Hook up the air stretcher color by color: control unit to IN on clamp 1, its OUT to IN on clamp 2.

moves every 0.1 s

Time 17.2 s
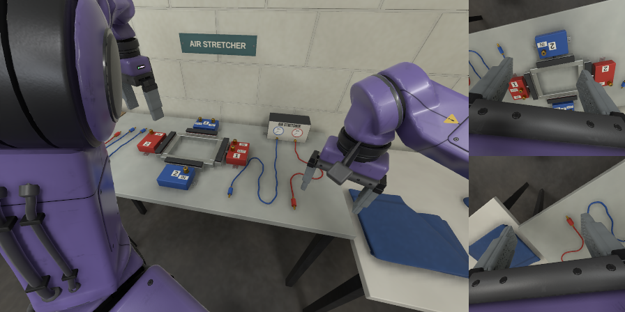C542 R549581307500600500416500555094e601546244 L439557355500600500416500555094e468507276 E534542

hold
B500500502
B500500507
B500500515
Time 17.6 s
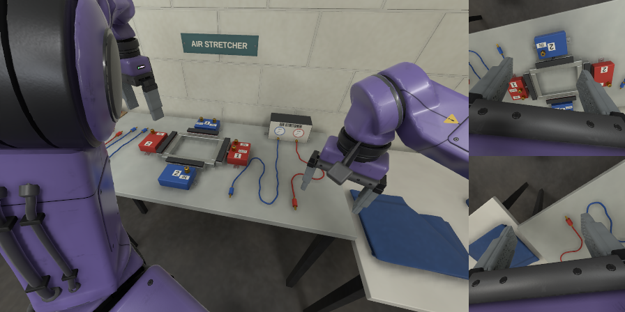C542 R549581307500600500416500555094e601546243 L439557355500600500416500555094e468507276 E534542

B500500523
L498500500 B500500530
B500500536
R499500500 B500500543
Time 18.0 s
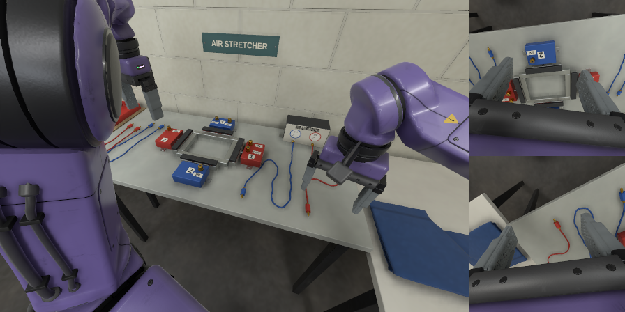C542 R549581307500600500416500555094e602546242 L439557355500600500416500555094e469507277 E534542

R499500500 B500500549
B500500555
L499500499 B500500560
B500500565
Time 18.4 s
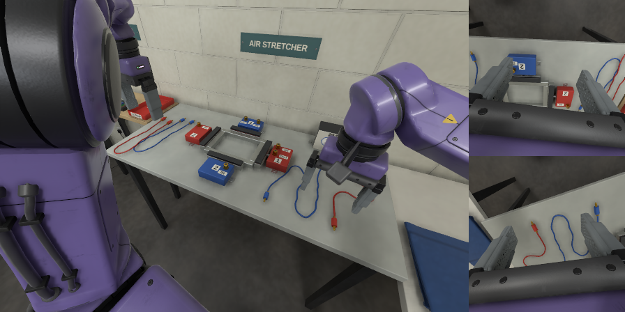C542 R549581307500600500416500555094e602546241 L439557355500600500416500555094e469507277 E534542

R499500500 B500500569
L499500500 B500500574
B500500577
B500500580
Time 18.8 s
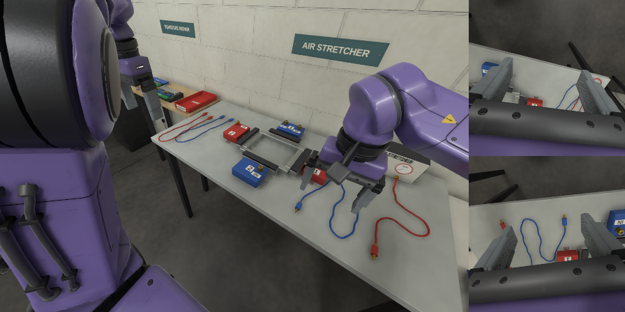C542 R549581307500600500416500555094e602546241 L439557355500600500416500555094e470507277 E534542

B500500582
B500500584
B500500585
B500500585
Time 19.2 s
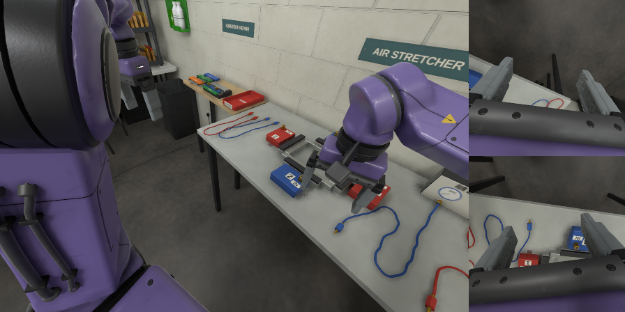C542 R549581307500600500416500555094e602546240 L439557355500600500416500555094e470507277 E534542

B500500585
B500500584
B500500582
B500500580
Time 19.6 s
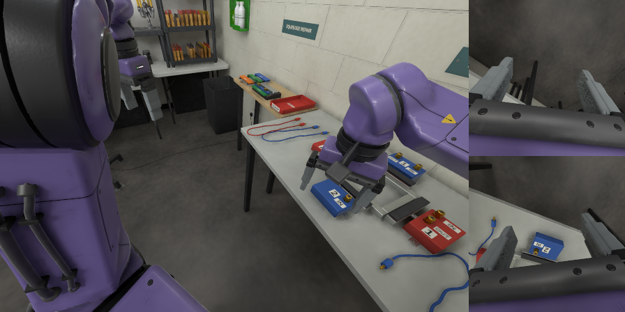C542 R549581307500600500416500555094e602546241 L439557355500600500416500555094e470507277 E534542

B500500577
B500500574
B500500569
B500500565
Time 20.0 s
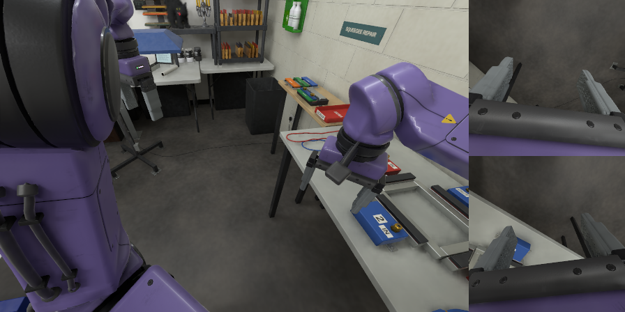C542 R549581307500600500416500555094e601546244 L439557355500600500416500555094e468507276 E534542

B500500560
B500500554
B500500548
B500500542
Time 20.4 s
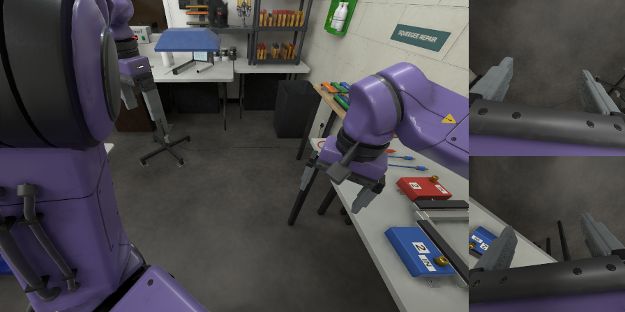C542 R549581307500600500416500555094e601546242 L439557355500600500416500555094e469507277 E534542

B500500535
L502500500 B500500528
R501500499 B500500521
B500500514
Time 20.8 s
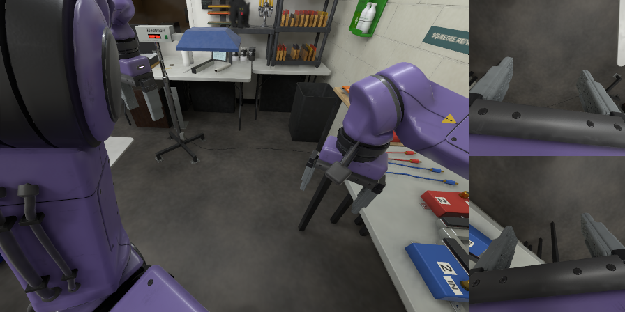C542 R549581307500600500416500555094e601546243 L439557355500600500416500555094e468507276 E534542

R502500499 L501499500 B500500507
B504500502
B514500500
R501500501 B526500500
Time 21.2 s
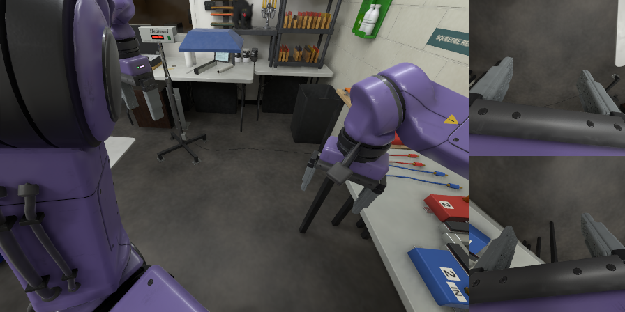C542 R549581307500600501416500555094e601546244 L440557355500600501416500555094e468507277 E534542

L503502504 B538500500
B548500500
B556500500
B561500500
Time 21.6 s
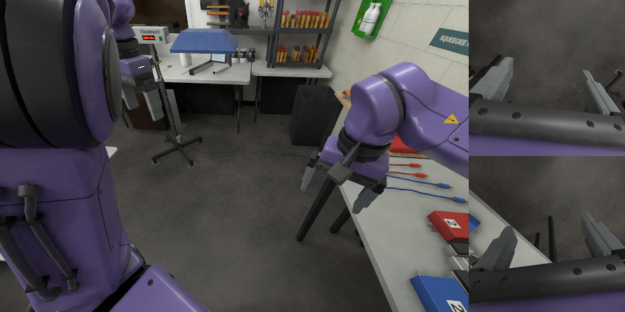C542 R549581307500600500416500555094e599546241 L439557355500600500416500555094e466507274 E534542

B564500500
B565500500
B563500501
B558500501
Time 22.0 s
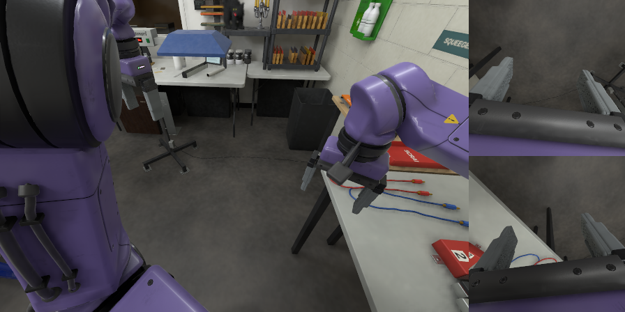C542 R549581307500600500416500555094e599546240 L439557355500600500416500555094e466507273 E534542

B550500501
B541500500
B530500500
B518500500
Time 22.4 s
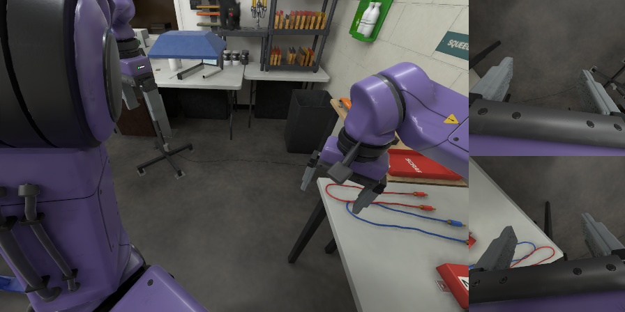C542 R549581307500600500416500555094e600546242 L439557355500600500416500555094e467507275 E534542

B507500499
B502500494
B502500485
B504500475
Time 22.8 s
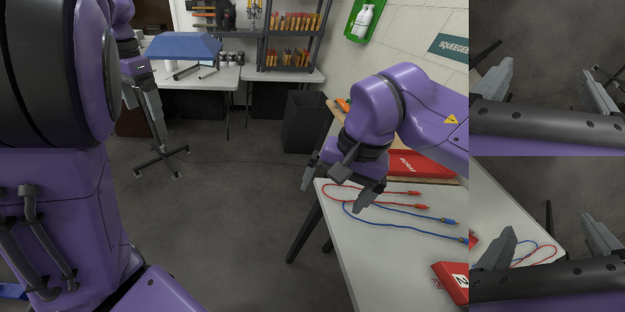C542 R549581307500600500416500555094e602546244 L440557355500600500416500555094e469507277 E534542

L504500502 B507500466
B509500457
R502500500 B511500449
B512499442
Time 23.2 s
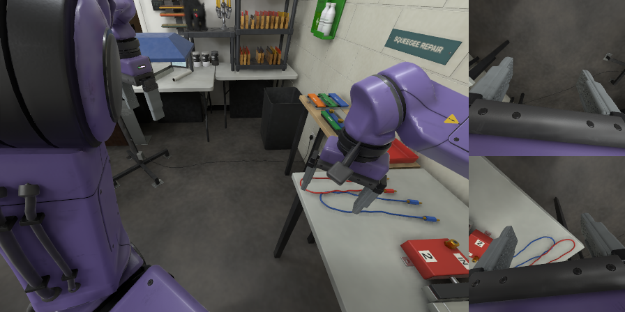C542 R549581307500600500416500555094e600546245 L440557355500600500416500555094e467507275 E534542

L501499499 B513499436
B514499431
B515499427
R501501500 B516499423
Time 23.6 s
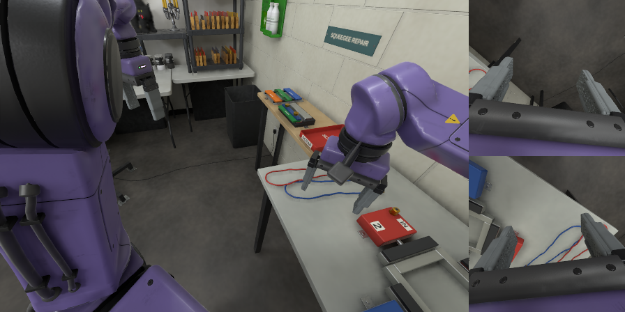C542 R549581307500600500416500555094e600546246 L440557355500600500416500555094e466507275 E534542

B517499420
R501500499 B517499418
B517499417
B516498418
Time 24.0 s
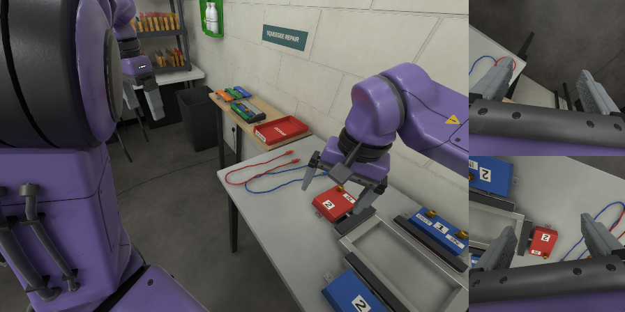C542 R550581307500600500416500555094e600546246 L440557355500600500416500555094e466507275 E534542

B516498420
B516499424
B515499429
B514499432
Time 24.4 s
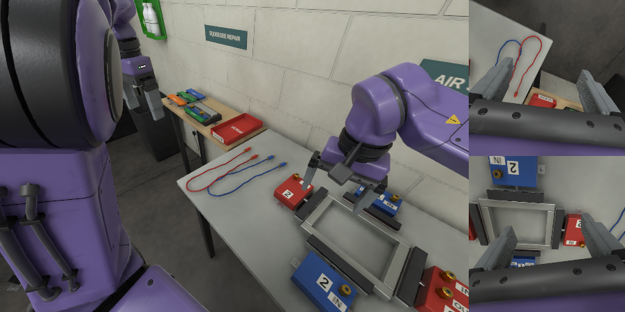C542 R550581307500600500416500555094e600546246 L440557355500600500416500555094e466507275 E534542

B513499437
B511499445
B510499453
L498500499 B508499461
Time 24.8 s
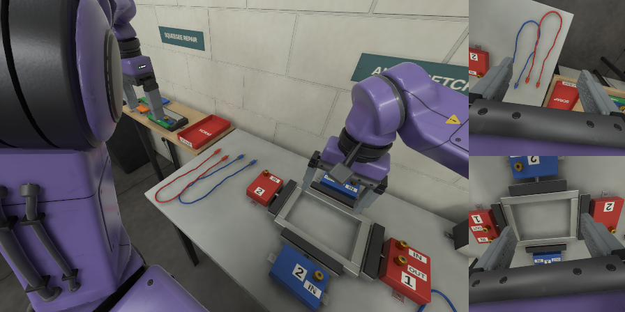C542 R549581307500600500416500555094e601546245 L440557355500600500416500555094e467507276 E534542

R498499500 B506499469
B504499478
B503499488
R499500500 L498500499
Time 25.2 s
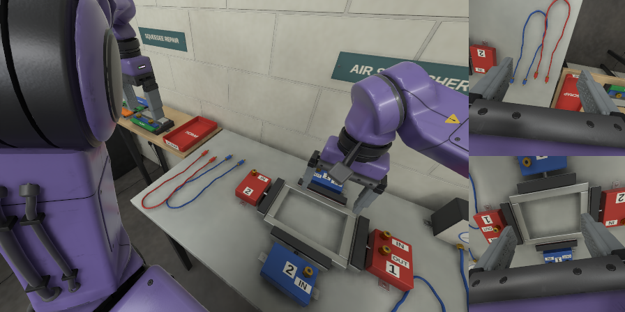C542 R549581307500600500416500555094e601546244 L440557355500600500416500555094e468507276 E534542

hold
hold
hold
hold
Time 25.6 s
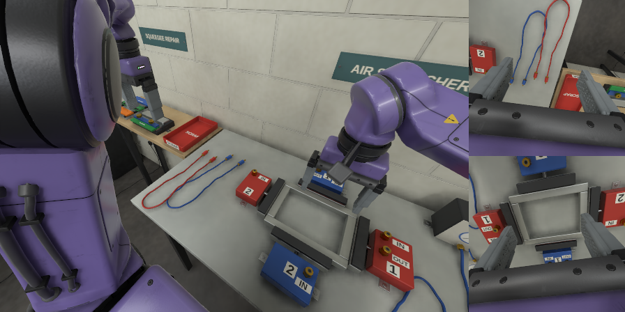C542 R549581307500600500416500555094e601546244 L439557355500600500416500555094e468507276 E534542

hold
hold
hold
B500500500 E495501
E474506
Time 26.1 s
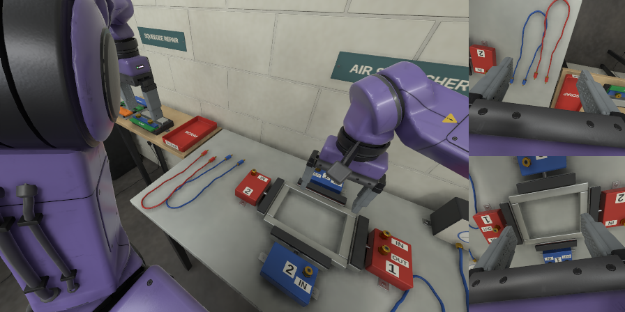C542 R548581308500600500416500554094e601546245 L438557354500600500416500554094e468507276 E533542

E443514
E408523
E383529
E372532
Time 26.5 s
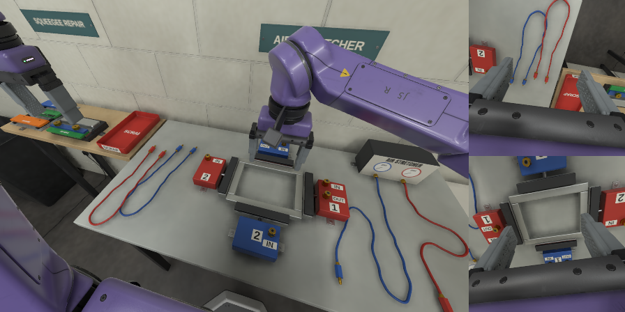C548 R515579322500600500402500518094e587544283 L395555323500600500402500518094e452505262 E511548

E379530
E403524
E438515
hold
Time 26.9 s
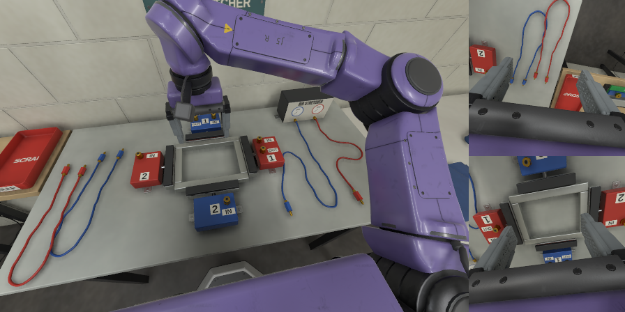C553 R478577322500600500402500478094e560542315 L367553277500600500402500479094e443503242 E488553

hold
hold
hold
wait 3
R500500501
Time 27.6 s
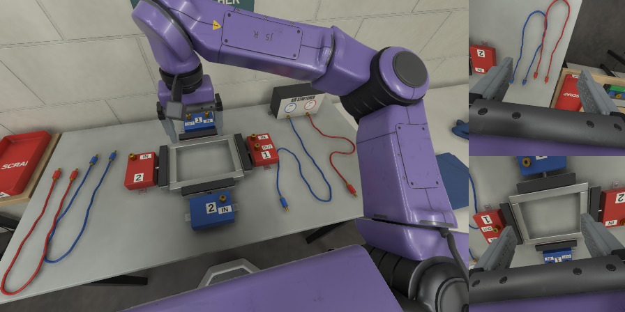C554 R476577322500600500403500476094e558542316 L366553274500600500403500476094e443503241 E487554

R498501504502501501500
R496503509505502502500
R494505514507504503500
R492506520510505504500e501498499
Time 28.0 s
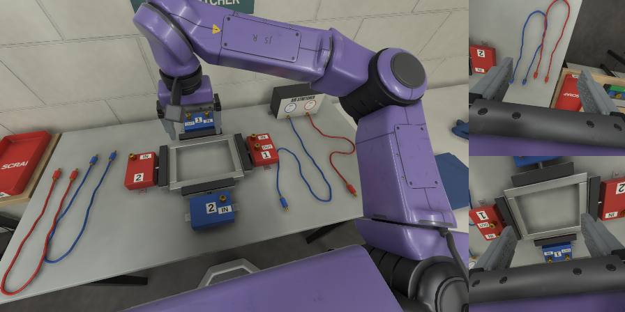C554 R474579326497600507402499479094e557542317 L366553274500600500403500476094e443503241 E487554

R490506525512506506500e502497499
R488506530514506508500e503497499
R486505534516507509500e504499499
R484503538518507511500e503499499
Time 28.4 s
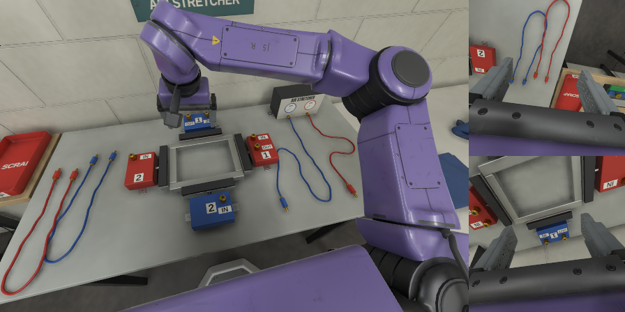C554 R469581337488596526401492487094e558541316 L366553274500600500403500476094e443503241 E487554

R481501540520507514500e503499499
R478498541520506516500e504500500
R476495540520505518500e504500500
R474492537520503520500e504499500
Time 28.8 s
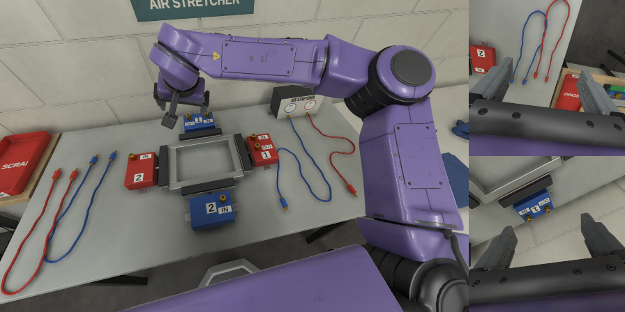C554 R460580352472582550404474490094e559541316 L366553274500600500403500476094e443503241 E487554

R472491533520500522500e505499499
R470489527518496524500e506499499
R468488519515493524500e506499499
R468488510512489524500e506498499
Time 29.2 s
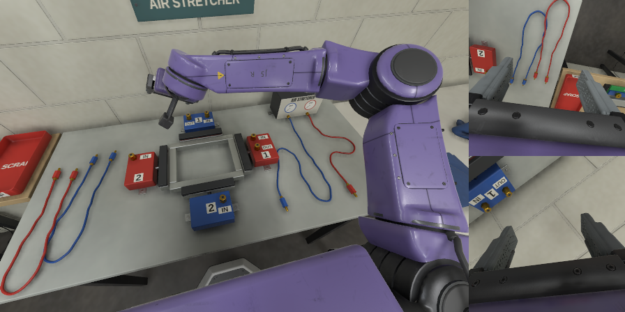C554 R449576362448558563417450478094e560541316 L366553274500600500403500476094e443503241 E487554

R468491500509485524500e506498499
R471495490505482522500e506498498
R474500482501479519500e506498498
R479507473497477516500e505497498
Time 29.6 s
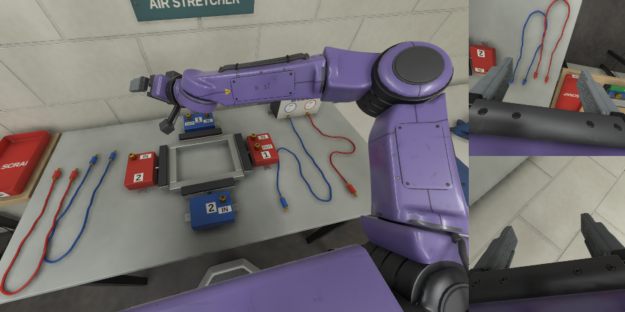C554 R438575358422537550441432458094e562539315 L366553274500600500403500476094e443503241 E487554

R485515465493474512500e505496498
R494524458488473507500e506496498
R503531453485472501500e506496497
R514538450482472496500e505496497
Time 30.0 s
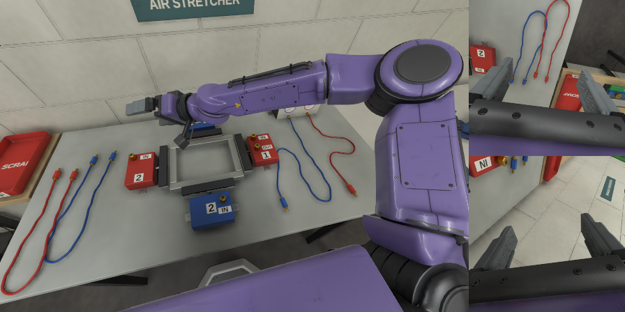C554 R436584342408535514462421452094e564538314 L366553274500600500403500476094e443503241 E487554

R525544449480472490500e505496497
R535547450479474485500e504495497
R546549452479476480500e503495496
R556549455479478476500e503495496
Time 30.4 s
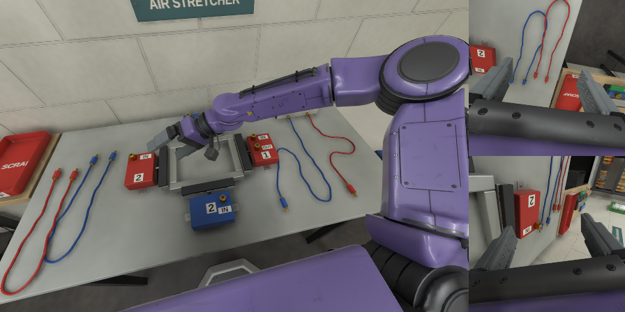C554 R451602323419551473460417462094e566537313 L366553274500600500403500476094e443503241 E487554

R564546459480480472500e503495497
R571541468481483469500e502494497
R575535479483488467500e501493495
R577527489485492466500e501492494
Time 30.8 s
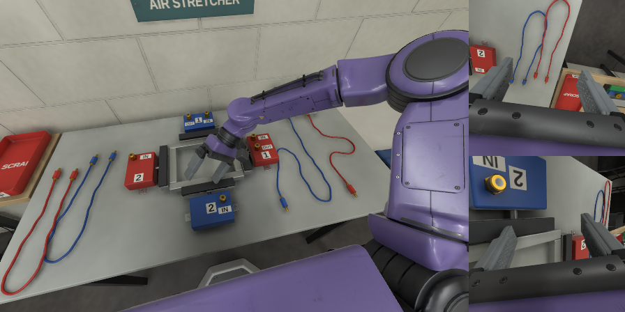C554 R477617313450568446435430471093e568535312 L366553274500600500403500476094e443503241 E487554

R576521495488494465500e500491494
R577517497489495465500e500492495
R579516499491497466500e499493495
R572508502493498469500e499493495
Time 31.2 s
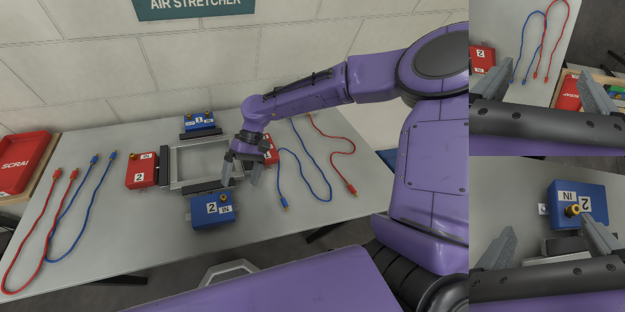C554 R505622312483575436413459474094e569532309 L366553274500600500403500476094e443503241 E487554

R563501504495498472500e499493495
R553498503496499474500e498494496
R545496503497499477500e499494496
R539496503498499481500e499495497
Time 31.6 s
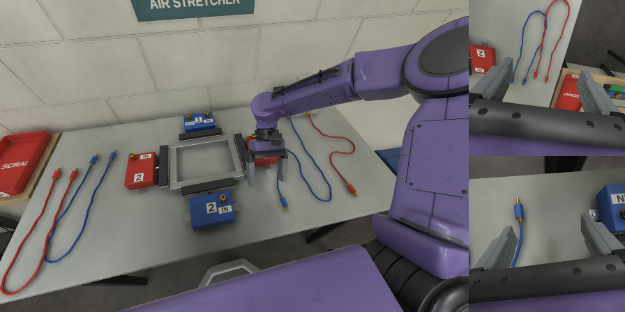C554 R525621314508573432404487475094e570529308 L366553274500600500403500476094e443503241 E487554

R533496504499499485500e499497498
R524496503499499489500e499498498
R515497502500499493500e499498499
hold
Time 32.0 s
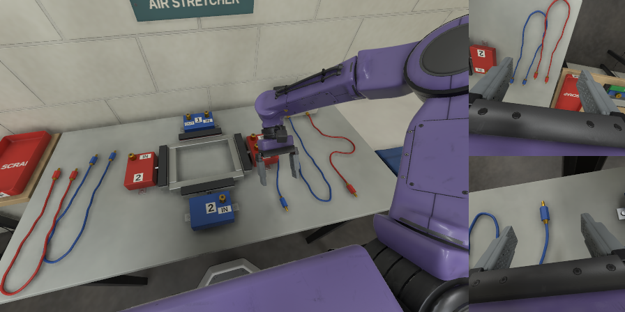C554 R533620315518571432403499474094e570529307 L366553274500600500403500476094e443503241 E487554

R502499500500500499500
hold
hold
hold
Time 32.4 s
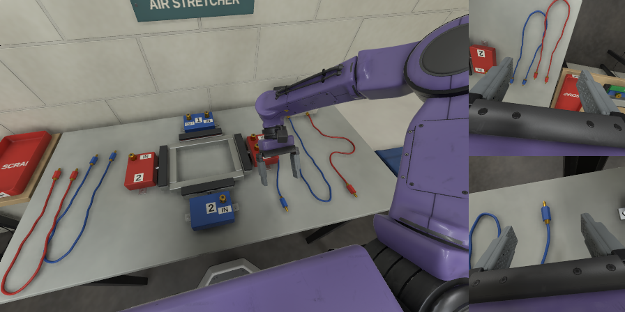C554 R533620315518571432403500474094e570528307 L366553274500600500403500476094e443503241 E487554

R503510491501499500460
R506519481501499500460
R509526474501498500460
R509527474502499500475
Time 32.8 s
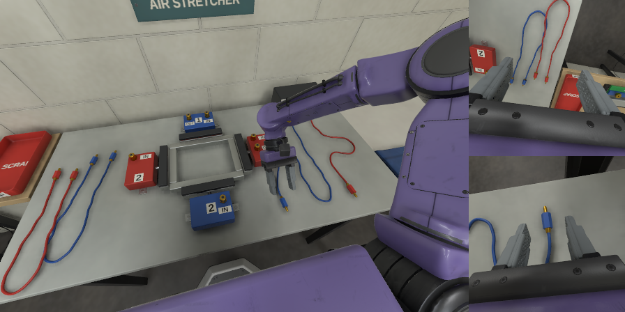C554 R536627308519572433404500472039e571529307 L366553274500600500403500476094e443503241 E487554

R507523479e508507502
R505517485
R502510491500500501500
R501505495
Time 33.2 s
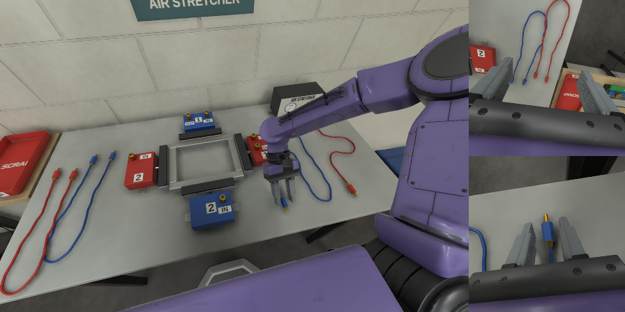C554 R537633303519572434404500472036e574531308 L366553274500600500403500476094e443503241 E487554

hold
hold
hold
R500500500500500500464
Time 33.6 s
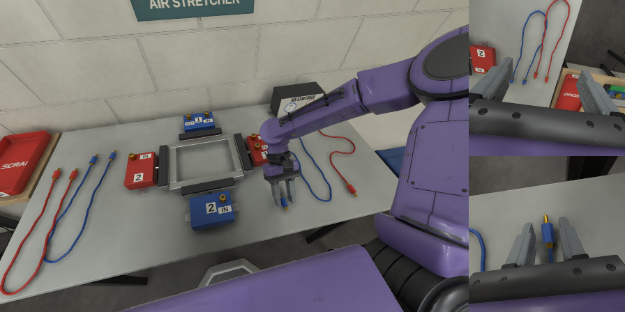C554 R538633302519572434404500472034e574531308 L366553274500600500403500476094e443503241 E487554

hold
hold
hold
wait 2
R499487502 L502507505499494500460
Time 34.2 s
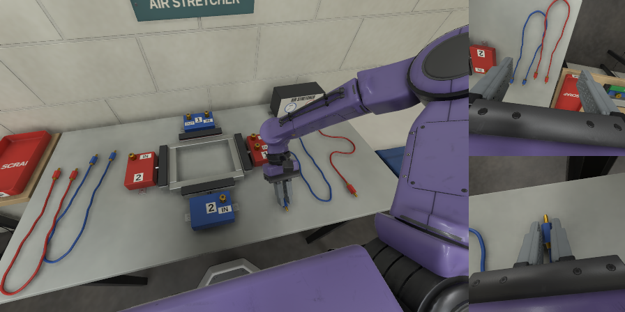C554 R538633302519572434404500472016e574531308 L366553274500600500403500476094e443503241 E487554

R497473504502500500500 L504515511497487499460
R491458513507499502500 L507523517495480498460
R483450523514499504500e506471472 L508526520493475497485
R475451534519499505500e503474473 L508527521493472496500
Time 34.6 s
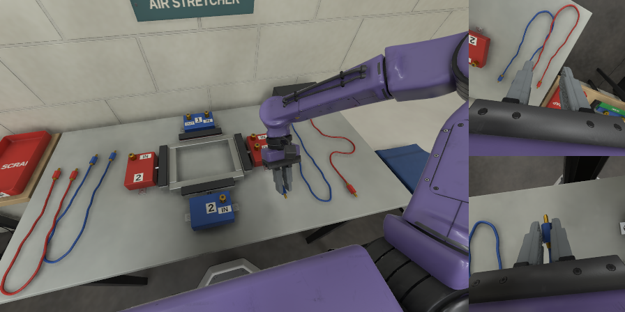C554 R533617309517581443404500471016e576523300 L368562281504600493413500450040e443506248 E487554

R469458542522499506500e497480479 L508525521493471495500
R465468548523499507500e491487487 L508524520494471495500
R463475551525499508500e488490492 L508523519495471495500
R462481552526499508500e486493496 L508522518495470494500
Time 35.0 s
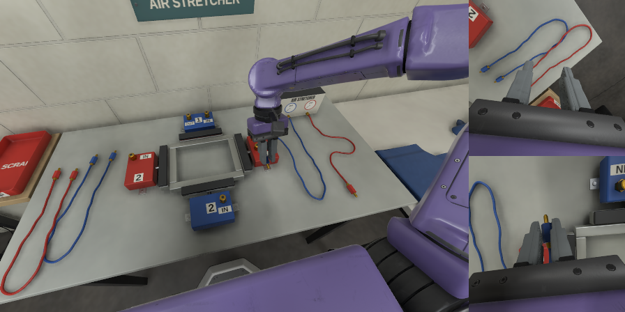C554 R522606324510594467404500470016e573517294 L371570287512599489435500424040e440510257 E487554

R462485552527498508500e485494498 L508520518496470493500
R461489553527498508500e483496500 L508520518497471493500
R461492554527499509500e482498501 L508520518497471493500
R460494554528499509500e480499502 L508519519498471492500
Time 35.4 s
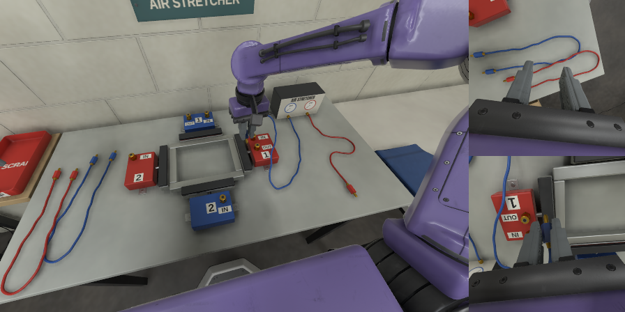C554 R505601346499600504405500469016e567515294 L374578295527596492473500404040e435513262 E487554

R460495555528498509500 L508519519499471492500
R459497555527498509500 L508518518500471492500
R459499555527498509500 L507519518500470492500
R459501556526499509500 L506518519501470492500e493504505
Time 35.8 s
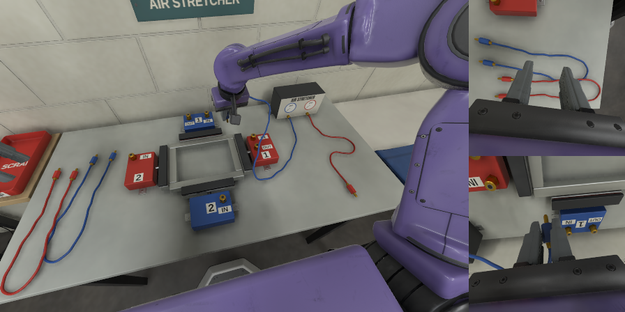C554 R489600367487592538406501467016e556516296 L377586302538592504512500401040e430514263 E487554

R458504557526499509500 L506518520502471492500
R458508557524498509500e452517509 L506518520503471493500
R459511555522498508500e450524510 L506519521503471493500
R466514544516498506500 L505519521504471493500
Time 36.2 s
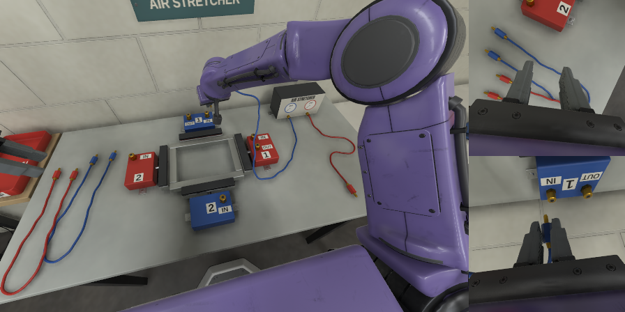C554 R473603388478576562406500466016e539521299 L379593310542588523549500413040e429516265 E487554

R475514532510499504500 L505519521504471493500
R486510517 L505519521505471494500e506502504
L505519521506471495500e510503505
R500502501501500500500 L505519522507471495500e512503506
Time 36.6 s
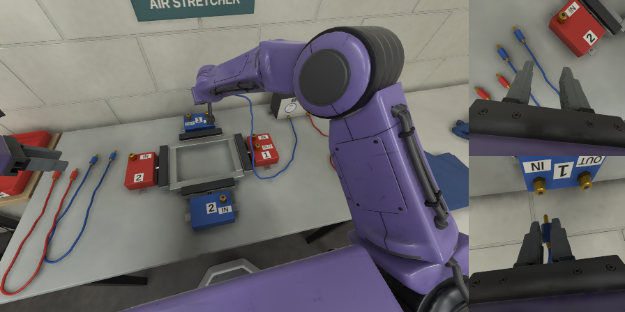C554 R468606394475571566406500465016e531528301 L381601319536582544578500437040e430516266 E487554

L504520522507471496500e512503506
L503522523507471496500e513504507
L502524523507471497500
L502527525508471498500e508503503
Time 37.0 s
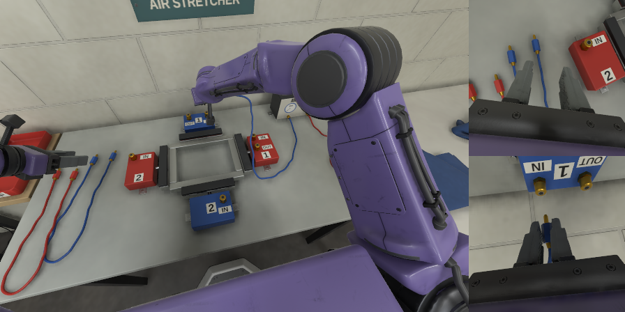C554 R468606394475571566406500465016e530528301 L382610328519576562596500471040e435518269 E487554

R501500500 L503528525508472499500e501500500
L504527522506477499500e494501501
L503524517504485500500e495505505
L502515511502492500500
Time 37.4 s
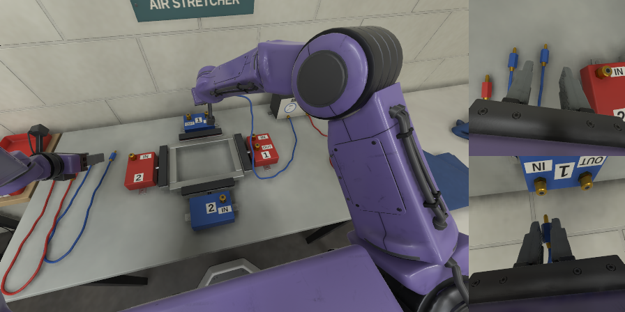C554 R468606394475571566406500465016e530528301 L383618335503571570600500497040e434519270 E487554

L501507505
hold
hold
hold
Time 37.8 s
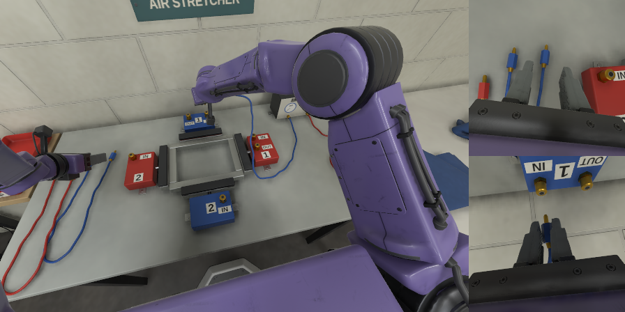C554 R468606394475571566406500465016e530528301 L383620336500571571600500500040e434520271 E487554

hold
R501507500
R501514500501500500500
R501519500
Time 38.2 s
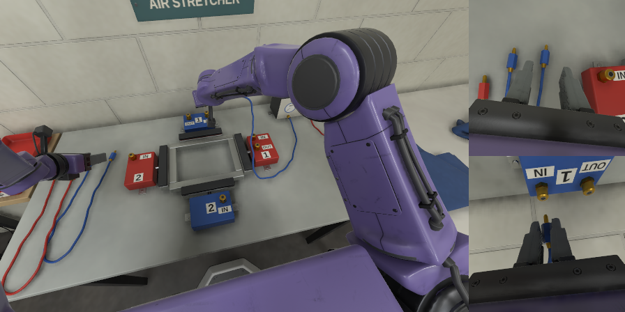C554 R468609394475570566406500465016e529529301 L383620336501571571600500499040e434520271 E487554

R500518500
R500515500500500501500
R501512500
R501510500
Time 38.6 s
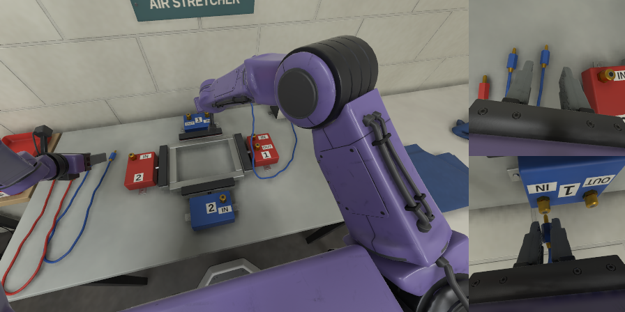C554 R469615394475570567406499465016e525531300 L383620336501571571600500499040e434520271 E487554

R500510500
R500513500499500499500
R500516500498500499500
R500519500497500499500
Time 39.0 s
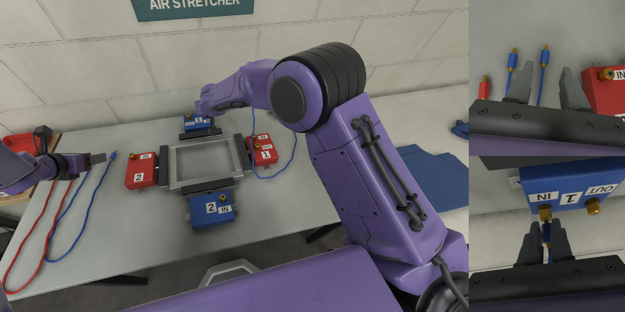C553 R468618395475570567406499465017e523533302 L383620337501571571600500499040e434520272 E487554

R500521501
R500521501496500498500
hold
R500515500496500498500
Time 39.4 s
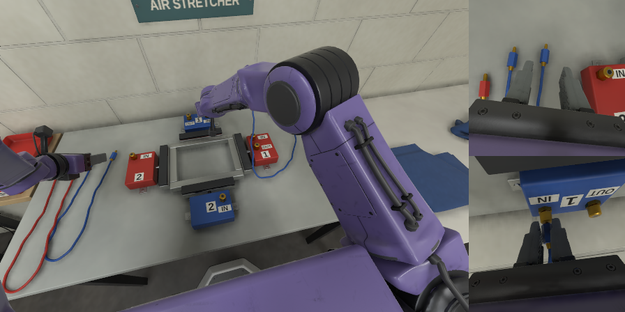C553 R468619396475570567406499465017e522535303 L383620337501570571600500499040e433520273 E487554

R500509500
R500503499498500499500
R500498499
R500497499
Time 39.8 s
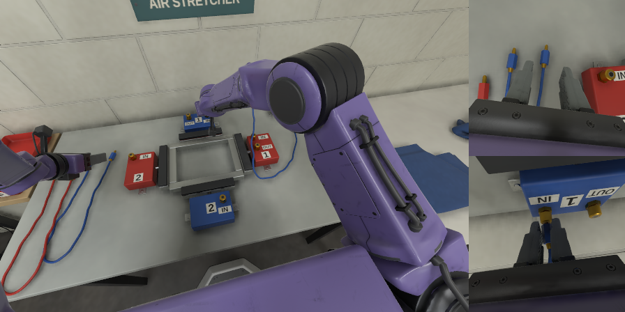C554 R469619394475571566406500465016e523533301 L383620336501571571600500499040e434520271 E487554

R500497499500499500500
hold
hold
hold
R500497499501500500524 L500510509500500500496
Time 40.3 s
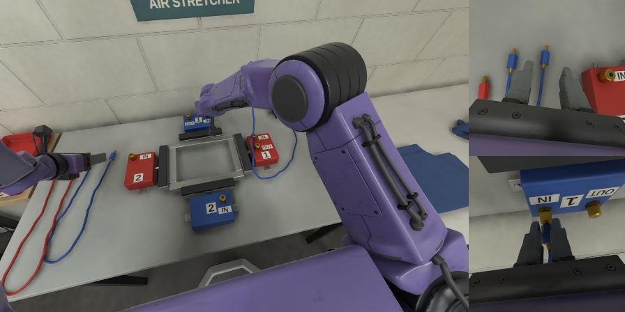C554 R469619394475571566406500465016e524533301 L383620336501571571600500499040e434520271 E487554

R501496498 L499520518499500500500
R504490491 L499528526
R508484484499500500500 L498529527499499500500e494525521
R520474472495501499500 L500524523
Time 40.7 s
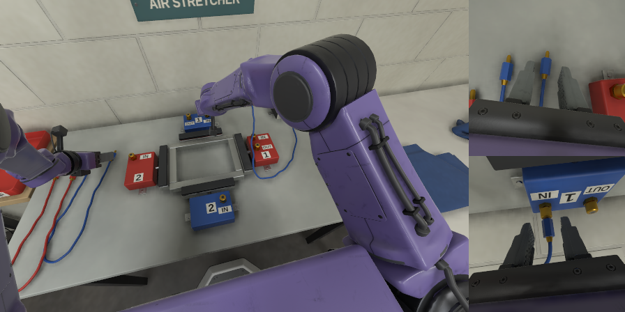C554 R470615391475571566406500465040e524529298 L383629345501572570600500499036e431527277 E487554

R533469462491501497500e551462490 L500516516
R546473457486501495500e570467497 L501508508500500501500
R554482458482500494500e577479502 L501503504500500501464
R560492462478500493500
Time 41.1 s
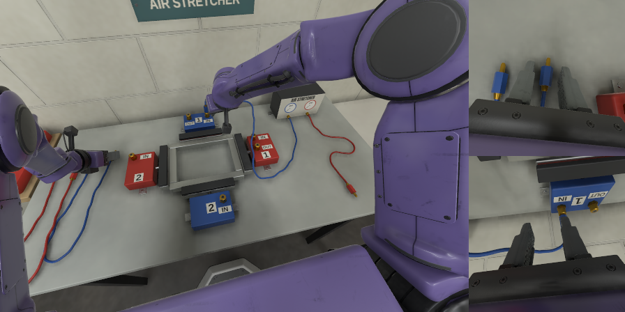C554 R485606377480581555406500466040e546517296 L382634349500572569600500500025e430532281 E487554

R562497464476500492500
R562501465474500491500
R562503466474501491500
R562505468473501491500
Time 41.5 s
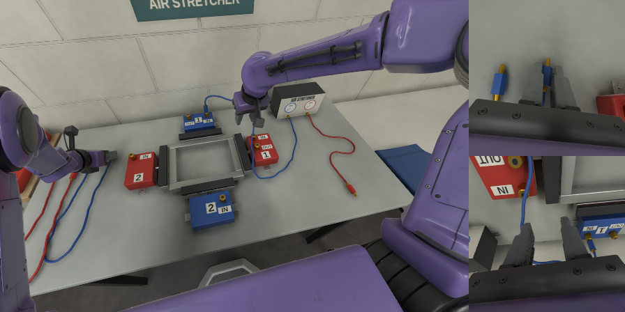C554 R509605364490596528406499467040e569517296 L382634350500572569600500500016e430532281 E487554

R563506468473501491500e535510501
R563507468473501491500e530511501
R562506469473501491500e523510501
R562507469473501491500e518510502
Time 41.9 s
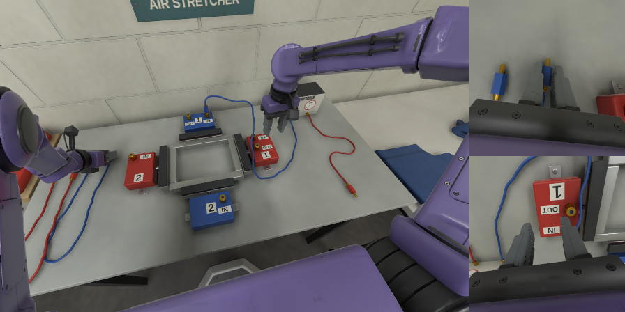C554 R532607353501600495405499469040e581520295 L382634349500572569600500500016e429532281 E487554

R563507470473500491500e514510503
R564508469473500491500e512510503
R564508470474501491500e510510504
R564509470475501492500e510510504
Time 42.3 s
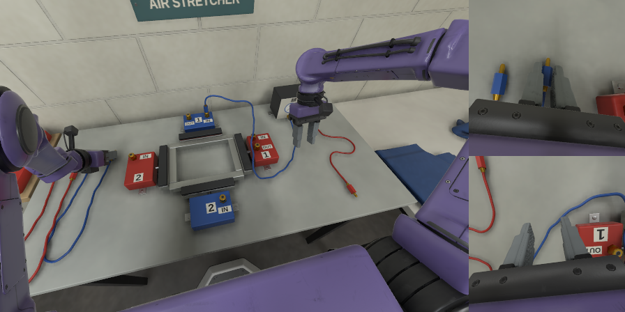C554 R556610342512592462405500469040e586524296 L382634349500572569600500500016e430532281 E487554

R565511470476501492500e510511505
R566513471478500493500e511512505
R563516473480500493500e512514506
R551519478486500495500
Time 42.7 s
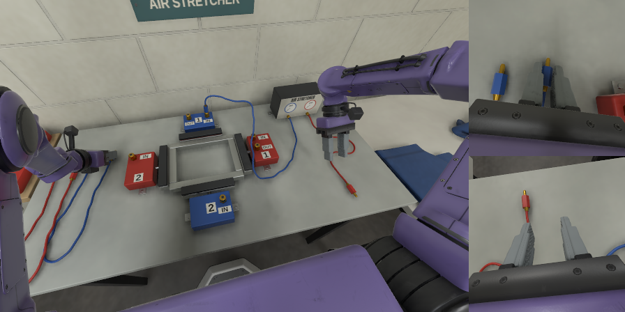C554 R580614331519576438404500470040e591528297 L382634349500572569600500500016e430532281 E487554

R537521484491500497500
R521515491
hold
hold
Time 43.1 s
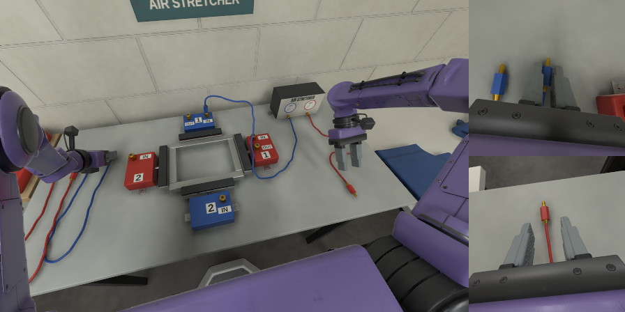C554 R590620327520571432404500471040e594532298 L382634349500572569600500500016e429532281 E487554

hold
L501488500499501500500
L503476501498504500500
L508465501493513501500e508484488
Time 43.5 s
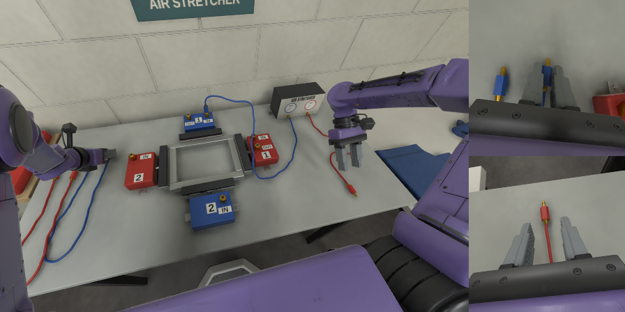C554 R590620327521571432404500471040e594532298 L383630349501573569600500498016e431529279 E487554

L513463501489521501500e509488491
L516465502486525503500
L518469503485527504500
L520475503485527505500
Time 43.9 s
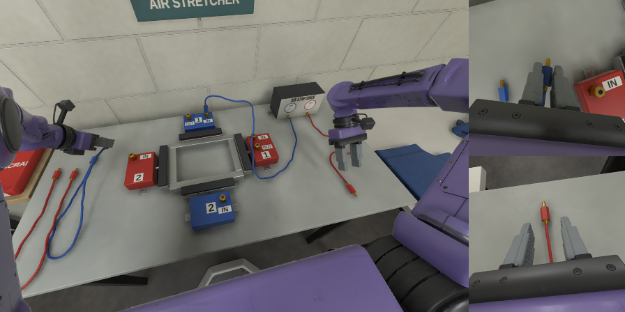C554 R590620327521571433404500470040e594532298 L389617351517583554595501469016e434526277 E487554

L521478503485527507500
L522481503486527508500
L521483504487527509500e502504504
L521486506488527509500e500505504
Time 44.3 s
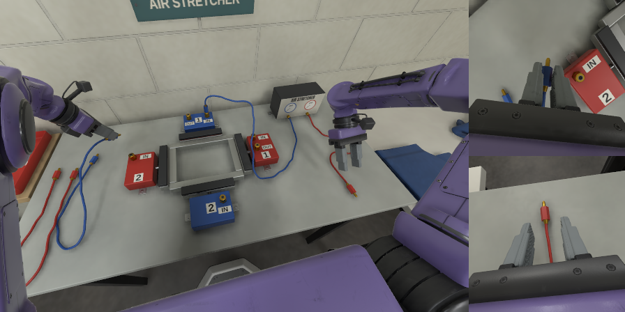C554 R590620327521571433404500470040e594532298 L397609352523593529578500437016e436527278 E487554

L520487507490527510500e499505504
L521489507491527512500e502505504
L520490508492527513500e502505504
L520492509493527513500e502505504
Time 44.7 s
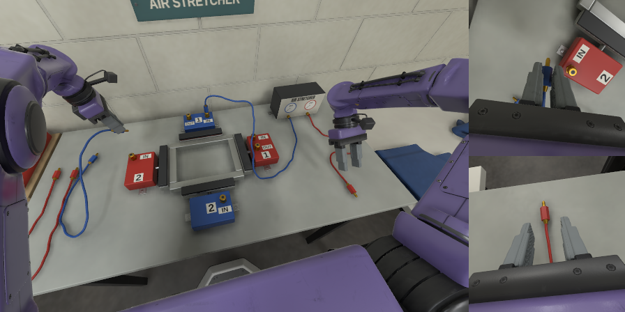C554 R590620327521571433404500470040e594532298 L404605355515598510551501414016e437529279 E487554

L519493510494527513500e502505504
L519494511495527514500e504505503
L519494511497527515500e506503503
L519495512498527515500e508502501
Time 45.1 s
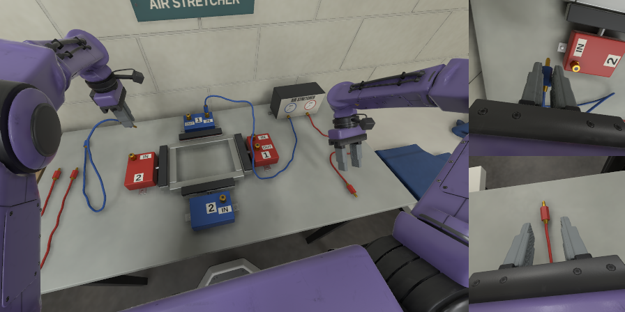C554 R590620327521571433404500470040e594532298 L412602359498600500517500401016e438531280 E487554

L519495514500527515500e510501501
L519496515501527515500e510500500
L520497516502527515500e511499498
L520497517504527515500e510497497
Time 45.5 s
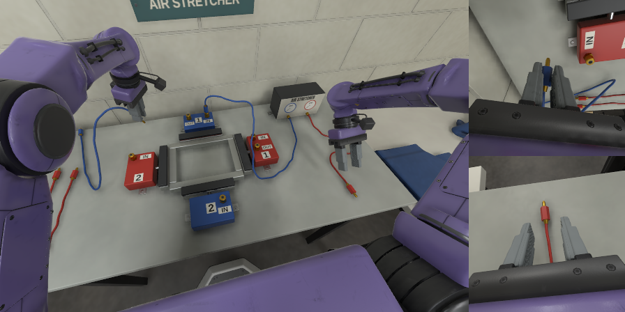C554 R590620327521571433404500470040e594532298 L419601364479598504481500402016e442531280 E487554

L521498518505527515500e509495495
L522498519507527514500e507493495
L523499520507527513500e506493495
L524500521509527513500e504493495
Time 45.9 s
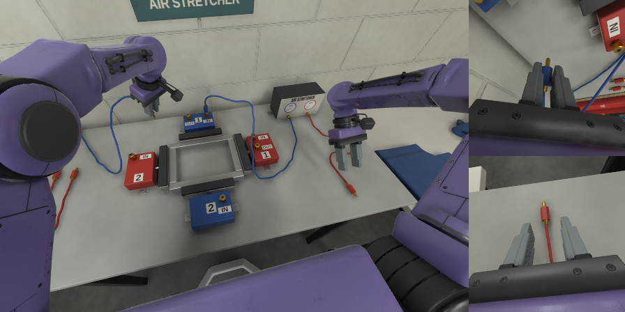C554 R590620327521571433404500471040e594532298 L427600372466591521448500415016e445529279 E487554

L526501522510527512500e502494495
L528503522511527511500e499496496
L530503523512527510500e498497498
L532506524513527509500e498500500
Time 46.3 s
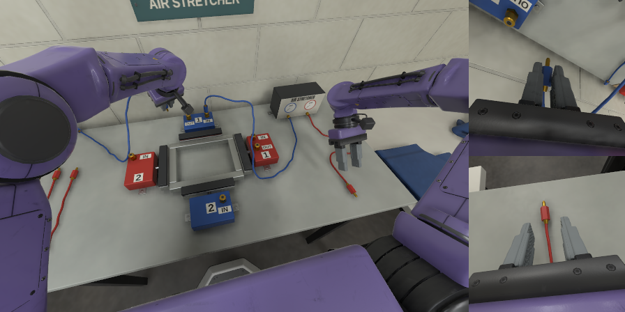C554 R590620327521571433404500471040e594532298 L437601381464581546421500438016e445527277 E487554

L533508524513526507500e499503503
L530512521510521505500e500508506
L524513516507514503500e501510507
L514510509504507501500e501507505
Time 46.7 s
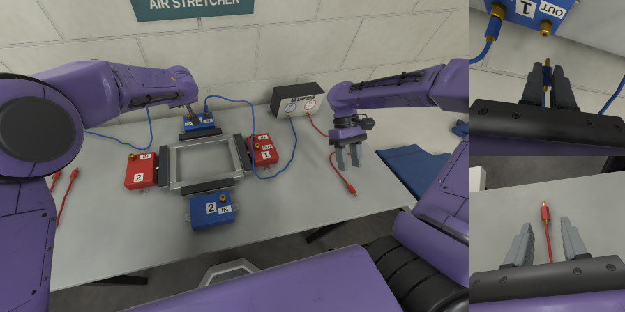C554 R590620327521571433404500470040e594532298 L449605389474572565407500463016e445530279 E487554

hold
hold
L499500499500500500500
hold
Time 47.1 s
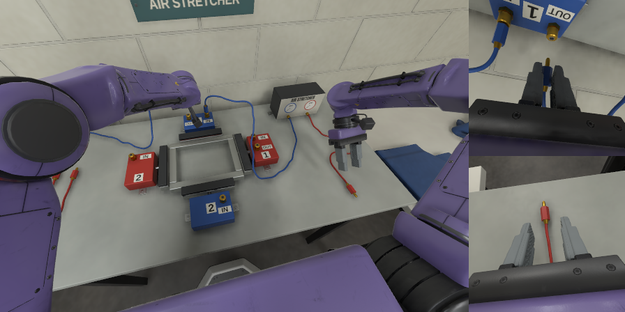C554 R590620327521571433404500471040e594532298 L451606390476570567406501465016e445531280 E487554

hold
L499506501500500501500e499504503
L498513501501500502500e498508506
L499518501501500502500e496510507
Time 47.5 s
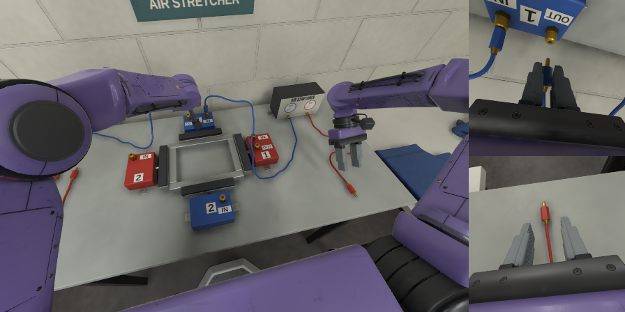C554 R590620327521571433404500471040e594532298 L450609390475570567406500465016e444532281 E487554

L499518500e495510507
L500514500e495508506
L499511500e495507505
L500509500e496506504
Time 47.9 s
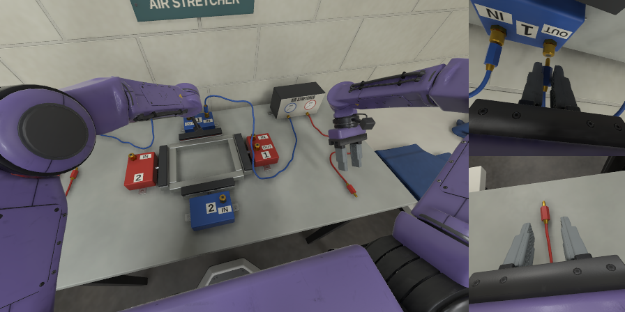C554 R590620327521571433404500471040e594532298 L450615390474569567406499465016e442535283 E487554

L500511500e496507504
L500513500499500500500
L500517499497500500500
L500519499497500499500
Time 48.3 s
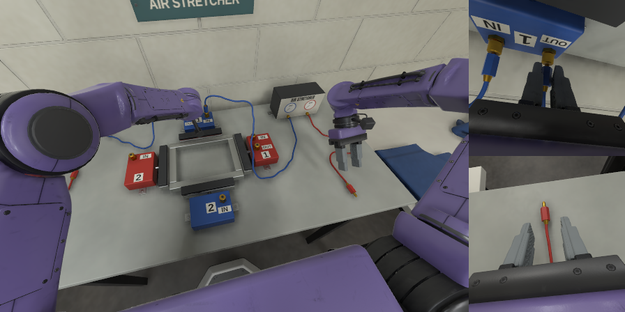C554 R590620327521571433404500471040e594532299 L450618391474569567406499465017e441538285 E487554

L499521500497500499500
L499521500
hold
L500515499
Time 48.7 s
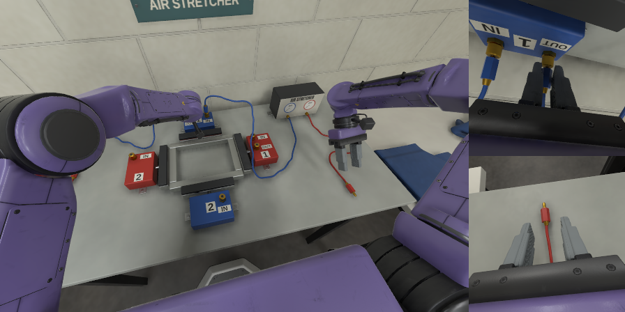C553 R590620328521571433404500471040e594532299 L450619392474569568406499465017e442539286 E487554

L500507499496500499500
L500501498498500499500
L500496498
L500495498
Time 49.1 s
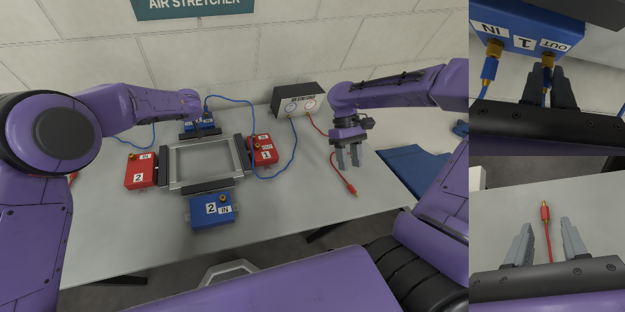C554 R590620327521571432404500471040e594532297 L450619390475570567406499465016e442538284 E487554

L500495498500500500500
hold
hold
hold
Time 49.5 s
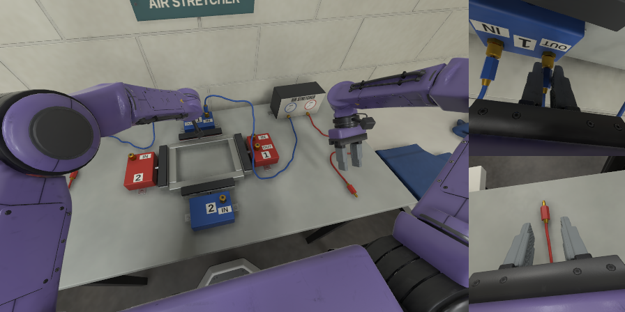C554 R590620327521571432404500470040e594532297 L450619390475570566406499465016e442538284 E487554

hold
hold
hold
hold
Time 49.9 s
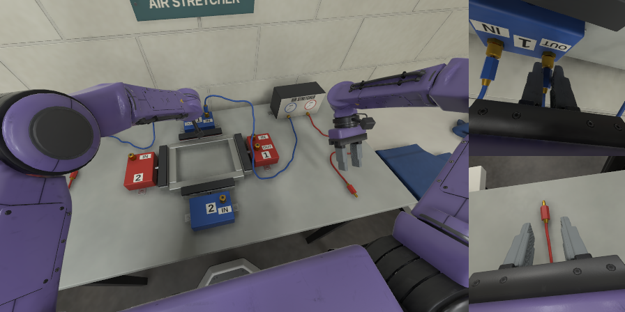C554 R590620327521571432404500471040e594532297 L450619390475570566406499465016e442537284 E487554

L500495498501500501524
hold
hold
hold
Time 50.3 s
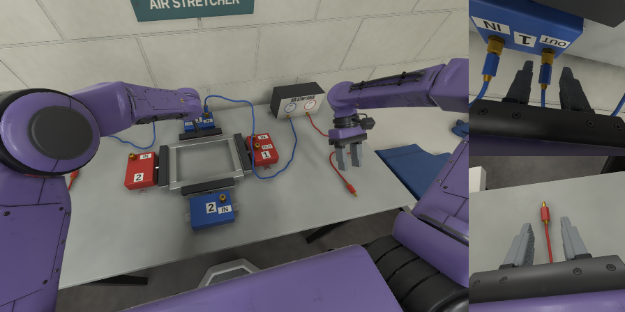C554 R590620327521571433404500471040e594532298 L450618390474570567406499465040e442537285 E487554

L500499498
L503492491
L505482481498502499500e493478487
L505473468494509498500e472468479
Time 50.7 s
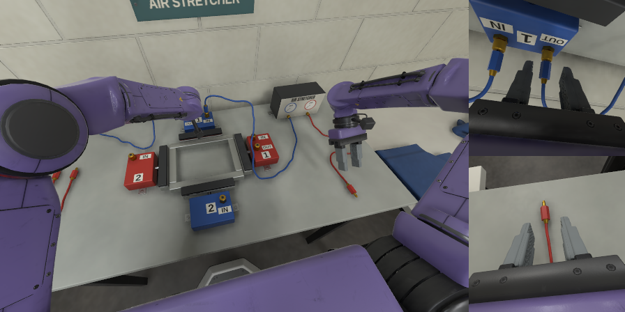C554 R590620327521571432404500471040e594532298 L451614385476571566406499467040e442533282 E487554

L500471461489517497500
L491475461486523497500
L482482465484525498500
L476490470484526499500
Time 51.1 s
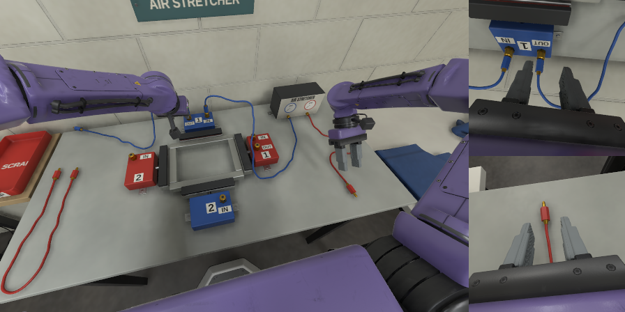C554 R590620327521571432404500471040e594532298 L448605371496582557400498495040e420524273 E487554

L474495474484526500500
L473498477483526501500
L473500479483526503500e460528495
L472502482484526504500
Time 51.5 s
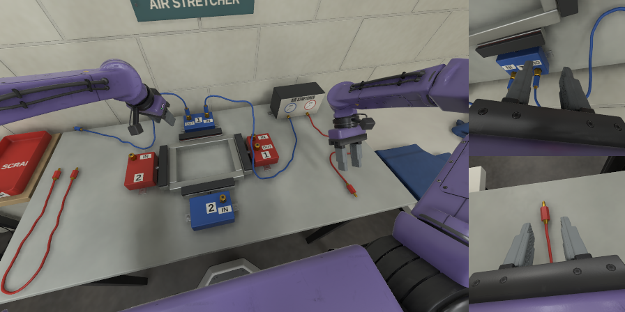C554 R590620327521571433404500471040e594532298 L438604362510592537404498529040e400532268 E487554

L471503484484526505500
L471504486485526507500
L471504488485526508500
L472504491486526510500
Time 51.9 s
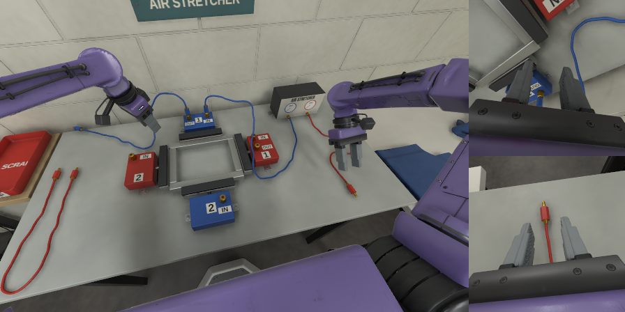C554 R590620327521571433404500471040e594532298 L427606357510598515420499560040e395539270 E487554

L471504494487526511500
L470504497489525512500
L469504499490525512500
L468503501491525513500e509511513
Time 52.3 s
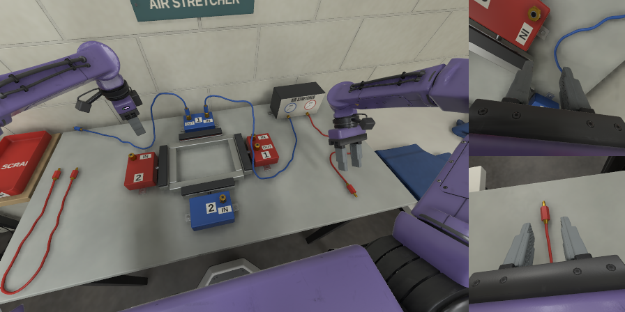C554 R590620327521571433404500470040e594532298 L416607356497600499445500583040e399543274 E487554

L468504504492525514500e509512512
L467504507493525515500
L466505509495525516500
L465504511496526516500
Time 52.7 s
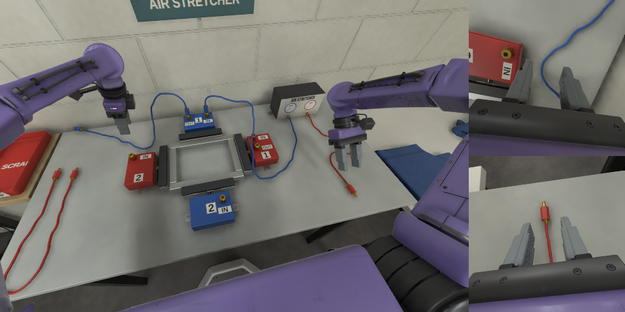C554 R590620327521571433404500470040e594532298 L403609358477597494475500597040e402547279 E487554

L464505513498526516500
L463506515499525516500
L463507517501525517500
L462508518502525516500e488508495
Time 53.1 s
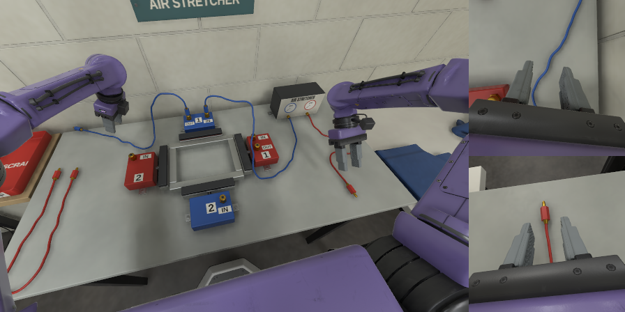C554 R590620327521571433404500471040e594532298 L389611364456590503509501600040e402550280 E487554

L461508518504526516500e482508492
L459511517505526516500e478508488
L461514516506524514500
L468518512505518510500
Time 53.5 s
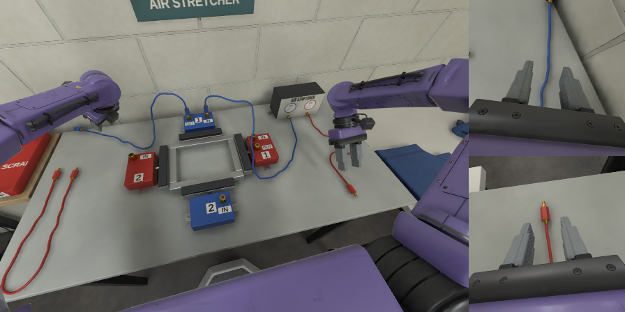C554 R590620327521571433404500471040e594532298 L374616370444580523540501592040e395553277 E487554

L477519507504512506500
L488513503
hold
hold
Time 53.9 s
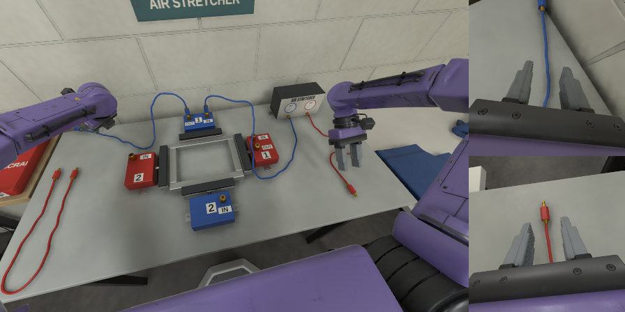C554 R590620327521571433404500471040e594532298 L370620371443577529546500589040e392555275 E487554

hold
L492510505500500501490
L484521509
L478530511500500500500
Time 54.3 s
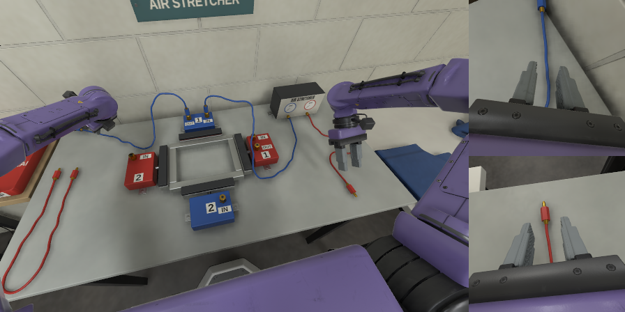C554 R590620327521571433404500470040e594532298 L367623373443577529546501589030e393558277 E487554

L478530512
L482524510
L487517507
L493510504
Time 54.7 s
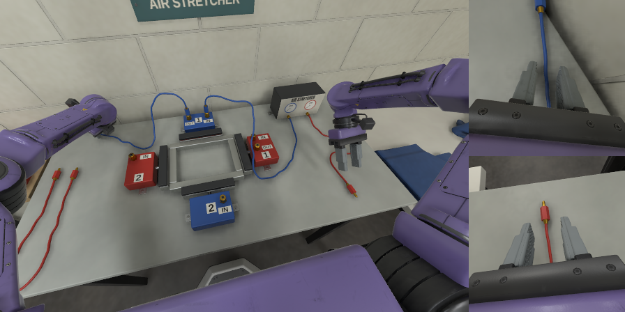C554 R590620327521571433404500470040e594532298 L359633377443577529546500589030e396566280 E487554

L496505502
hold
hold
hold
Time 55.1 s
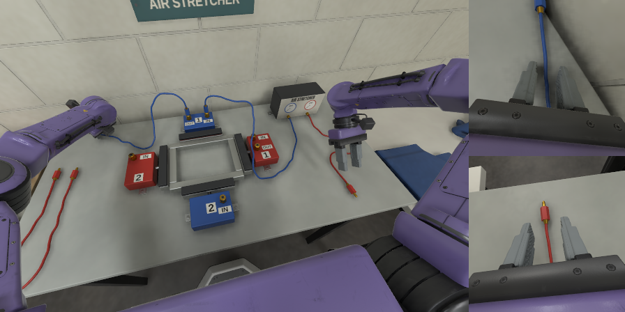C554 R590620327521571433404500471040e594532298 L359634377443577529546500589030e397567281 E487554

L501499500500500500470
L500500500
L500500500
hold
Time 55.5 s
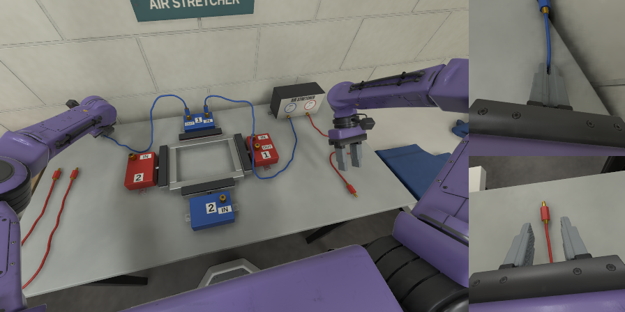C554 R590620327521571433404500471040e594532298 L359634377443577529546500589004e397567281 E487554

hold
hold
L506492494e491493492
L512485485
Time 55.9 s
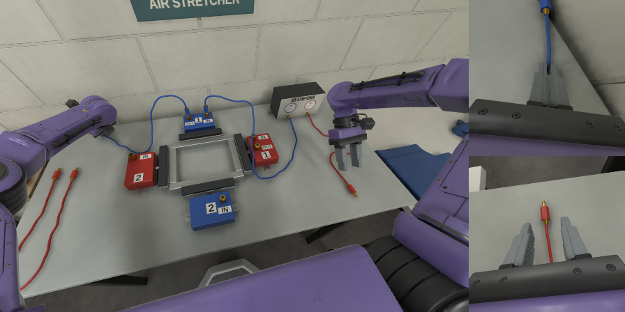C554 R590620327521571432404500471040e594532298 L360633376443577530546500589004e396566280 E487554

L523483471
L533488459
L541497454e480473474
L543505456e486482480
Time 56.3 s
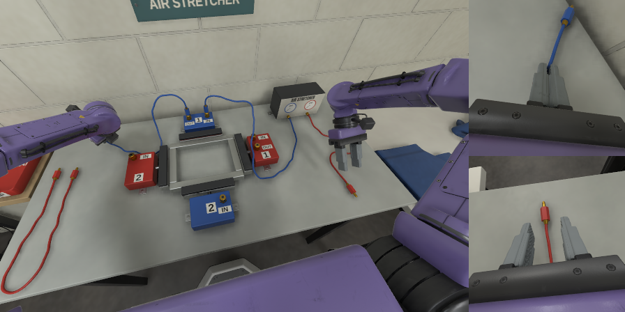C554 R590620327521571432404500471040e594532298 L373629362443576531547499588004e387555271 E487554

L533513467
L520517480
L509513491
hold
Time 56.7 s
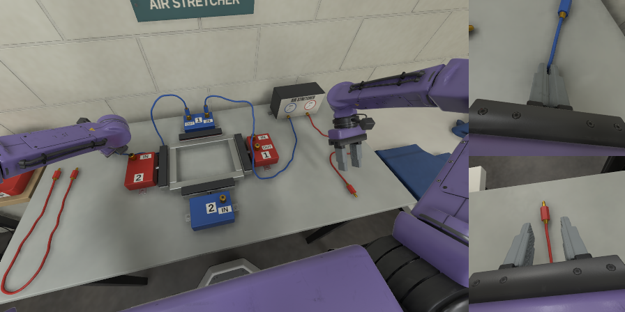C554 R590620327521571432404500471040e594532298 L380634355443577530546500589004e386554268 E487554

hold
hold
hold
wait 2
L500500499500500500536
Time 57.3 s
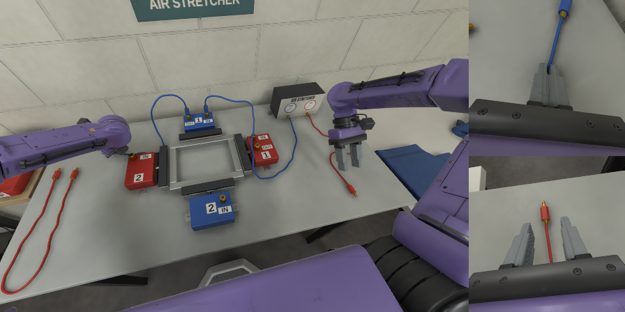C554 R590620327521571433404500471040e594532298 L380634354443577529546500589004e386554268 E487554

hold
hold
hold
L502496499
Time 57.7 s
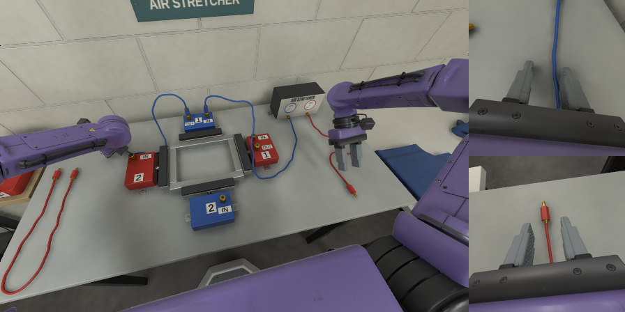C554 R590620327521571433404500471040e594532298 L380634354443577529546500589040e386554268 E487554

L506489497501501501500
L502480501501502502500
L490472509502505503500
L474471518502507504500e493498491
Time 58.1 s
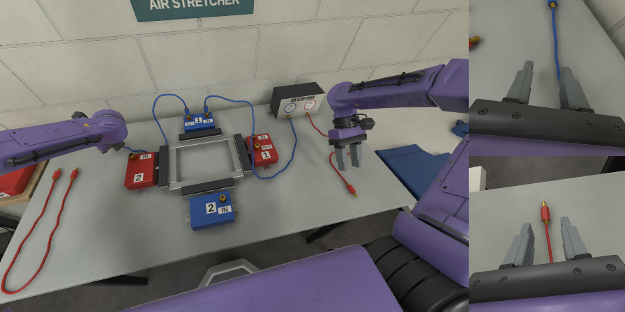C554 R590620327521571433404500471040e594532298 L379626356442575533550500587040e385551266 E487554

L463477524503509504500e491505492
L462486525502508504500e494508496
L467492522502506503500
L478497514
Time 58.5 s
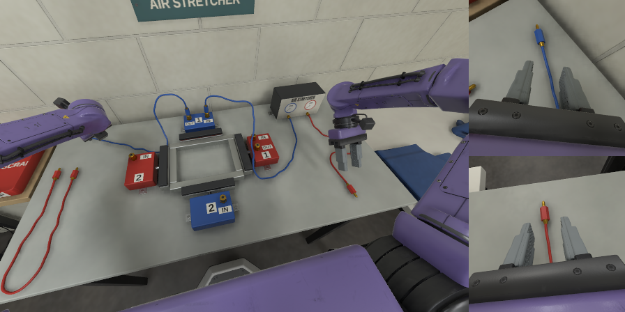C554 R590620327521571433404500471040e595532298 L366621364442571540558501582040e383553265 E487554

L490499507
hold
L500500500
hold
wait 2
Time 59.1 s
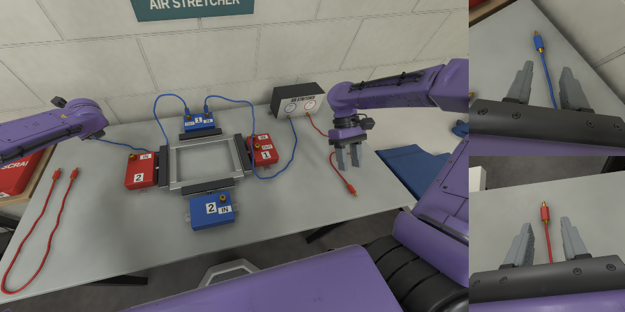C554 R590620327521571433404500471040e594532298 L364621365442571541558500582040e383553265 E487554

L490505505501493502496
L480511510502486503500
L474516513503480505500
L473517512503478505500
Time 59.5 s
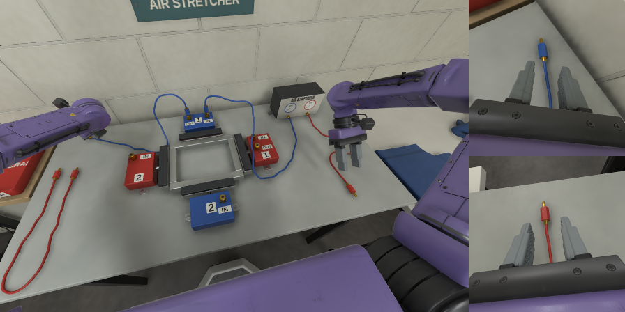C554 R590620327521571433404500470040e594532298 L358624368435568533545500589036e388557272 E487554

L471519511502479505500
L470520509502483505500
L475518506501489503500
L482514504
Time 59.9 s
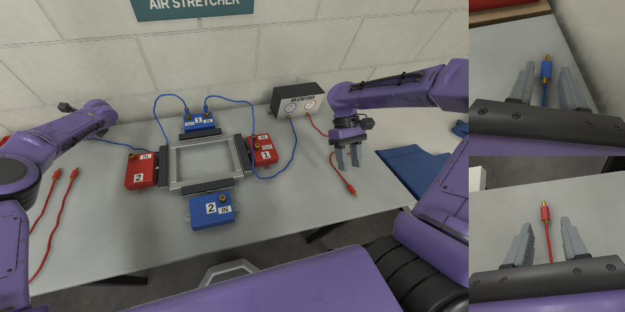C554 R590620327521571433404500470040e594532298 L347632372425564518523500597036e400570283 E487554

L489508502
L495504501501500501464
hold
hold
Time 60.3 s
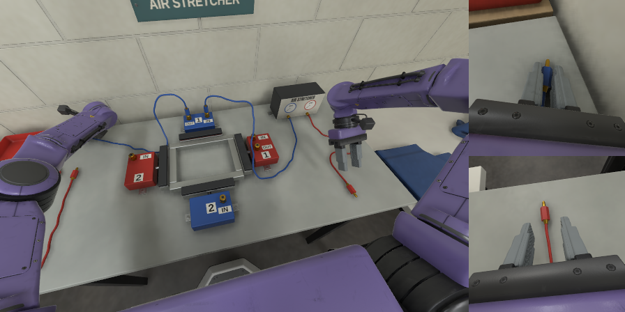C554 R590620327521571433404500471040e594532298 L345634372424563517522500597017e402574284 E487554

hold
hold
hold
L501488499
L505474497499500499500e489480491
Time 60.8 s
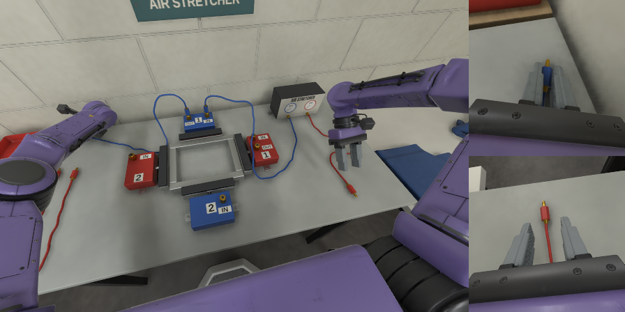C554 R590620327521571432404500471040e594532298 L345631372424563518522500597016e401573284 E487554

L516459491499500495500e480465485
L528453484498500491500
L540454477497500488500
L548461472496499486500
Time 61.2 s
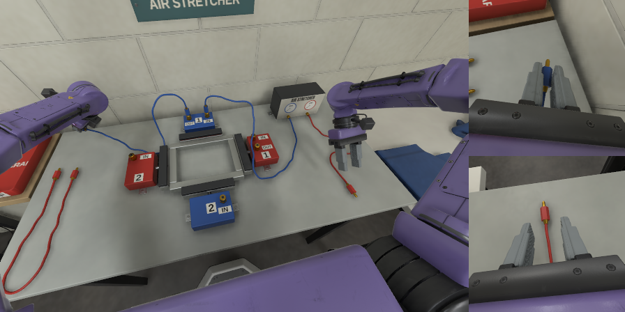C554 R590620327521571432404500471040e594532298 L356615366432571517523499597016e393558277 E487554

L554470469495499483500
L558476468495498482500e488475478
L560481467495499481500
L561485467495499480500
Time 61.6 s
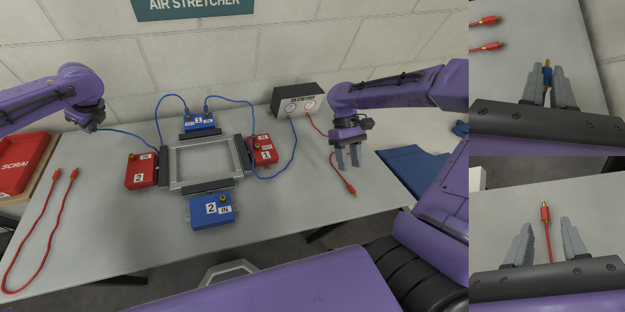C554 R590620327521571432404500471040e594532298 L378606354450586512522499598016e388547268 E487554

L562488466494499479500
L563490466494499478500e495488486
L563492467494499478500e494492487
L563494467494499477500e494495488
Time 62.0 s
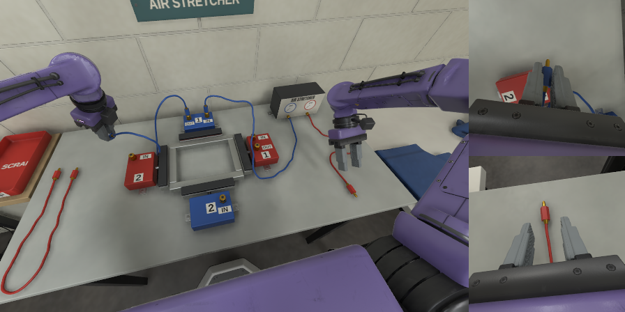C554 R590620327521571432404500471040e594532298 L402602342475597506521499598016e386542261 E487554

L564495468494499477500e495496490
L565496468494499476500e494499491
L566497469494499476500e494501493
L566497469495499476500e494504494
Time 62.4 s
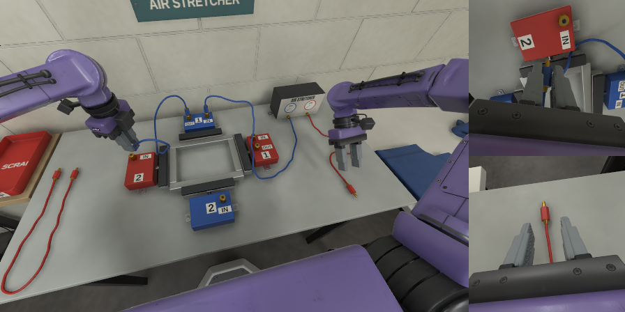C554 R590620327521571432404500471040e594532298 L426601331504600500520499598016e384541257 E487554

L566499470495498477500e494506496
L566499470495499477500e494508498
L566500470495499477500e495509500
L566502470495499477500e495512502
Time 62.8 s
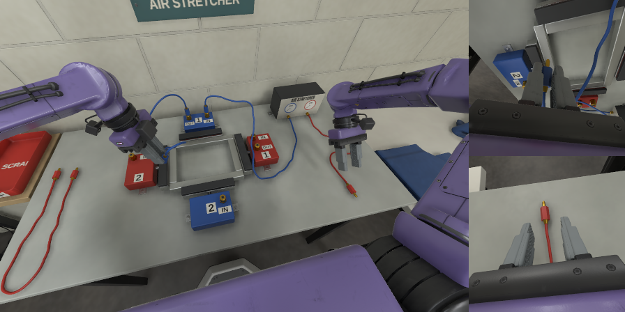C554 R590620327521571433404500471040e594532298 L451600320532595495518499598016e382543256 E487554

L566504470496499479500e497512505
L566505470496499480500
L566507470497499482500
L563510471497499483500
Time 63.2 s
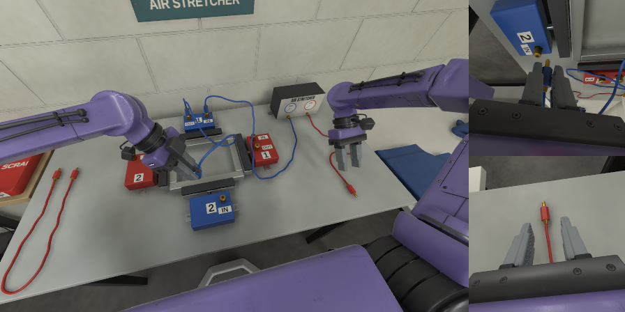C554 R590620327521571433404500471040e594532298 L476603308554584491517499599016e382546259 E487554

L551512476498500488500
L537512482499500492500
L521507490
hold
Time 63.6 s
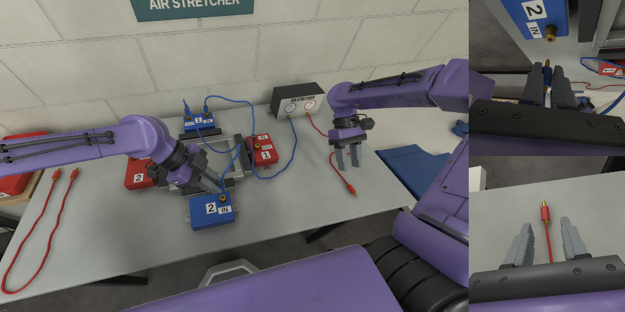C554 R590620327521571433404500470040e594532298 L488606303561579490517499599016e384548264 E487554

hold
hold
hold
L500500500
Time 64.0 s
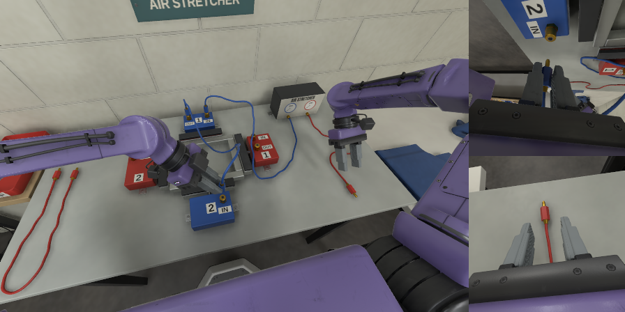C554 R590620327521571433404500471040e594532298 L488607302561578491517499599016e385548264 E487554

hold
hold
hold
hold
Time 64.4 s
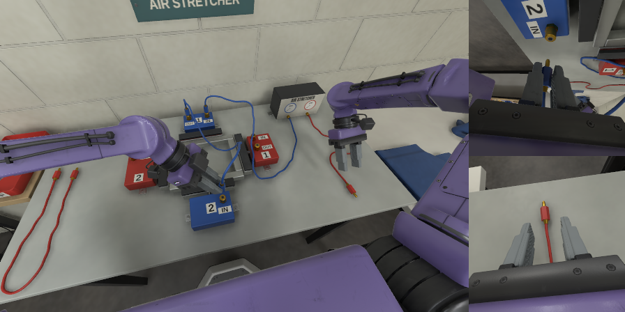C554 R590620327521571433404500471040e594532298 L488607302561578491517499599016e385548264 E487554

hold
hold
hold
L500501500
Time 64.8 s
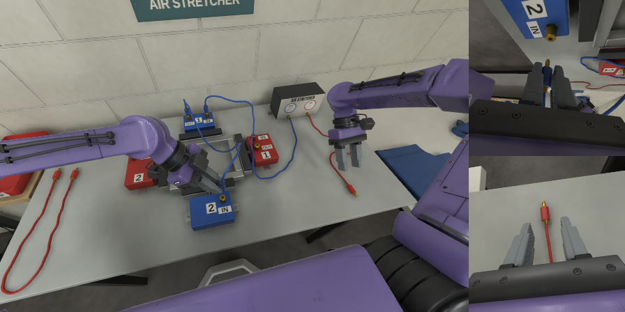C554 R590620327521571433404500471040e594532298 L488607302561578491517499599016e385548264 E487554

L499507500499500499500
L498514500
L498518500499500499500e497513503
L499518500499500499500
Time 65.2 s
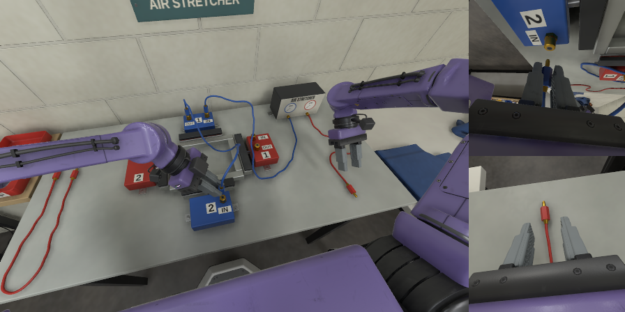C554 R590620327521571433404500471040e594532298 L488612302562578489517500599016e384551265 E487554

L500515500
L500511500
L500510500
L500510499500500501500
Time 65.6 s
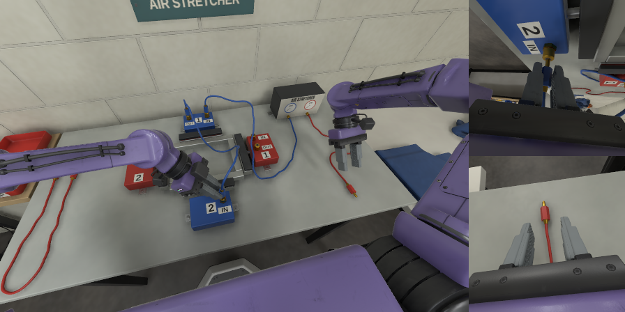C554 R590620327521571433404500471040e594532298 L488616303562577489517500599016e384553266 E487554

L500511500
L500512500501500502500
L500514500501500503500
L500515500
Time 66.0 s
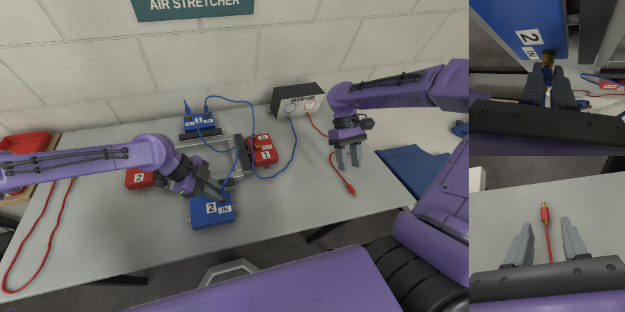C554 R590620327521571433404500471040e594532299 L488619303562578490516499599016e384554267 E487554

L500515500500500503500
hold
L500508500
L500503500
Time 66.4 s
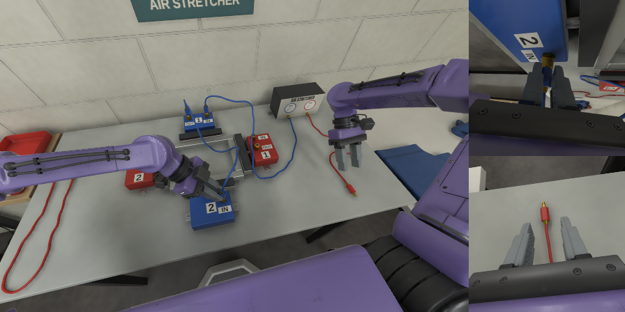C554 R590620327521571433404500471040e594532299 L488620303562578490516500599016e384554268 E487554

L500500500499500502500
L500497500499500500500
L500496500
hold
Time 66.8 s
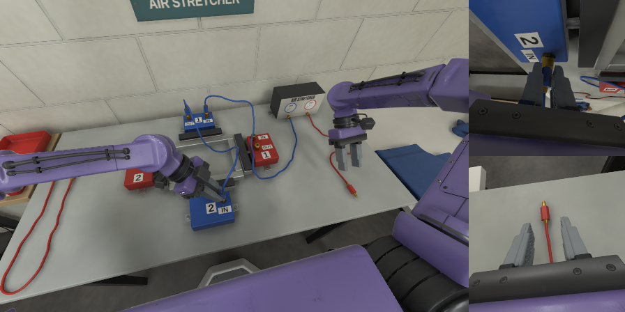C554 R590620327521571432404500471040e594532298 L488620302561578489516501599016e385554267 E487554

hold
hold
R488497499502498501500 L500496500500500499524
R473494499504495501500 L498495500
R455490499507491502500e491487495 L492488501
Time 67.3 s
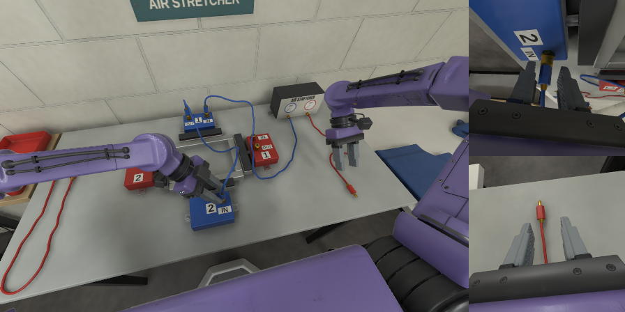C554 R586619327522572435405500468040e593530297 L488619303561578489516501599040e384553267 E487554

R444488500510488504500e490486494 L483482501500501500500
R438487501512486506500e489485493 L468473504501504504500
R437488501513484507500e487486494 L455468506502508509500
R437489500513484508500e487489496 L444472506503511513500
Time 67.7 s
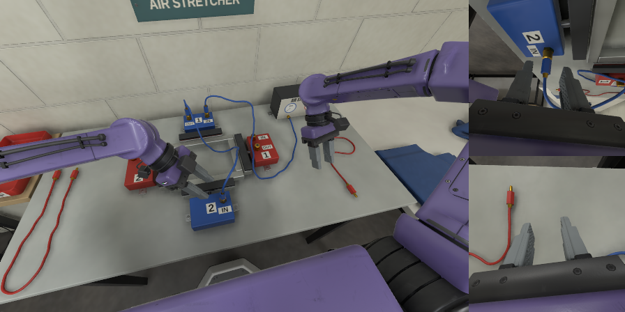C554 R564615327528582450413500451040e589525295 L477610304557581488521500598040e381551260 E487554

R437490501513483509500e487491498 L438480506504514516500
R436492501513483510500e485492501 L435489506506516518500
R435494502512484510500e481494505 L435495507507518520500
R433498501510485510500e477497509 L437499507509518520500
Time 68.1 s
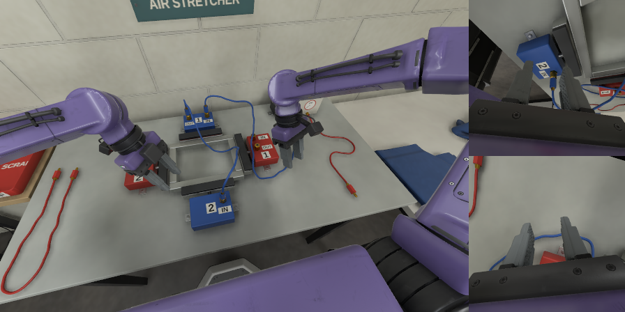C554 R540612327527592471426501433040e582521296 L454604306536592485539499592040e377547253 E487554

R434502500509486509500e473500512 L438501507510518520500
R445508500507490508500 L440503507511519519500
R459512500504494505500 L441504507512519519500
R477510500 L442505507513519518500
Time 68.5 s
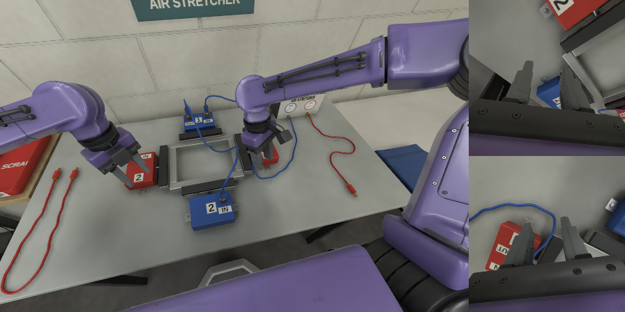C554 R519614327521596483436501423040e572521300 L431604309510599494560499580040e375547246 E487554

R490506500501499502500 L444506507515518517500e485518473
L445506507516518516500e484524470
R500500500500500501500 L446506506517519516500e484529465
L446506506517519515500
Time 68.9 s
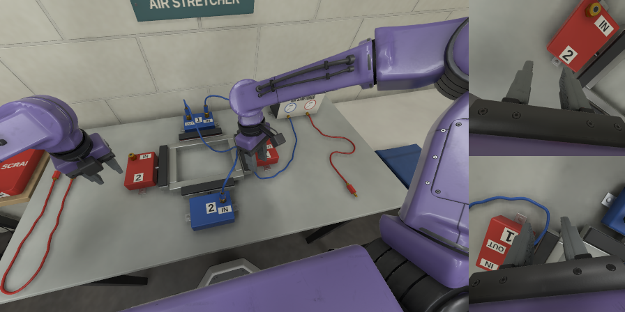C554 R516615327520597484436500423040e570522301 L410606311490599514578499563040e368555234 E487554

L446508506518519513500
L446508506519518511500
L446509506519518510500
L445510506520518509500
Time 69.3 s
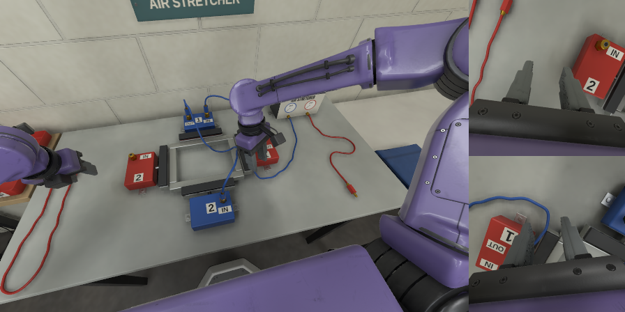C554 R516615327520597483436500423040e570522301 L390609313483590540591499542040e366569215 E487554

L444511506520517508500
L442515505519516507500
L443518505517515505500
L453521504513511504500
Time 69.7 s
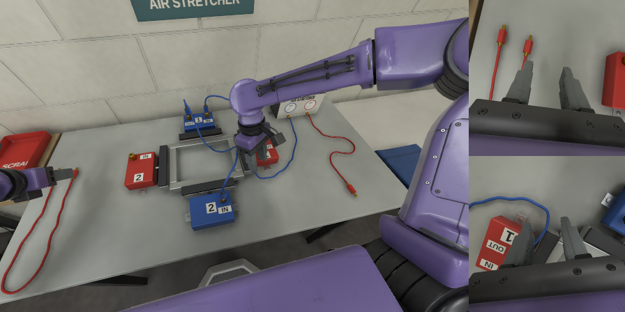C554 R516615327520597483436500423040e570522301 L368615315487576563598499521040e370581197 E487554

L465521503509506502500
R501500500 L482515501504503501500
L493507501
hold
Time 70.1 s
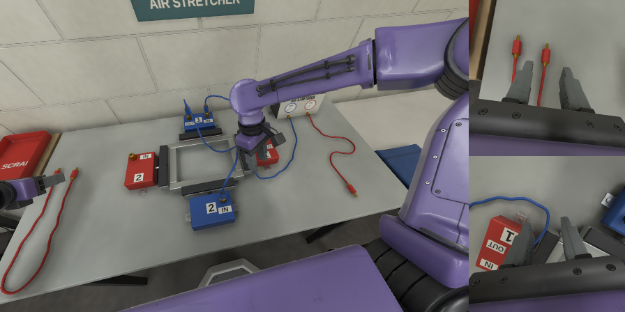C554 R516615327520597483436500423040e571522301 L359620316489571570599500515040e372584194 E487554

hold
hold
R500512500500503500490
R501525500500506500500
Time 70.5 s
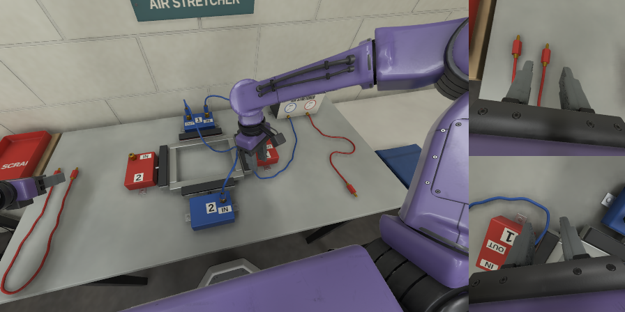C554 R516616327520597483436500423030e570522301 L359620316489571570599500515040e371584194 E487554

R503535499500508500500
R504535497500507500500e497512512 L500500500
R504530496500505500500e499511511
R503522496
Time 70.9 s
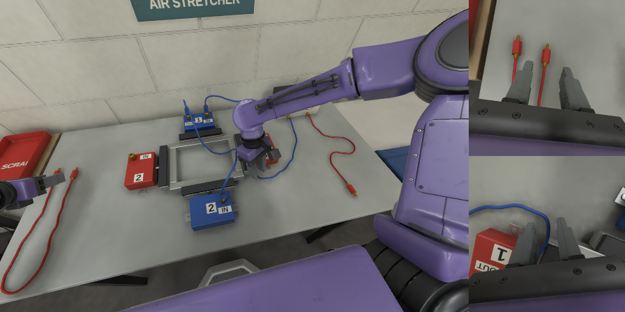C554 R518629326519596481429500430030e568527306 L359620316489571570599500515040e371584194 E487554

R502512498
R501506498
hold
hold
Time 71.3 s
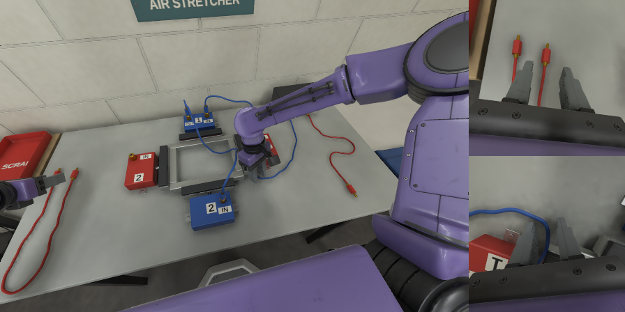C554 R518633325518597481429500430030e568528307 L359621316489571570599500515040e371584194 E487554

hold
R501500500500500500470
hold
hold
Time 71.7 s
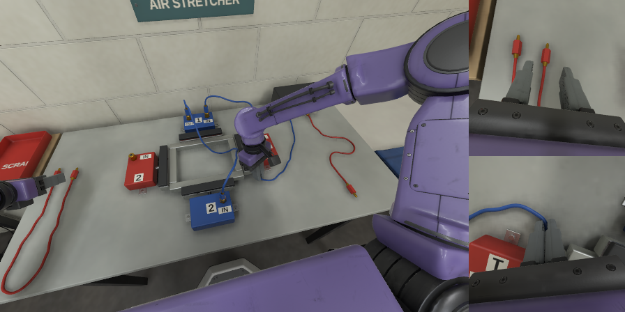C554 R518633325518596481429500430005e568528307 L359621316489571570599500515040e371584194 E487554

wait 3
R499500500
hold
R500494500
R502484500
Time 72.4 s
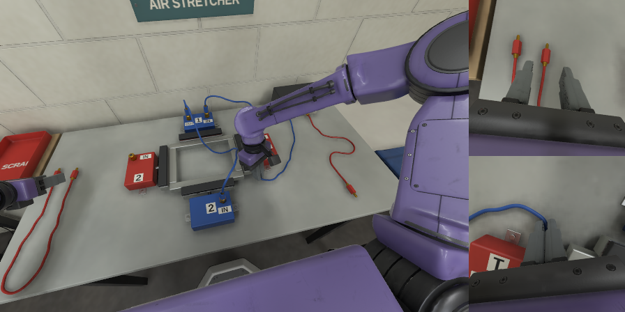C554 R518632325518596481428500430005e568528307 L359621316489571570599500515040e371584194 E487554

R512474501
R527469501
R541475502e540493478
R551489502e544501480
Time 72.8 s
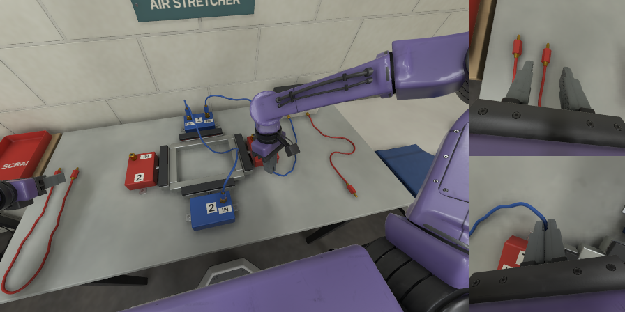C554 R529621326518597482429500430005e578523300 L359621316489571570599500515040e372584194 E487554

R551509503e539510488
R544528503e529515497
R531536502e517516505
R517533500
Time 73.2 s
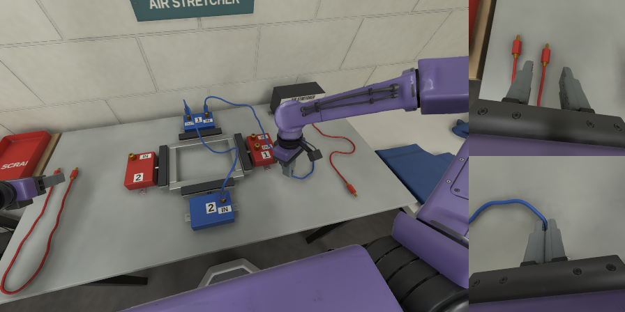C554 R544631327518597481428500430005e590528298 L359620316489571570599500515040e371584194 E487554

R507521500
R502510500
hold
hold
hold
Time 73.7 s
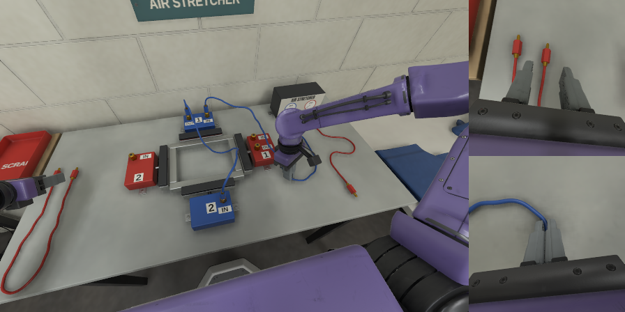C554 R545635327518596481429500430005e590530300 L359620316489571570599500515040e371584194 E487554

R500500500500500500535
hold
hold
hold
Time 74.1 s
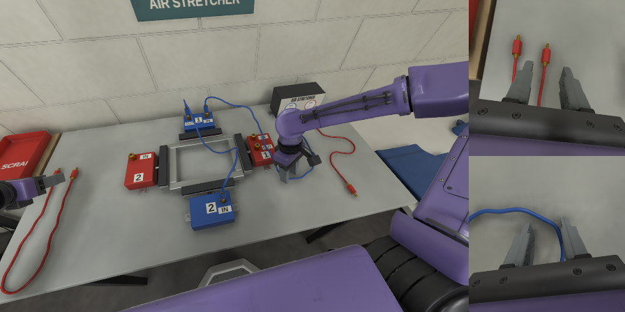C554 R545635327518596481429500430040e590530300 L359620316489571570599500515040e371584194 E487554

R499494501
R498483503
R503469505497504498500
R515456505493509494500e498485487
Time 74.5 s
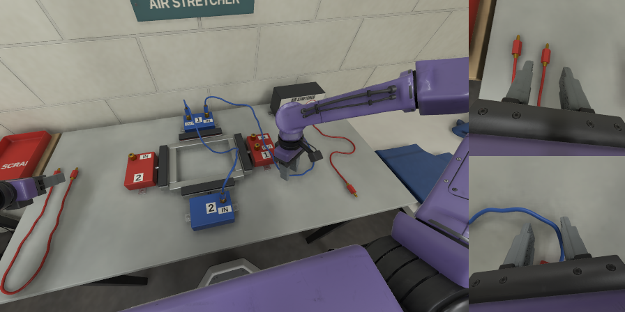C554 R545629328519596480428500431040e590528298 L359620316489571570599500515040e371584194 E487554

R531456503489513491500e499486487
R546467500486516489500e501491490
R557482498483517489500e502498496
R561492497482518489500e501503501
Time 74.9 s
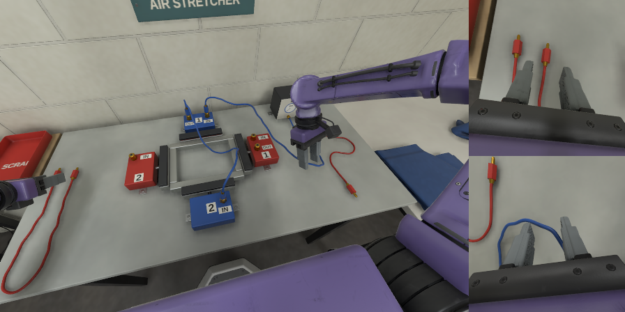C554 R560616329525589461416500446040e591524294 L359621316489571570599500515040e372584194 E487554

R562498496482517490500e502507506
R563503495483517491500
R557508495485514493500
R546514497489510496500
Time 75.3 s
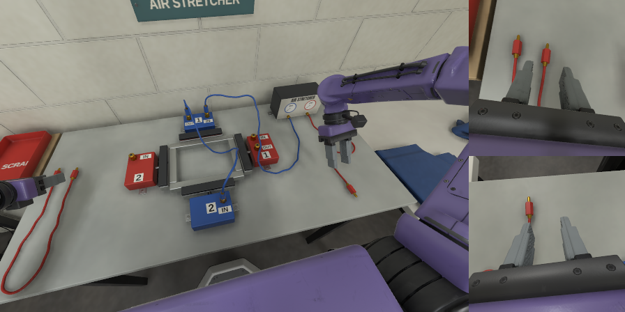C554 R583617328522575438406500466040e592528296 L359620316489571570599500515040e371584194 E487554

R530514498494505497500
R515509499497502498500
hold
hold
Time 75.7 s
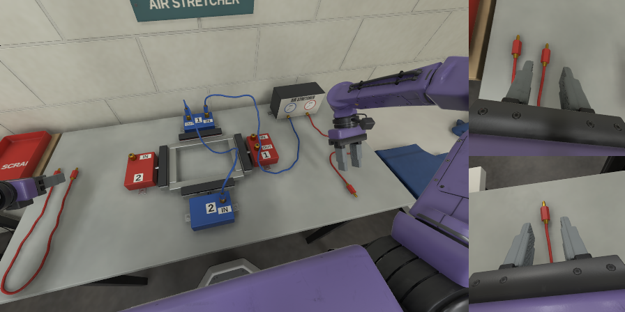C554 R590620327521570432404500471040e592531299 L359620316489571570599500515040e371584194 E487554

hold
R505510491501500500496e512504494
R509520482
R512528474501501501500
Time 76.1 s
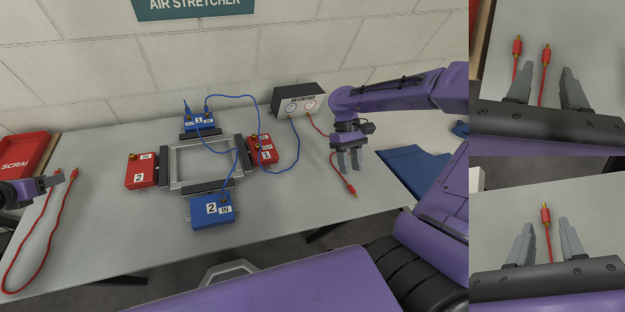C554 R592623324521571433404500471036e596532297 L359621316489571570599500515040e372584194 E487554

R511529473502501501500
R508524478
R505517484
R502509491
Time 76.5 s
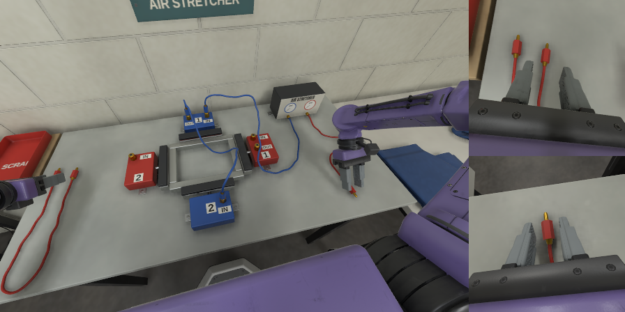C554 R595633316519572434404500472036e602535294 L359620316489571570599500515040e371584194 E487554

R501504496
R500501499
Re503503499
R500500500500500500464
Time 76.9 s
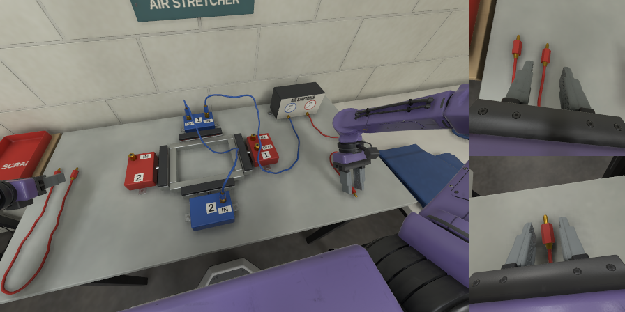C554 R595634315520572434404500472036e603535294 L359620316489571570599500515040e371584194 E487554

hold
hold
hold
hold
hold
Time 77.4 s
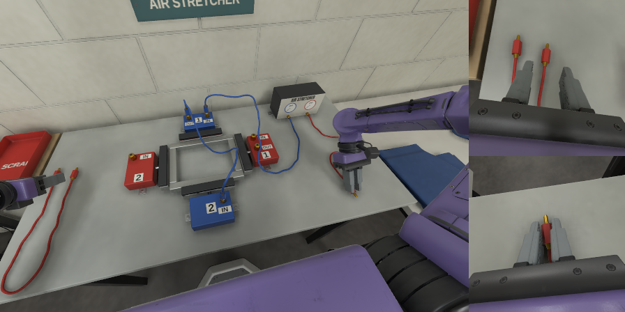C554 R596634315519572434404500472016e603536293 L359620316489571570599500515040e371584194 E487554

R499487500500499500500
R497474502502497501500
R492461507508491503500e499475475
R487456512513485505500e503475466
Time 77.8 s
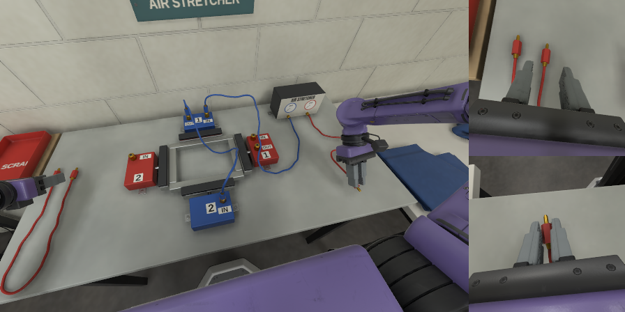C554 R594624316522577440406500465016e602530289 L359620316489571570599500515040e371584193 E487554

R483460515515483506500
R482469516513484506500e493478476
R480476516512484507500e457458485
R476479520513482509500e418441487
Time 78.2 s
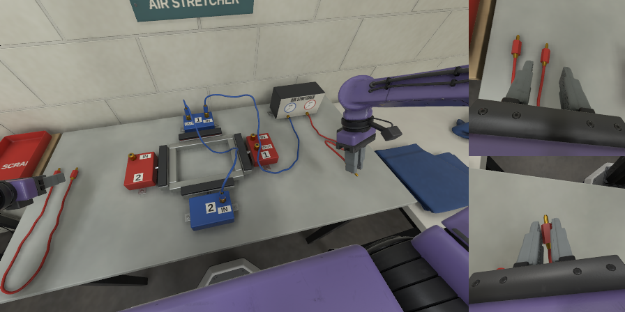C554 R586612322526588460417499445016e597520279 L359620316489571570599500515040e371584194 E487554

R471479523516480512500e395444484
R467481526517479513500e399463482
R467483526517478514500e415480481
R468487526515478516500e436492485
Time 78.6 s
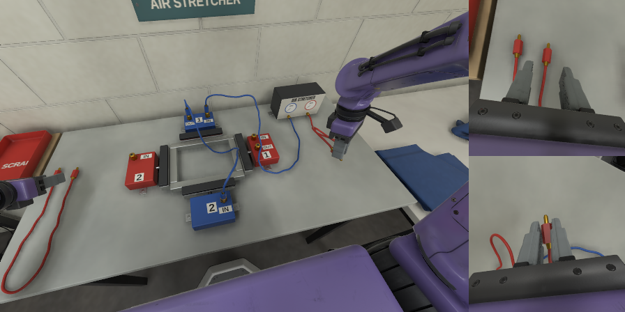C554 R574605331517597485435500424016e562504272 L359621316489571570599500515040e372584194 E487554

R468489526513477517500e455498489
R465491526512477518500e475500494
R463492524511478519500e493500498
R462494523509478520500e512499502
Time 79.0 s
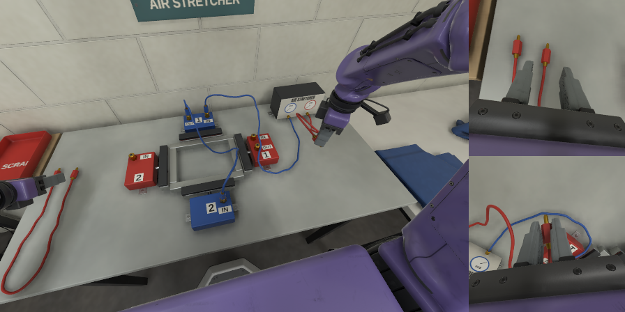C554 R561602341496600502460500409016e549503269 L359621316489571570599500515040e372584194 E487554

R462496522508478521500e529500507
R462497522506477521500e540503513
R462498521505478521500e545507519
R460499521503478522500e544513526
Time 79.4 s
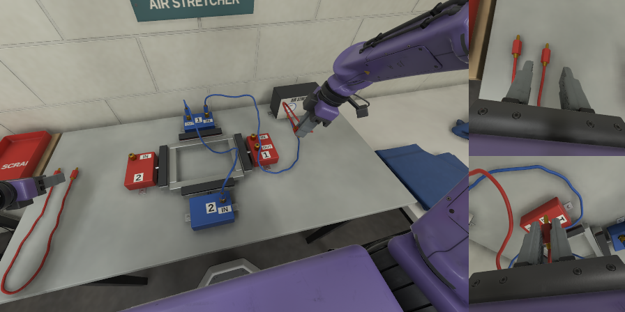C554 R546601349469595504488501401016e560504274 L359620316489571570599500515040e371584194 E487554

R458500521502478522500
R457501521500478522500
R457503522499478522500
R455506523497478522500
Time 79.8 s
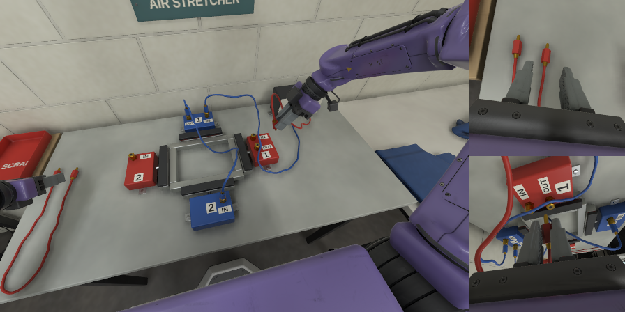C554 R530601357445583491517501401016e573512288 L359620316489571570599500515040e371584194 E487554

R456510523496480520500
R463513520496485516500
R473513515498491510500
R485508508499496505500
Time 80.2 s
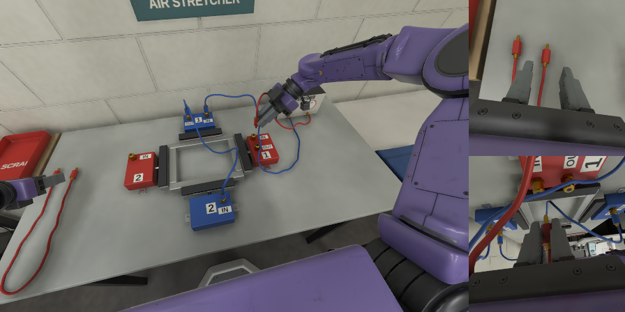C554 R517606363434572477534501406016e575527304 L359620316489571570599500515040e372584193 E487554

hold
R500500500500500501500
hold
hold
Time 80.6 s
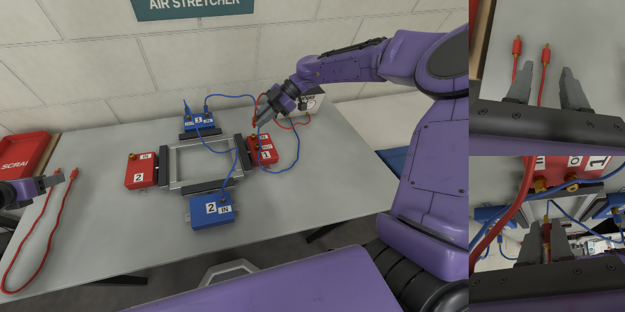C554 R516607364433571476535501406016e574529306 L359620316489571570599500515040e371584194 E487554

R500501500
R501505500
R501509501
R502512502e496505505
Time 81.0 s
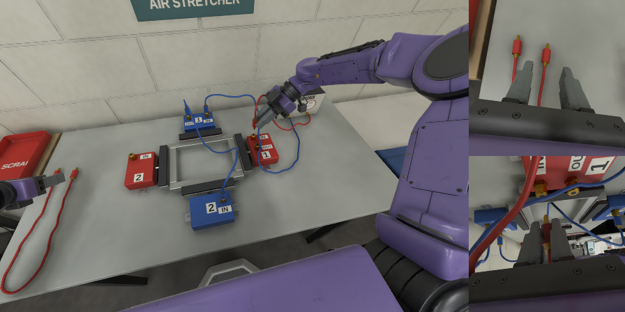C554 R516609364433571476535501406016e574529307 L359620316489571570599500515040e371584194 E487554

R502513502
R501513501
R500512500
R500510500
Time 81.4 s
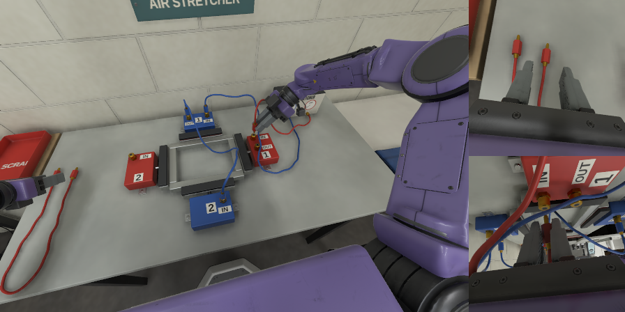C554 R516614365433571476535501406016e573531308 L359620316489571570599500515040e371584194 E487554

R500509500
R500509500
R500511500500500499500
R500512500
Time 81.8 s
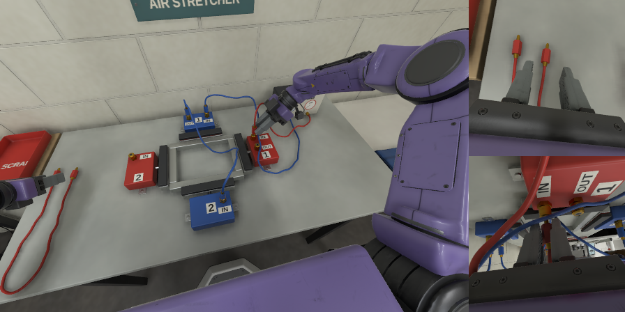C554 R516617365434571476535501406016e573533310 L359620316489571570599500515040e371584194 E487554

R500513500501500498500
R501516500501500497500
R501517500
R500517500500500497500
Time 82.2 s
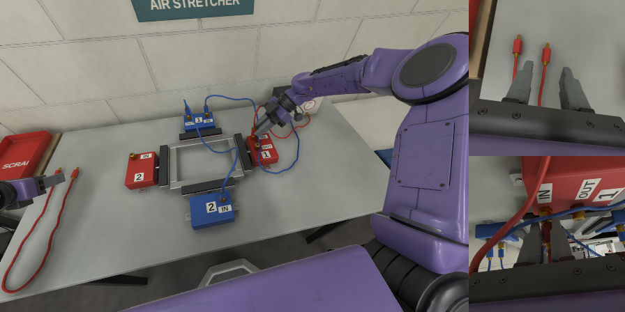C553 R516620366434571477535502406017e573535312 L359620316489571570599500515040e372584195 E487554

hold
R501509500
R501505500500499498500
R501500500499499499500
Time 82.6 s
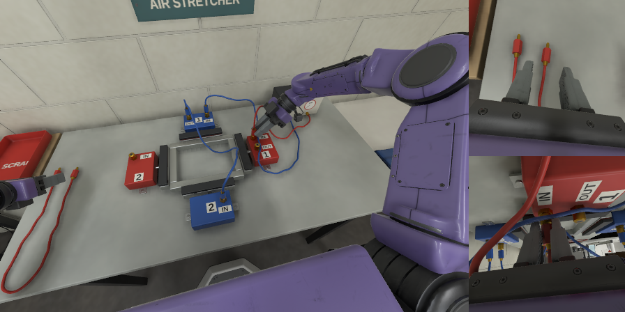C554 R516620365434572477535502406016e573535311 L359620316489571570599500515040e372584194 E487554

R501497500
R501496500500500500500
hold
hold
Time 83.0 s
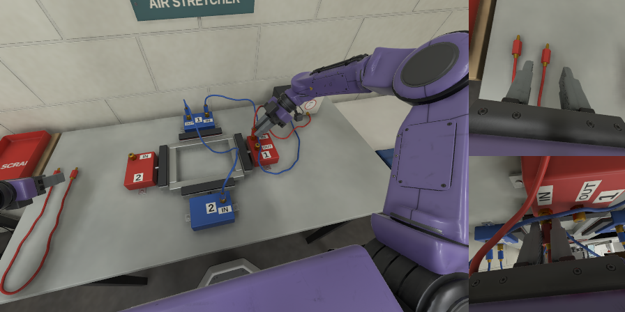C554 R516620364435572476535501406016e573534310 L359620316489571570599500515040e371584193 E487554

hold
R501496500500500500524 L499510510500500500496
R502495500 L497520520499499500500
R508491502 L495528528
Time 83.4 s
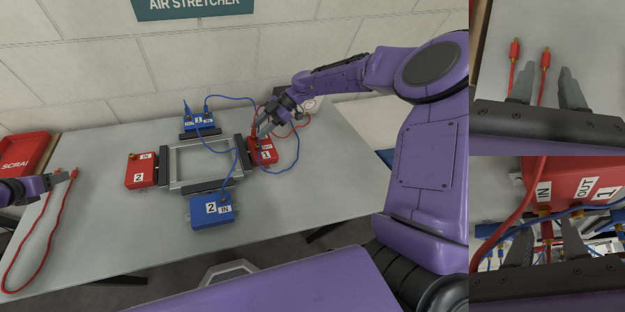C554 R516618365435572476535501406040e573534310 L358623320489571569599500516036e370582198 E487554

R515484506 L495530529
R527470507501500497500e506486488 L496525524499500500500
R536458504502500493500 L498517516
R539450495503500489500 L499509508
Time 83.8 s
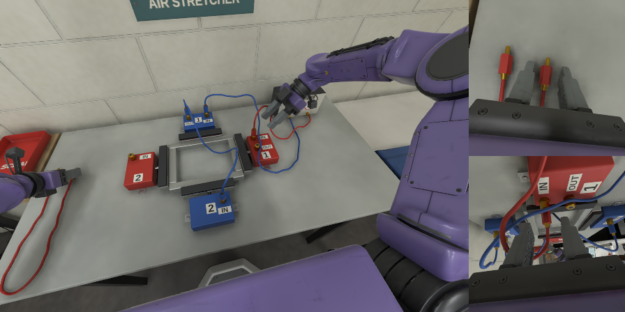C554 R527606367439576478535501406040e575529305 L357634329489572568599500516036e366576208 E487554

R538449486504500488500 L499504503501500500464
R535451476504500487500 L499501501
R533455468504499487500e501463453
R533460460503499487500
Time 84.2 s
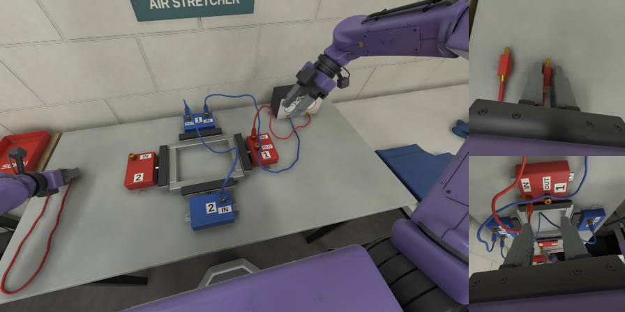C554 R539590360450585483535501406040e578516291 L356634330489572569599500516016e366575210 E487554

R531467456503499488500e496469447
R525484461502500491500e476474458
R518500471501500494500e459480474
R510507485e465489490
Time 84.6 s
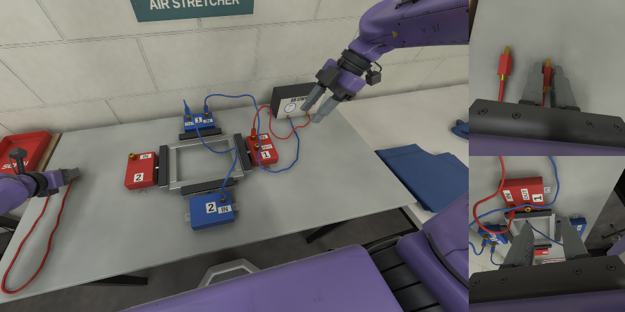C554 R550583345461591486535501406040e571505275 L356634330489572569599500516016e366575211 E487554

hold
R502502499 L501500501
hold
hold
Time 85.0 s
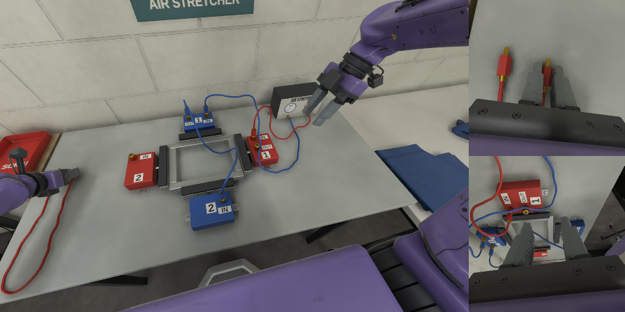C554 R550584344461591486535500406040e566504273 L357634330489572569599500516016e366575210 E487554

hold
R499500500
R499500500
hold
L500500500
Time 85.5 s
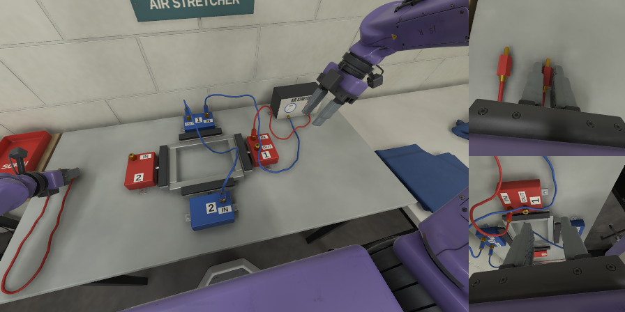C554 R550584344461591486535500406040e567504273 L357634330489572569599500516016e366575210 E487554

hold
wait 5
L502487500
L506474501499499500500
L518459501496493499500
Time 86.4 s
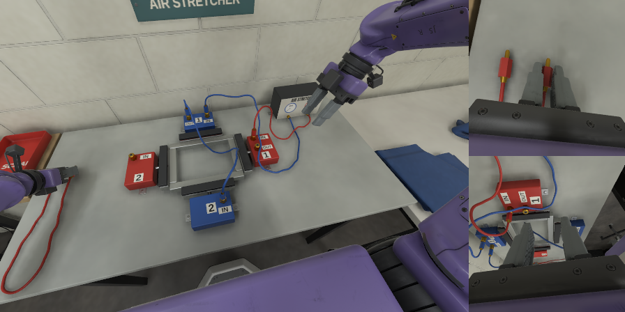C554 R550584344461591486535500406040e567504273 L357632330489572569599500516016e366575210 E487554

L530455502492487498500
Re499500500 L541457503489481497500e497485528
L547464503487478496500
L552474503486476494500
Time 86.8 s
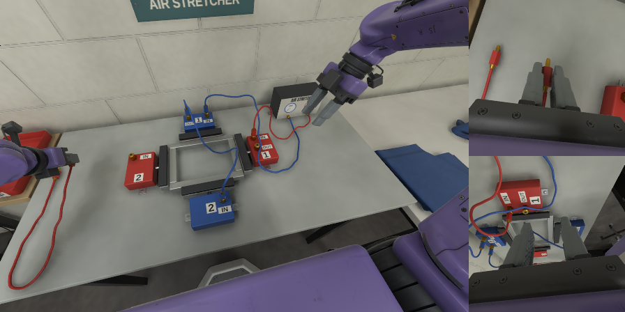C554 R550584344461591486535500406040e566504274 L368616331480579559594499533016e365570218 E487554

L552477503487475494500
R500500500 L551483503487475493500
L551486502487474491500
L551488502488474490500
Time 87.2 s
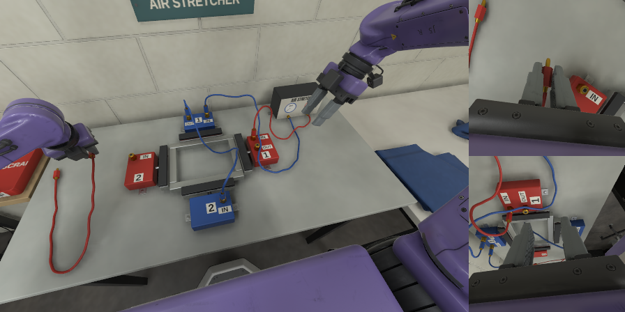C554 R550584344461591486535500406040e566504273 L390607332472590533576499565016e368559238 E487554

L551490502489474489500
L550492502490474488500e524476540
L549493502491474487500
L549494502493475487500
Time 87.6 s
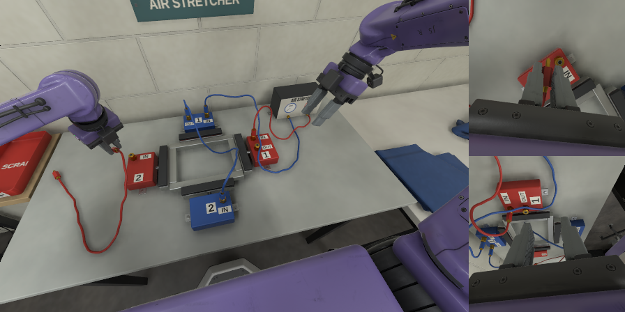C554 R550584344461591486535500406040e566504273 L409604333479597512550500587016e377550254 E487554

L549495503494475486500
L550495503495474485500
L550496504496474485500e518493518
L549496505498474485500e514497515
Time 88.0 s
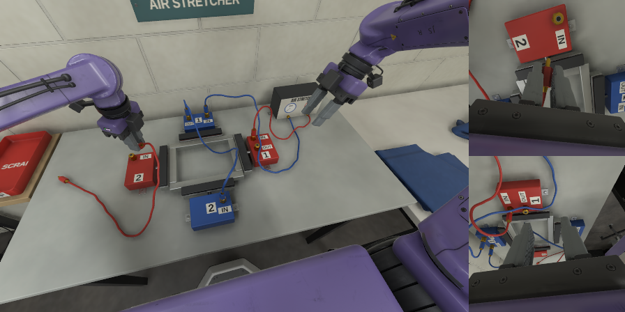C554 R550584344461591486535500406040e566504273 L425603334493600502522500598016e386544263 E487554

L549497505499475484500
L549497506501475484500
L549498506502475484500
L550498507503474484500
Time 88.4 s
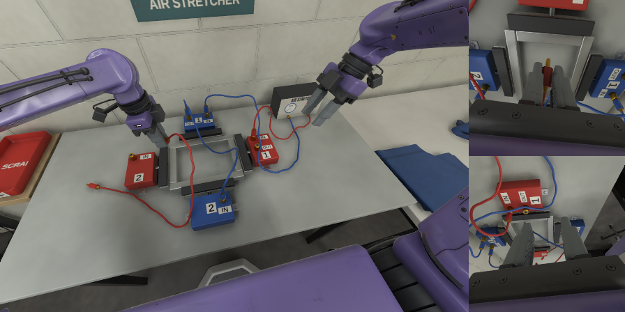C554 R550584344461591486535500406040e566504273 L447601337515599503484500599016e390543267 E487554

L550499508504474484500e505500505
L550499509506475485500e506500505
L550499510507475486500e508497505
L551500510508475487500e513491506
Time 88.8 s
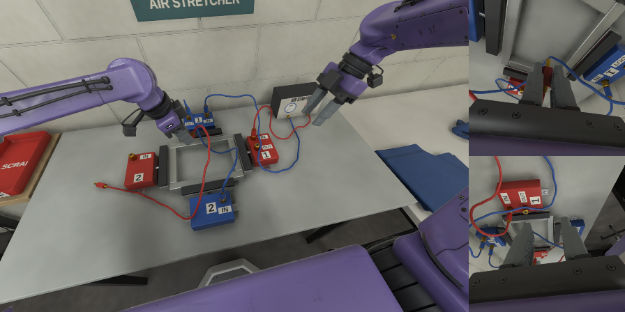C554 R550584344461591486535500406040e566504273 L466601340530594516452500588016e393541269 E487554

L552500510509475487500e518486506
L553501510511475488500e526480507
L554501511512475489500e537474507
L555502511512476490500
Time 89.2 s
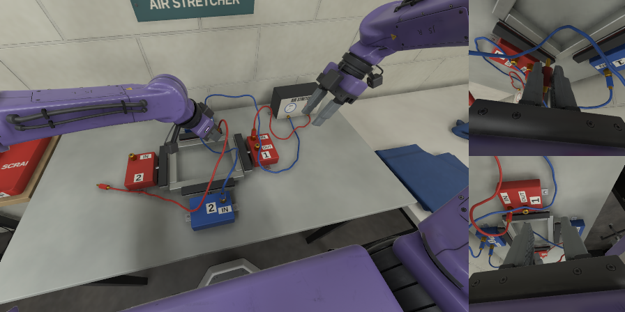C554 R550584344461591486535500406040e566504273 L486602345534586539426499567016e403534272 E487554

L557504511513476491500
L559506511513477492500e584466499
L558509511512479494500e583482501
L550510509509485496500e566498504
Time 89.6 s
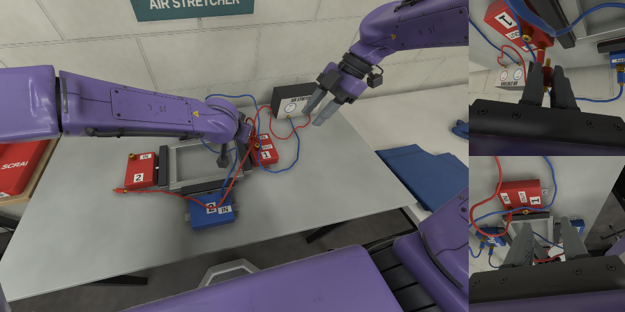C554 R550584344461591486535500406040e566504274 L507604349527575561409500541016e432523274 E487554

L538510506507491497500e547505505
L521506504e525505503
hold
hold
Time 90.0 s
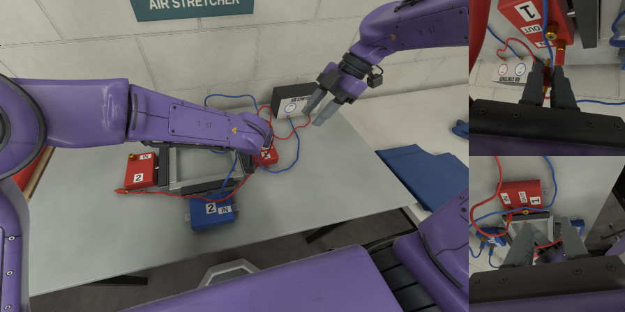C554 R550584344461591486535500406040e566504273 L518607351523570567406500533016e444525275 E487554

hold
L500500499
hold
hold
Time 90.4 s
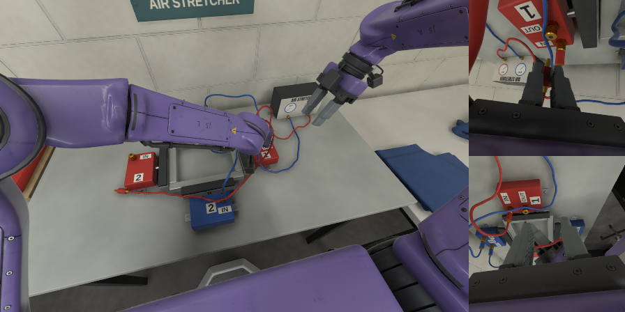C554 R550584344461591486535500406040e566504273 L518607351524570567406500533016e444525275 E487554

L500507500
L500514500500500499500
L501519500
L501518500501500499500
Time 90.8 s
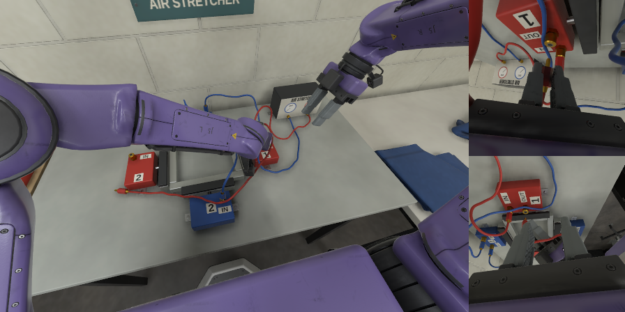C554 R550584344461591486535500406040e566504273 L518611351524570567406500533016e446526276 E487554

L501515500
L500512500
L499509500e498508506
L499510500499500500500e495510508
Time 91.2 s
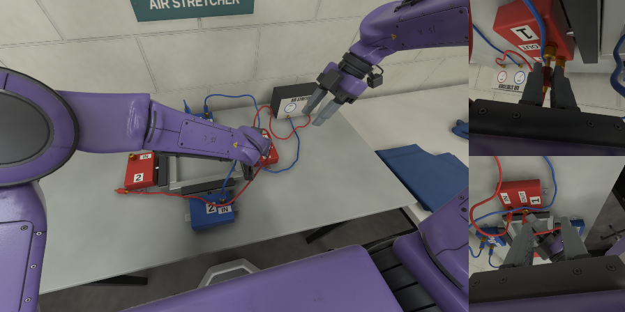C554 R550584344461591486535500406040e566504273 L518616351524570568406500534016e447528278 E487554

L500512500e494512510
L500515500498500501500e496513511
L500521500496500501500e499515511
L500524500495500502500e498518512
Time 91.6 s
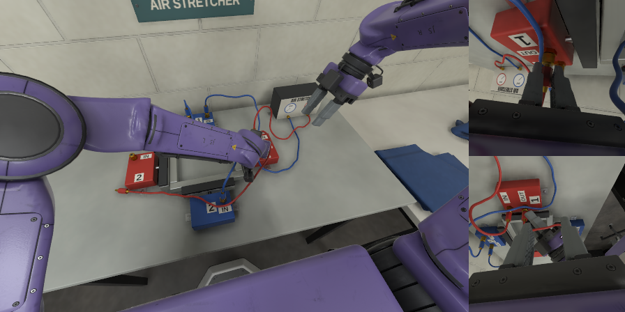C553 R550584344461591486535500406040e566504274 L518619352524570568406501533016e445532282 E487554

L500524500e496519512
Le495517510
L500502503499500500500e502498498
hold
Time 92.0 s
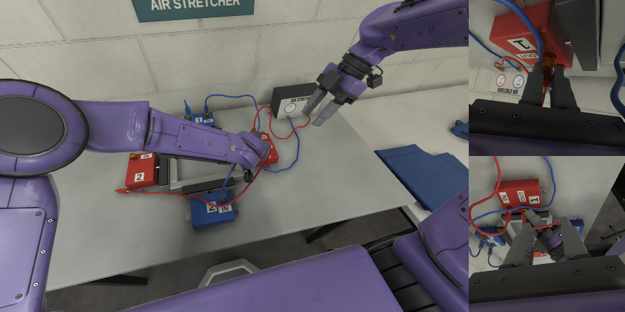C553 R550584344461591486535500406040e567504274 L518620352524569568406501533016e443535284 E487554

hold
hold
hold
L501501503
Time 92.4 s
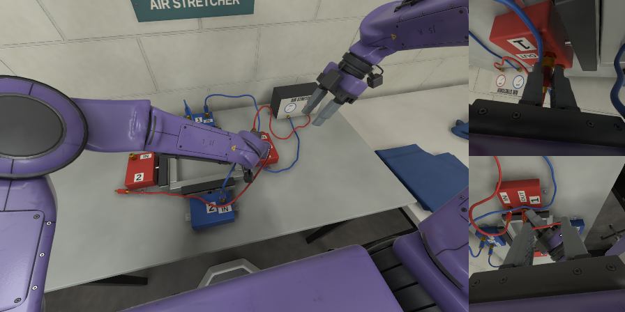C554 R550583344461591486535500406040e566504274 L518620352524570568406500533016e444534283 E487554

L501499503
hold
hold
hold
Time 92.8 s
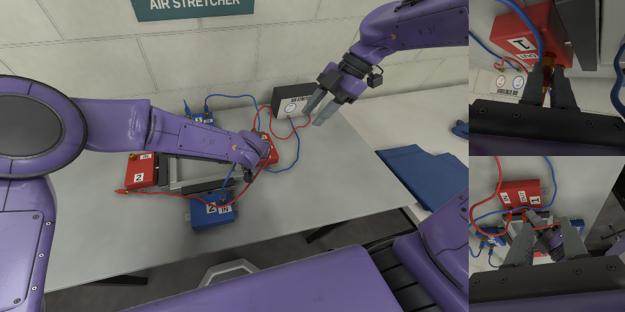C554 R550584344461591486535500406040e566504274 L518620352524570567406500533016e444533282 E487554

L500499503500500500524
hold
hold
hold
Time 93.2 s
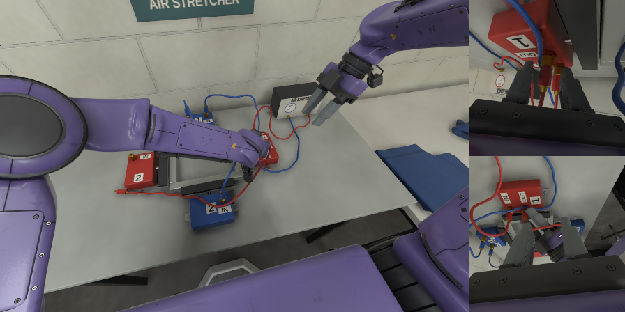C554 R550584344461591486535500406040e566504273 L518620352524570567406500533040e444533282 E487554

L499495496
L496487489
L491472481499501500500
L484457475497504501500
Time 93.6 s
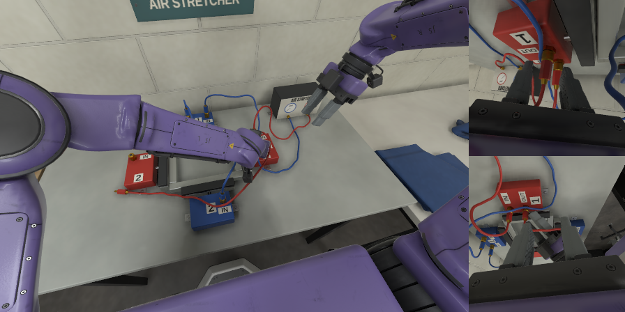C554 R550584344461591485535500406040e566504273 L516615349524570567406501534040e442529279 E487554

L476448472495508503500e455471475
L469447472492512504500e440482477
L461451474490515505500e430496481
L454457477488517506500e428509483
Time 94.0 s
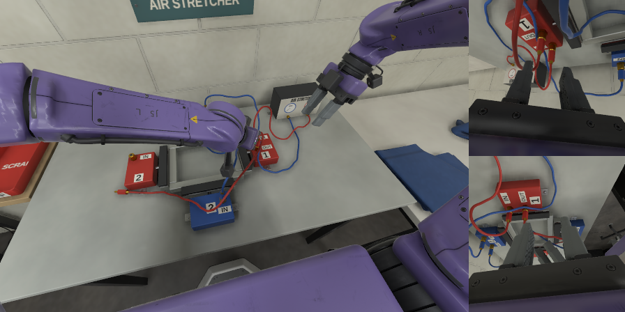C554 R550584344461591486535500406040e566504274 L506596338529577557411500546040e421521270 E487554

L447465479488519507500e433518484
L443472480487520509500e441522484
L440478481488520510500e451522483
L438484482488520511500e460520483
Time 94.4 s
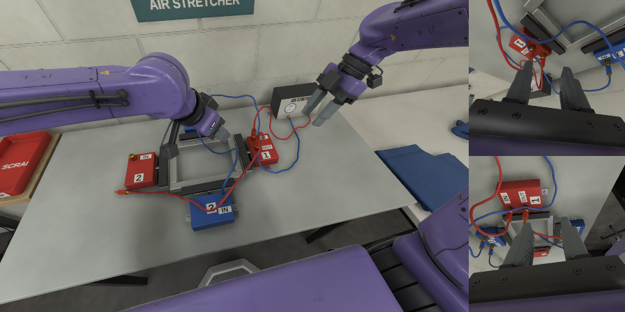C554 R550584344461591485535500406040e566504274 L485584330532587537425500566040e398529263 E487554

L436490483489521512500e467518483
L435495484489521513500e473515484
L434500484490521513500e478513484
L433504485491521514500e481511484
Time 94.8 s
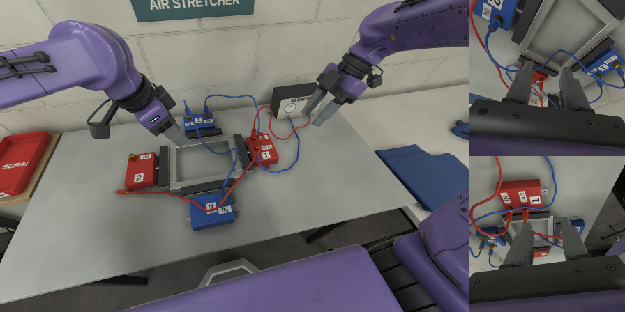C554 R550584344461591486535500406040e566504274 L464582325527595519443500582040e387535256 E487554

L433508486492521515500e483511485
L433512487493521515500e484511486
L433518488494520515500e483514485
L433524488495520515500e483516484
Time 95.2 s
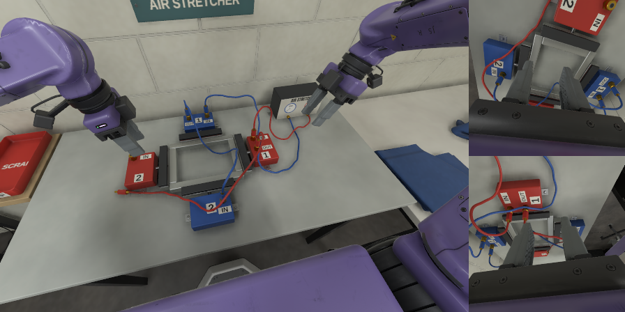C554 R550584344461591486535500406040e566504274 L436586319510599503470500595040e380540250 E487554

L436531489496519515500e482520483
L439537490497518515500e482523483
L446545491498517514500e483527485
L454552493499515513500e485529487
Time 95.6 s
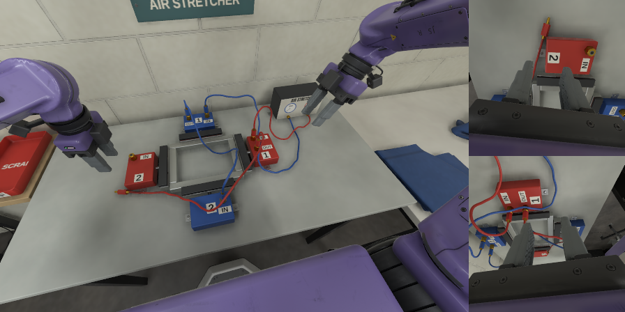C554 R550584344461591486535500406040e566504274 L415597315494600499491500600040e373548244 E487554

L466554495500512510500
L479548497500508506500
L490534499500504503500
L497518499
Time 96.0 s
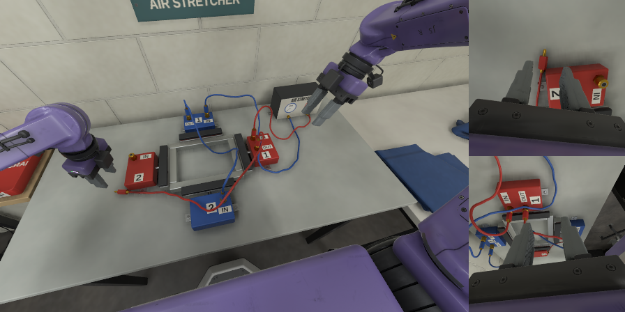C554 R550584344461591486535500406040e567504273 L404615313484599500505501600040e370556241 E487554

hold
hold
hold
L499513500500500499488
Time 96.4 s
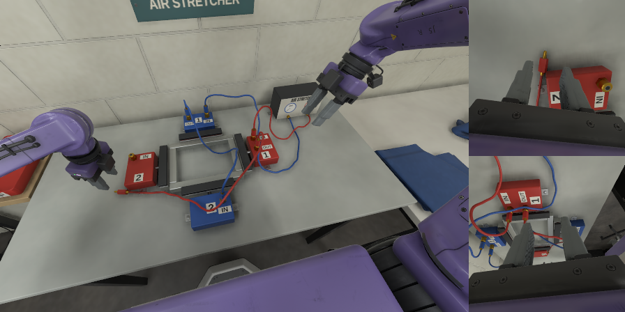C554 R550584344461591486535500406040e566504273 L403618313483599500506500600040e370557241 E487554

L497526500500500498500
L496537499
L496538499500500498500
L496532500e498514501
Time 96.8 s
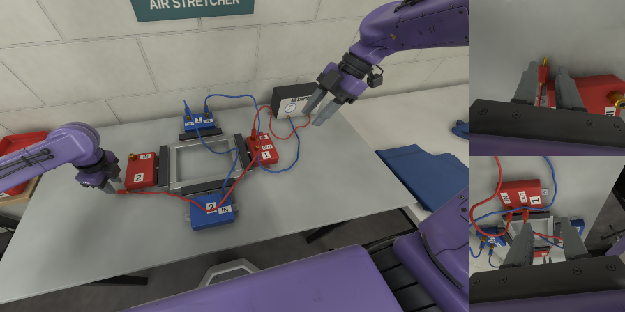C554 R550584344461591486535500406040e566504273 L402630313485599500506501600028e369561241 E487554

L497523500
L498513500
L500506500
L500502500
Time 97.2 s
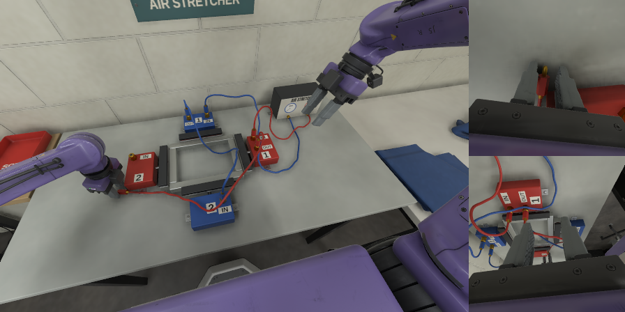C554 R550584344461591486535500406040e566504273 L401636313486599500506501600028e369564242 E487554

hold
hold
L500499500500500500472
hold
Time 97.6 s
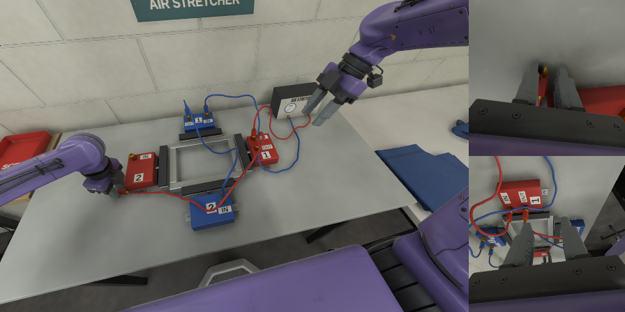C554 R550584344461591486535500406040e566504273 L401637313486599500506501600017e369564242 E487554

hold
L500500500
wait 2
L501496491500497500500
L501492482500493500500
L501491471500485500500
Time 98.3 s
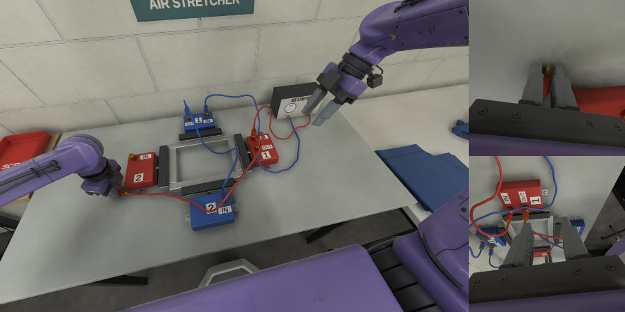C554 R550584344461591485535500406040e566504273 L402635310486599500502500600016e368564239 E487554

L502494465500478500500
L503499460499473500500
L504502458499473500500
L504505463499480500500
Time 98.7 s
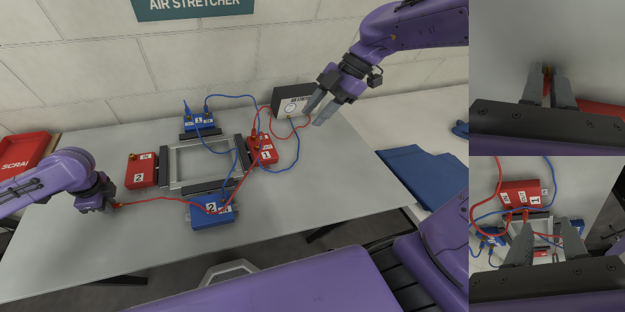C554 R550584344461591485535500406040e566504274 L403634296486599496471500596016e366565228 E487554

L503507472499489500500
L501506484
hold
hold
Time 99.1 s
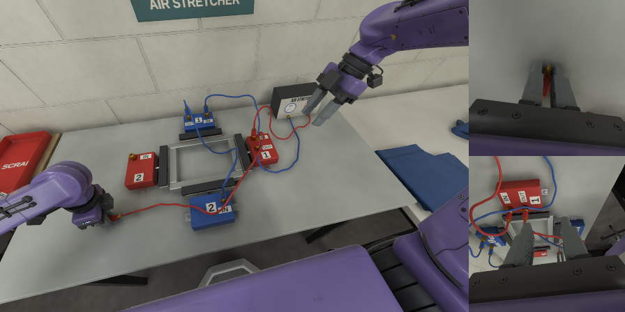C554 R550584344461591486535500406040e566504274 L403636288487599494462500592016e365568223 E487554

hold
hold
L500500500500500500510
L500500500500500500509
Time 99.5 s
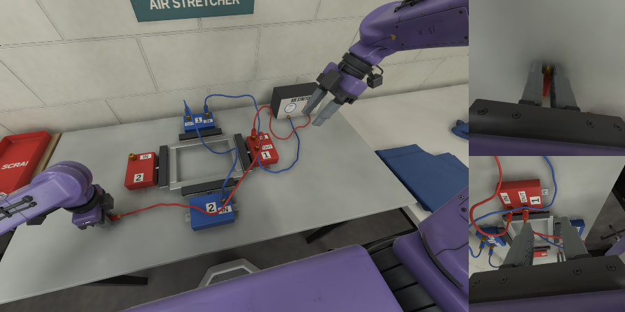C554 R550584344461591486535500406040e566504274 L403636288487599494462501592021e365568223 E487554

hold
hold
L501500500500500502500
L501499500498500506500
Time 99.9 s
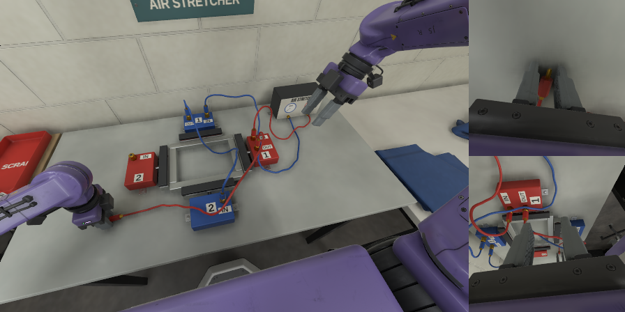C554 R550584344461591486535500406040e566504273 L404636288486599494462500592025e365568223 E487554

L501498500496500511500e503491525
L502497501494500515500
L503497502493500518500
L503497502492500519500
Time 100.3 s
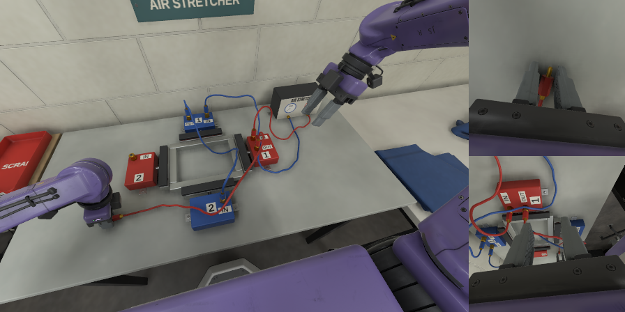C554 R550584344461591486535500406040e566504274 L404636289469594487462500592025e367563235 E487554

L503497502492500519500
L503498501492500519500
L503499501493500518500e526482545
L502499501493500517500
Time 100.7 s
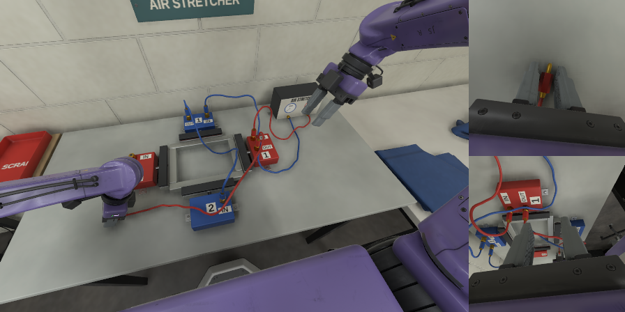C554 R550584344461591486535500406040e566504273 L405635289447582478462500592025e376554254 E487554

L502499501494500514500
L502500501496500510500
L501500500498500506500
L501500499499500503500
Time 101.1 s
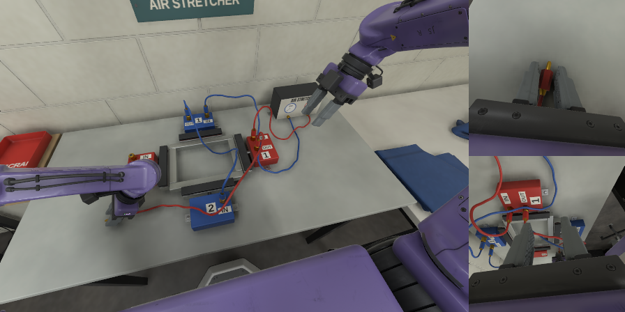C554 R550584344461591486535500406040e566504273 L406635290435571473462500592025e383550264 E487554

hold
L500500500
hold
hold
L501500501
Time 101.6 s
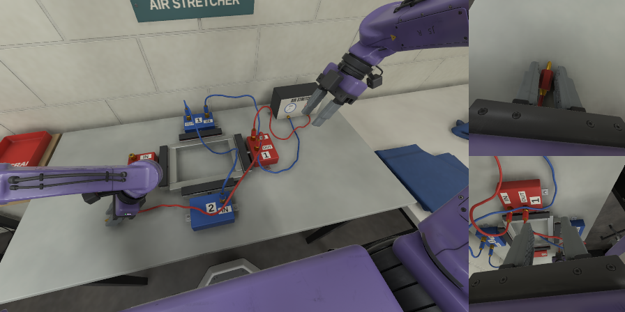C554 R550584344461591486535500406040e566504274 L406635290435570473462500592025e384550265 E487554

L503500501500500500475
hold
hold
hold
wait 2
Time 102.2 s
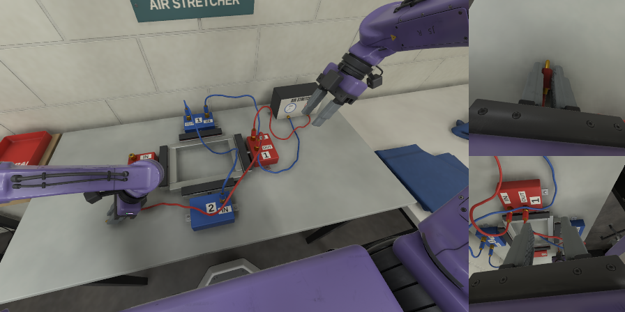C554 R550584344461591486535500406040e566504274 L407635290434570473462500592016e385550265 E487554

L500489500501499498500e494497491
L501477501502498494500
L502466504506494487500
L504461507509491481500
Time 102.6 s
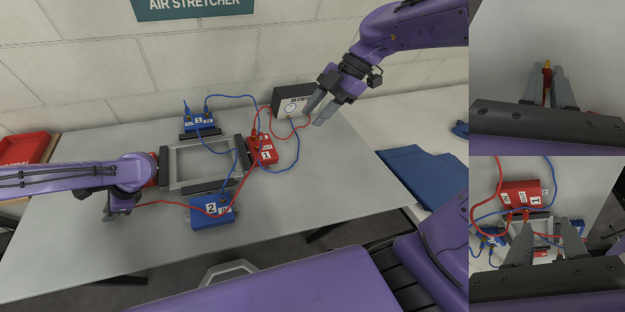C554 R550584344461591485535500406040e566504273 L407627290441576473459500591016e381547258 E487554

L504462511511489478500
L504466515512489477500e478508459
L504471518514488477500e481514464
L504473522515488477500e484515468
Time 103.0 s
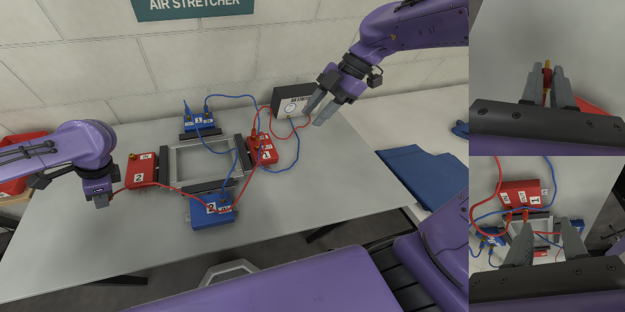C554 R550584344461591485535500406040e566504274 L409614296470594481446500584016e373549242 E487554

L504476525516489478500e487516473
L503478527517489479500
L502482530518489480500
L502485533518488480500
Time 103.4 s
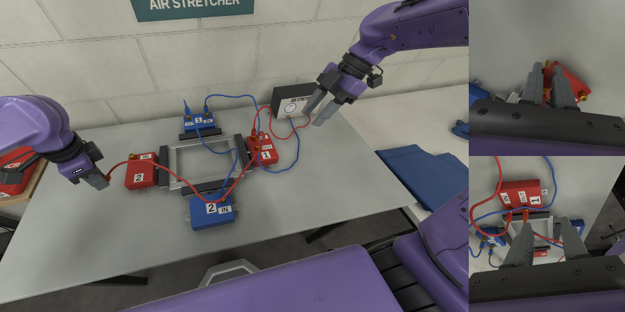C554 R550584344461591486535500406040e566504274 L410605306499600500434499575016e368555233 E487554

L501489536519488481500
L501491538520488481500
L500495540522489482500
L499499542522489483500
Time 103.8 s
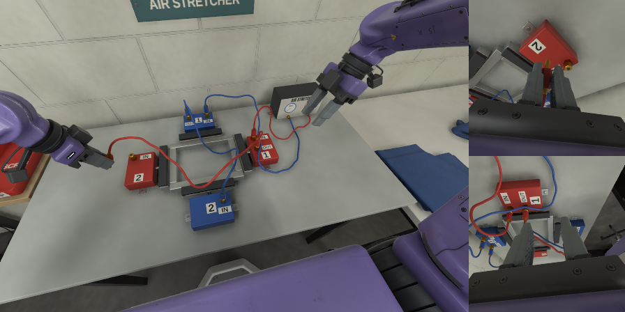C554 R550584344461591486535500406040e566504273 L410602318519595523424499565016e367560228 E487554

L498505544523488484500
L498510544522489486500
L498515536519491489500
L498517526514494493500
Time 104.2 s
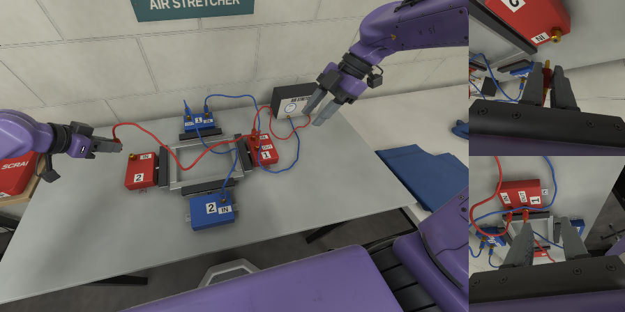C554 R550584344461591486535500406040e566504274 L409604335531579552415498553016e366564226 E487554

L499513514507497496500
hold
hold
L501501499500500500500
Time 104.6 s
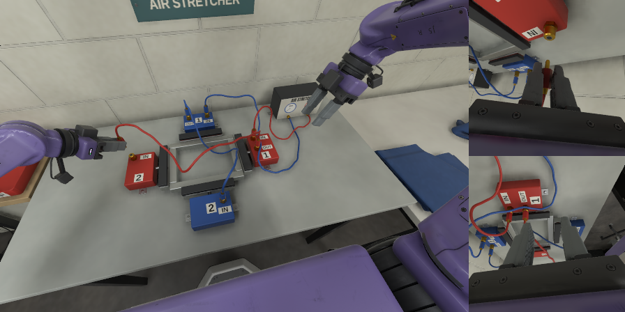C554 R550584344461591486535500406040e566504273 L409608340533573560413498549016e366565227 E487554

hold
hold
hold
hold
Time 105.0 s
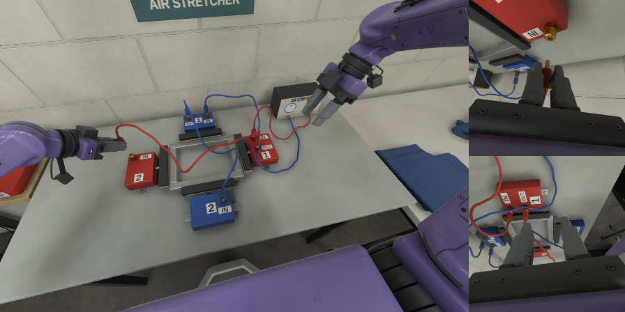C554 R550584344461591486535500406040e566504273 L409608340532573561413498549016e366566226 E487554

hold
hold
L501507501501500499500
L501513501
L500518500
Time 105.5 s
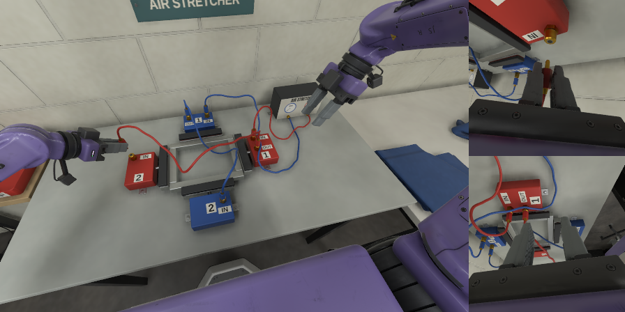C554 R550584344461591486535500406040e566504274 L409610340533572561413498549016e366566227 E487554

L500518500500499499500
L500515499
L500511499
L500509500
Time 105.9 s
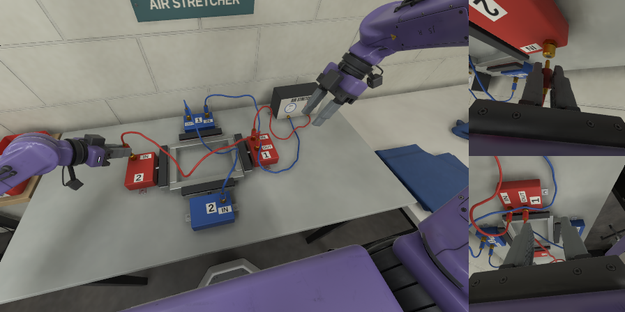C554 R550584344461591486535500406040e566504273 L409616340533572561413499549016e366567227 E487554

L500511500
L500513500499500501500
L500519500497500501500
L500522502
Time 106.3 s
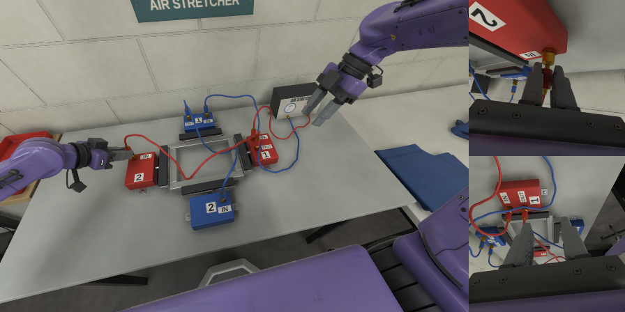C554 R550584344461591486535500406040e566504274 L409619340533572562413498549017e365568228 E487554

L500522501496500501500
L500524501
Le501503509
L500517502
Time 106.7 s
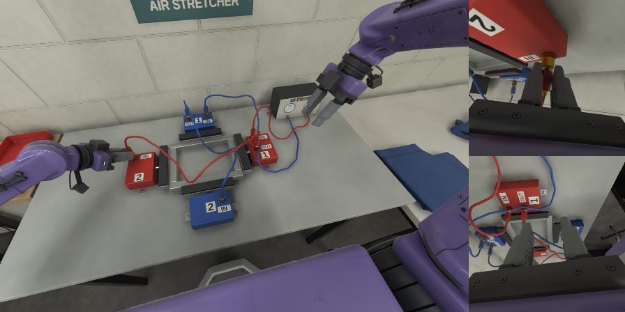C553 R550584344461591486535500406040e566505275 L408621341532571563412497548017e365568229 E487554

L500509501496501501500
L500504501
L500500502498501500500
L500499502
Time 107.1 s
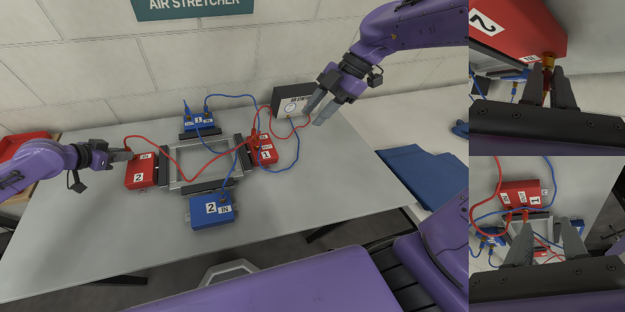C554 R550584344461591486535500406040e566504274 L409620340533572561413498549016e365568227 E487554

hold
hold
hold
L500504502
L500509502499499501500
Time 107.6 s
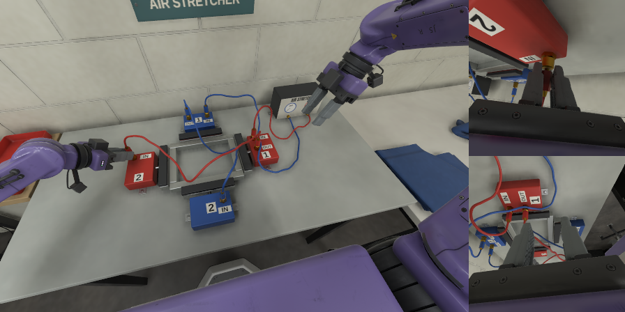C554 R550583344461591486535500406040e566504274 L409620340533572561413499550016e366568228 E487554

L500517502498499502500
L500524502496500502500
L500526502
hold
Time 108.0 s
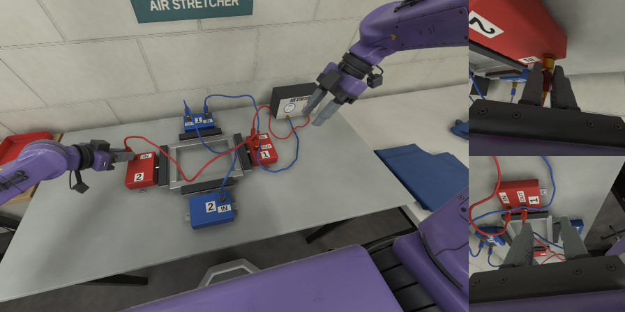C553 R550584344461591486535501406040e565504275 L408622341532572562413497549017e365568230 E487554

L500514502496500501500
L498503504500500500500
hold
hold
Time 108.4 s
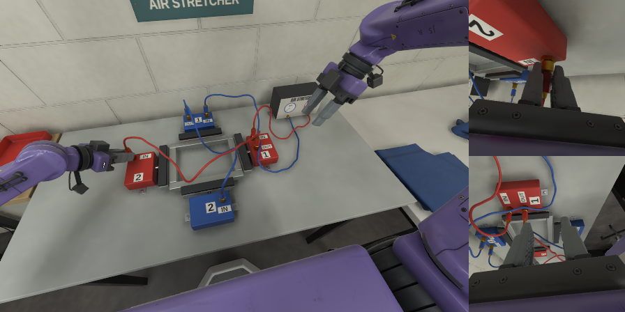C554 R550584344461591486535500406040e566504274 L408621340533572562413498549017e365568228 E487554

hold
hold
L499501504
L499500504
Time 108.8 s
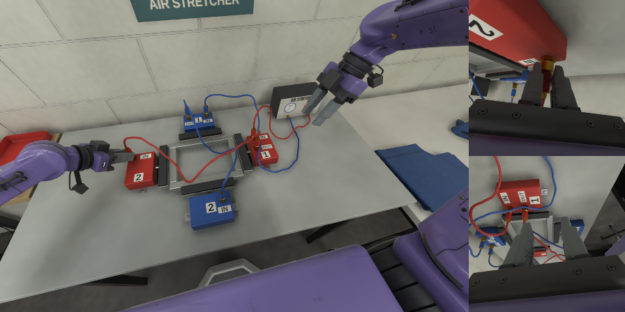C554 R550583344461591486535500406040e566504274 L409622340533572561413498549017e365568228 E487554

hold
hold
L499501504500500500510
L499502504
L500501504500500498500
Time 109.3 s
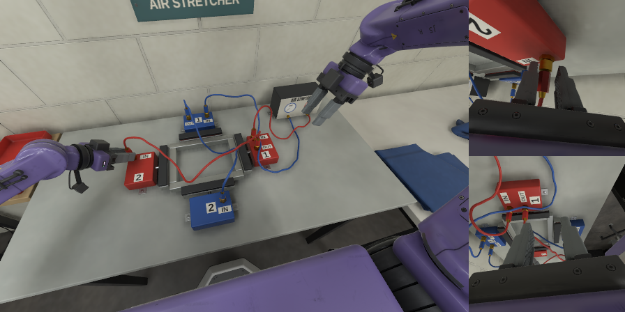C554 R550584344461591486535500406040e566504273 L408622341533572561413498549027e366568228 E487554

L501496502500500497500
L501492501
L501492501
hold
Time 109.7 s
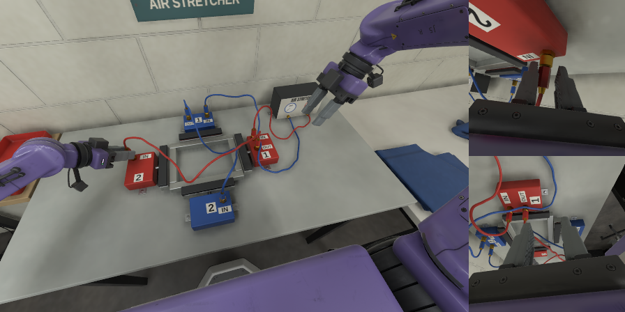C554 R550584344461591486535500406040e566504274 L409620341535571561413500549027e366567228 E487554

hold
L500499500
L500499499501500500473
hold
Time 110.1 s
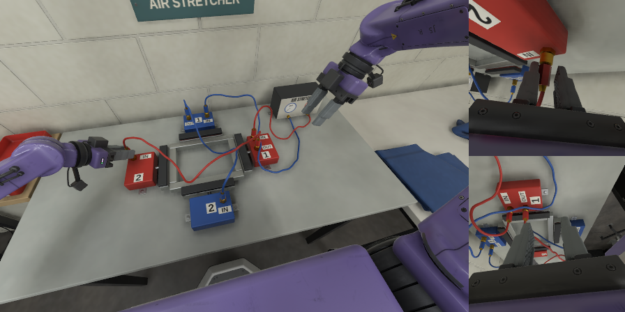C554 R550584344461591486535500406040e566504273 L409619341535571561413500550017e366567228 E487554

hold
hold
hold
hold
L498504501499499501500
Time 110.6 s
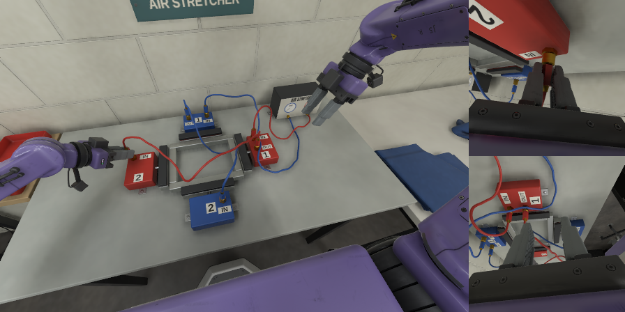C554 R550584344461591486535500406040e566504273 L409619341535571561413500549016e365568228 E487554

L498508502498499501500
L498515502497500502500
L498521502497500502500
L498522502
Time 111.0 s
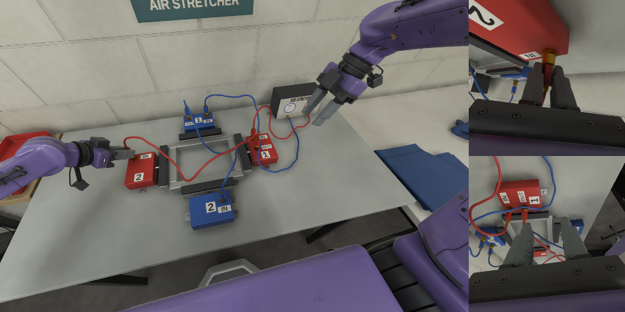C553 R550584344461591486535500406040e565504275 L409620342534571561413500549016e365567231 E487554

hold
L497516502
L497510502497500500500
L497505502
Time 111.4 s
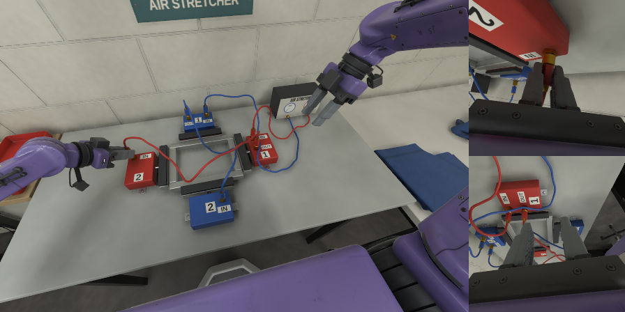C553 R550584344461591486535500406040e565504274 L409620342534571561413499549016e365567230 E487554

L497501502499500500500
L497500502
hold
hold
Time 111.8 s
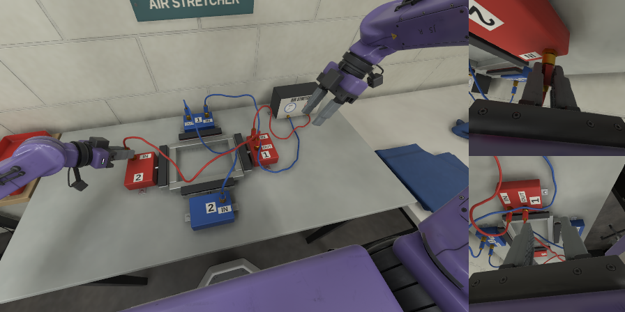C554 R550583344461591486535500406040e566504274 L409620341535572560413500549016e365567229 E487554

R486503508500504501500 L497499502500499500524
R472506516499508502500 L497498500
R454507526499515504500 L494491494
R444506532499520506500e480505519 L492482487500501500500
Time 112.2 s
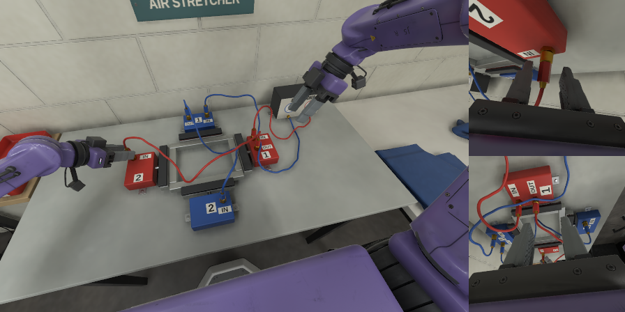C554 R538586350457590490522500403040e563505277 L408618340534572561413500549040e366567227 E487554

R439505534499524508500e477506518 L490462483500503500500
R440504534500526509500e476506515 L493447486500505500500
R442505535501528510500e475506511 L503443505500506500500
R443505536502528510500 L515449527500507500500
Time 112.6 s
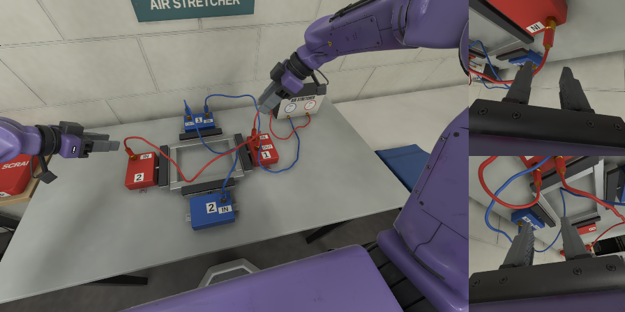C554 R516588364446584506489500401040e554508284 L407599338538571559416500554040e366566223 E487554

R444508536502528509500 L526461546500508500500
R445510537503528509500 L531473555500509500500e517476562
R445513536504528509500 L534483559501509500500e523482565
R445516535505527508500 L534492560501508499500e528490564
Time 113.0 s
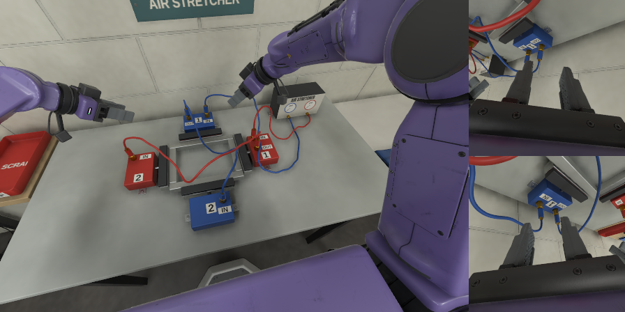C554 R494592376443577529455500411040e543511287 L418589358544572554423500564040e371556245 E487554

R447525533505526507500 L534503560501507499500e533498563
R450534532505524506494e470525520 L532515557501506500500
R458543530504518505500 L524526543501505500500
R466547527503511503500 L515529527
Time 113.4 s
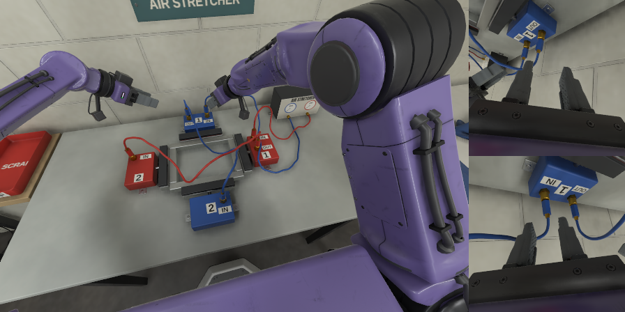C554 R476606388449572547432500427034e531521293 L429595377549571550428501570040e383557266 E487554

R475541521 L506521512501501500500
R480529516501502501500e493528522
R486519513e496522516 L499502499
R491513511e496517511
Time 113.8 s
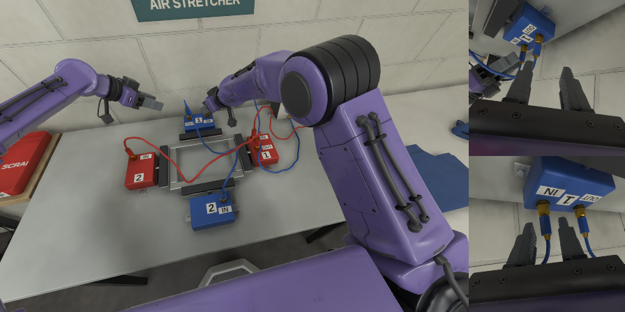C554 R469617394449571549430499429034e527532303 L430599379549571550429500570040e385560270 E487554

R495509507e496511506
R497504504e498506503
Re500502501
R499500500501500500466
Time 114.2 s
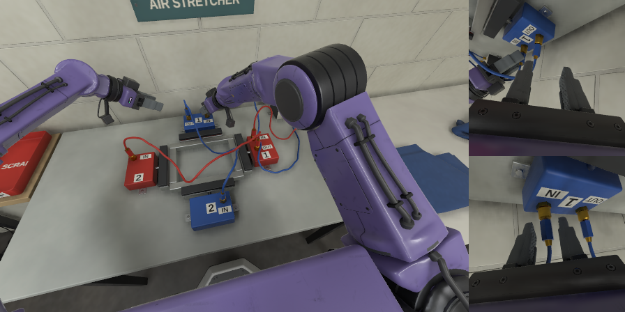C554 R468618396449571549430499429034e526535304 L430599379549571550429500570040e385560269 E487554

hold
hold
hold
hold
hold
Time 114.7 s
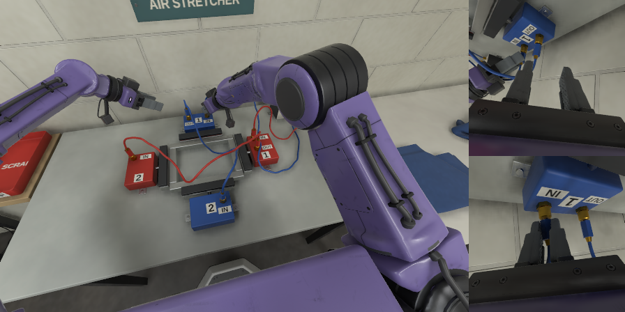C554 R468618396449570550430500429014e526535304 L430599379549571550429500570040e385560270 E487554

R500504500499500499500
R499509500498500498500
R499516500497500498500e497510505
R499523500497500497500e498513507
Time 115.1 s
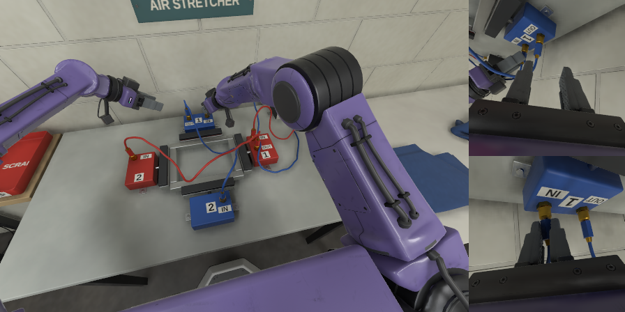C553 R467619397450571550430501429014e525536306 L429599380549571551429500570040e385560271 E487554

R499525500e497512506
hold
R499515500
R500508500497500499500
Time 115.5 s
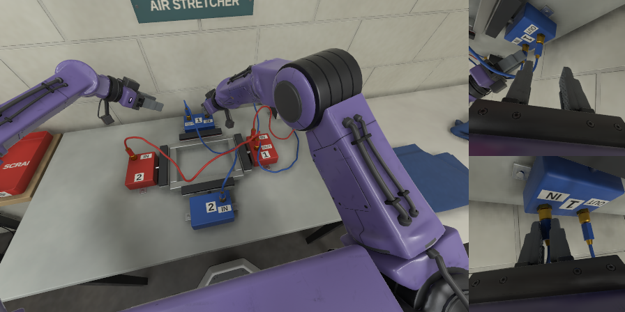C553 R467619397451571550430501429014e525537307 L429599380549571550429500570040e385560271 E487554

R500502499498499500500
R500497499
R500496499500500500500
hold
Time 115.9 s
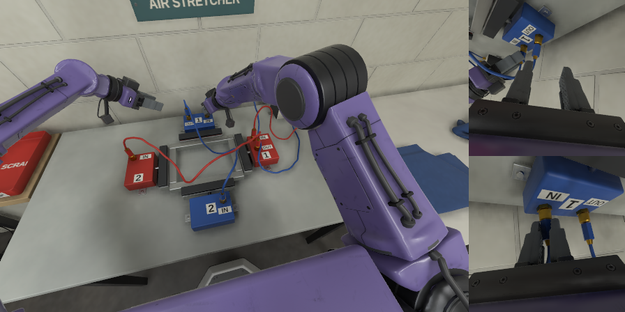C554 R468619396450572549430500429014e526535304 L430599379549571550429500570040e385560269 E487554

hold
hold
hold
R500495499500500501526
hold
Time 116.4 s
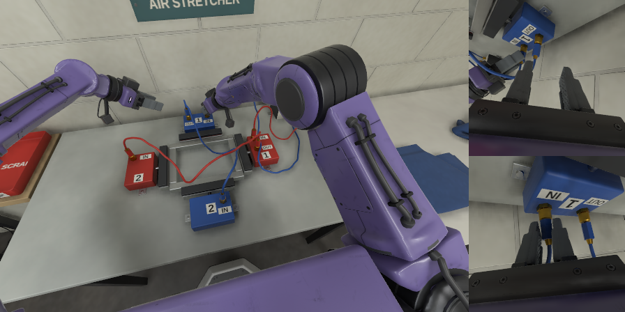C554 R468618396450571549430500429035e526535304 L430599379549571550429500570040e385560269 E487554

hold
hold
R503498497 L505505504500501500494
R508490492 L513512509500503500500
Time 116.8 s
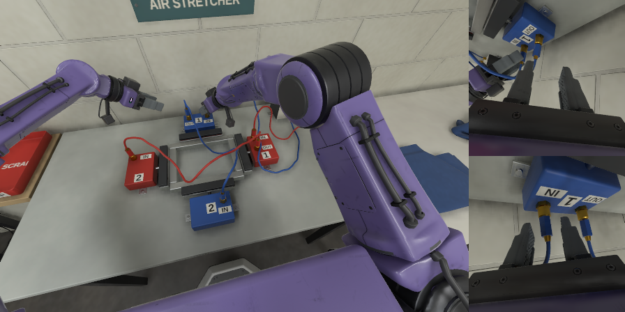C554 R468617395450571549430500429040e527534304 L431600380550571550429500571034e386560270 E487554

R516477484500499499500 L523521515500507500500
R524465476498498498500 L532529520500511500500
R530459470497497497500 L536534522500511500500
R533457466496497496500 L535536522500509500500
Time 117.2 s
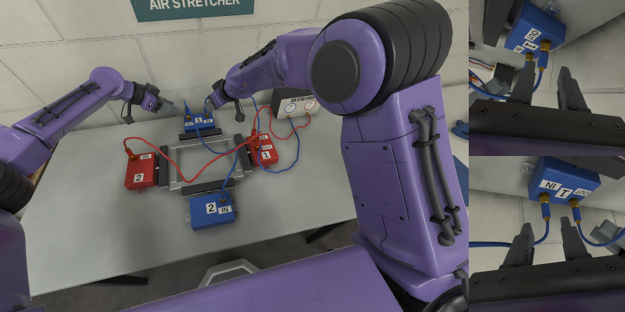C554 R477604386451573547431500427040e532522296 L442611388556571542439501579034e396566280 E487554

R535459464495496495500e511465457 L528531518501505500500
R536460462495496495500e510469456 L520523513
R537463460495496495500e511473456 L512514508501500500500
R538464459495496494500 L505507504
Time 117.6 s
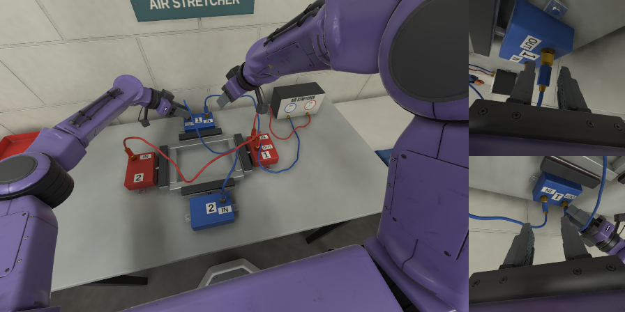C554 R491589372453579540435500424040e537509280 L449619392557571541442500581034e406573287 E487554

R534471464495496495500 L502502502500500500500
R525481475496497496500
R518492482495498497500e531492492
R513495486496498497500e560494506 L500501501
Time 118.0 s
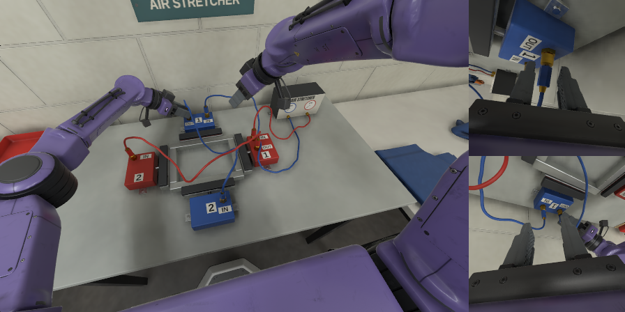C554 R501583362456583534438499422040e544504270 L449619393557571541442500581034e408573288 E487554

R512493487497498498500e584501515
R512489489e583510516
R513489489500499499500e569515513 L501500500500500500466
R518488482499498498500e573525511
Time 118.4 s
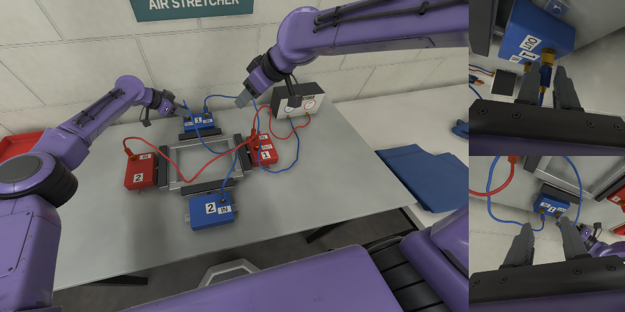C554 R504579357456584532439499421040e573506275 L450620393558571541442501581016e407573287 E487554

R525486472498497497500e583540510
R532488470498498496500e581549507
R530497475e561546504
R521505482e538534503 L497501500
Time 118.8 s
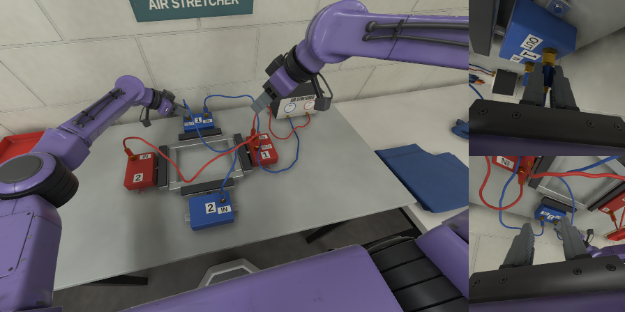C554 R515575347458586530441500419040e601522278 L449619393558571541442501581015e407573288 E487554

R509507490e519519501
Re506507501
hold
hold
L497506500499500502500
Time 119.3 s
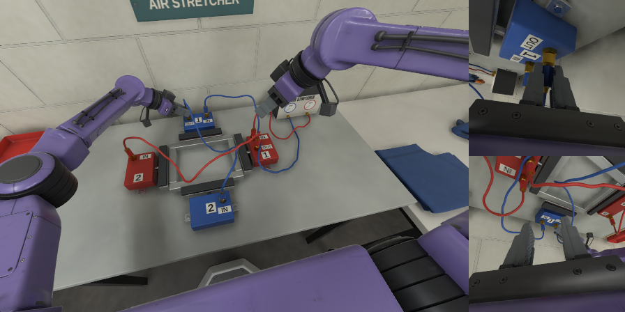C554 R517577346459586530441500419040e606527278 L450619393558571541442501581015e407573287 E487554

L498512501
L498520501498500503500
R499501501 L498526501498500504500
L498529501497500504500
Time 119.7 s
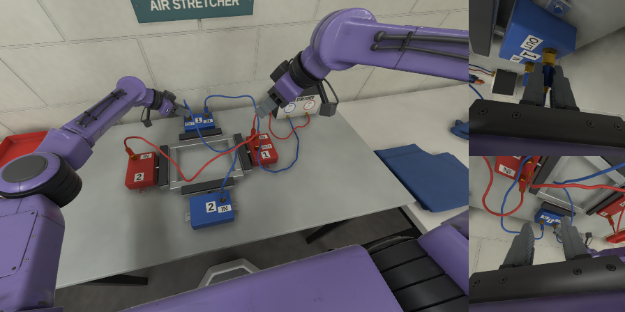C553 R517576346459586530441500419040e606527280 L450620394557570542442499581015e408574290 E487554

L497528501
L497521501496500503500
L497514501497500502500
L497509501
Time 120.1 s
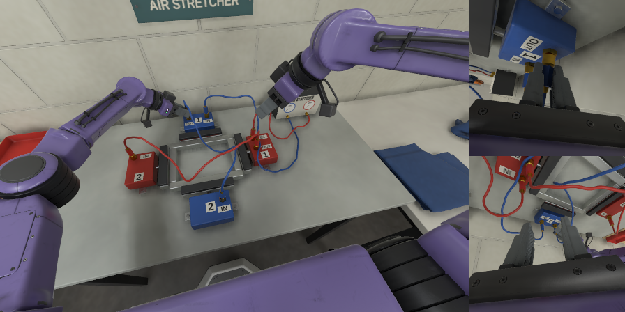C553 R517577346459586530441500419040e606527279 L449620394557571542441499581015e407574289 E487554

L497504501498500501500
L497503501
hold
hold
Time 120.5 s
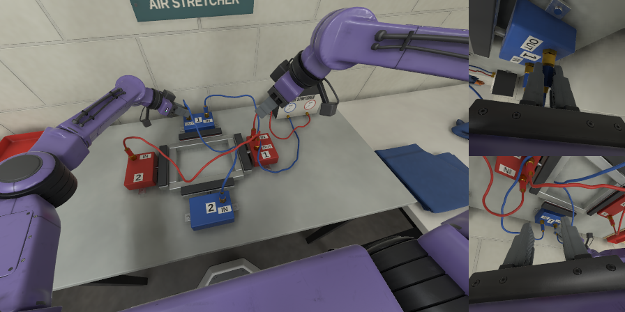C554 R517577345459586530441500419040e606527278 L450620393557571541442500581015e407573288 E487554

L498507503
L498512504499500501500
L498520505498500503500
L498528505
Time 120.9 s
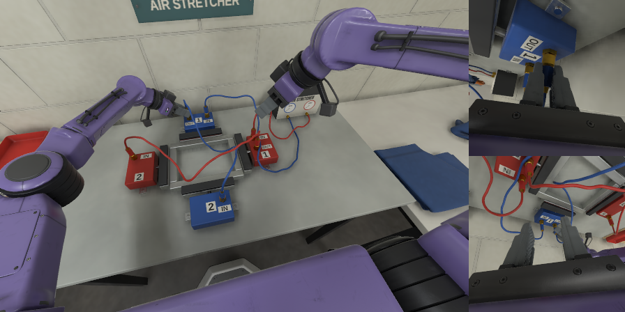C553 R517576346459586530441500419040e606527280 L450620394557571540442500582015e410574290 E487554

L498531505498499504500
L498530505
L498523505497500503500
L498507507499500500500
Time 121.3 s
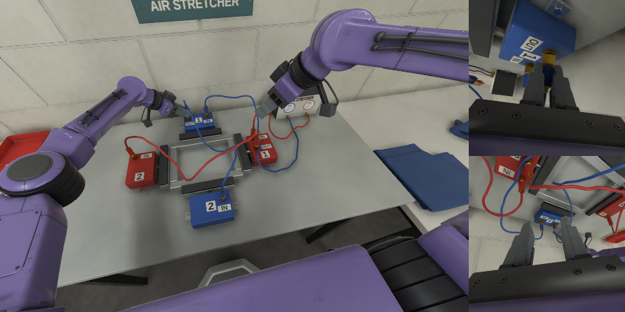C553 R517576346459586530441500419040e606527280 L449620395557571541442500581015e410574291 E487554

hold
hold
hold
hold
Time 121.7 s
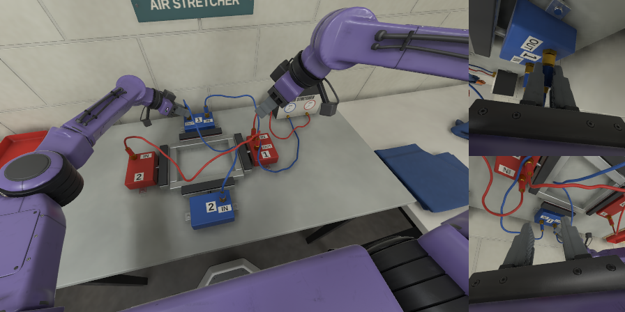C553 R517576346459586530441500419040e606527279 L450620394558571540442501582015e410574290 E487554

L499506507
L499505506
L499505505
L499505504
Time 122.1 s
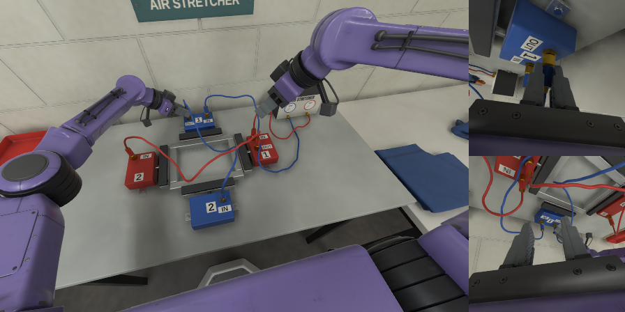C553 R517576346459586530441500419040e606527279 L450620393558571540442501582015e409573289 E487554

L499504503
L499504502
L499503502
L499502502
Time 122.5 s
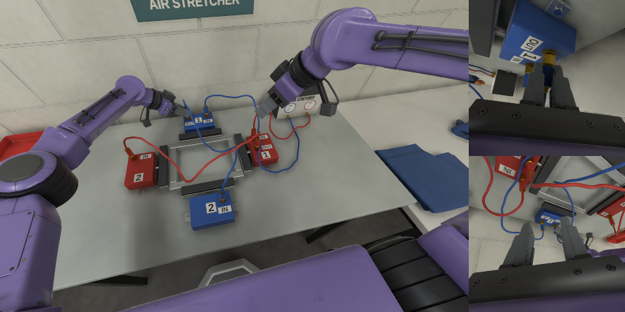C554 R517577345459586530441500419040e606527278 L450620393558571540442501581015e408573288 E487554

L499501502
L499500502
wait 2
L499507502500499501500
L499514502500499502500
L500520502500499503500
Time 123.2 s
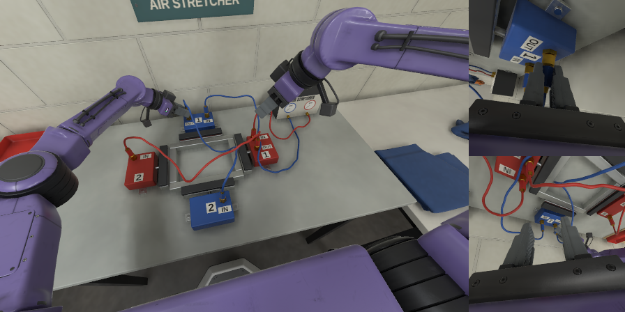C553 R517576346459586530441500419040e606527279 L450620393557571541442500581015e408573289 E487554

L500524502499499504500
L500526502498497505500
L500526502497497505500
L500526503496501504500
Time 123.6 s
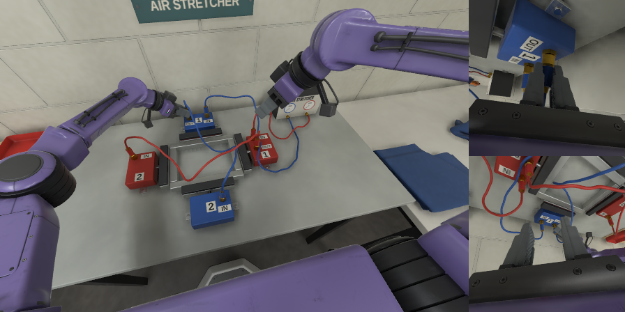C553 R517576346459586530441500419040e606527280 L449620395555571544439498579015e407572289 E487554

L499526503494506502500
L499526503495502501500
L499526502497497500500
L500526502500499501500
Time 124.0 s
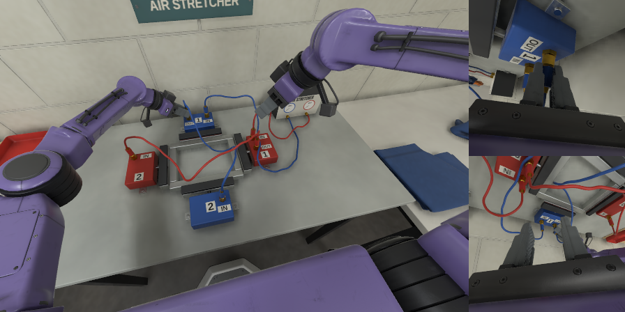C553 R517576346459586530441500419040e606527280 L449620394556571542441500580015e408573290 E487554

L500526502500504503500
L500526502498504504500
L500527502497500504500
L499505505499499499500
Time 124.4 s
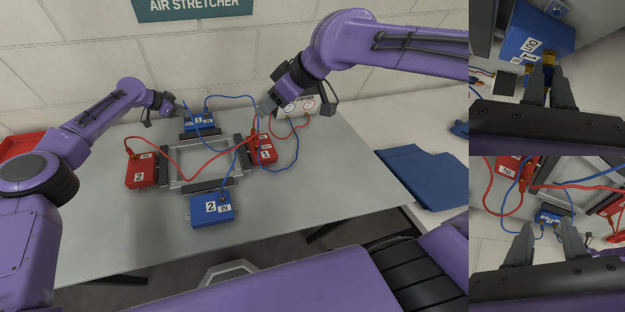C553 R517576346459586530441500419040e606527280 L449620394557571542442498581015e408573290 E487554

R498503506
hold
hold
hold
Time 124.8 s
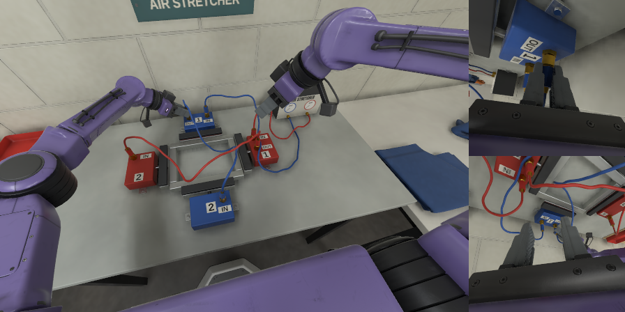C553 R517576346459586530441500419040e606527279 L450620393558571541442500582014e408573289 E487554

L499504504
L499503503
L499503502
L499502502
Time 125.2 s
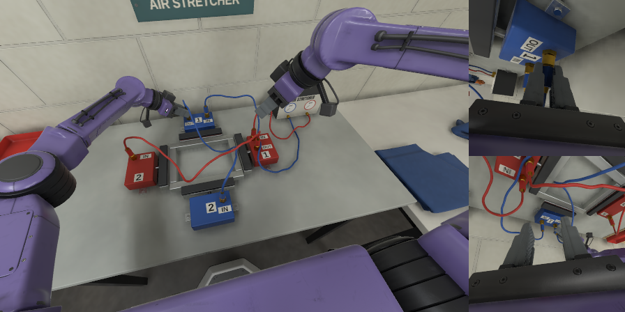C554 R517577345459586530441500419040e606527278 L450620393558571541442500581014e407572288 E487554

L499502501501499500510
L500502501501499500508
hold
L500500500500500500500
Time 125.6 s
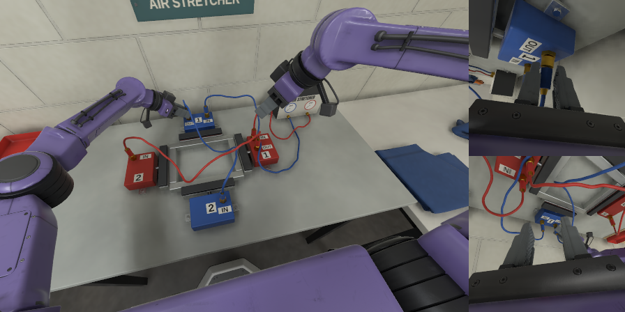C554 R517577345459586530441500419040e607527278 L450620393557570542441500581022e407572287 E487554

hold
L500498500
L500496500500500500478
L500495500
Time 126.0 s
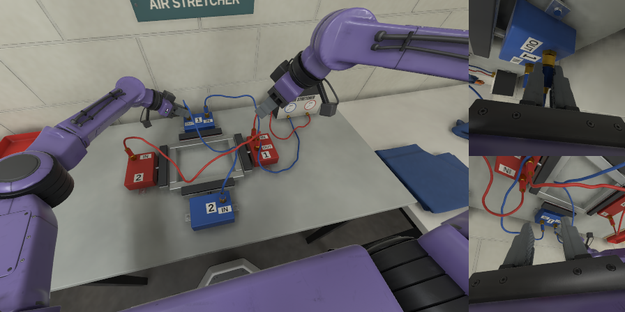C554 R517577345459586530441500419040e606527278 L450620392557571541442500581015e407572287 E487554

hold
hold
L499495501501499500507
hold
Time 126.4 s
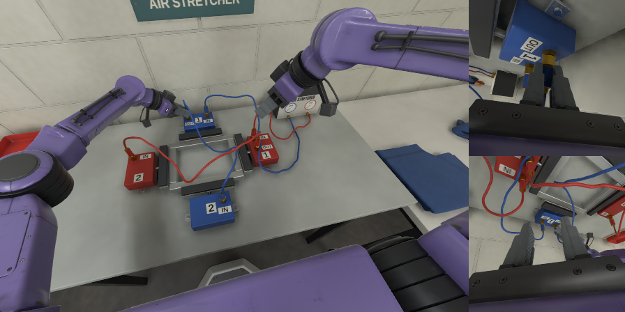C554 R517577345459586530441500419040e607527278 L450620392557571541442500581016e407571287 E487554

hold
hold
L500501500
hold
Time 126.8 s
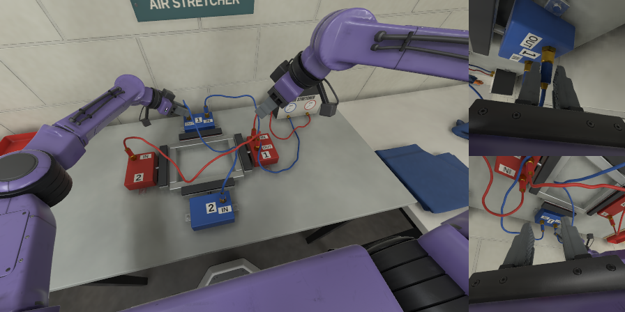C554 R517577345459586530441500419040e606527278 L450619393557571542441499581022e407571287 E487554

hold
hold
L500500500500500500478
hold
hold
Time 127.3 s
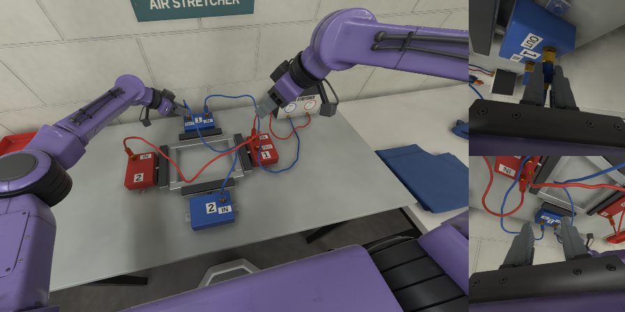C554 R517577345459586530441500419040e606527278 L450619393557571542441499581015e407571287 E487554

hold
hold
L499501501501500500500
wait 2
L500502501500500500500
L500508500499500501500
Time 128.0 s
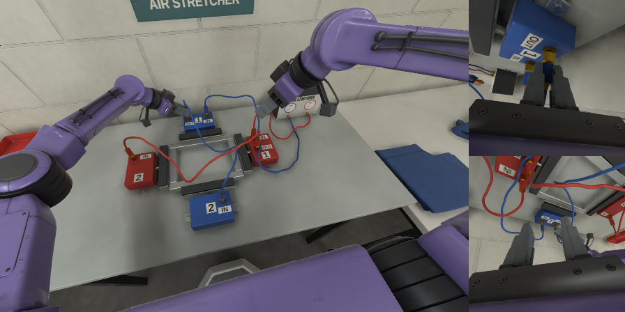C554 R517577345459586530441500419040e606527278 L450619393557571542442499581014e407571287 E487554

L500514500499500502500
L500520499498500503500
L500524499497500503500
L500525499
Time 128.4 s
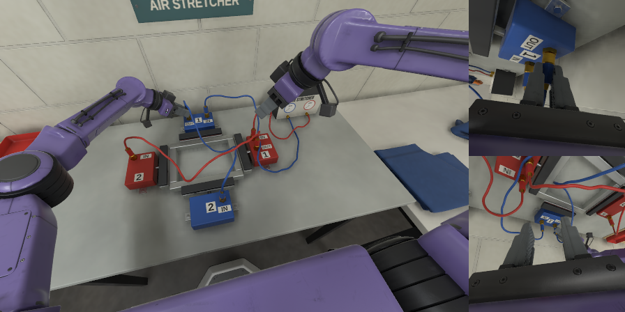C553 R517577346459586530441500419040e606527279 L449619394557570543441498581014e406572288 E487554

L500525499496501503500
L501525500
L501524501
L500518501497501502500
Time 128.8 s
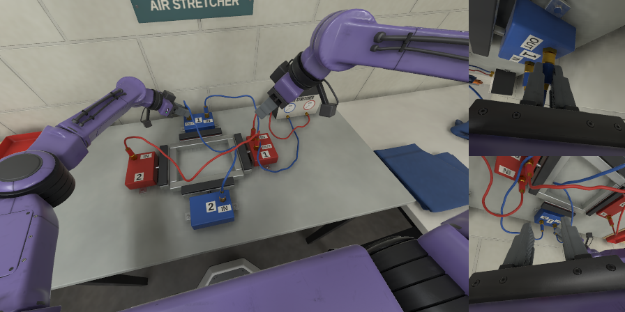C553 R517577346459586530441500419040e606527280 L449619394557570543441499581014e407572289 E487554

L500510501498501501500
L499503501499500501500
L499498501500500500500
L499497501501500500500
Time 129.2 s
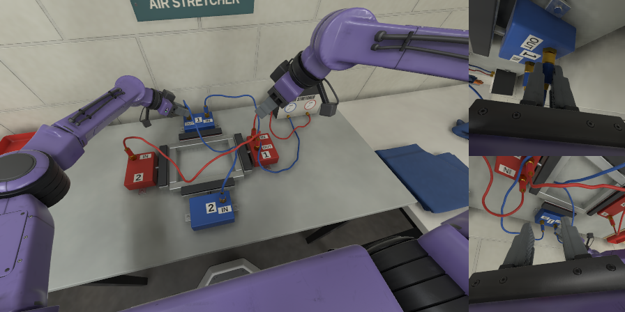C554 R517577345459586530441500419040e606527278 L450619392557571542441499581014e406571287 E487554

L499496501
hold
hold
R500487499e502503503 L499496501501500500526
R500473499e503507506 L498495500
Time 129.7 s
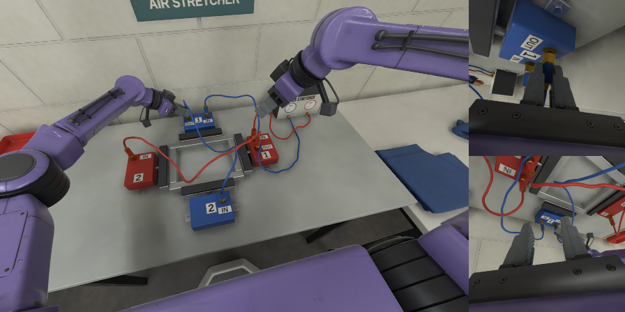C554 R517576345459586530441500419040e607527278 L450619392557571542441499581023e406570286 E487554

R500456500e502507508 L493490495
R500448500e498505510 L487485490
R500450500e496503510 L477472482499500501500
R500461499e496502510 L471462474498500503500
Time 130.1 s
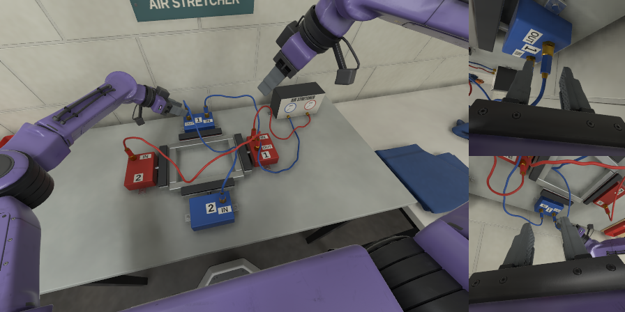C554 R517558345459586530441500419040e607529281 L445613389556571543441498581040e400567283 E487554

R500477499e497501507 L471454469496500505500e470471475
L476450468495500506500
R500498500 L482448468495500507500
L486447469495500507500
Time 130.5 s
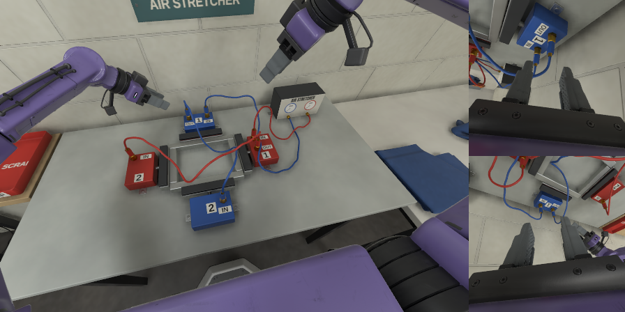C554 R517552345459586530441500419040e606530283 L436595378551577539441498581040e391555274 E487554

L488446469495500507500
L488445469494500506500
L490444469495501506500e500474484
L491446470495501505500e501477485
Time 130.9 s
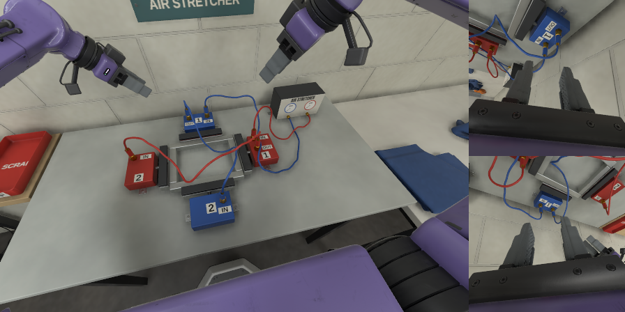C554 R517552345459586530441500419040e606529283 L431574366544583535441498580040e389543266 E487554

L494454474497501504500e502480487
L495464480498500503500e502484490
L497480488
hold
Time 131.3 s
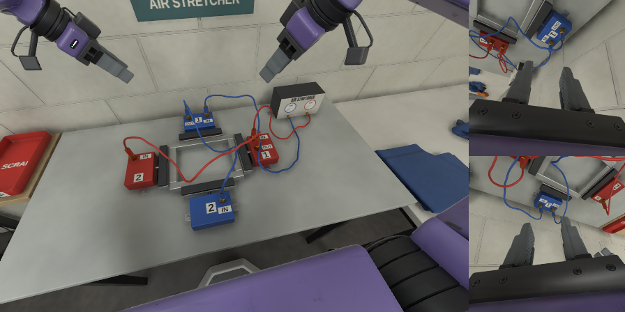C554 R517552345459586530441500419040e606529283 L429559358541585532441498581040e389537262 E487554

L500499499499500500500
hold
hold
hold
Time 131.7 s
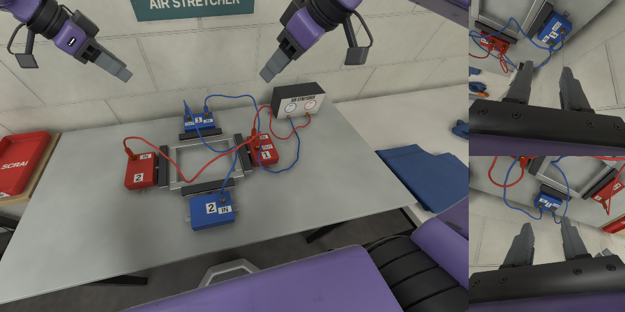C554 R517552345459586530441500419040e606529283 L429559357541586532441498581040e389537262 E487554

hold
R501500500
hold
hold
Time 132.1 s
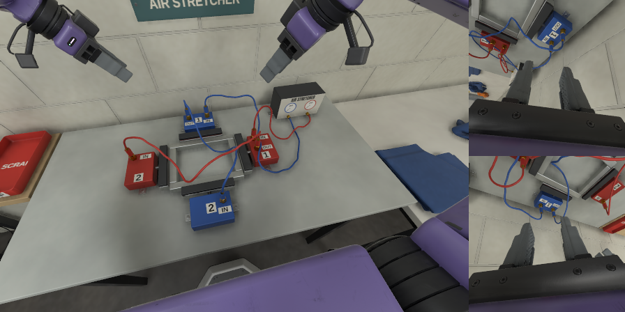C554 R518552345459586530441500419040e606529283 L429559357541586532441498581040e389537262 E487554

hold
L500500500
hold
hold
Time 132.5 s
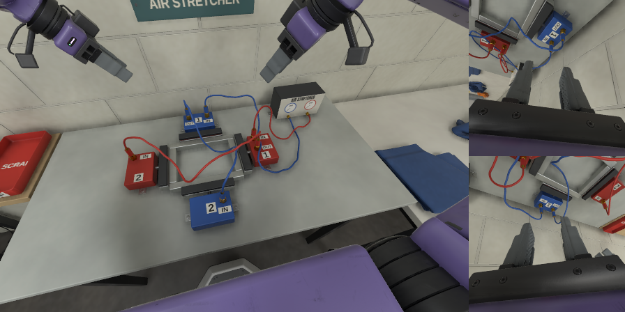C554 R518552345459586530441500419040e606529283 L429559358541586532441498581040e389537262 E487554

hold
hold
hold
hold
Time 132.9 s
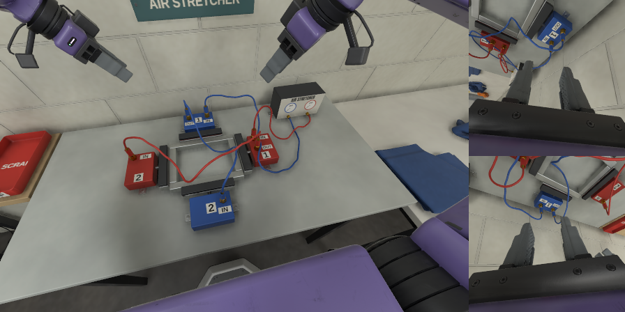C554 R518552345459586530441500419040e606529283 L429559358541586532441498581040e389537262 E487554

done
